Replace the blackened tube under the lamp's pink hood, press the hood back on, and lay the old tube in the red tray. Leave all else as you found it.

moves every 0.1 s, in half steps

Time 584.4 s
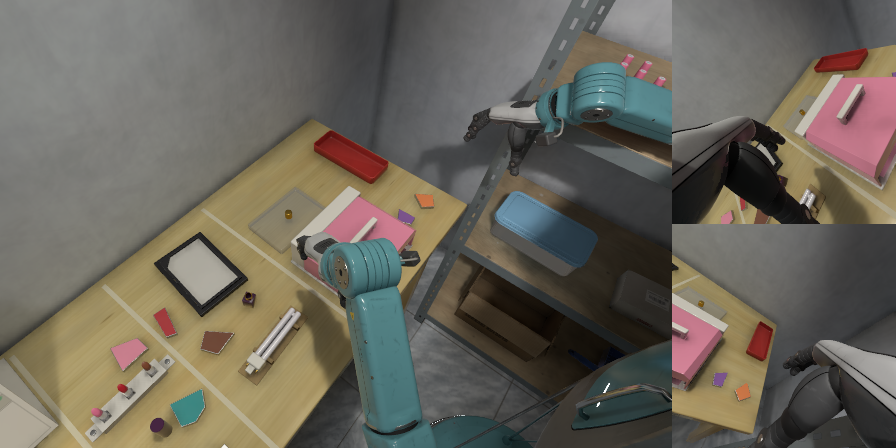C553 R585637398500600500443500582096t515488623i524605624m506606625e671605374 L505658336500600500557500418096t515512623i524395624m506394625e535641253

hold
hold
Li501500500
Li502500500m501500500
Lm502500500
Li502500500
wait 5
Ri501500500
Ri502500500m501500500
Rm502500500
Rm502500500
hold
Ri501500500
hold
hold
B502503501
B508512504
B516523508
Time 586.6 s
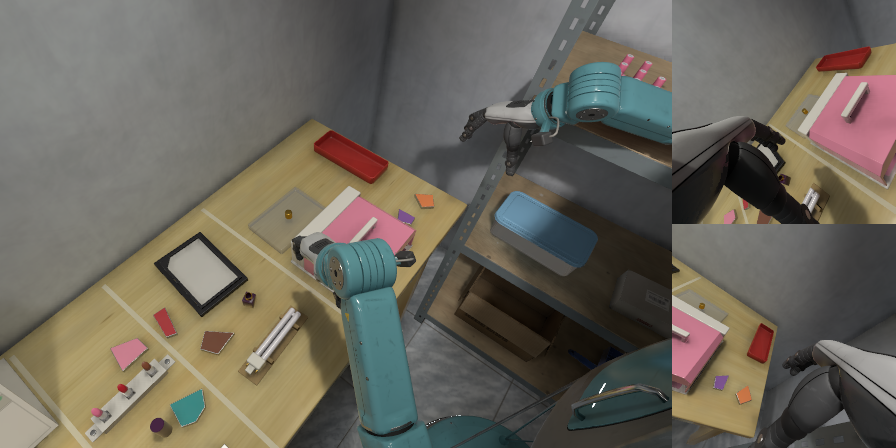C553 R581637398499600500442500582096t515488623i524605624m506606625e668605374 L501657335500600500558500418096t515512623i524395624m506394625e533641253

B523534512
B529542515
B533548517
B534550518
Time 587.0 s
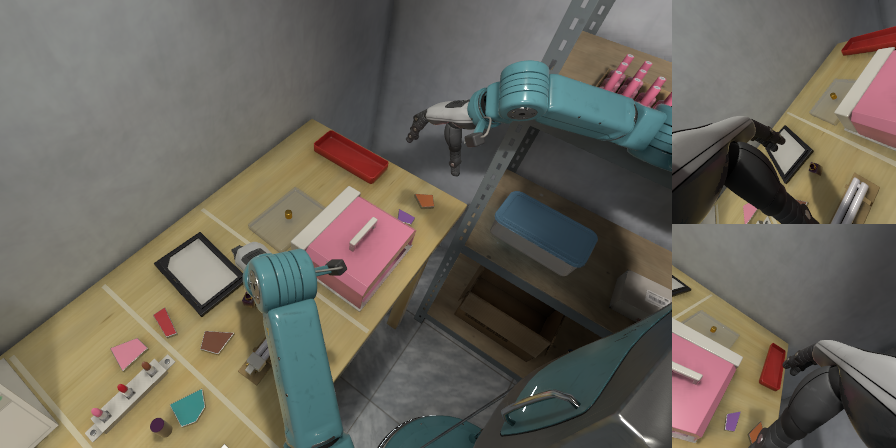C553 R551637395500600500438500579096t515488623i524605624m506606625e642605376 L474658329500600500562500421096t515512623i524395624m506394625e512641249

B534550518
B532548517
B528542515
B523534512
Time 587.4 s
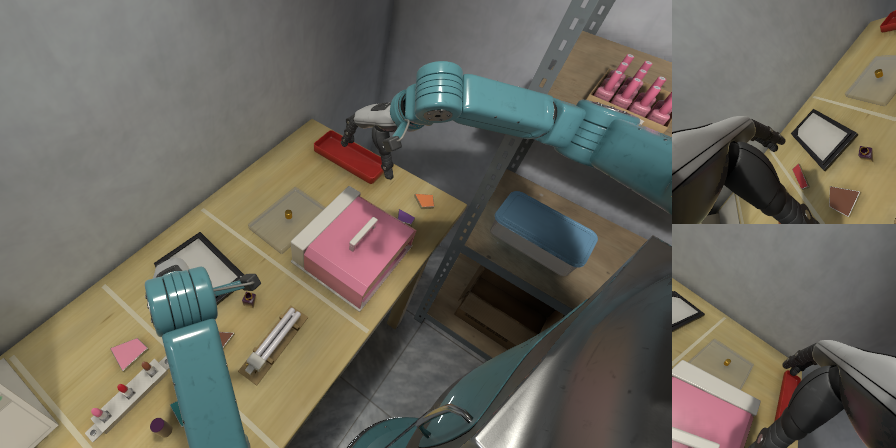C553 R520637391500600500435500576096t515488623i524605624m506606625e611605376 L447658321500600500565500424096t515512623i524395624m506394625e488641242

B516524509
B509513505
hold
hold
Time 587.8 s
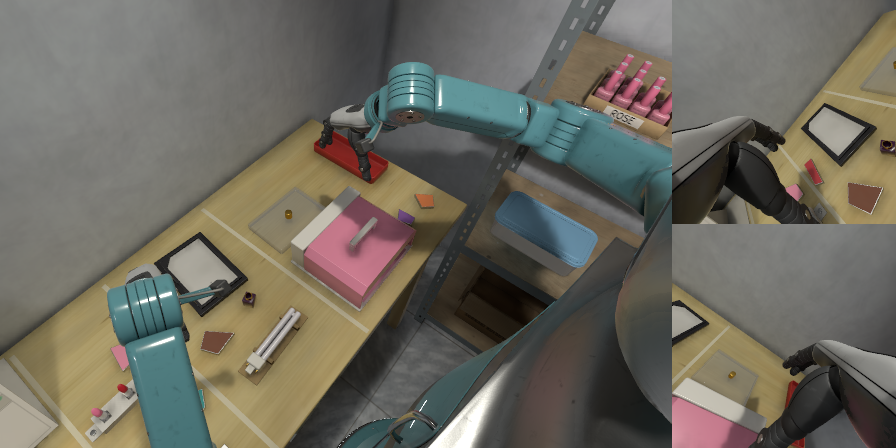C553 R512637390500600500434500575096t515488623i524605624m506606625e601605376 L440658319500600500566500425096t515512623i524395624m506394625e480641240

hold
hold
hold
hold
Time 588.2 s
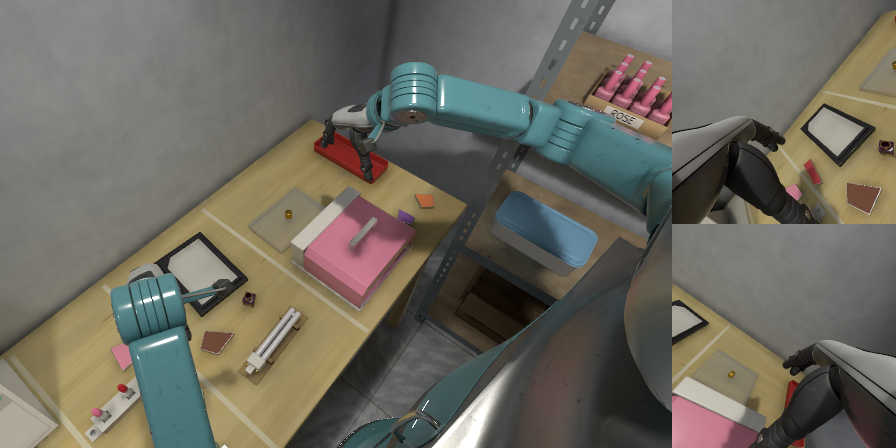C553 R513637390500600500434500575096t515488623i524605624m506606625e601605376 L441658319500600500566500425096t515512623i524395624m506394625e480641240

hold
R513494485500494500500t500502501i500494501m500497500 L514488508500508500500t500498501i500506501m500503500
R527486467500486500500t500508501i500489501m500492500 L527474517500518500500t500492501i500511501m500508500
R543480452500480500500t500512501i500486501m500488500 L544456528500528500500t500488501i500514501m500512500
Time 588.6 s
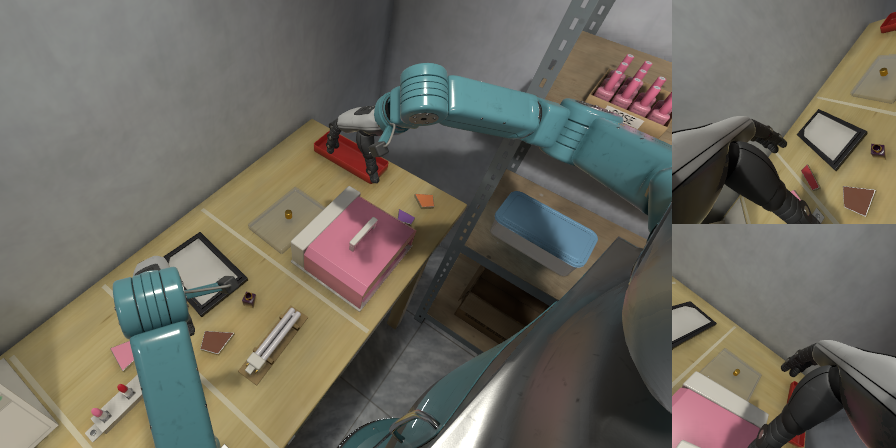C553 R516635387500600500430500572096t515490624i524599625m506603625e604605376 L443655321500600500562500421096t515510624i524401625m506397625e480640241

R549480444500476500500t500513501i500488500m500488500 L555446533500536500500t500487501i500512500m500512500
R544486450500478500500i500489500m500488500 L559440538500540500500i500511500m500512500
R532494464498484499500t500505499i500489500m500488500 L562440541500540500500t500495499i500511500m500512500
R517498480498492499500t500503498i500489500m500488500 L562438541500540500500t500497498i500511500m500512500e467466538
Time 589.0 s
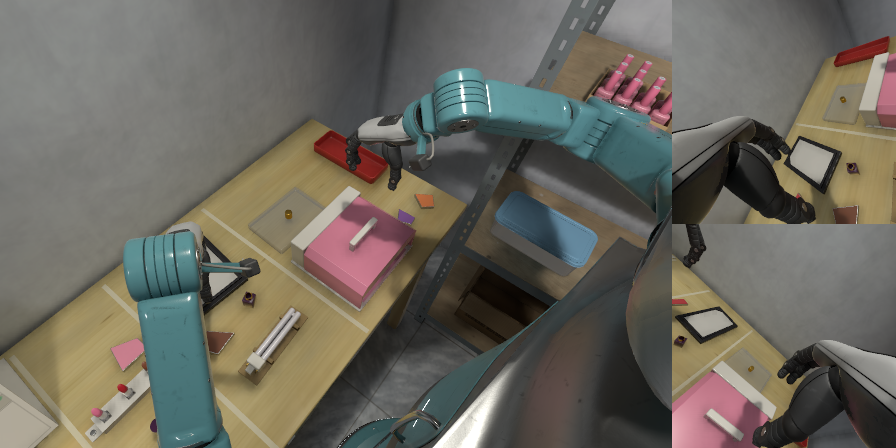C553 R525632376500600500420500560065t515504625i524582626m506586625e613603376 L457642329499600500535500406065t515496625i524418626m506415625e477637248

Rt500507499i500489500m500488500 L563440539498542499500t500493499i500511500m500512500e466462539
Rt500510500i500488500m500488500 L563444539500542497500t500490500i500512500m500512500e468458541
Rt500511500i500494500m500489500 L568450543501542498500t500489500i500506500m500512500e472456541
Rt500511500i500495500m500495500 L570460544500540500500t500489500i500506500m500505500e473456537
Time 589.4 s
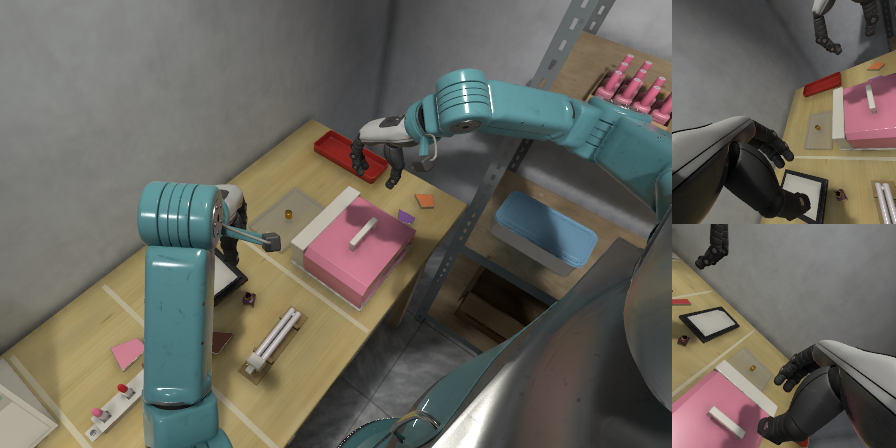C553 R525632376500600500420500560041t515515625i524570626m506571625e614603376 L471631338499600500505500400041t515485625i524430626m506429625e470628257

Rt500511500m500496500 L568474543501538498500t500489500m500505500e475456534
Rt500502499i500497499m500498499 L554486535501530498500t500493500i500501500m500501500e481464523
Rt501512498i499493498m500492498 L538496523501520498500t500493499i499505499m500507499e493478517
Rt500503500i500501500m500499500 L519500511501510498500t500499500i500501500m500501500
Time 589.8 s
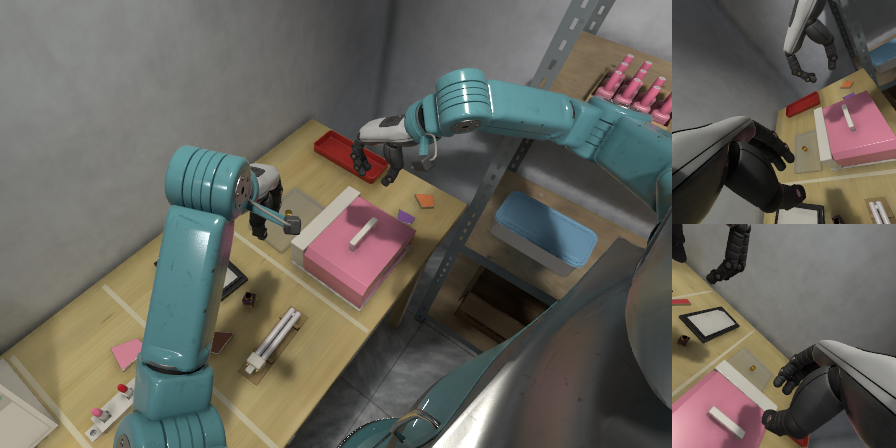C553 R525632376500600500420500560026t516525623i523565624m506566624e614603376 L481628344499600500486500401027t515476624i524434625m506434625e466621262

Rt500508499i500498500m500498500 Lt500497499i500502499m500501499
Rt501516496i499494499m500494498 Lt501487497i499505498m500505498
Rt499499501i500502501m500502501 L500500500t500499500i500499500m500499500
Ri500504501 Lt500497500i500501500m500501500
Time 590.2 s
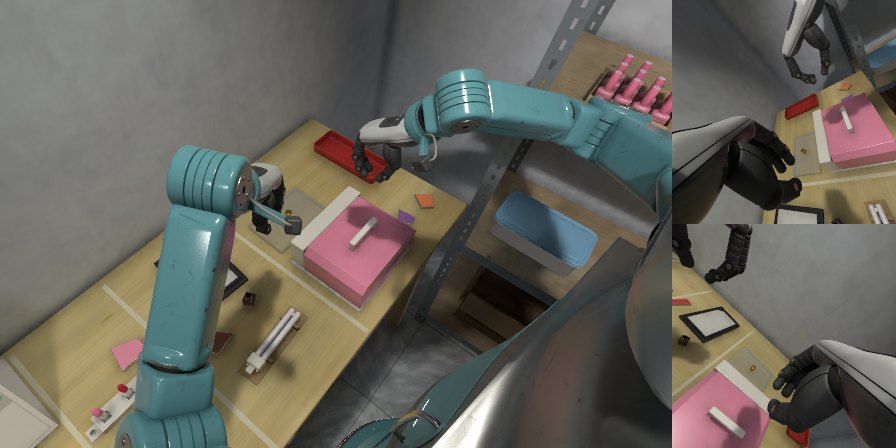C553 R525632376500600500420500560013t516535622i523563624m506563624e614603376 L481628344500600500486500401017t516469623i523437624m506436624e466621263

R500504500i501506501 L500504500t499505501i501496501m500496501
R500514500e497522498 L499514502t499503501e496512502
R500530500e494546498 L499530502498500499500e490526503
R497544500e492564497 L499544502e490540503
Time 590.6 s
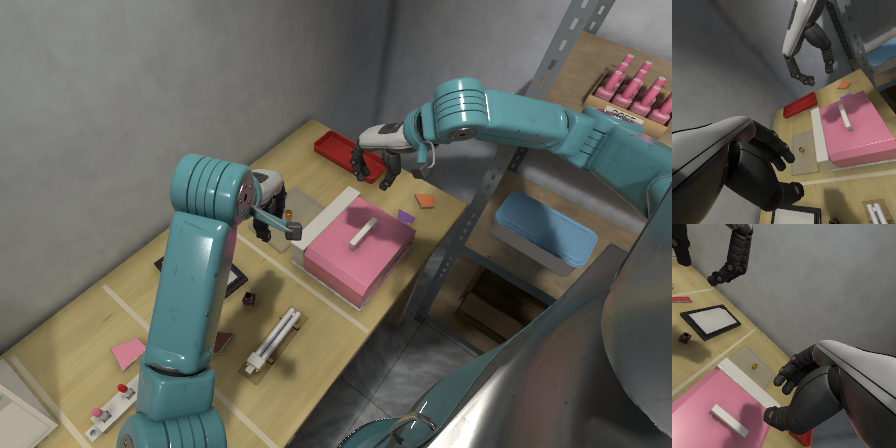C553 R525637376500600500420500560028t515525625i524569625m506568626e614608376 L481632344500600500486500401026t515474624i524433625m506433625e466623263

R499552502e494568495 L499552502e491546498
R500554500e495564496 L500554500e492550497
R500550500e496558499 L500550500e493548500
R500544500498500499500e494554501 L500544500e493546502
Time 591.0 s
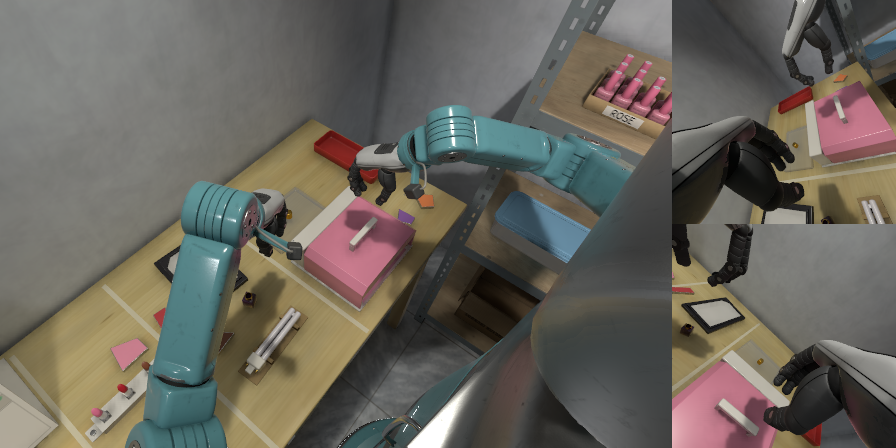C553 R525648376500600500420500560028t515525625i524569625m506568626e613621375 L481643344500600500486500401027t515474624i524433625m506433625e464633263

R500542500e494554501 L500540500e492544504
R500540500e493554502 L500540500e492544504
R500540500e495552504 L500540500e491544506
R500542500e495554504 L500542500e489544504
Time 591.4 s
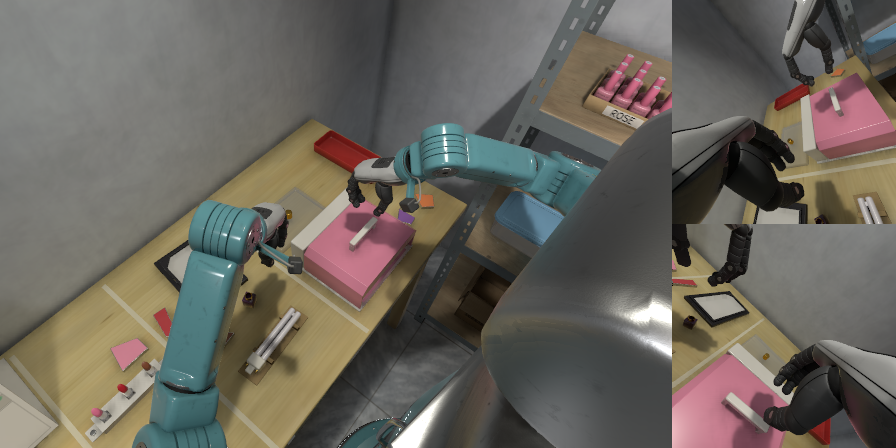C553 R525655376500600499420501560028t515525625i524569625m506568626e612632376 L481651344500600500486500401027t515474624i524433625m506433625e462643263

R500544500e493556502 L500544500e489546504
R500544500e494558501 L500544500e489546504
R500538500e492556501 L500538500e488544506
R500526500502500501500e488552506 L501526498e486538512
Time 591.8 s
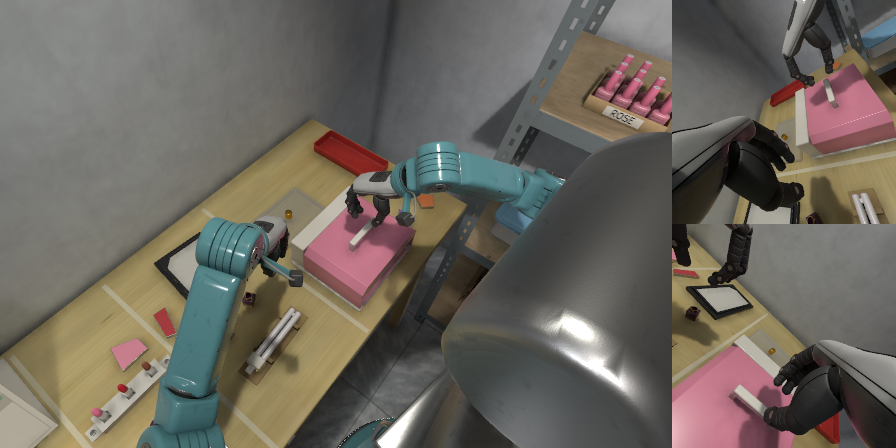C553 R525665376500600499420501560028t515525625i524569625m506568626e610644376 L481660344500600500486500401027t515474624i524433625m506433625e460652264

Re490534503 Le490520507
hold
hold
R501502498
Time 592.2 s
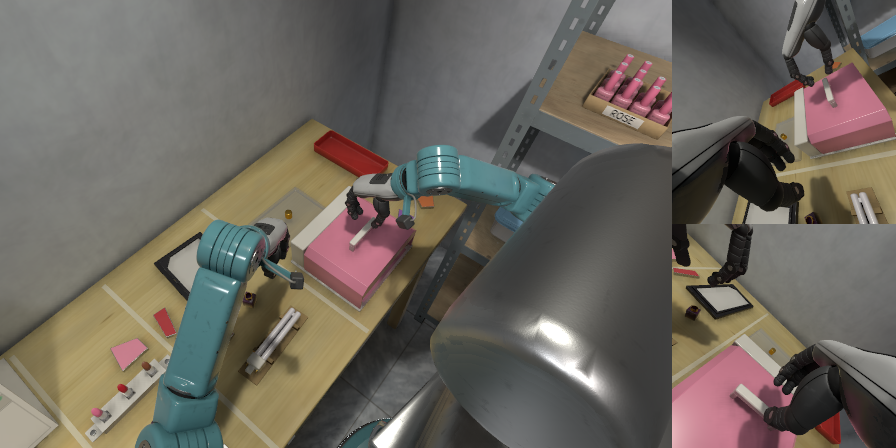C553 R525665376500600500420500560028t515525625i524569625m506568626e609648376 L482661344500600500486500401027t515474624i524433625m506433625e459654265

hold
hold
R501520498
R501538498
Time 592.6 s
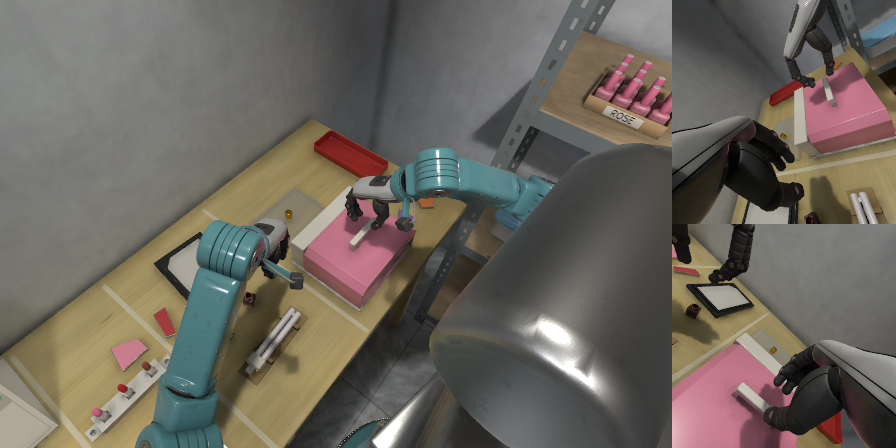C553 R525666376500600500420500560028t515525625i524569625m506568626e610649376 L481661344500600500486500401027t515474624i524433625m506433625e459655265

R500544500
R500540500 L500500500
R500530500
R500522500
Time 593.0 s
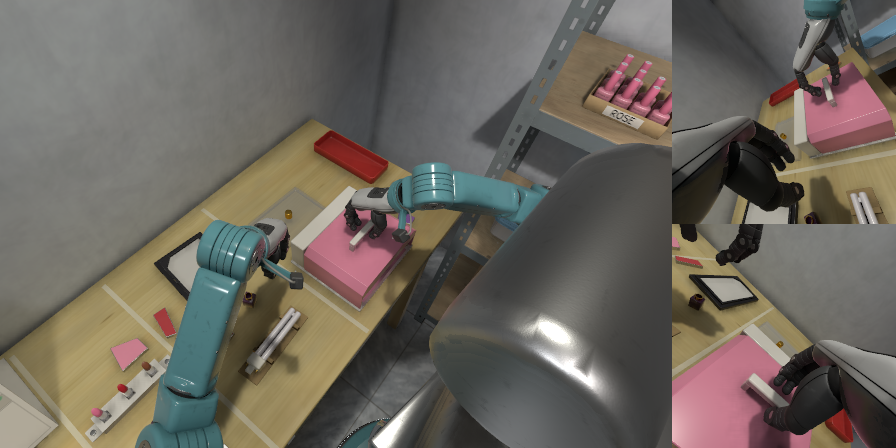C553 R525675376500600500420500560028t515525625i524569625m506568626e612651373 L481661344500600500486500401027t515474624i524433625m506433625e459655265

R500512500
hold
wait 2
Rt501507500i500495500m500494500
hold
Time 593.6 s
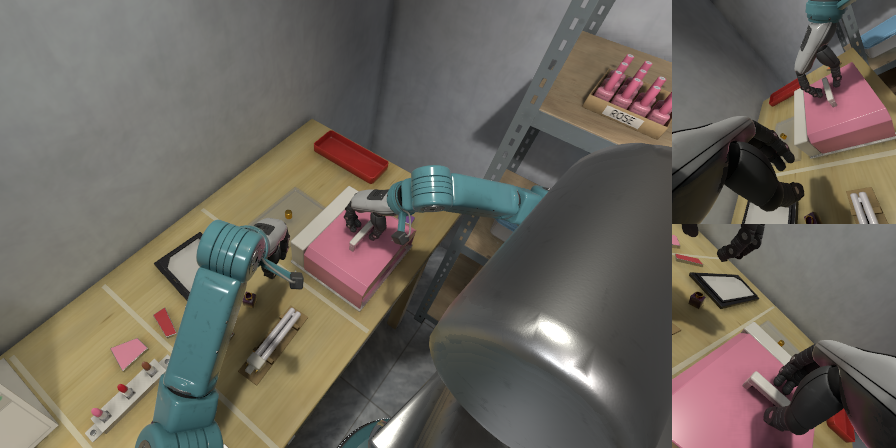C553 R525676376500600500420500560028t515525625i524569625m506568626e613652373 L481661344500600500486500401027t515474624i524433625m506433625e459655265

Rt500507500i500494500m500494500
Rt500506500i500494500m500494500
Rt500505500i500494500m500494500
Rt500506500i500494500m500494500
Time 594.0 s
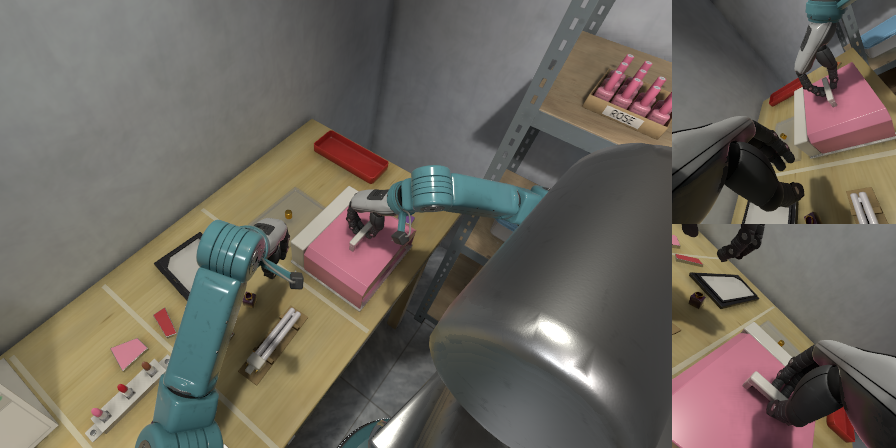C553 R525676376500600500420500560012t515534625i524561626m506560626e613652373 L481661344500600500486500401027t515474624i524433625m506433625e459655265

Rt500503499i500498500m500498499
Rt501516494i498493497m500493496
Rt503528487i497487494m499487492
Rt505536481i496483492m499482490
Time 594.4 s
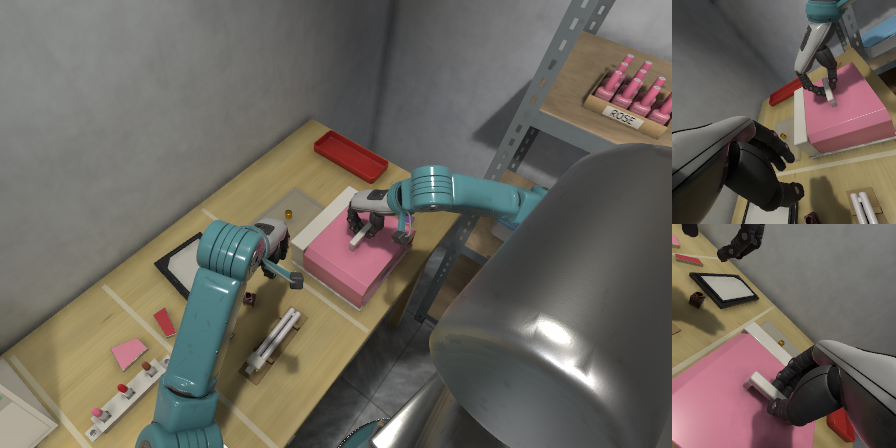C553 R525676376500600500420500560008t515536624i524559625m506559626e613652373 L481661344500600500486500401027t515474624i524433625m506433625e459655265

R500492500t505535483
R500482500i497483493
R500462500t504534483
R500442500
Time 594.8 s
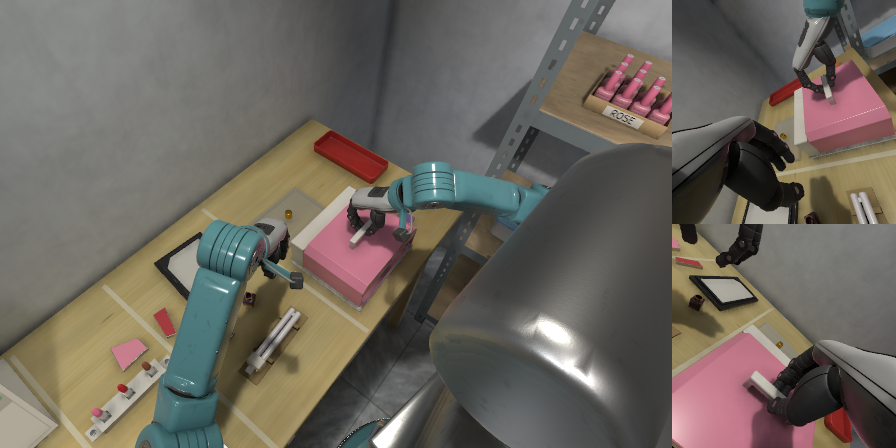C553 R525673375500600500420500560008t516536624i523559625m509558625e612651374 L481661344500600500486500401027t515474624i524433625m506433625e459655265

R501424498
R502416497
R504422498
R503440500e477468521
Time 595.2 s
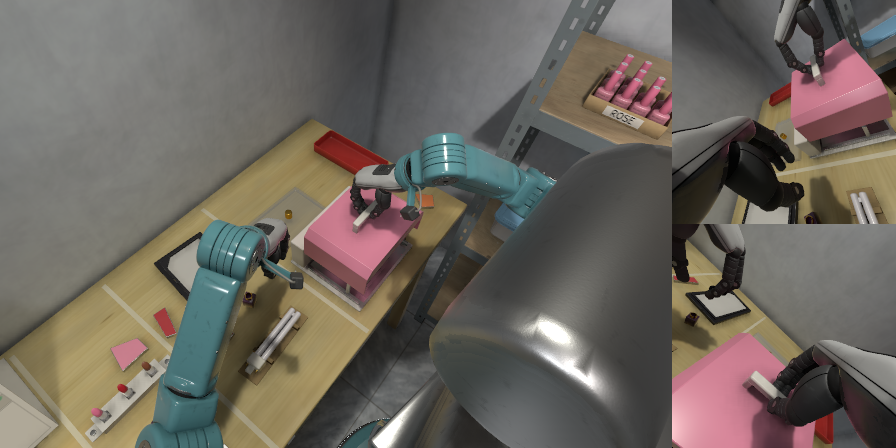C553 R525657375500600500420500560008t516536624i523559625m509559625e606645378 L481661344500600500486500401027t515474624i524433625m506433625e459655265

R501464498e488472516
hold
R500496500
hold
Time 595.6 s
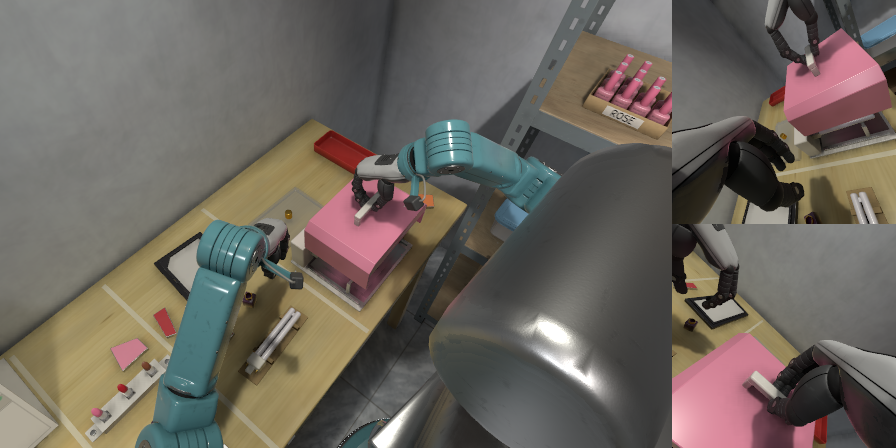C553 R526652375500600500420500560008t516536624i523559625m509559625e604642380 L481661344500600500486500401027t515474624i524433625m506433625e459655265

hold
R482500511i498484493m496482490
R461500526
R435500541500502500500
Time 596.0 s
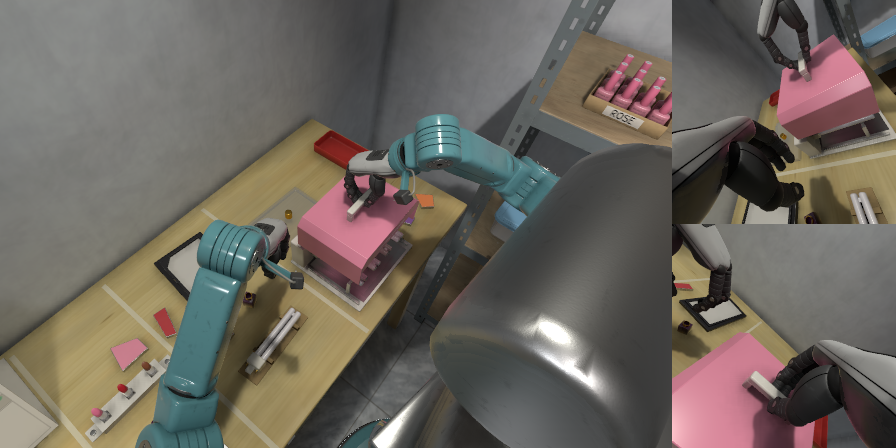C553 R520652379500600500420500560007t516536624i524558625m509559625e601642381 L482661344500600500486500401027t515474624i524433625m506433625e459655265

R420498551
R411498556
R410498558
R410500558502502501500
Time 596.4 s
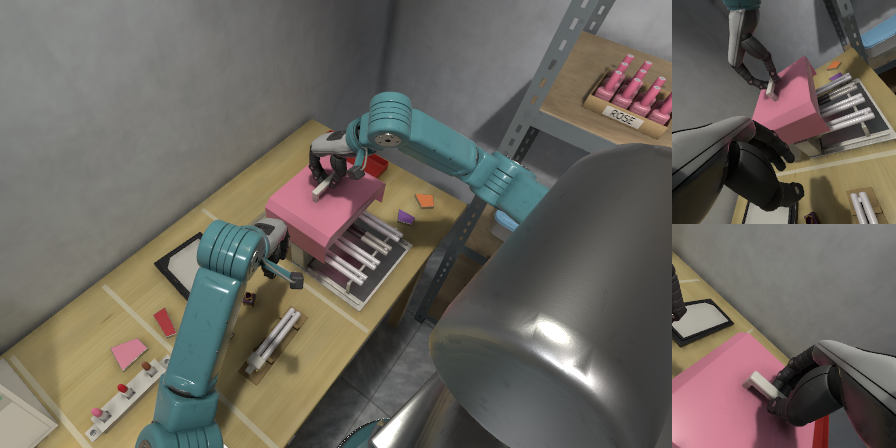C553 R502652390501600499421501561007t516536624i524558625m509559625e587639381 L481661344500600500486500401027t515474624i524433625m506433625e459655265

R409500560
R407498558502502501500
R408498557
R411504556502502501500t505535482i497485494m496481490
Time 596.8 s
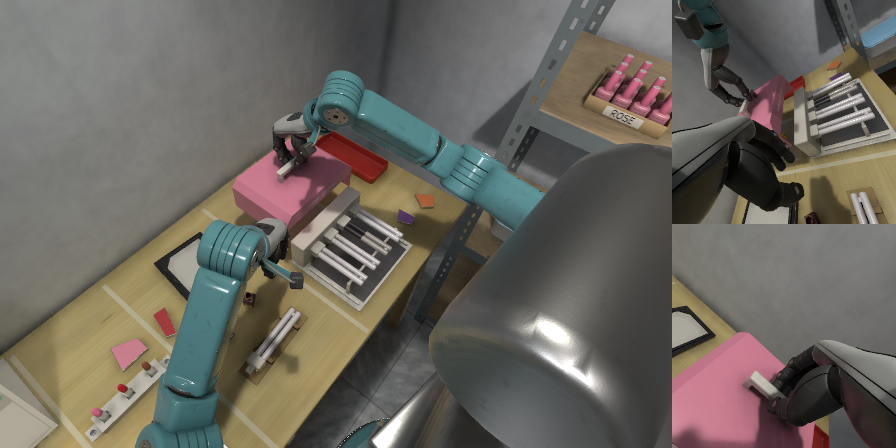C553 R483652402501600499421501562007t516536624i524558625m509559625e570633378 L481661344500600500486500401027t515474624i524433625m506433625e459655265

R418516554
R438540541
R460566528m498482491
R481582513
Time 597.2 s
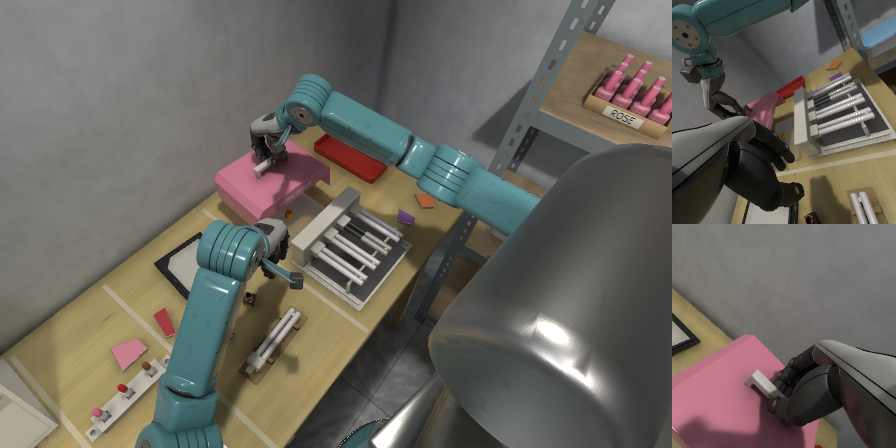C553 R472662410501600499422501562007t516536624i524560625m504558625e558629373 L481661344500600500486500401027t515474624i524433625m506433625e459655265

R494584505i497483493m500484491
R499570502m502486493
R500554500
R500536500t503534483m499484492
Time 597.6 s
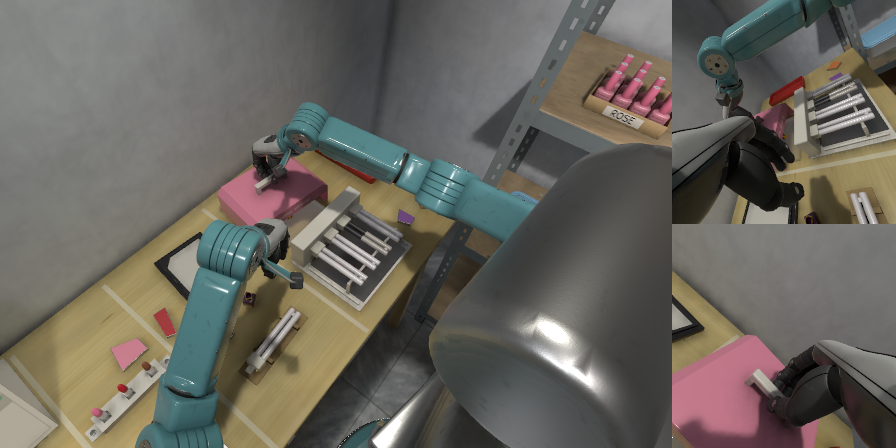C553 R472676410501600500422501562007t517536624i523560626m505558625e558635370 L481661344500600500486500401027t515474624i524433625m506433625e459655265

R500524500
R500512500
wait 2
R500500500t501527488i498487495m501488494
Rt500509497i500495498m501496498
Rt500499500i500501500m500501500
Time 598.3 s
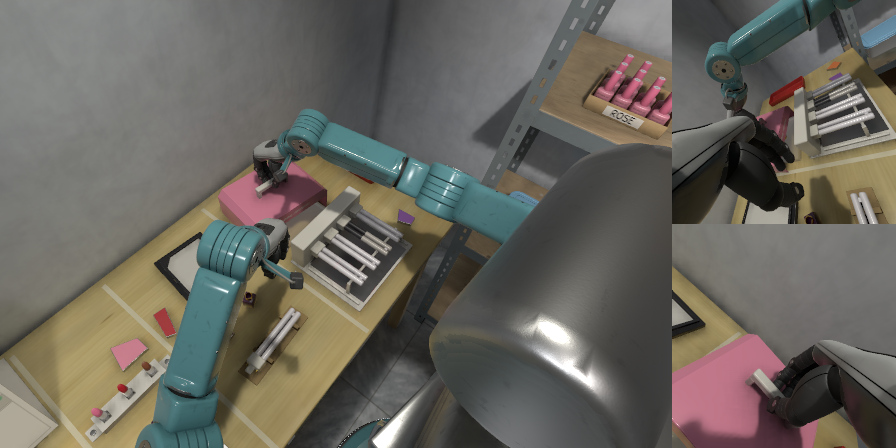C553 R472678410500600500422500562008t516536624i523560626m505558625e558637370 L481661344500600500486500401027t515474624i524433625m506433625e459655265

Rt500499500i500501500m499501500
Rt500499500i500502500m499502500
Rt500498500i500502500m499502500
Rt500494500i500505500m500505500
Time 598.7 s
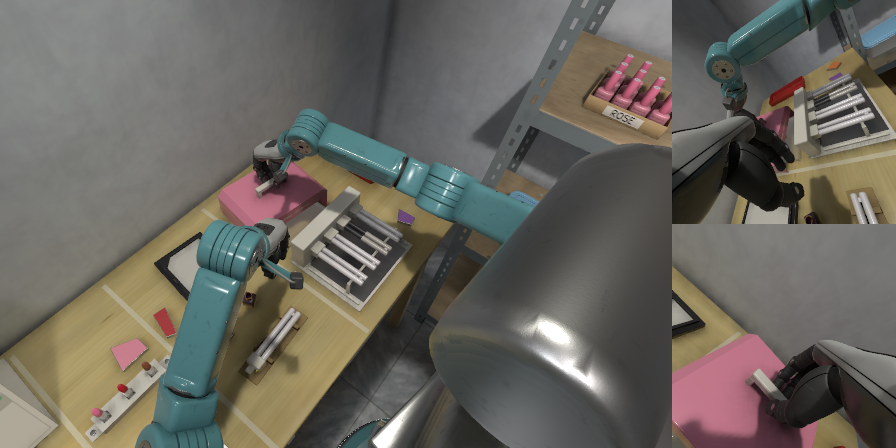C553 R472678410500600500422500562014t517533625i524563626m504561626e558637370 L481661344500600500486500401027t515474624i524433625m506433625e459655265

Rt499490500i500508500m501508500
Rt499493500i500506500m502507500
Ri500502500
hold
hold
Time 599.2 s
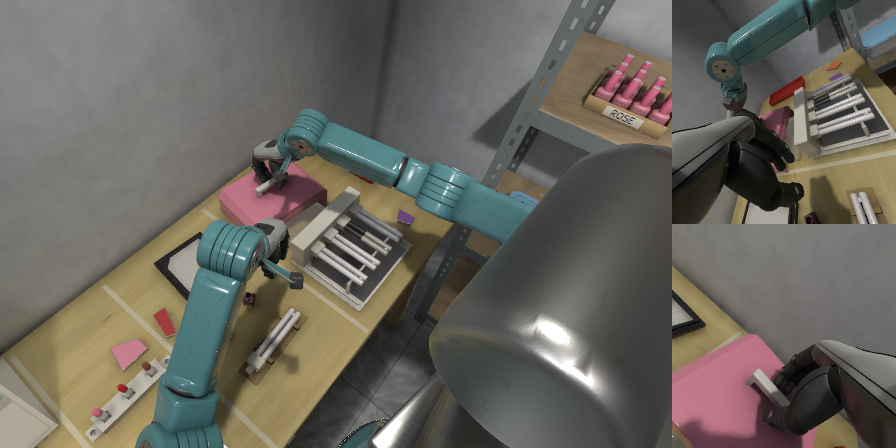C553 R472678410500600500422500562029t516525625i524569626m506569626e558637370 L481661344500600500486500401027t515474624i524433625m506433625e459655265

R500496500m501500500
R501478498
R505456496500496500500e511482516
R526452489502480501500
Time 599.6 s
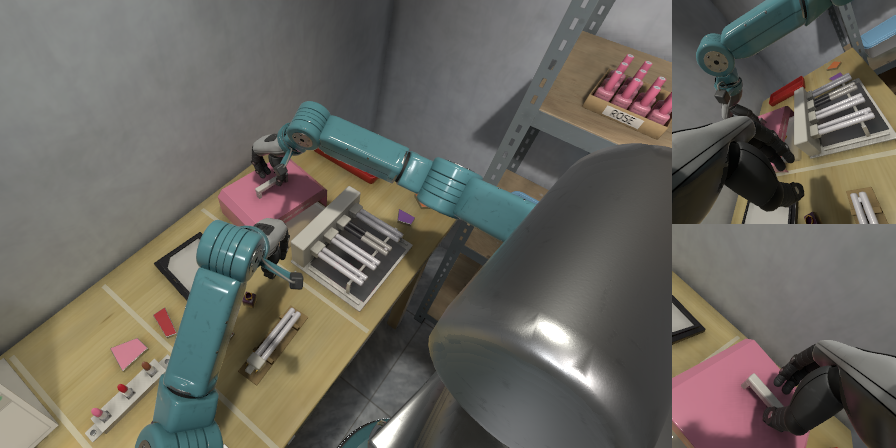C553 R472672410500600500420500560029t516525625i524569626m507569626e559635371 L481661344500600500486500401027t515474624i524433625m506433625e459655265

R549464477502462501500
R568482468500448503500
R576494461502440504500
R580500459501436506500
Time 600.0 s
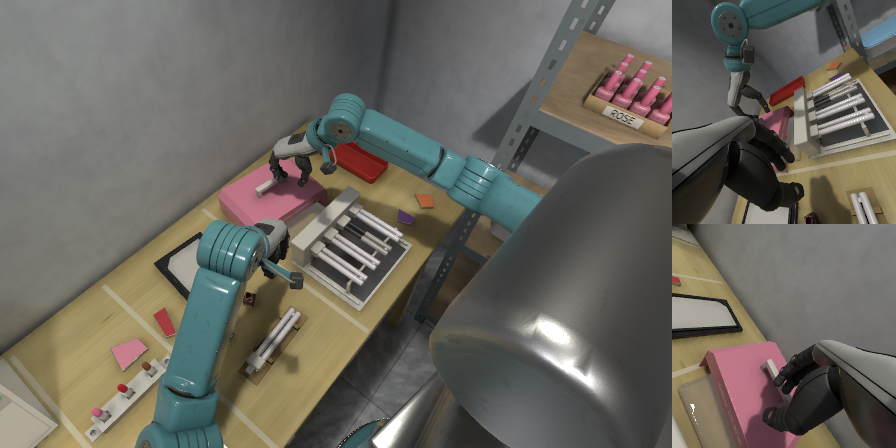C553 R484669404498600502405497532029t516525625i524569626m507569626e575639377 L481661344500600500486500401027t515474624i524433625m506433625e459655265

R581502461499436504500 L502500504
R580502462498436503500 L510504520
R578502461498436503500 L522508541
R580502462496436505500 L536512566e513476547
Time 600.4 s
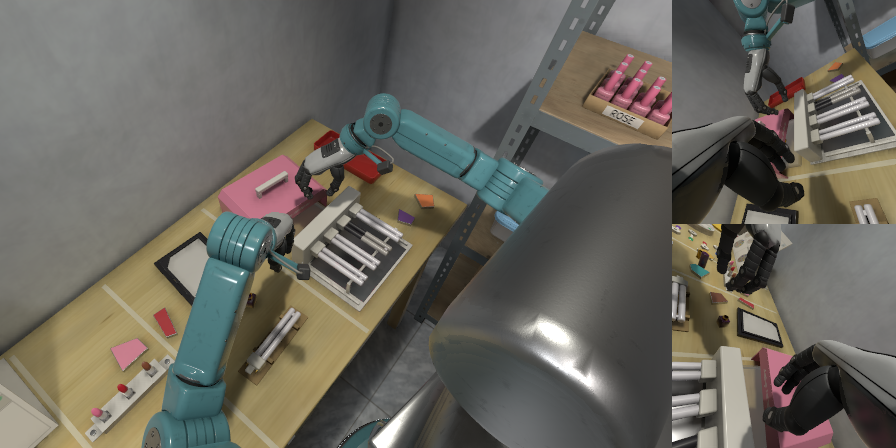C553 R502669394493600500402494482029t516525625i524569626m507569626e591642380 L485662350501600500486500401027t515474624i524433625m506433625e461654269

R580502462496436505500 L544514585502500501500e519468559
R580500462496436505500 L548516593
R578502461495436504500 L552518595
R576504461495438504500 L553518596e549466568
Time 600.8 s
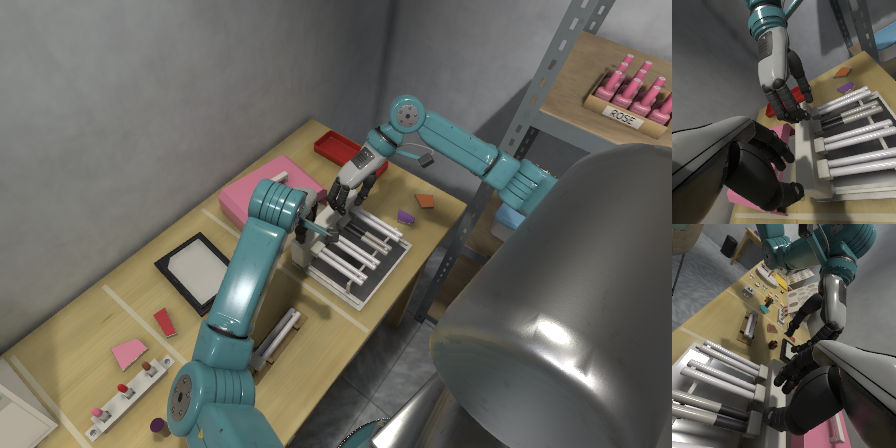C553 R518669386491599495420490441029t516525625i524569626m507569626e602643380 L495666369500600499486499401027t515474624i524433625m506432625e468648282

R571514465496442502500 L552518598e540446567
R553534475496456502500 L550518597e537430564
R535554483497470500500 L548522590e542428561
R519560491 L535534568e538448546
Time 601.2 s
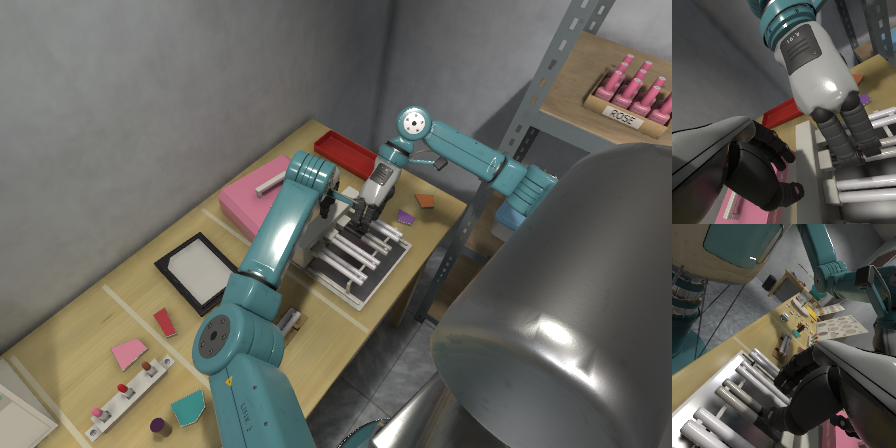C553 R528677381492599491440488421029t516525625i524569626m507569626e606645378 L505670388500600499485499401027t515474624i524433625m506432625e477635296

R507550498498494499500 L521548543e528474526
R500528500 L507550520e513492509
R498510499 L502546507e502500501
L500534500e498502499
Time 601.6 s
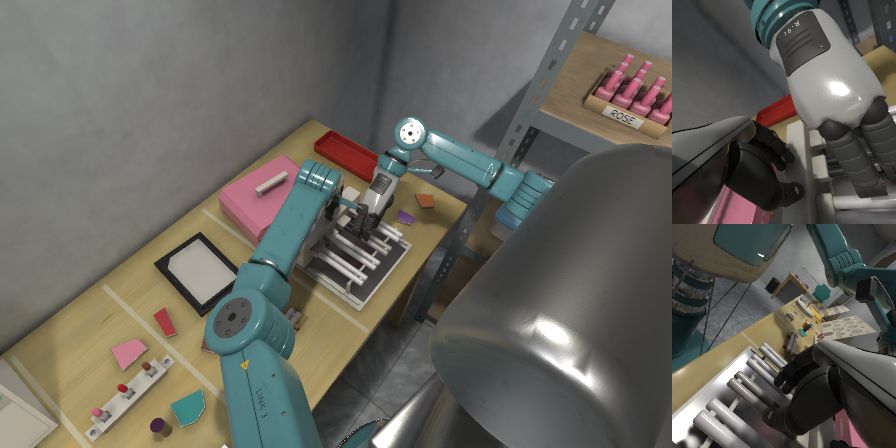C553 R529682381492599490441487421029t516525625i524569626m507569626e606647377 L507680392500600500486500401027t515474624i524433625m506432625e481631299

R500500500 L498524499e498502499
L498518499t501499500
hold
hold
hold
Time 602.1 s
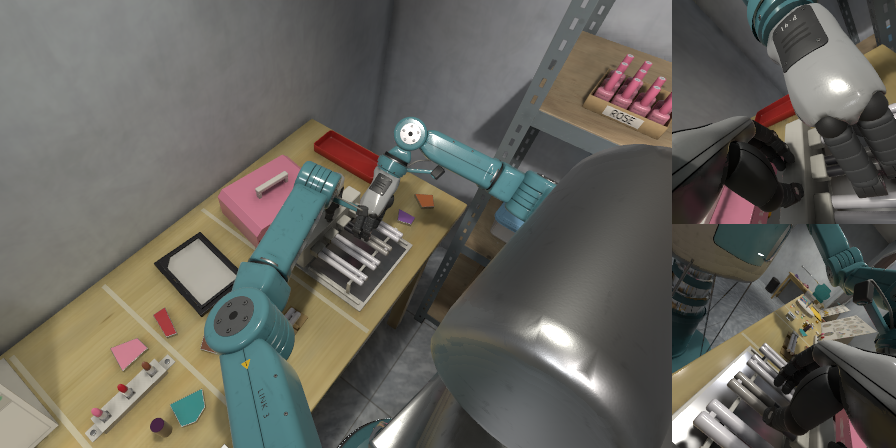C553 R529682381492599490441487421029t516525625i524569626m507569626e606647377 L507680392500600500486500401027t515474624i524433625m506432625e481631299

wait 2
Lt501497500
R499500504 Lt501493499i499502500m500502500
Lt501490498i499504499m500504499
hold
Lt501492499
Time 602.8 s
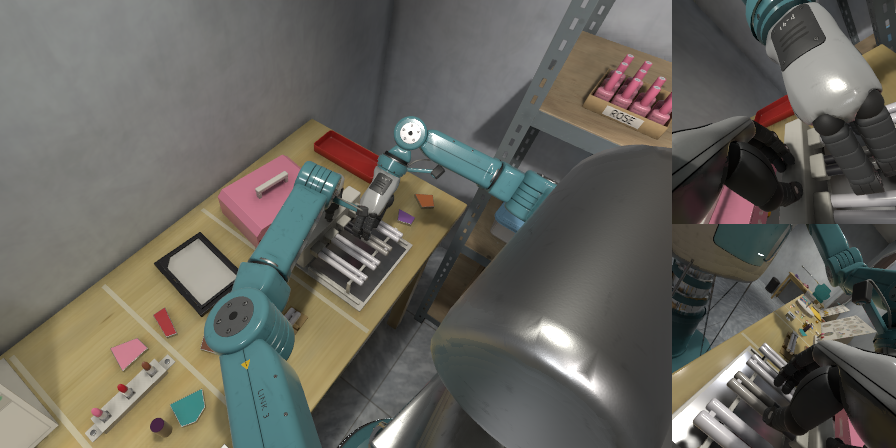C553 R529682381492599490441487421029t516525625i524569626m507569626e606647377 L507680392500600500486500401022t514472624i523435625m506435624e481631299

Lt501503501i501497501m500497501
R499504502
R499514502 Lt501505501
R499526502 Lt501505502i500497501
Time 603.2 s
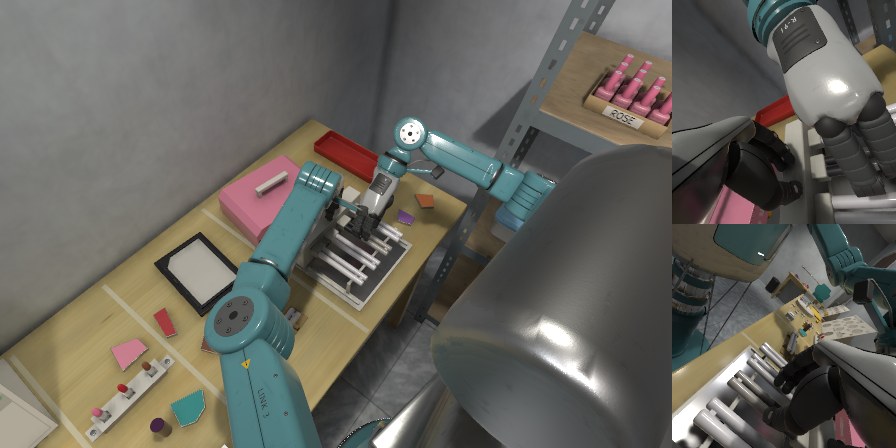C553 R529683381492599490441487421029t516525625i524569626m507569626e606647377 L507680392500600500485500401022t515471624i524435625m506433625e481631299

R499530502
R499526502 Lt501505501
R500520500 Lt501506501i500498500
R500516500
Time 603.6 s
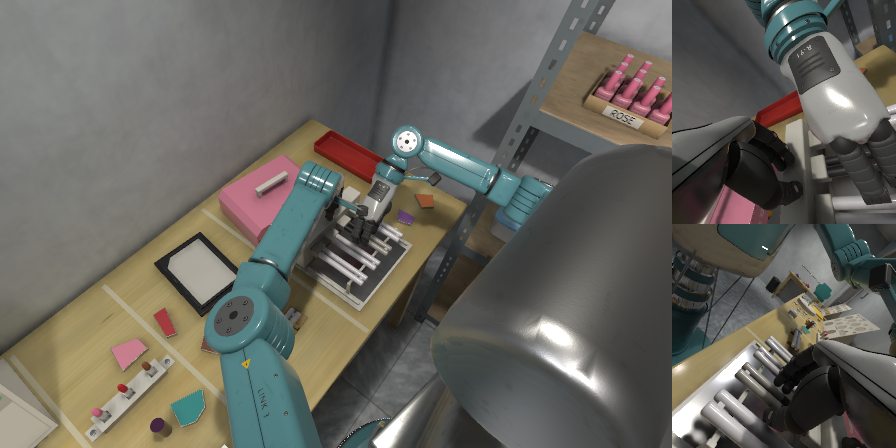C553 R529688381492599490441487421029t516525625i524569626m507569626e606649376 L507680392500600501485501401024t515472624i524433625m506433625e481631299

R499508502500502500500 Lt501506501
hold
R500502503 Lt501507501
Rt499499500
hold
Rt499505500i500494500m500494500 Lt502507502i501499501
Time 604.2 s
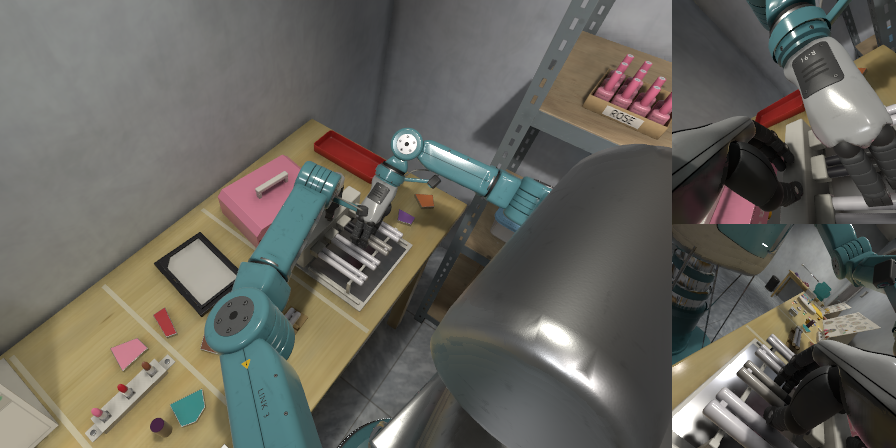C553 R528689381492599490440487421028t515526624i524569626m507569626e606650376 L507680392500600501485501401025t515472624i524432625m506433625e481631299

Rt500505500 Lt502508502
Rt500505500i500499500m500499500
Rt501506499i500495499m499495498
Rt502520493i499488496m499489495
Rt503531487i498481494m499482492 Lt501509502i500498500
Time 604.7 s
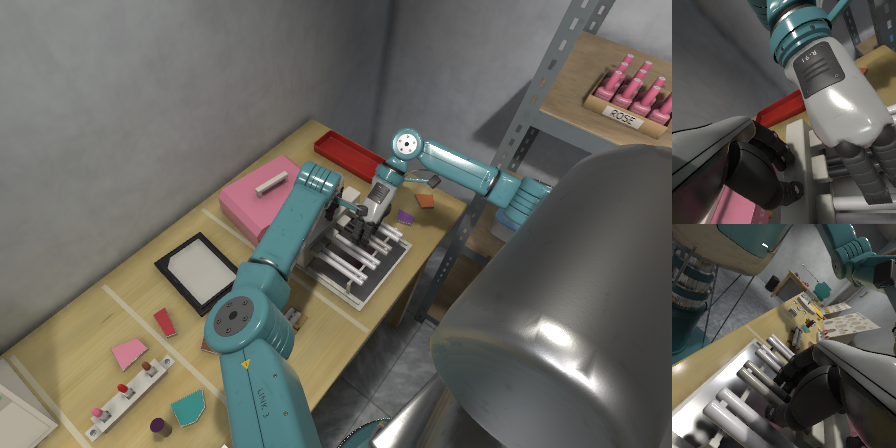C553 R528689381492599490440487421022t515529625i524566626m506567626e606650376 L507680392500600501486501401025t515473624i524433626m506433625e481631299

R503502500t504534484i497480492m499481491
R508502496t504534485i496480493m499481492
R513500492 Li500501499
R516500489 Lt501509501
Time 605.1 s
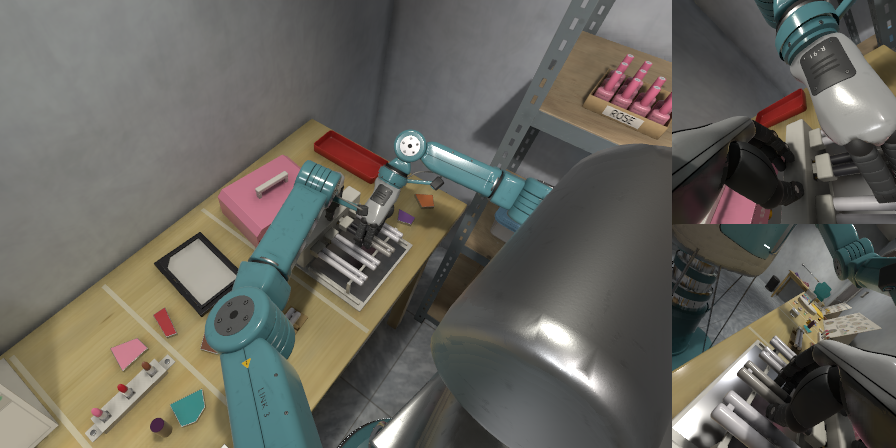C553 R530689380492599490440487421020t515530624i523565625m506565625e608650375 L507680392500600501485501401025t515473625i524432625m506433625e481630299

R514500488 Li500501500
R513498489 Lt501510501
R510498493
R508496496
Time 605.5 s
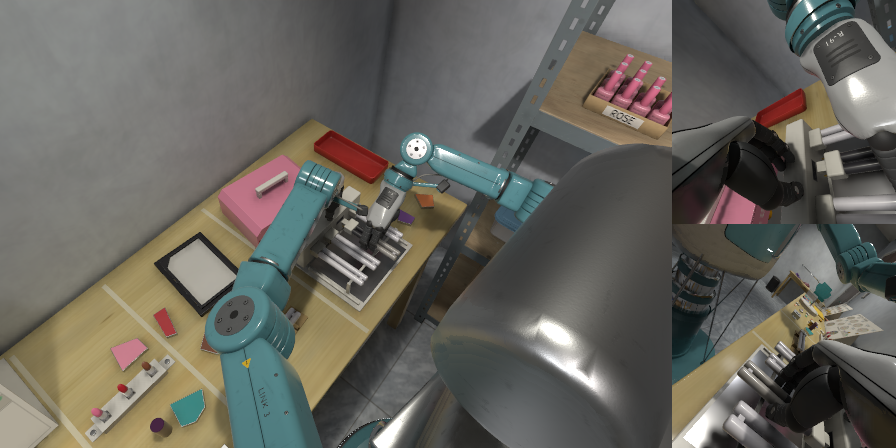C553 R533689378492599490440487421020t515530624i523565625m506565625e612650375 L507680392500600501485501401026t515473624i524432626m506433625e481631300

R505498496
hold
hold
hold
R499490502 L498496496t502514501i500497500m500496500e488490499
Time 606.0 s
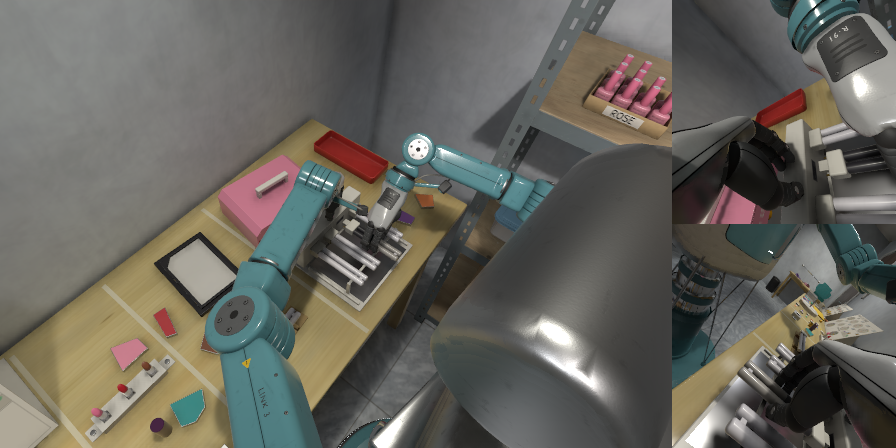C553 R533689377492599490440487421020t515530624i523565625m506565625e613650375 L507680392500600501486501401026t515473624i524432626m506433625e481631300

R500478500 L496472492500498500500t502515501e477472498
R503466500 L489452477503490500500t501509500e451460486
R503456500 L484450454503482500500t499496499e430456473
R503448502 L475470427503474500500t498492499e418474457
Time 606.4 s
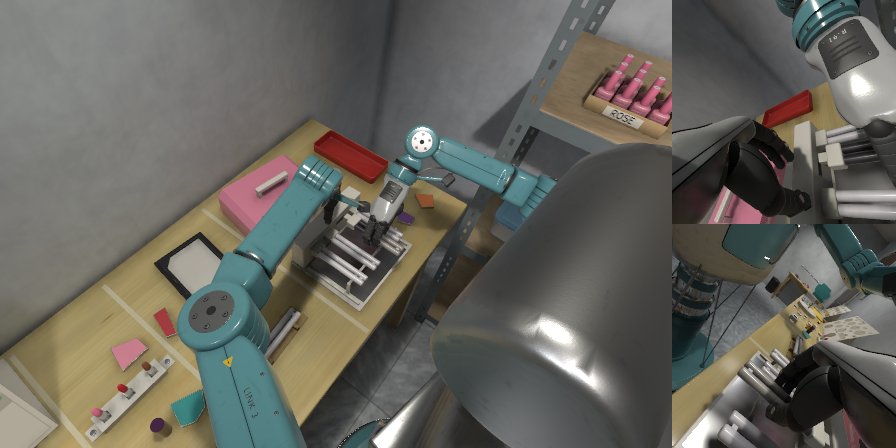C553 R534682377492599490440487421020t515530624i523565625m506565625e613647376 L505672387500600502492502400041t517485625i524430626m506429625e471623297

R506444509 L466490411503466500500t499492499e420494443
R513448522 L464500401503462500500e428506439
R520458537 L464500401503460500500t500498500
R520474550 L465500402503460500500
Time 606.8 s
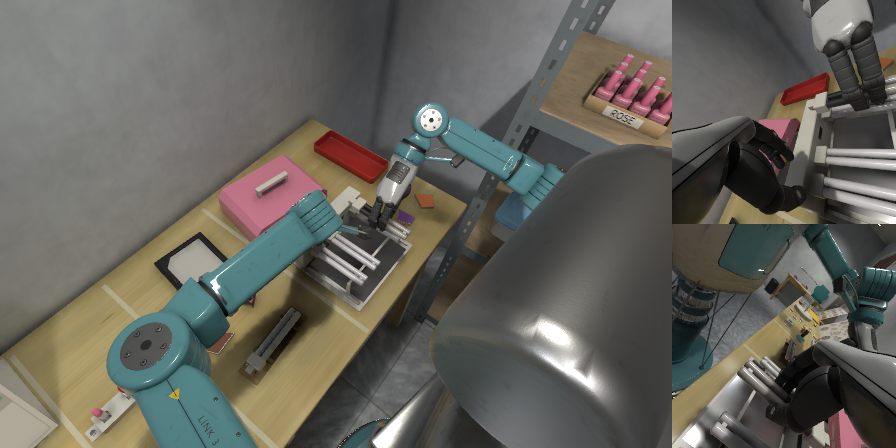C553 R536671382492599490440487421020t515530624i523565625m506565625e613643379 L498671368499600505518505402034t516478624i524430626m506429625e456624285

R520484557 L465500402502462501500
R515490561498498499500 L464502401502462501500
R508492563 L462502403503460502500e468508449
R497496562 L462502403503460502500e470496453
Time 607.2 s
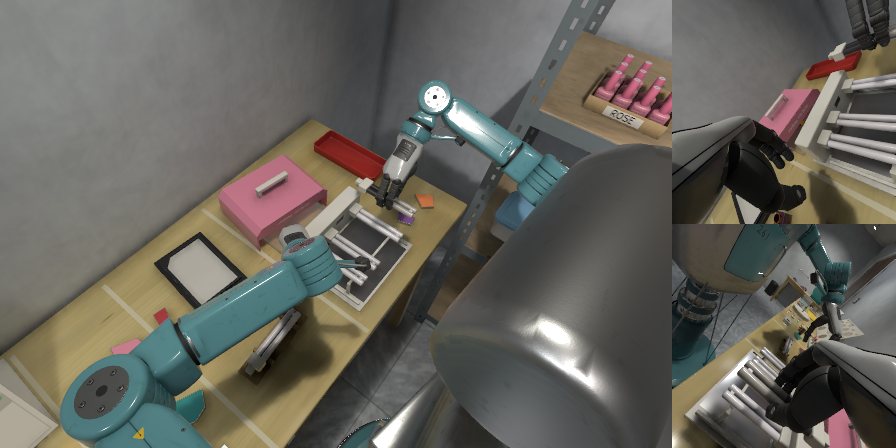C553 R540669394492599489441486421020t515530624i523565625m506565625e610639381 L491671348497600507544508410034t515478624i524430626m506429625e448626273

R486496559 L465502402502460504500e474496458
R477498555 L466512405500458503500e481512461
R469498552 L468526415500456503500e492528467
R466500542 L476552438502456504500e506544485
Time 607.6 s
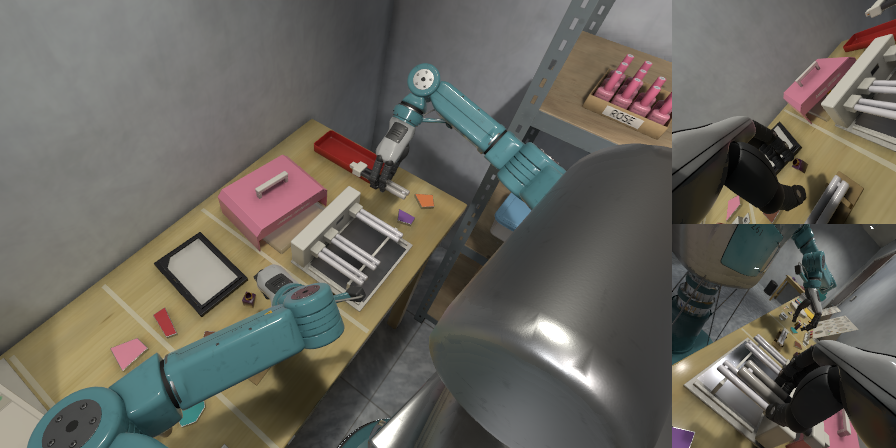C553 R536668406492599488441486421020t515530624i523565625m506565625e598635384 L483674329494599508568510427034t515478624i524430626m506429625e443628264

R469500532 L487572463502458504500e522554501
R478502523 L495570484500468503500
R484498515 L498550496500478503500
R492500507 L500528500
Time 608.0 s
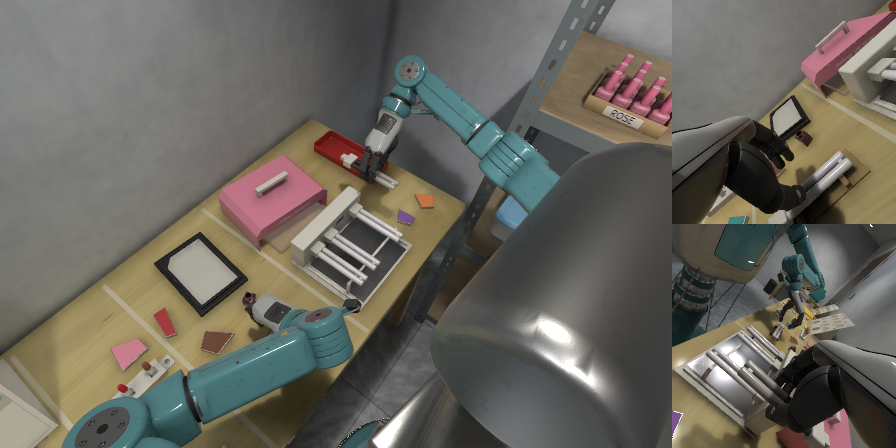C553 R531668411493599489441487421020t515530624i523565625m506565625e589631384 L481687324490599508583513445034t515478624i524430626m506429625e447638265

hold
hold
R500500500t503534484
hold
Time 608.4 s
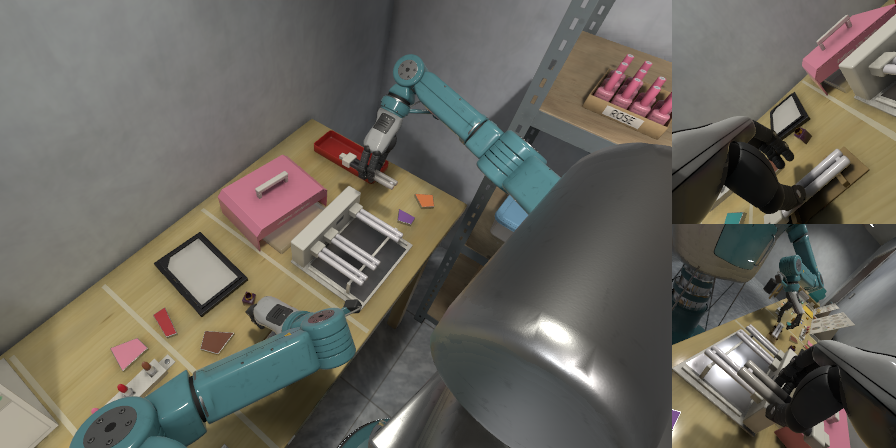C553 R530668411493599489441487421020t515530624i523565625m506565625e588630384 L482688324489599508583513446034t515478624i524430626m506429625e448639265

L500510500
L498526499
L500538497
L498540499
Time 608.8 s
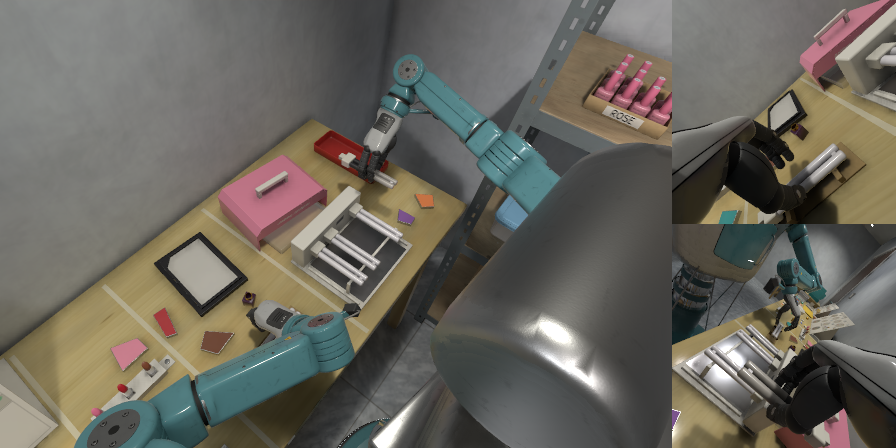C553 R530668411493599489441487421020t514530624i523565625m506566625e588630384 L481692324489599507583513446034t515478624i524430626m506429625e449641264

L500536500e506510502
L500526500
L500514500
L500506500
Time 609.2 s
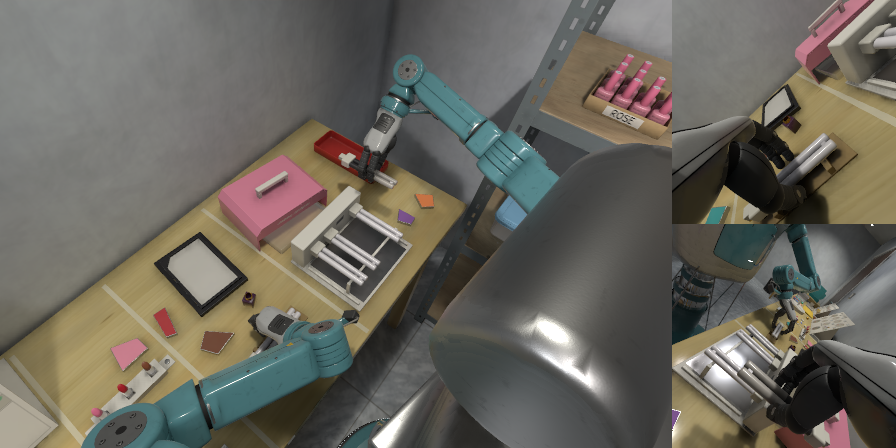C553 R530668411493599489441487421020t514530624i523565625m506566625e588631384 L481698324489599508583513446034t515478624i524430626m506429625e449643264

hold
hold
hold
Lt500495500i500506500m500504500
hold
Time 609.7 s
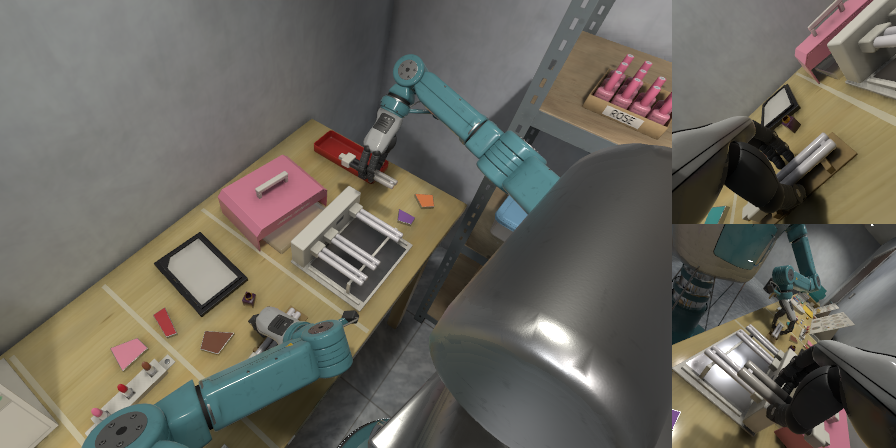C553 R530668411493599489440487421020t514530624i523565625m506566625e588631384 L481698324489599508583513446029t516475624i524432626m506431625e449643264

Li500506500m500504500
Lt500496500i500506500m500505500
Lt500501500i499501500
Lm500505500
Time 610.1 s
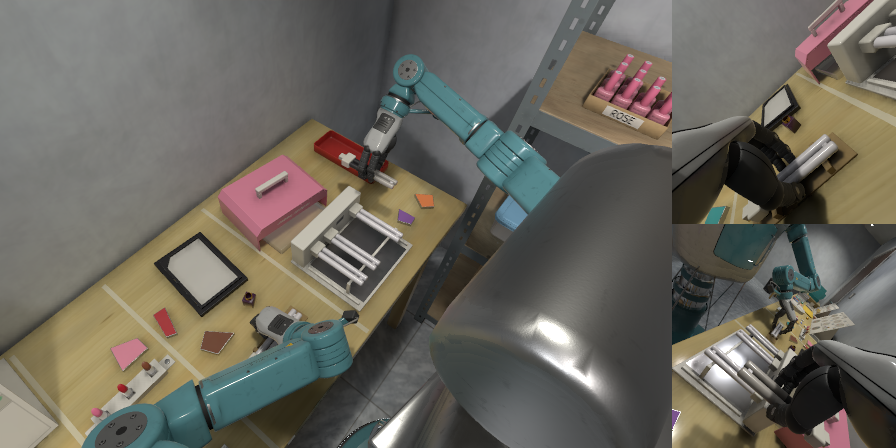C553 R530668411493599489440487421020t514530624i523565625m506566625e588631384 L481698324489599508583513446025t515475625i524435626m506435625e449643264

Lt500491498i499506498m500502499
Lt502476493i498513496m500507496
Lt503465487i498518494m500513494
Lt504464485i497519493m499515493
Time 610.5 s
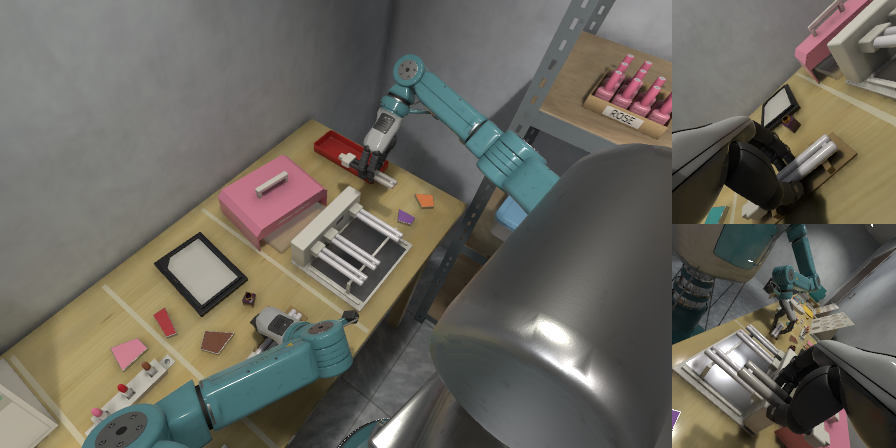C553 R530668411493599489441487421020t514530624i523565625m506566625e588631384 L481698324489599508583513446021t515472624i524436626m506436625e449643264

L500488500i497520493m499516493
L500470500
L500446500499508502500
L500426500499522502500
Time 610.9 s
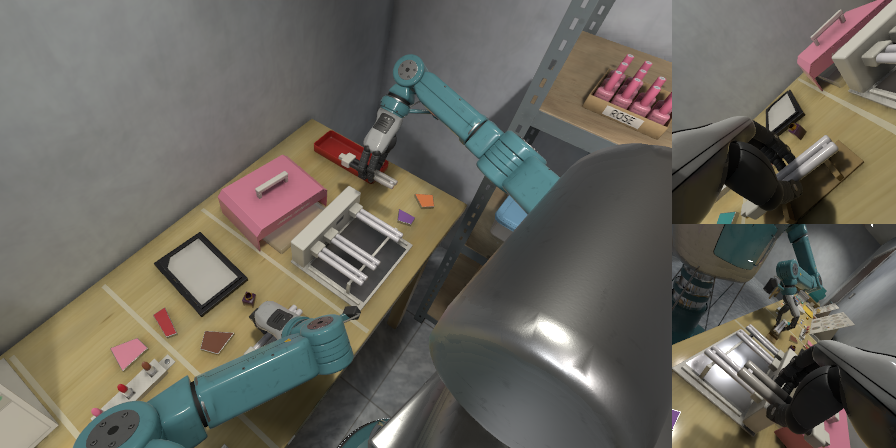C553 R530668411493599489441487421020t514530624i523565625m506566625e588631384 L482690324489599508581513443021t515471624i524437626m506435625e448641264

L502416504500538500500e466438485
L509414512500548500500e464428481
L519424529502554501500e472436487
L529444549502556501500e487450501
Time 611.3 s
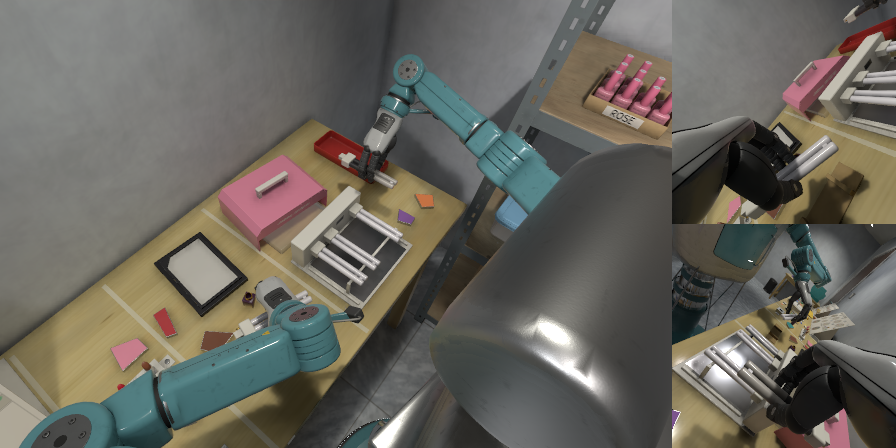C553 R530668411493599489441487421020t514530624i523565625m506566625e588630384 L484674328492599512556514419021t515471624i524437626m506435625e442628261

R496502499 L540468564502554501500e498466516
R487502498 L547488574502552501500e509480532
R475502494503500500500 L553500576501550498500t506466486i496521492e516490539
R463502490 L557506577501548498500e519494541
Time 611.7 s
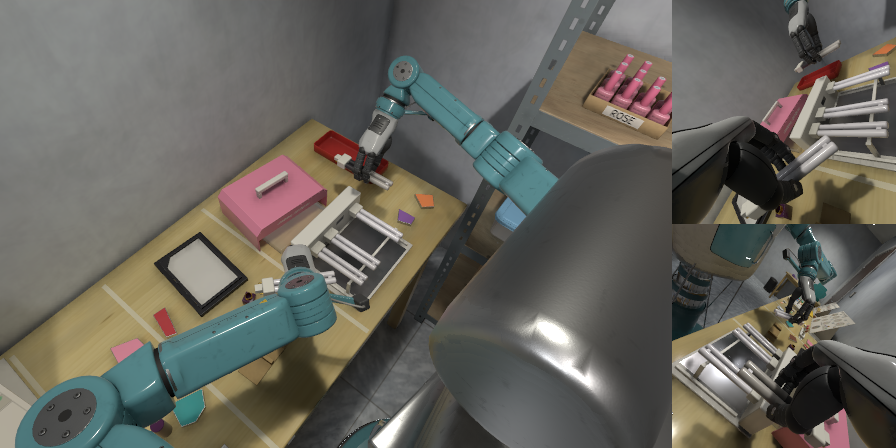C553 R527669411493599490440488421020t514530624i523565625m506566625e587631384 L495671343496599514523515404021t515471624i524436626m506436625e443622267

R455502487504500498500 L560508574503548500500e525496543
R449504485504500498500 L566512569503548500500e528498546
R442506484504500498500 L567512567503548500500e532498548
R440508483504500498500 L569514565501546498500e535496551
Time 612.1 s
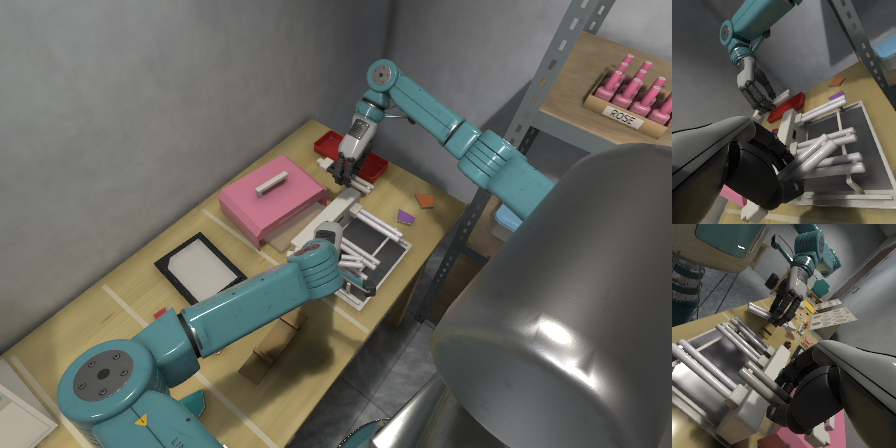C553 R516670408495600492440491420020t514530624i523565625m506566625e578629382 L508673357501599516489516402021t516472624i523436626m506436625e449621276

R442506484505500496500 L569514565502546497500e540492554
R445506484505500496500 L570514564502548497500e546486556
R448504486504500498500 L567514564501548498500
R455504487504500498500 L565514563503546500500
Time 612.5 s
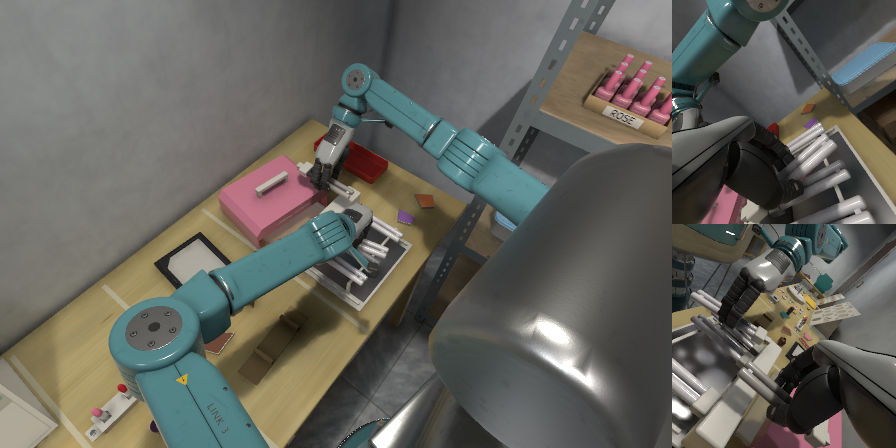C553 R504671405497600495440494420020t514530624i523565625m506566625e567626379 L523676370507599515457517411021t516472624i523436626m506436625e458618288

R467504491 L558512556503538500500
R475502494503500500500 L544508542503528500500e548514533
R485500497 L525504526501518498500e530524517
Rt505534485i499481493 L512502511
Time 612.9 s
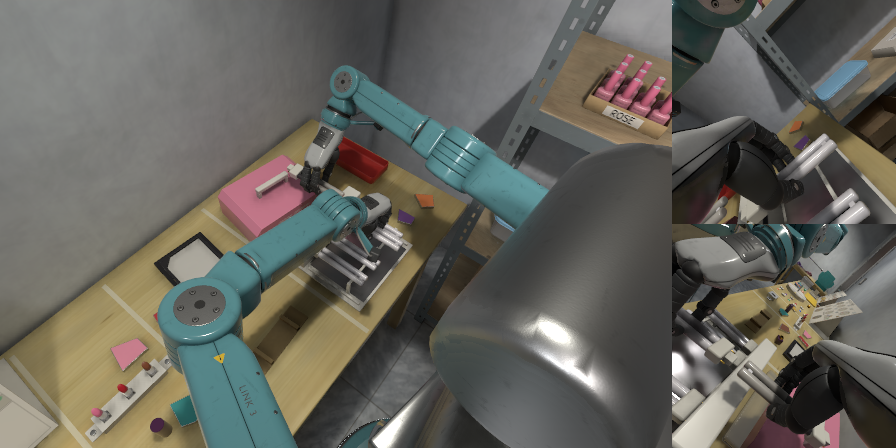C553 R500671404498600497440496420020t514530624i523565625m506566625e561623376 L530677378510598514442518421021t516472624i523436626m506436625e468619296

hold
R500500500
hold
hold
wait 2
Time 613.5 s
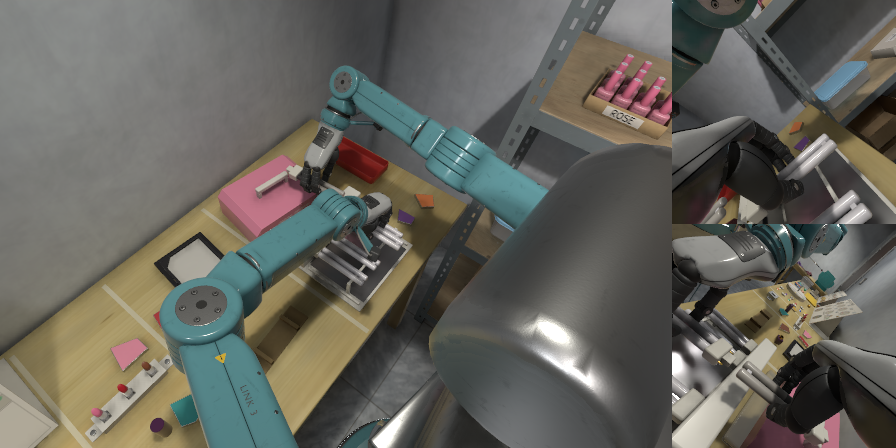C553 R500672404498600497440496420020t514530624i525565625m507566626e561623377 L531677378511598515441518421021t516472624i523436626m506436625e469619296

R500500497
hold
hold
Lt503466485
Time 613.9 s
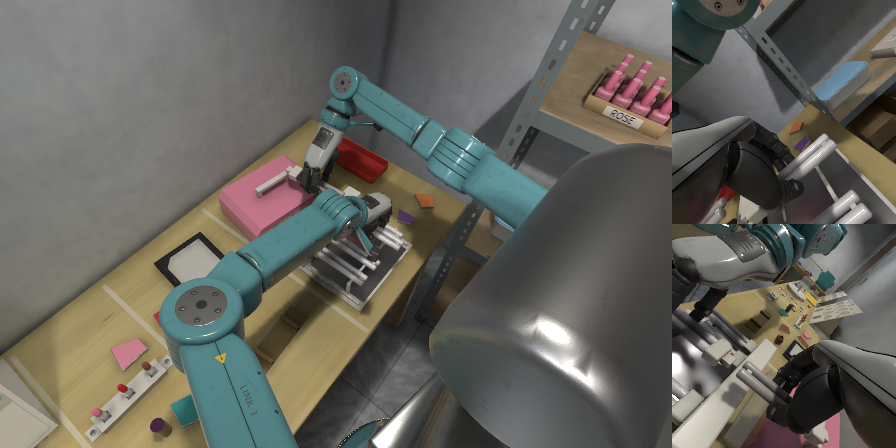C553 R500672403498600497440496420020t514530624i525565625m507566626e561623377 L531677378511598515441518421021t516472624i523436626m506436625e469619296

hold
R503500500 L500504500
R514508491 L498520503500502497500e506528499
R530516480t506534485 L498538506498506496500e511552496
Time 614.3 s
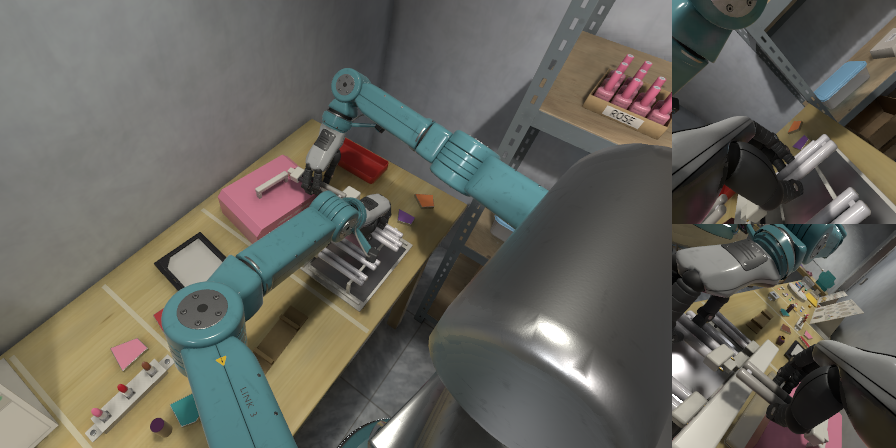C553 R502673402498600497440496420020t514530624i525565625m507566626e564626378 L530680378512598514441519421020t515471624i523436626m506436625e469621296

R542524474 L499546504e513560492
R540526472 L500542503e514552491
R527530480 L499532502e512538491
R513534489 L498522499e509526494
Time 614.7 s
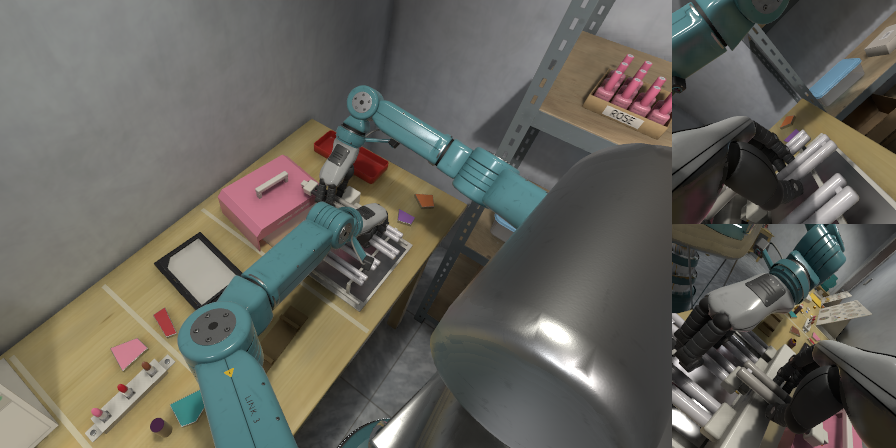C553 R509678397497600497440496420020t515530624i525565625m507566626e577636380 L531688379513598513440518422020t515471624i523436626m506436625e472632294

R504534498 L500512500e502514497
R501526498 Le501506498
R501522498
R500522500498500499500
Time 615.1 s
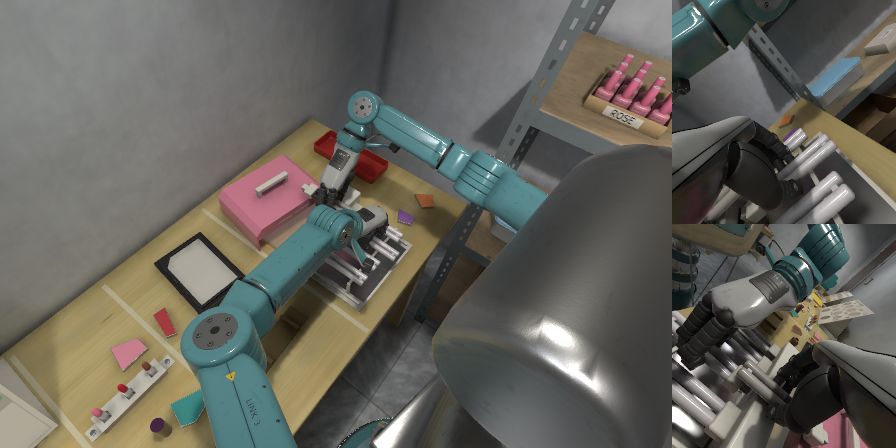C553 R509680397497600498440496420020t515530624i525565625m507566626e578638379 L531689379513598514440519422020t515471624i523436626m506436625e473634294

hold
hold
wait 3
L498500503
hold
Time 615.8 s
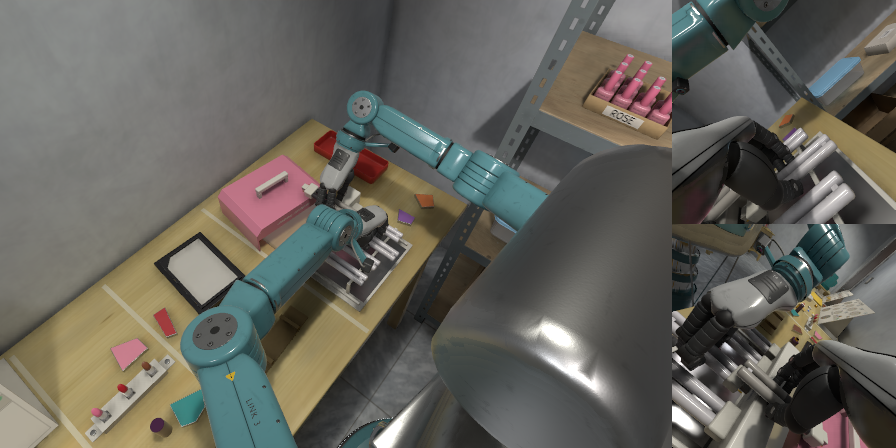C553 R509680397498600498440497420020t515530624i525565625m507566626e578637379 L531689379513598514440519422020t515471624i523436626m506436625e473634294

hold
R503522500
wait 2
L495502506498498499500
L491504508497496498500
L491502508
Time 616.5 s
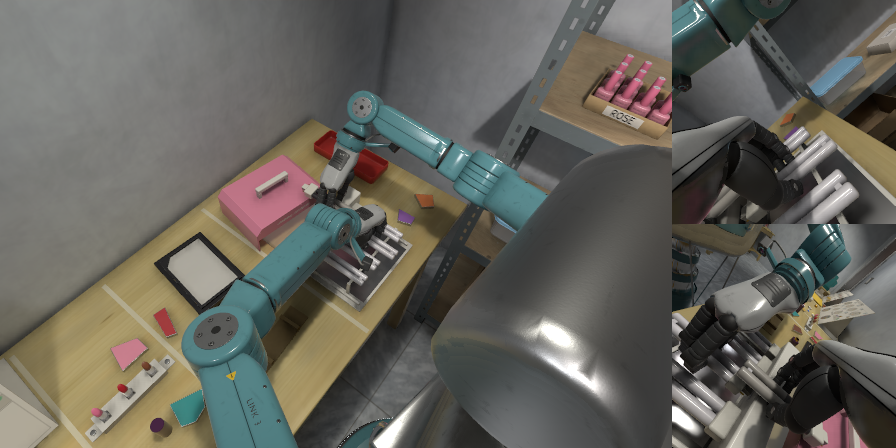C553 R509680397497600498440497420020t515530624i525565625m507566626e578638379 L530689379513598513441518421020t515471624i523436626m506436625e473634294

L491502508
L491502508
L491502508
L490500507
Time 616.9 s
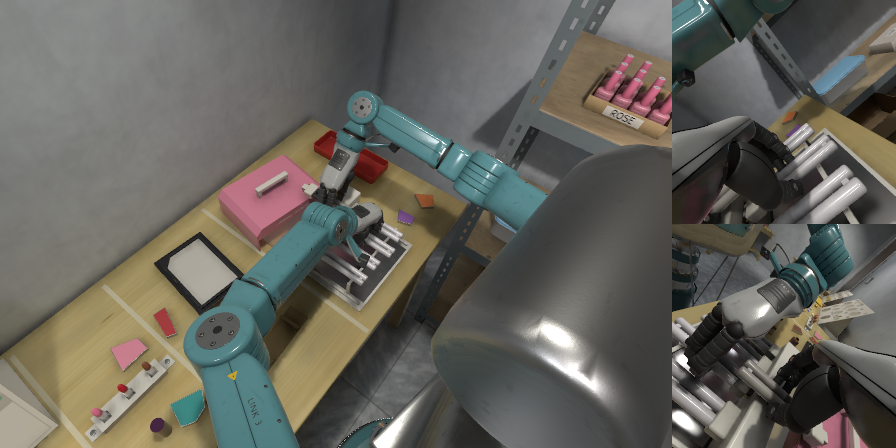C553 R509680397497600498440497420020t515530624i525565625m507566626e578638379 L528689381514598512441518421020t515471624i523436626m506436625e474634294

L491500508
L494502505
L498502503
hold
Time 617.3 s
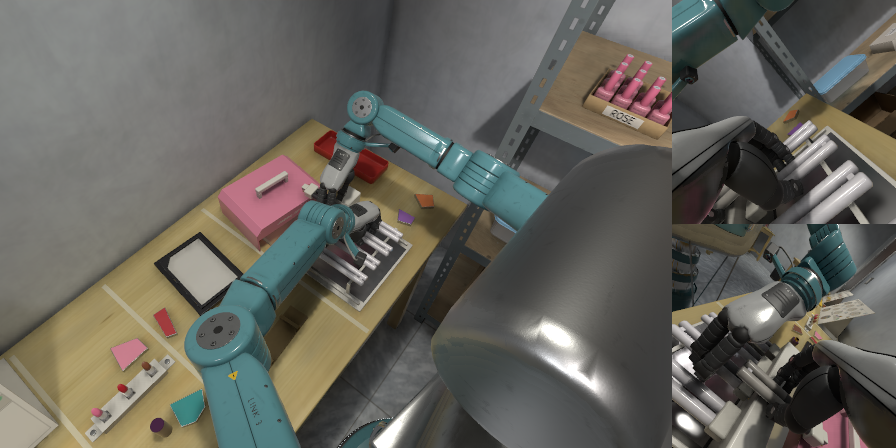C553 R509680397497600498440497420020t515530624i525565625m507566626e578638379 L527689381514598512441518421020t515471624i523436626m506436625e474635294

hold
L495504506498500499500
L490506510
L484506511498500499500
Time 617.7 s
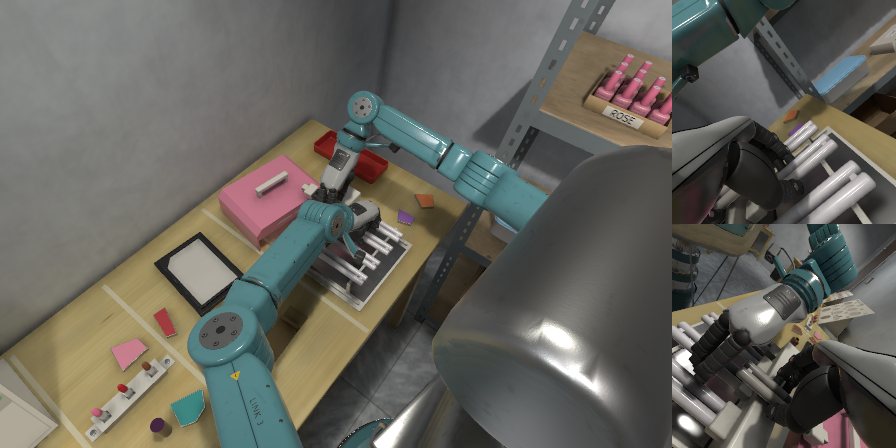C553 R509680397497600498440497420020t515530624i525565625m507566626e578638379 L527689382514598512441518421020t516471624i523436626m506436625e475635295

L481506513
L478506513
L474506515
Lt500467486i497522491
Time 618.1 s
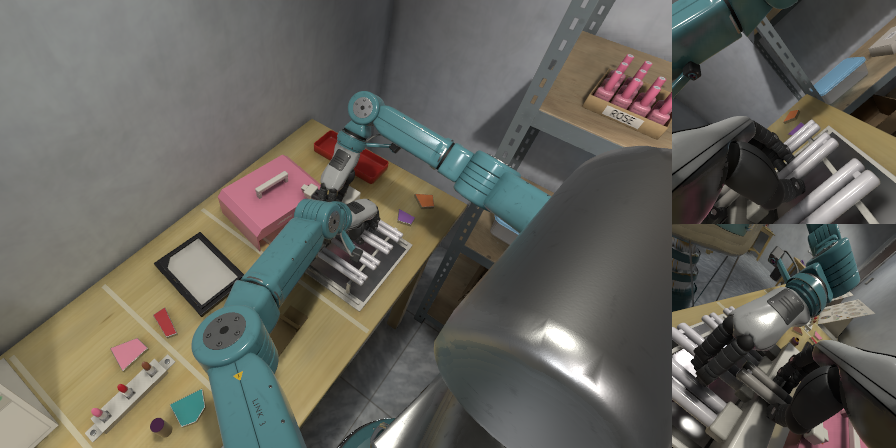C553 R509680397497600498440497420020t514530624i525565625m507566626e578638379 L526689383516598511440518422020t519471624i524436626m507436625e476635295

Lt501466485i497521492
L484506508
L489504504
L496504499
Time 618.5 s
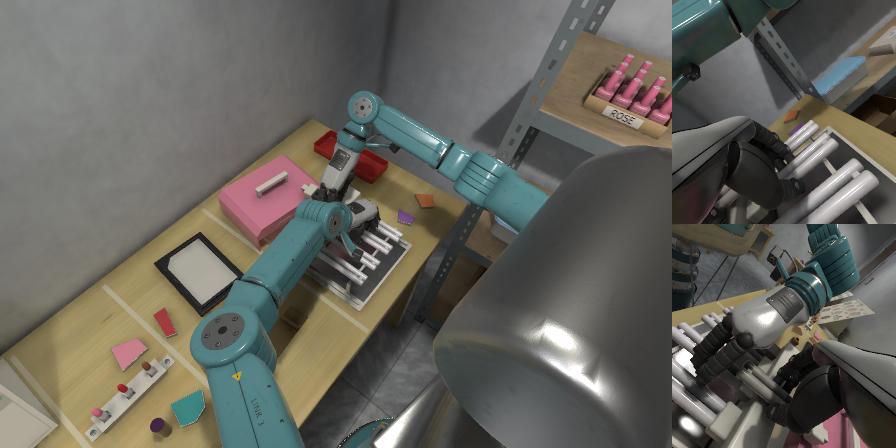C553 R509680397497600498440497420020t515530624i525565625m507566626e578638379 L526689382515598511441518421020t518471624i524436626m507436625e475635295

R500522500 L501502496
L502502497
hold
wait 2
L503502500t505465485i497520492
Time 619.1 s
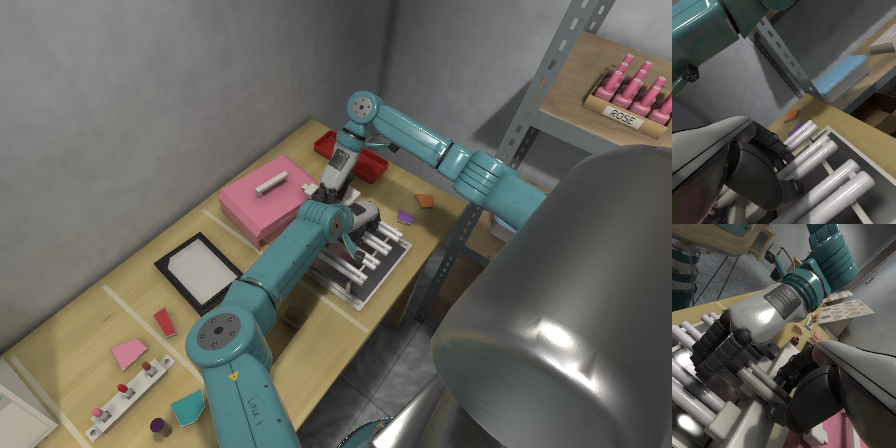C553 R509680397498600498440497420020t515530624i525565625m507566626e578638379 L527689382514598512441518421020t516471624i524436626m506436625e474635294

hold
hold
R499498502 L502502501t504473490i498515495m499512495
R498474506497502500500 L499502502499500502500t501491498i499505499m500504499
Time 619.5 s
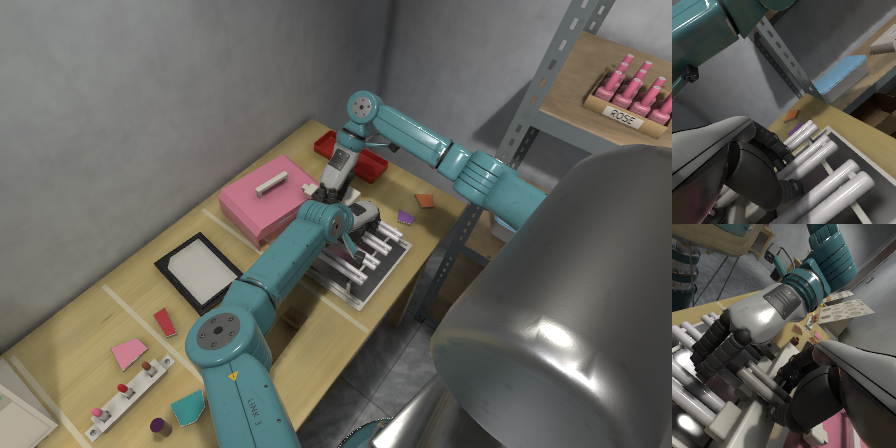C553 R509680397498600498440497420020t515530624i525565625m507566626e578637379 L527689382514598512441518421021t516472624i523436626m506436625e474635294

R500448527499512502500 L499502502498500506500t500501500i500499500m500499500
R510438547499524502500 L499502502498500509500t500501500i500499500e506484509
R520458554499542502500 L499502502497500508500t500501500i500498500m500498500
R522482551500556500500 L499498502498500506500t500501500i500498500m500498500
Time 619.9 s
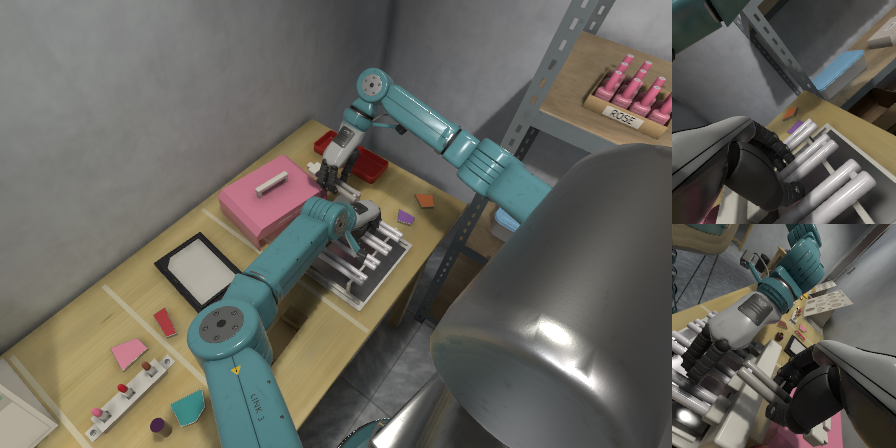C553 R510670405497600497427496432020t515530624i525565625m507566626e581633382 L527689382510599510441514421025t516474624i524434626m506434625e475632296

R519498541500564500500e570516509 L500482500t499502500i500497500m500497500
R512500531500566500500 L500460500499496502500m500497500
R508502526500566500500 L500438500499480502500m500499500
R505500524500566500500 L496424499496462502500
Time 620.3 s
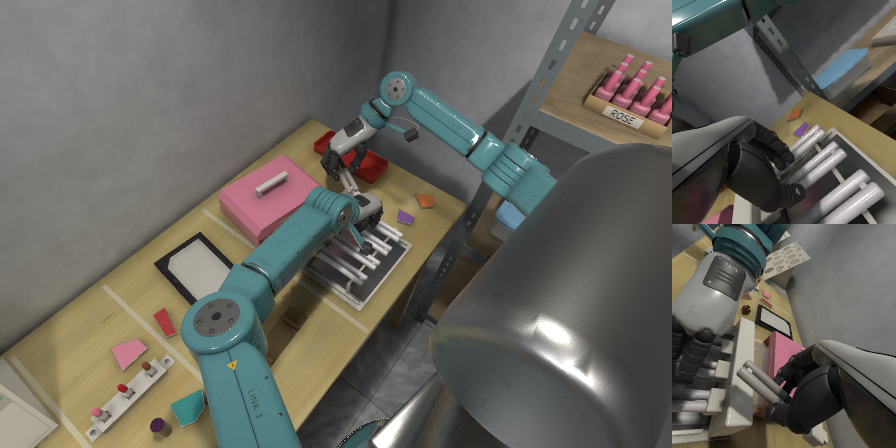C553 R513669412497600499404496472020t515530624i525565625m507566626e594636383 L526682382507599510445512417030t515476624i524431626m506431625e473627297

R505502521500566500500 L480424497496448502500t500499500i500500499
R503502520500566500500 L460434498494438501500
R501504518500566500500 L436456495494436501500e476462489
R499504519500566500500 L419478492494438501500e475474487
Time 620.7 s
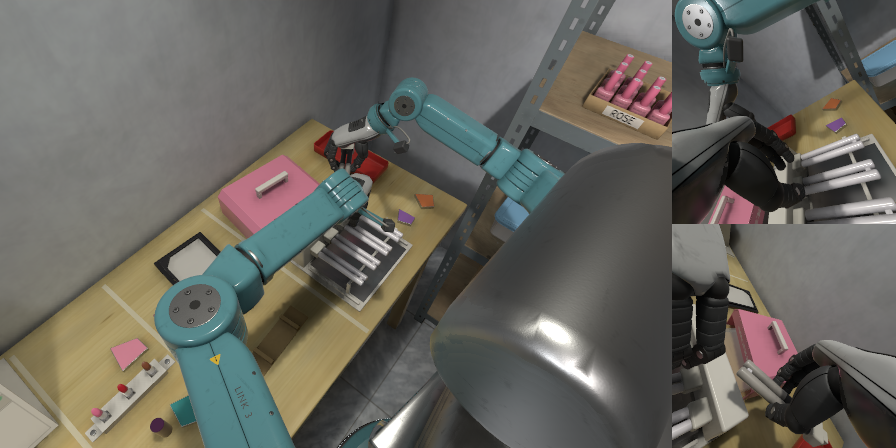C553 R514670417497600501402497519020t515530624i525565625m507566626e601639382 L518668381502600508482509402029t516475624i524432625m506432625e468617296

R497504518500566500500 L407494491494442501500e475486484
R498504516500566500500 L404500492496444499500e476492485
R498504516500566500500 L404502492496444499500
R498504516500566500500 L406502490494444498500
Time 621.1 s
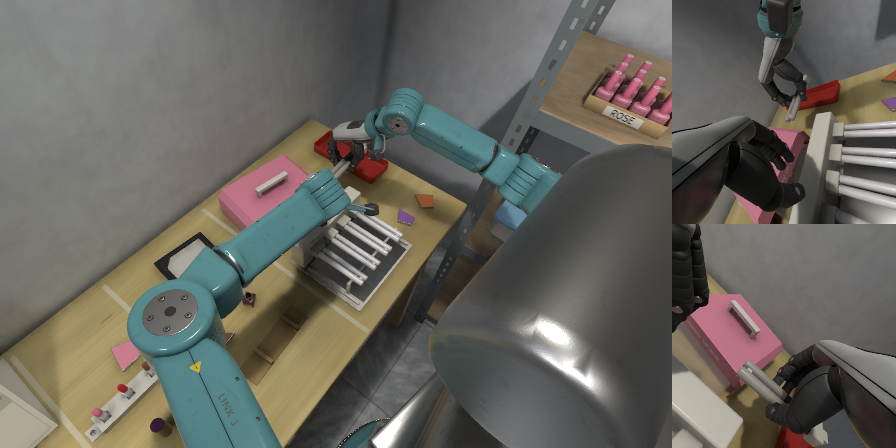C553 R514670420497600502418497557020t515530624i525565625m507566626e601641381 L501667380500600506518506402029t516475624i524431625m506432625e463615292

R497502515500566500500 L403500490494444498500
R497504515500566500500 L403500490494446498500
R497504515500566500500 L406502490496446499500
R497504515500566500500 L413502490496448499500e500492500
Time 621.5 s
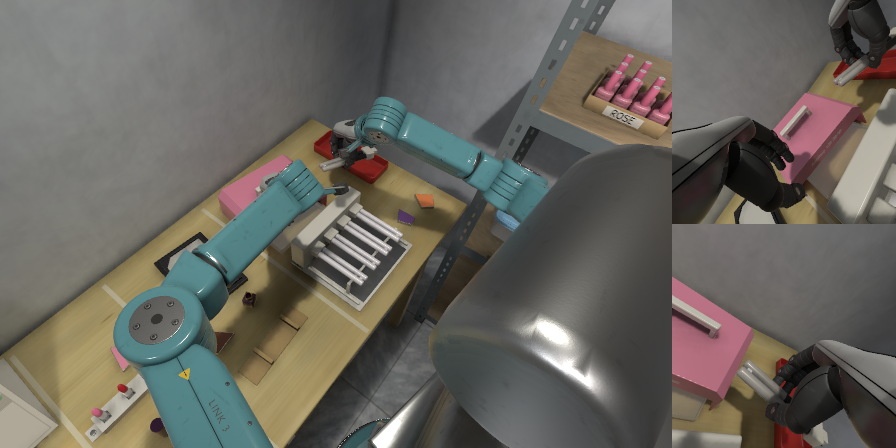C553 R513671424498600502458497591020t515530624i525565625m507566626e593643380 L478667377500600501559501420029t516475624i524431625m506432625e460615291

R497504515501566498500 L430502493496460499500
R497504515501566498500 L451500496498472499500
R497506515500566500500 L475502497500486500500
R497504515500566500500 L491500498
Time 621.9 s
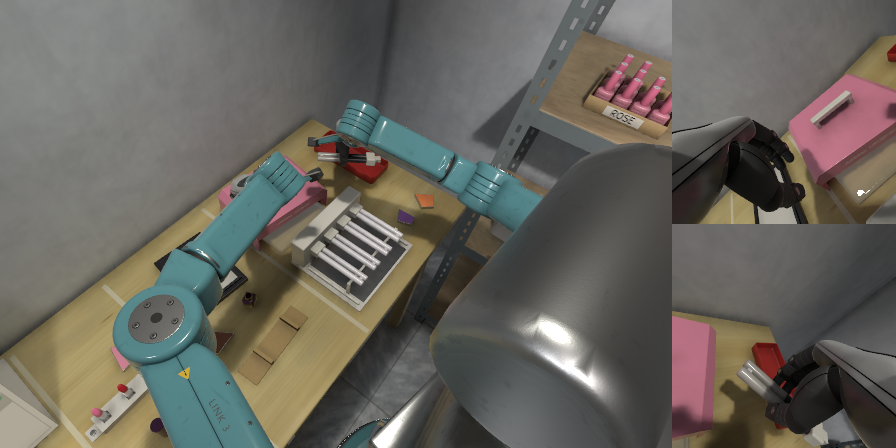C553 R513672427499600503499497600020t515530624i525565625m507566626e579642377 L468667376501600500575499434029t516475624i524431625m506432625e461614291

R497502515500564497500 L500500500499500502500
R497502515500560497500
R499502512500548500500
R500502507500534500500
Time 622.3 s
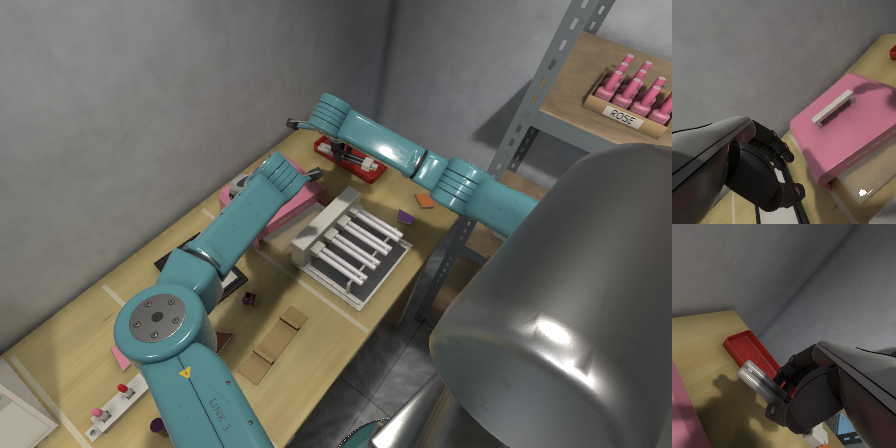C553 R512673430501600502545498589020t515530624i525565625m507566626e565637374 L467667376501600499576499435029t516475624i524431625m506432625e461614291

R500500503500518500500
hold
R500500500
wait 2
R500500500501500498500
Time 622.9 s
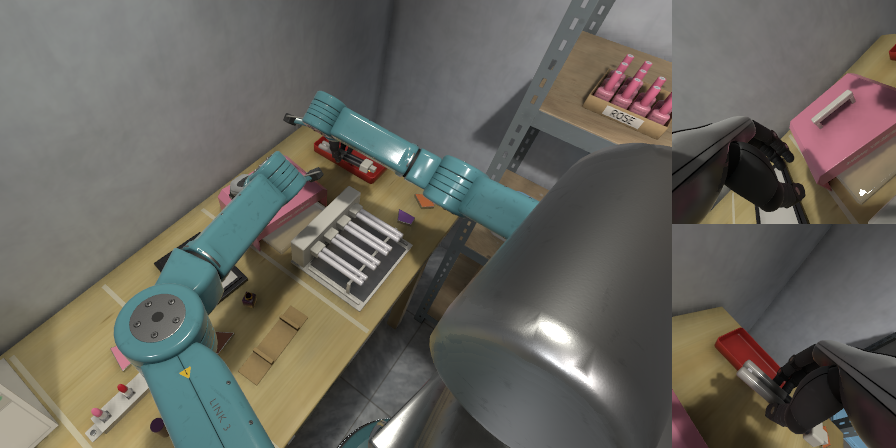C553 R512673430501600502552498585020t515530624i525565625m507566626e562636373 L467667376500600500576499435029t516475624i524431625m506432625e461614291

hold
L501500498
hold
hold
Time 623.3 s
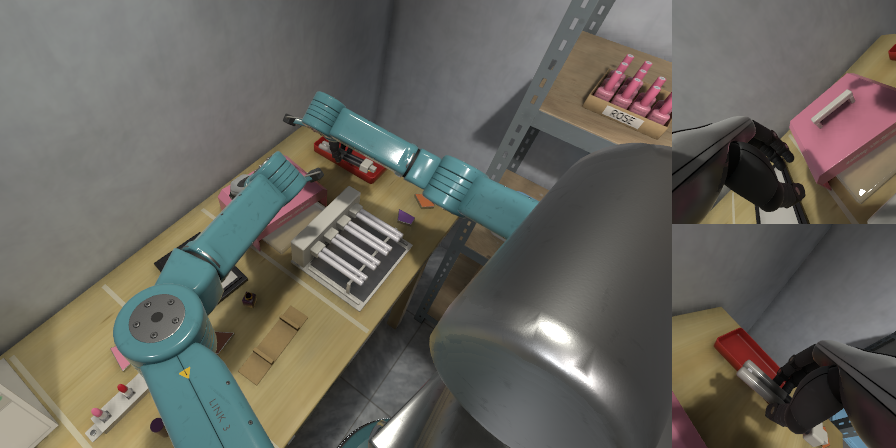C553 R513673430502600502552497585020t515530624i525565625m507566626e562636373 L468667376500600500576499435029t516475624i524431625m506432625e461614291

hold
B504498498
B515493492
B529487484
B541483478
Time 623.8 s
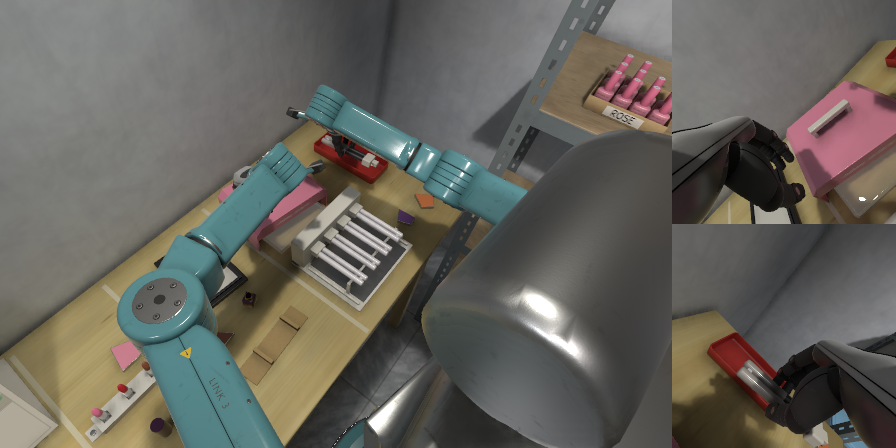C553 R515672437502600503554497584020t515530624i525565625m507566626e563636379 L468667384500600500574500433029t516475624i524431625m506432625e459614300

B545481476
B542482477
B532486482
B517493491
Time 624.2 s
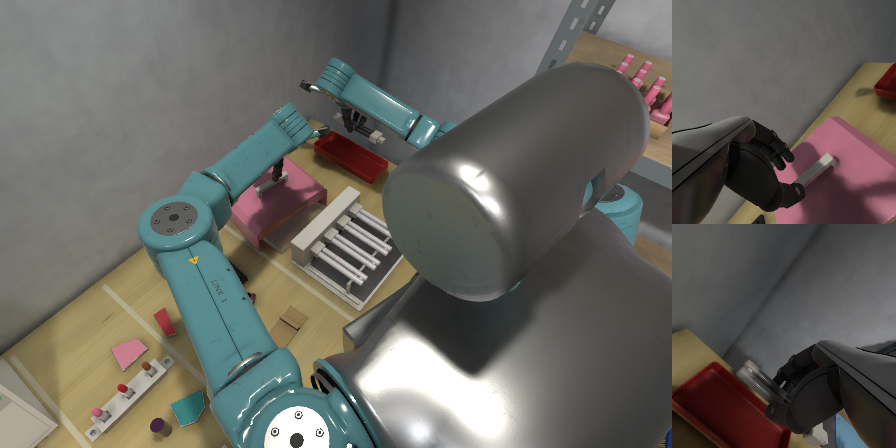C553 R520673458502600502560497580020t515530624i525565625m507566626e565636398 L471668408500600499570499429029t516475624i524431625m506432625e457614325

hold
hold
R500498497
hold
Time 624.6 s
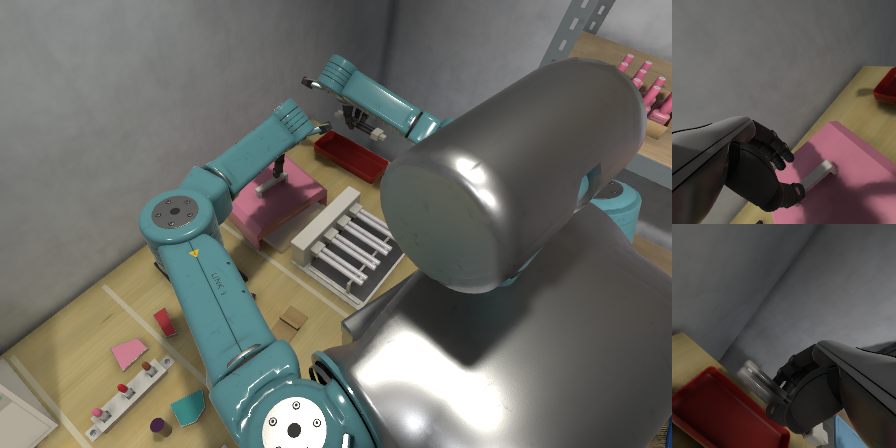C553 R521672460502600502560497580020t515530624i525565625m507566626e565636398 L471667410500600500569499428029t516475624i524431625m506432625e456614326

hold
hold
hold
hold
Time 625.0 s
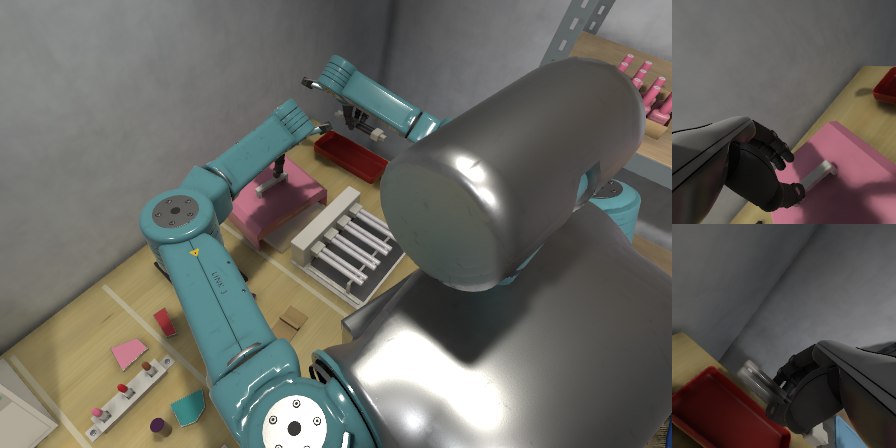C553 R521673461502600502560497580020t515530624i525565625m507566626e565636398 L471667411500600499569499428029t516475624i524431625m506432625e456614326

hold
hold
L501518498
L502536497502500501500
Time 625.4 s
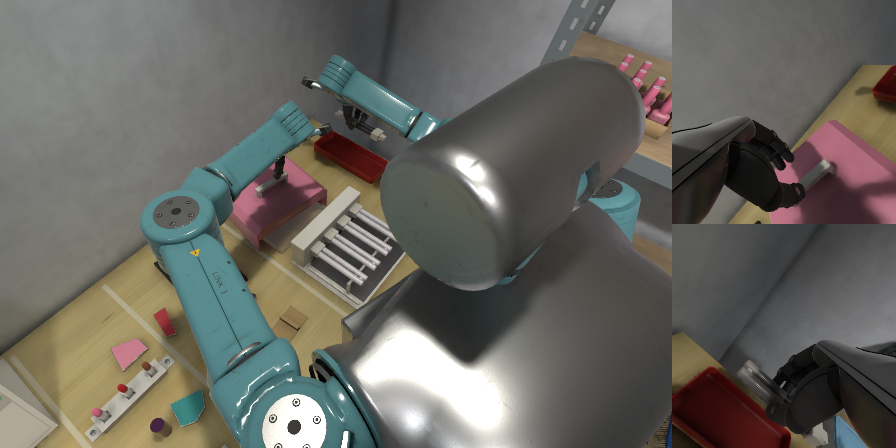C553 R521673461502600502560497580020t515530624i525565625m507566626e565636399 L471668411500600500569499428029t516475624i524431625m506432625e457615326

L500544497
L498538499
L500530500
L503520500
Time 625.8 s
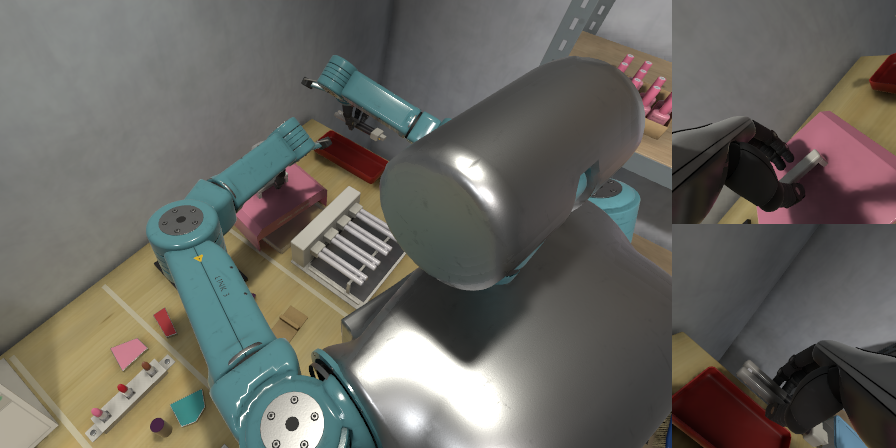C553 R521673461502600502560497580020t515530624i525565625m507566626e565636399 L471677410500600500569500428029t516475624i524431625m506432625e457619326

L500510500
L500504500
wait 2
L500500500t500497500i500502500m500502500
Lt500495500i500504500m500505500
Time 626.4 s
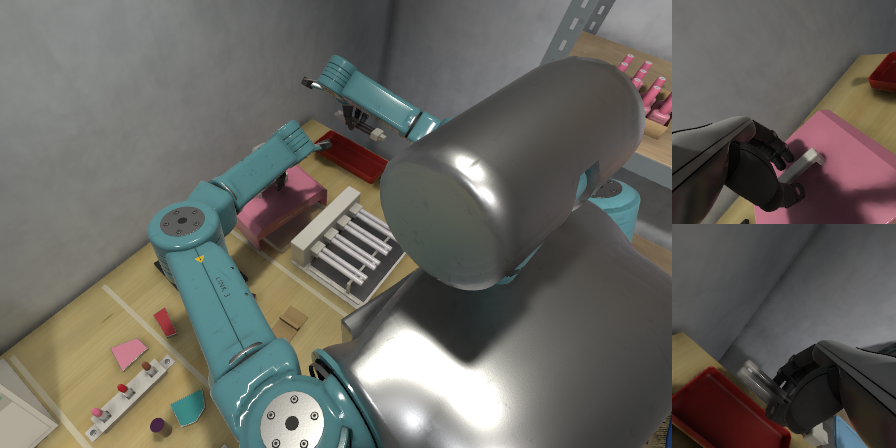C553 R521673461502600502560497580020t515530624i525565625m507566626e565636399 L471678410500600500569500428028t516475624i524432625m506432625e457620326

Li500504500
Lt499495500i500505500m500505500
Lt499496500i500505500m500505500
Lt500496500i500505500m500505500
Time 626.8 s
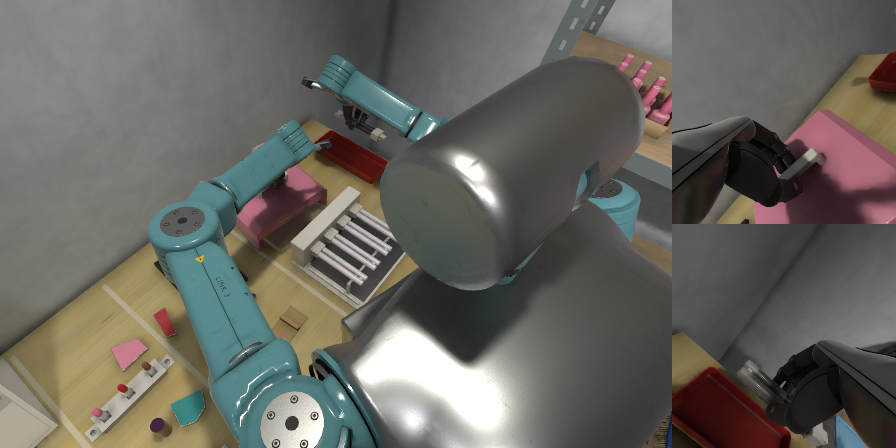C553 R521673461502600502560497580020t515530624i525565625m507566626e565636399 L471678410500600500569500428016t515469624i524438625m506438625e457620326

Lt500495500i500505500m500505500
Lt500495500i500505500m501500500
Lt500499500i500501500m500501500
Lt501486495i499506498m500507497
Lt503474488i498512494m499514493
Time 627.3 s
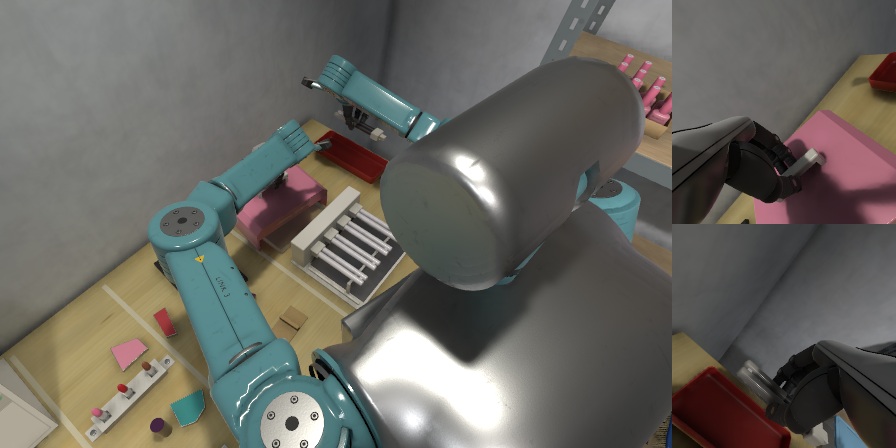C553 R521673461502600502560497580020t515530624i525565625m507566626e565636399 L471678410500600500569500428011t515466625i524441626m507441626e457620326

Lt504466482i497517492m499517490
L500496500t504467483m498516491
L500478500t504467484i496517493m497517492
L500456500
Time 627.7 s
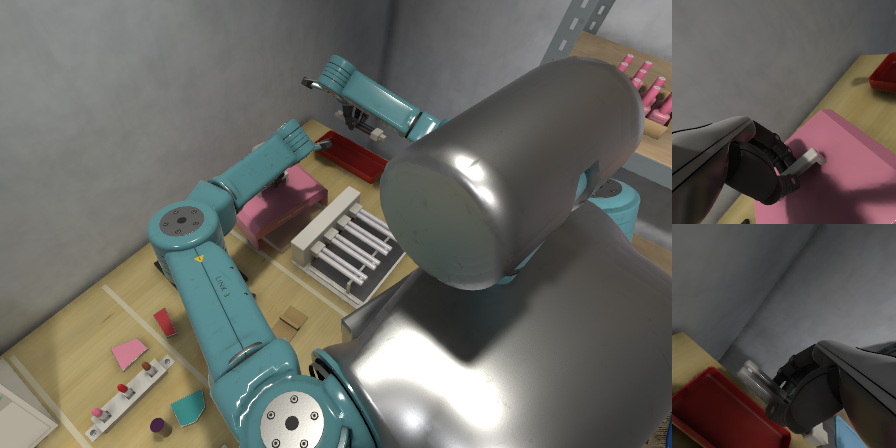C553 R521673461502600502560497580020t515530624i525565625m507566626e565636399 L471677410500600500569500428008t515464624i524442625m506441625e457619326

L500430500e493458502
L505408496
L521404485500498500500
L542414474500496500500
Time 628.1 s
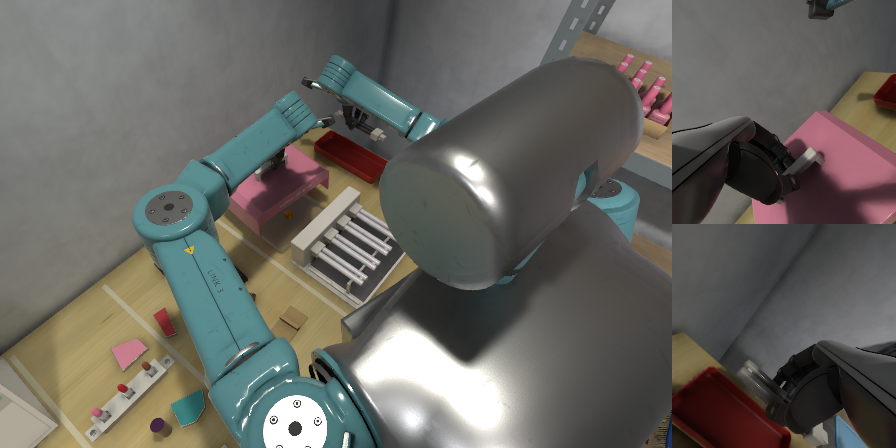C553 R521673461502600502560497580020t515530624i525565625m507566626e565636399 L473660409500600501570500428008t515465624i523441625m505442625e455610326

L564442460498494499500
L581470451498492499500e511480506
L589492444498492499500e517488510
L590498442499492502500
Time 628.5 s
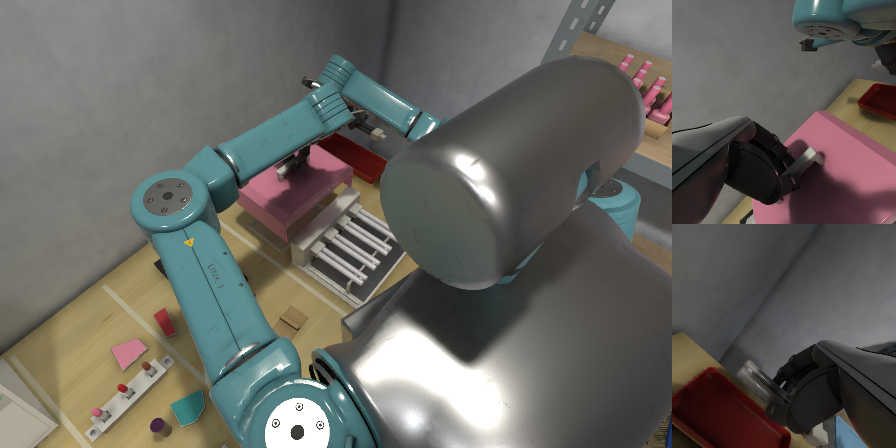C553 R521673461502600502560497580020t515530624i525565625m507566626e565635398 L488652399500600501573500432008t515465624i523441625m505442625e457606327

L593500442499492502500
L593500442498492499500e538478523
L593500442498492499500e543456522
L590500442498492499500e552462524
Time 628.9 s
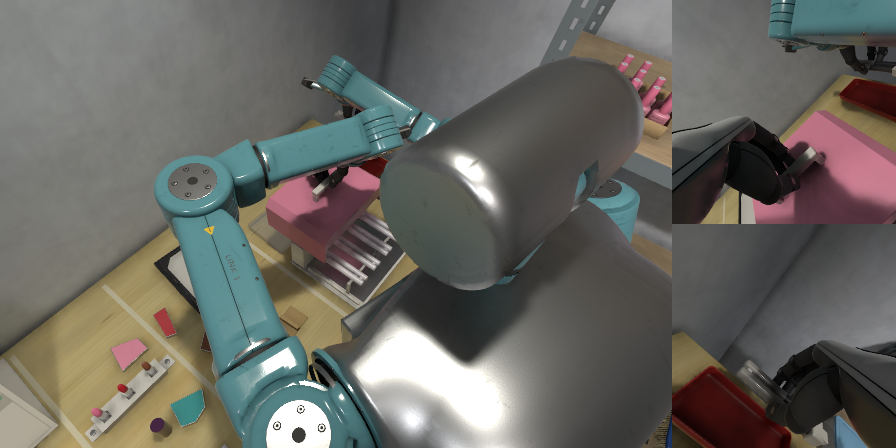C553 R521673461502600502560497580020t515530624i525565625m507566626e565636399 L507652387500600501577501436008t515465624i523441625m505442625e464602331

L589500444498492499500e558470523
L584502447498492499500e557472520
L564500457
L544500470499496502500
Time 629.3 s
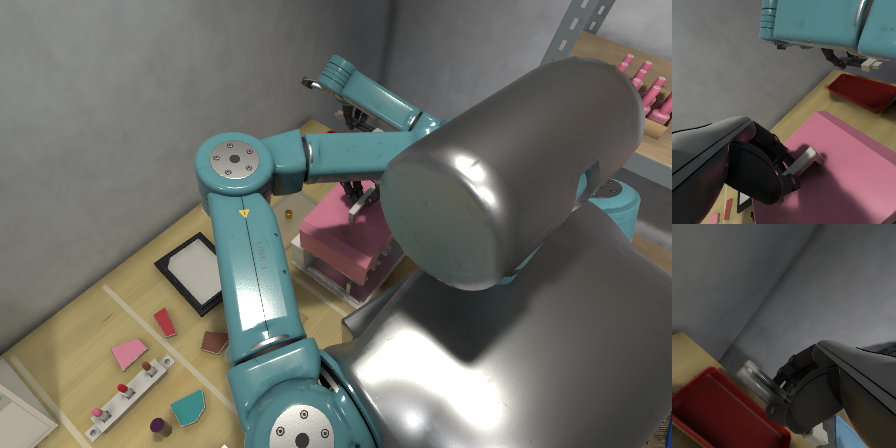C553 R521673461502600502560497580020t515530624i525565625m507566626e565636399 L523652376500600500580500440008t515465624i523441625m505442625e476596335

L522500487
L508500496
hold
hold
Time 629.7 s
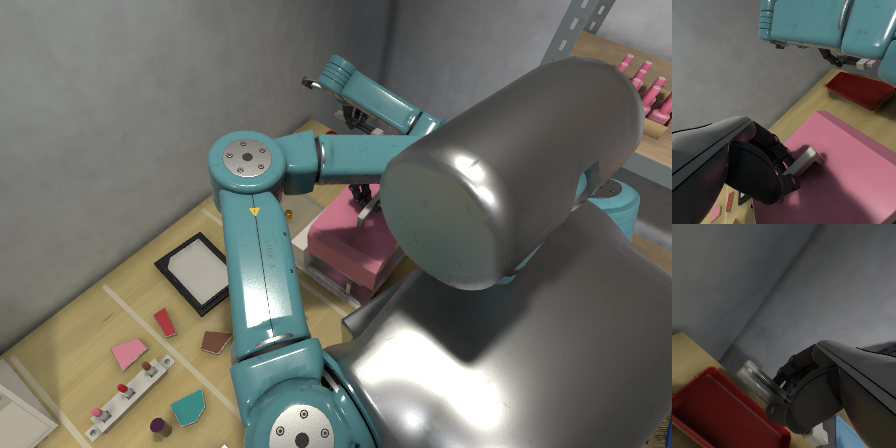C553 R521673461502600502560497580020t515530624i525565625m507566626e565636399 L526652375499600500581501441008t515465624i523441625m505442625e478597336

hold
L503520500500508500500
L504544498502514501500
L501564498
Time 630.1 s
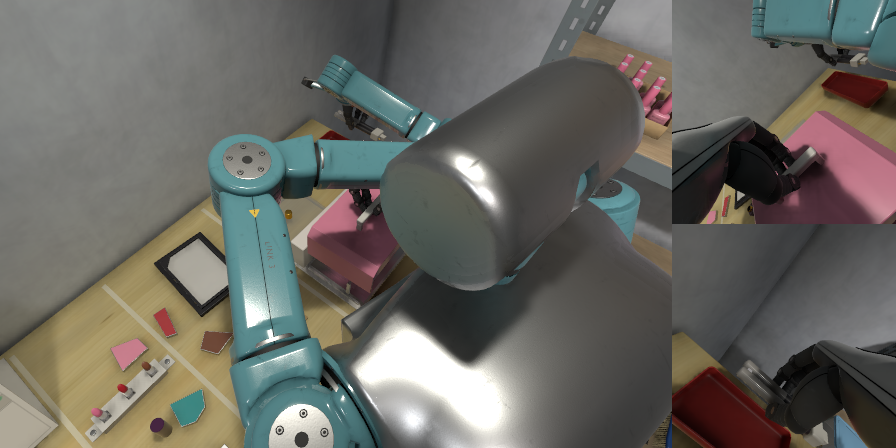C553 R521673461502600502560497580020t515530624i525565625m507566626e565636399 L527656374499600500577501437008t515465624i523441625m505442625e478599336

L499570502501504498500e493558502
L498562503t503467484m500516491e494570501
L495550504e494564498
L496528502e497536498
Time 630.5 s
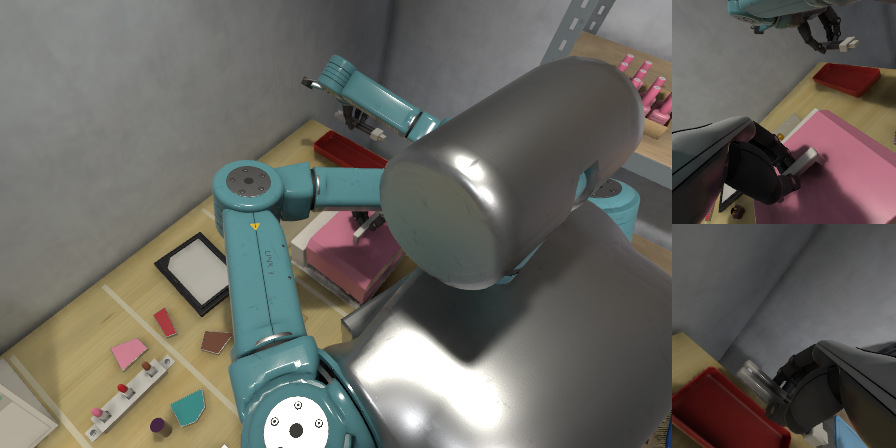C553 R521673461502600502560497580020t515530624i525565625m507566626e565636399 L526669375500600501576501435008t515465624i523442625m509442625e477611337

Le498514499
hold
hold
L494504501499496502500
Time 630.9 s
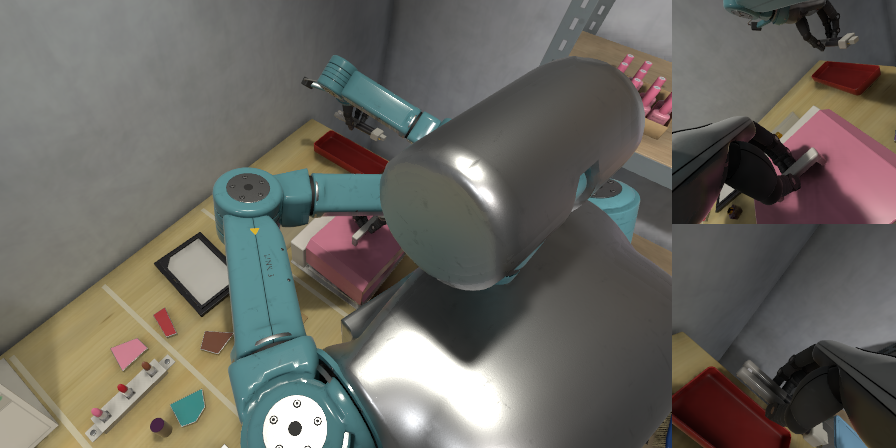C553 R521673461502600502560497580020t515530624i525565625m507566626e565636399 L526670375500600501576501435008t515465624i523442625m510442625e477613336

L490510503499492502500e501520498
L490516503499492502500e504530498
L493516502e502532497
L496518502502498501500e502528497
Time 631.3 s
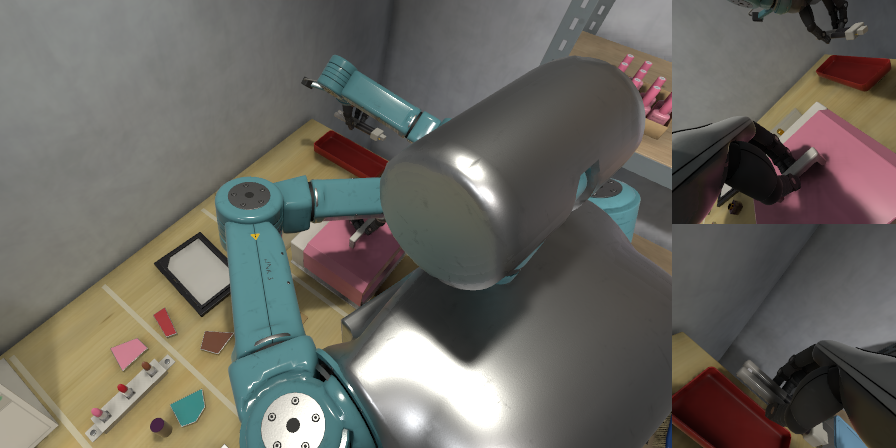C553 R521673461502600502560497580020t515530624i525565625m507566626e565636399 L524673375499600500579501439008t516465624i523442625m510442625e477618336

L499518502t503466484i498516494m495517491e501524496
L499520502e501524496
L497520500e501524496
L496522499e499526494
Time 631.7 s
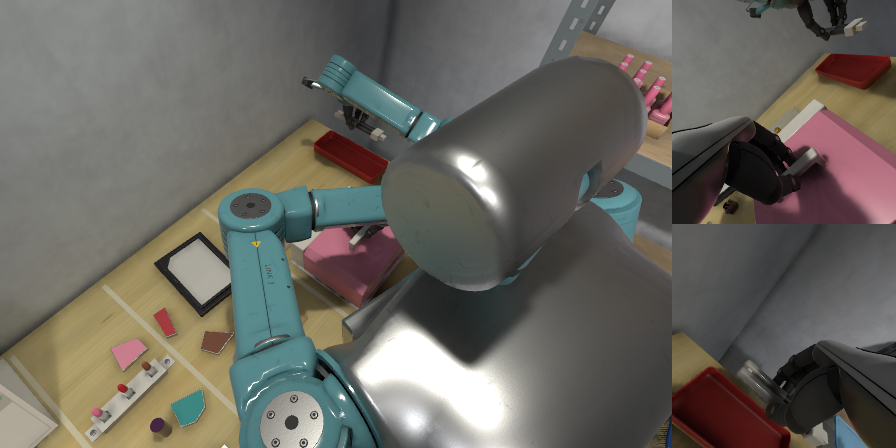C553 R521673460502600502560497580020t515530624i525565625m507566626e565636398 L524676376499600501580502440008t515465624i525443625m505443625e477623335

L496526499e499528494
L498526499t505466483i496516493m500515492
hold
L497516498
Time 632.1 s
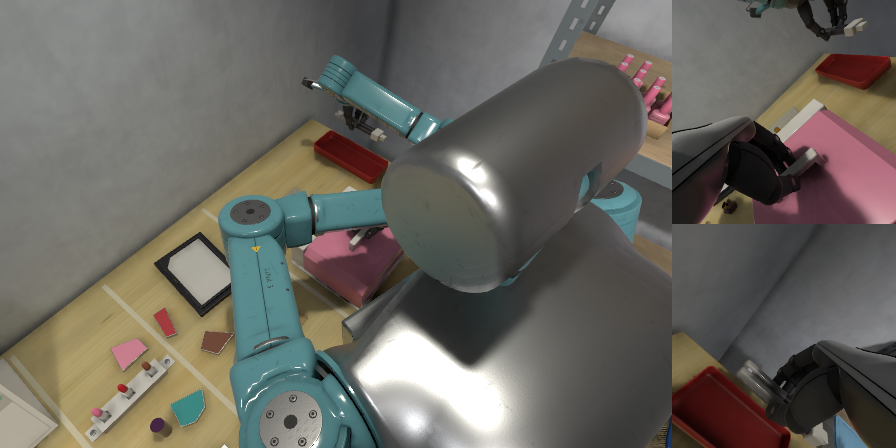C553 R521673460502600502560497580020t515530624i525565625m507566626e565636398 L525676376499600502580502440008t515466624i524443625m506443624e477625335

L497508498
L498500499
L498496499
L498494499
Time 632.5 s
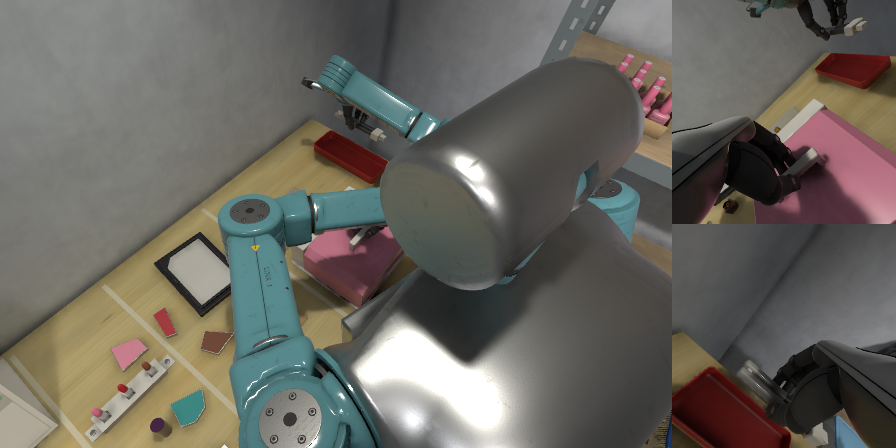C553 R521673461502600502560497580020t515530624i525565625m507566626e565636399 L525676376499600501580502440008t515465624i524443625m507443625e477625335

hold
L498496499
hold
Rt506535485
hold
L498494499
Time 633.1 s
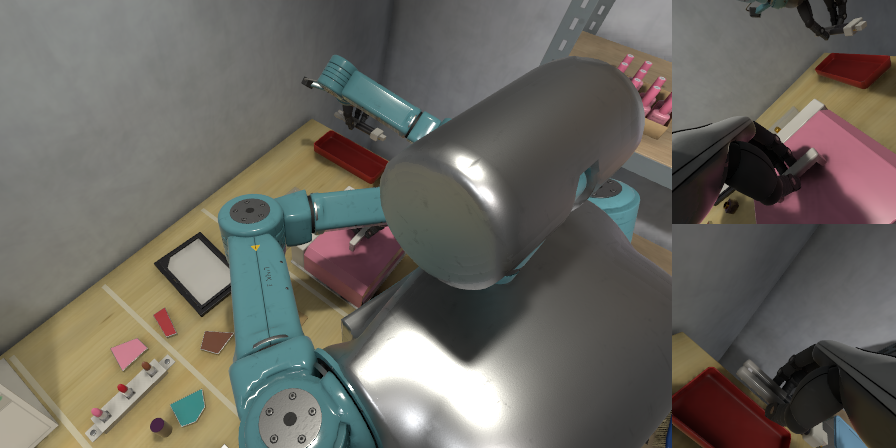C553 R521673461502600502560497580020t516530624i525565625m507565626e565636399 L525676376499600501580502440008t515465624i524443625m507443625e477625335

L498492499
hold
hold
hold
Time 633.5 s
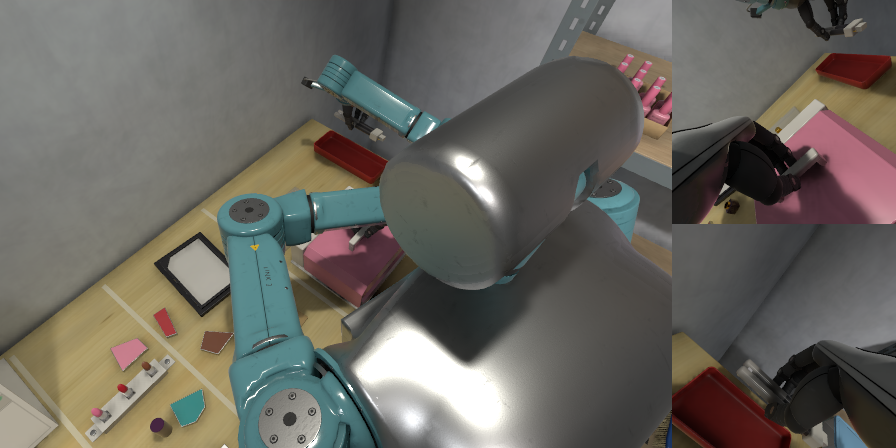C553 R521673461502600502560497580020t516530624i525565625m507565626e565636399 L524676376498600501580502440008t515465624i524443625m507442625e477625335

R495518494506500499500 L500498500t502482494i498508497m499509496
R490540490511500498500 L500500500t500501500i500501500m500501500
R487560488516500499500 Li500499500m500499500
R486570489514502501500 L498496499t500501500i500498500m500498500
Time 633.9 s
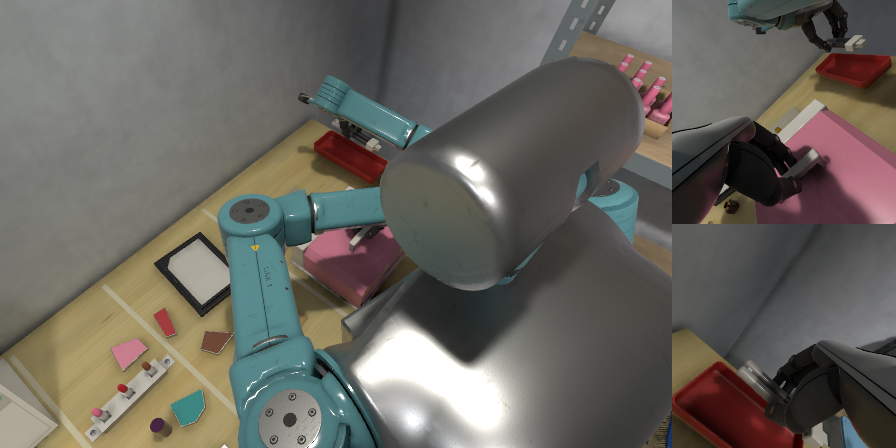C553 R519682459503599510560490579020t516530624i525565625m507565626e565640396 L524676376498600501580502439012t515469624i524442625m507441625e477625335

R490572493510502500500 L500480500t500500499i500497499m500497499
R495566496506500499500 L497460500t500501500i500497500m500497500
R498558499 L490444497t500507499i500492500m500492500e488458503
R500550500 L475434494t500512500i500487500m500487500e474438501
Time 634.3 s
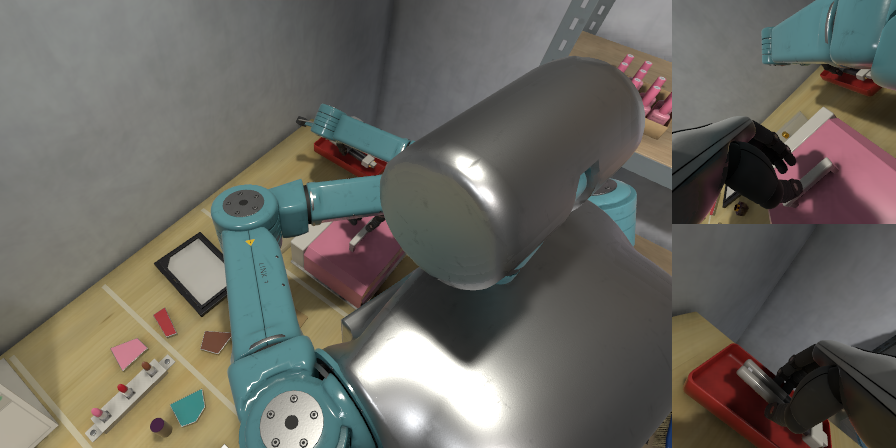C553 R518695459503599514561487578020t516530624i525565625m507565626e563645392 L523667375498600501580502439022t515472624i524436625m507435625e476620335

R500534500 L453436490t500511500i500488500m500488500e453418490
R500522500 L432444485e438408477
R500510500 L421448482e432406465
L426454483e436414458
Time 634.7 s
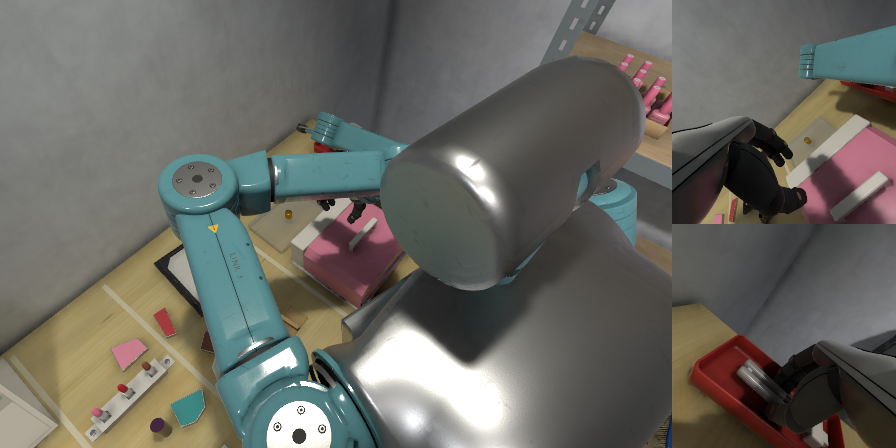C553 R518699459503599514561487578020t516530624i525565625m507565626e562646391 L509655372498600501580502439040t515481624i524426625m507426625e464602331

L442464487e457430464
R500500500 L462476492499500502500e477446473
L481486496e491468486
hold
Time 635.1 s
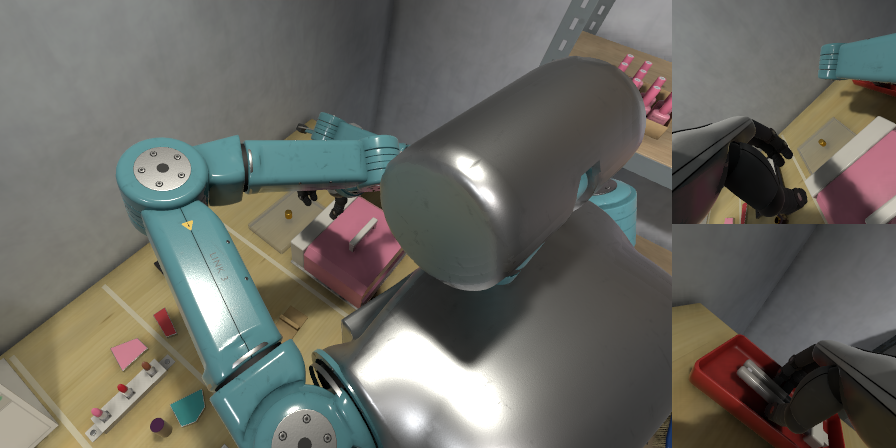C553 R518699459503599514561487578020t516530624i525565625m507565626e562646391 L502650370498600501579502439041t515481624i524426625m507425625e457591325

Rt504535484
hold
hold
Rt502519494i498491497m499491496
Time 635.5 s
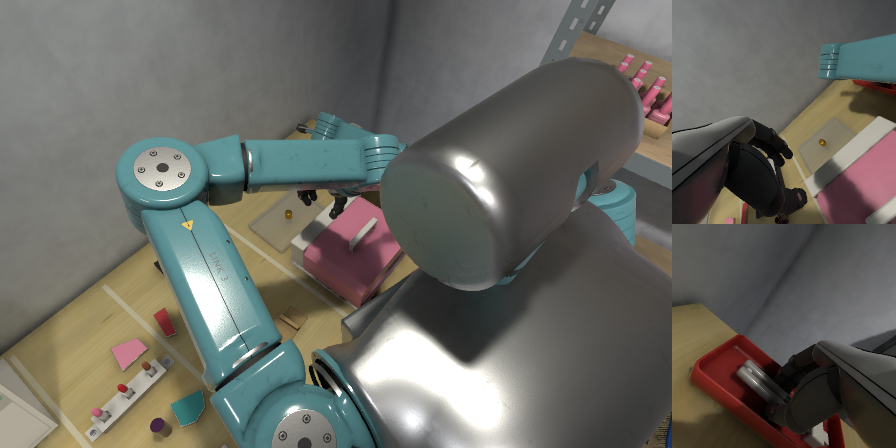C553 R518699459503599514561487578020t516530624i525565625m507565626e562646391 L502650371498600501579502439041t515481624i524426625m507425625e458591325

Rt501500500i500500501m500499500
Rt500499500i500501500m500501500
Rt500499500i500501500m500501500
Rt500499499i500502499m500502499
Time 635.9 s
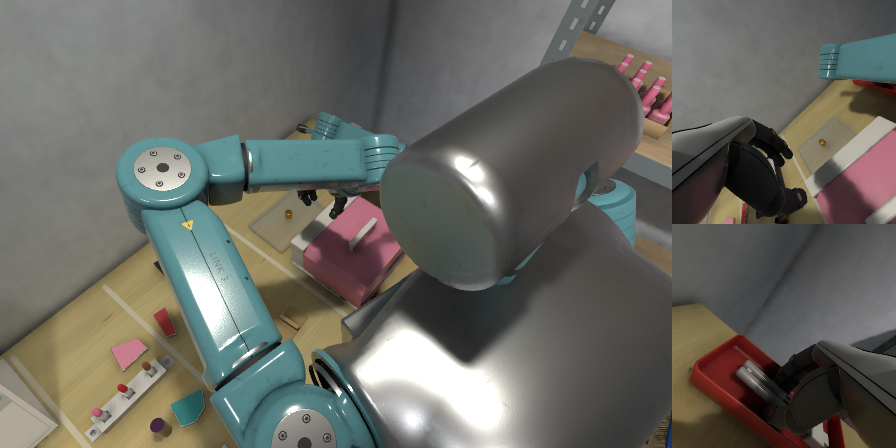C553 R518699459503599514561487578025t516527624i525567626m507567626e562646391 L502650371498600501580502439041t515481624i524426625m507425625e458591325

Rt500498500i500503500m500503500
Rt500497500i500503500m500503500
Rt500497500m500503500
R500490500t500497500i500500499
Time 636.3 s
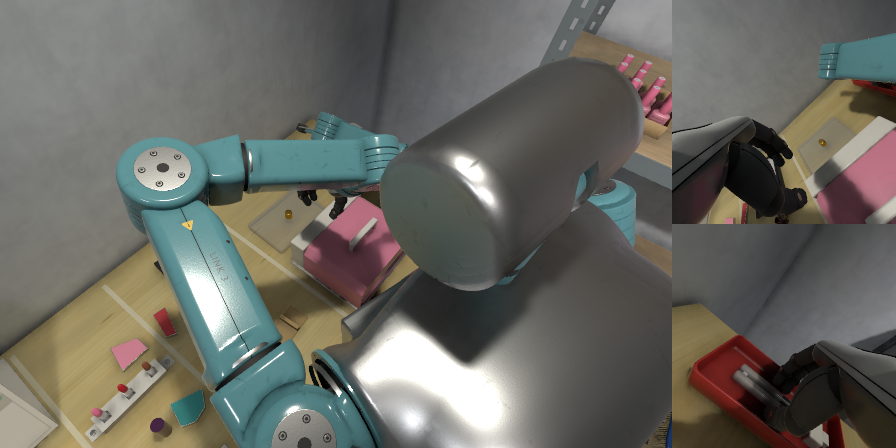C553 R518699459503599514561487578028t516526624i525570626m507569625e562646391 L502650371498600501580502439041t515481624i524426625m507425625e458591325

R500474500t500497500i500499500m500503500
R502452501m500501500
R503436500t500500501i499500500m500499500
R506426495t500501500m500498500
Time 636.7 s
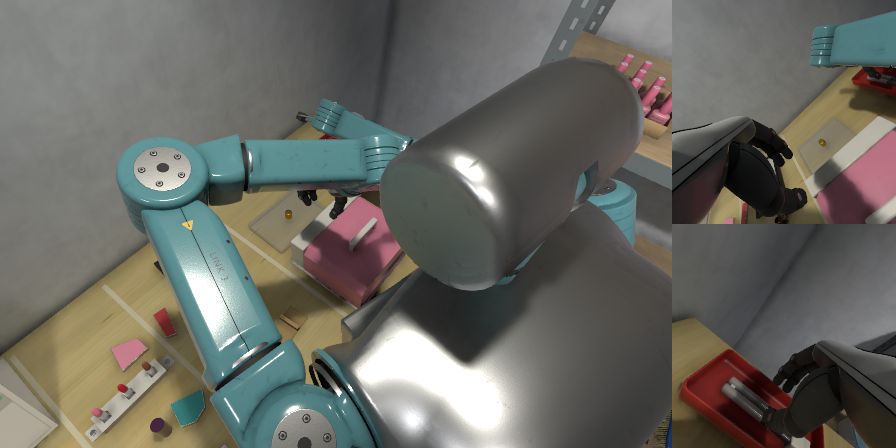C553 R518688458503599514561487579031t516523624i525569625m507570625e564645393 L502650371498600501579502439041t515481624i524426625m507425625e458591325

R513420489i499500500e526484522
R518416486
R522416484t499501500
R522430484
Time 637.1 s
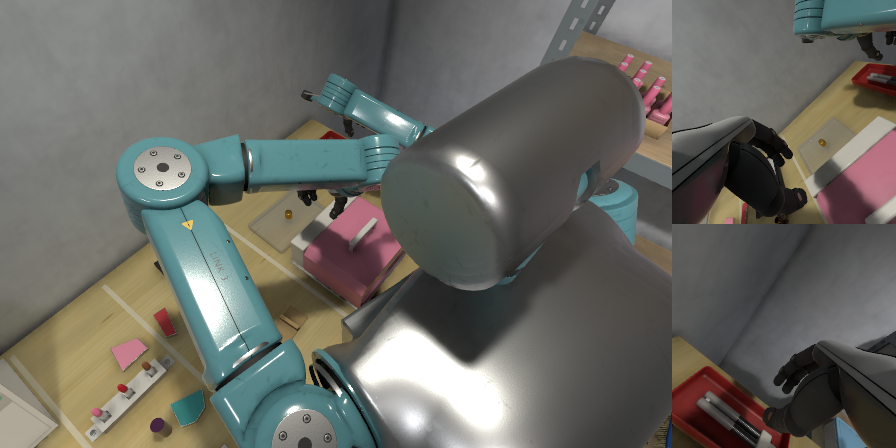C553 R522673456503599514561487579030t516524624i524569625m507569625e570642397 L502650371498600501579502439041t515481624i524426625m507425625e458591325

R516446489e521474523
R509468494e519468524
R506486499e511478516
R501498498
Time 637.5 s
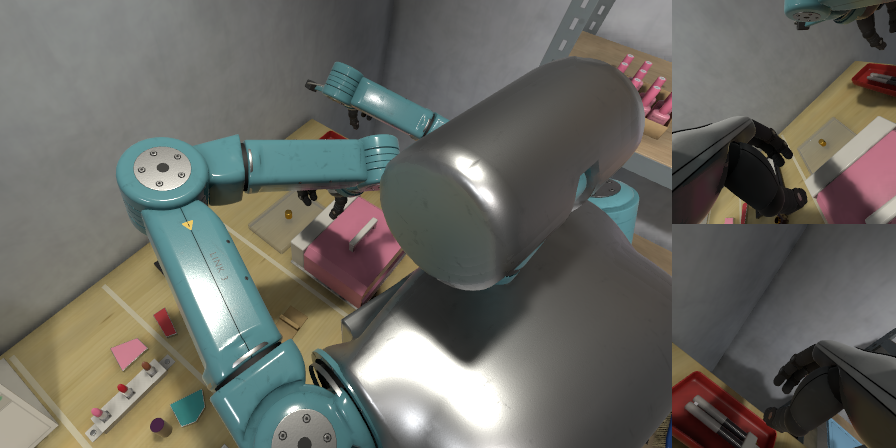C553 R524665454503599514561487578029t515525624i524569625m507569625e573638401 L502650371498600501580502439041t515481624i524426625m507425625e458591325

hold
hold
hold
hold
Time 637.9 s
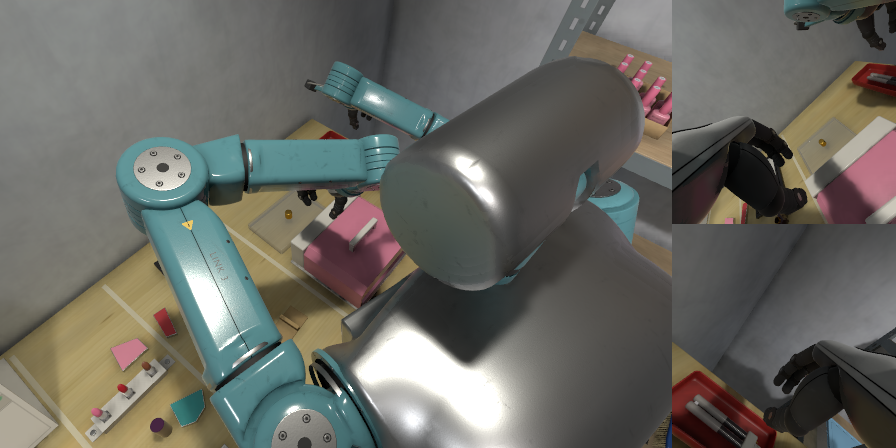C553 R524665454503599514561487578029t515525624i524569625m507569625e573638401 L502650371498600501580502439041t515481624i524426625m507425625e458591325

hold
hold
hold
hold
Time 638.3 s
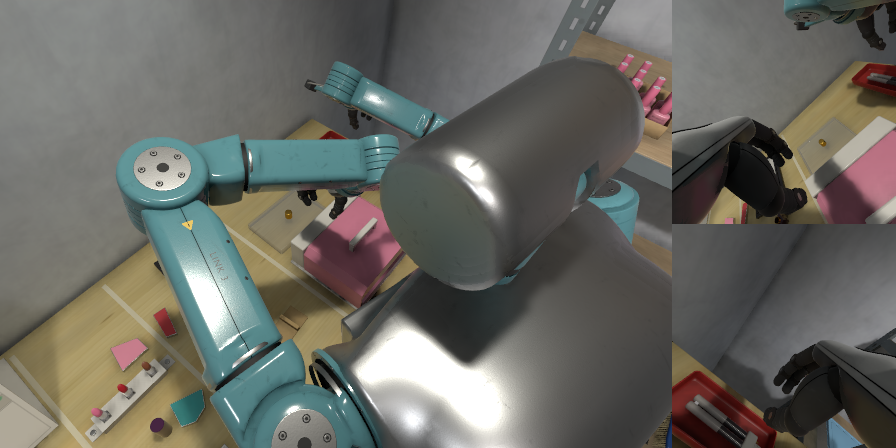C553 R524665454503599514561487578029t515525624i524569625m507569625e573638401 L502650371498600501579502439041t515481624i524426625m507425625e458591325

done
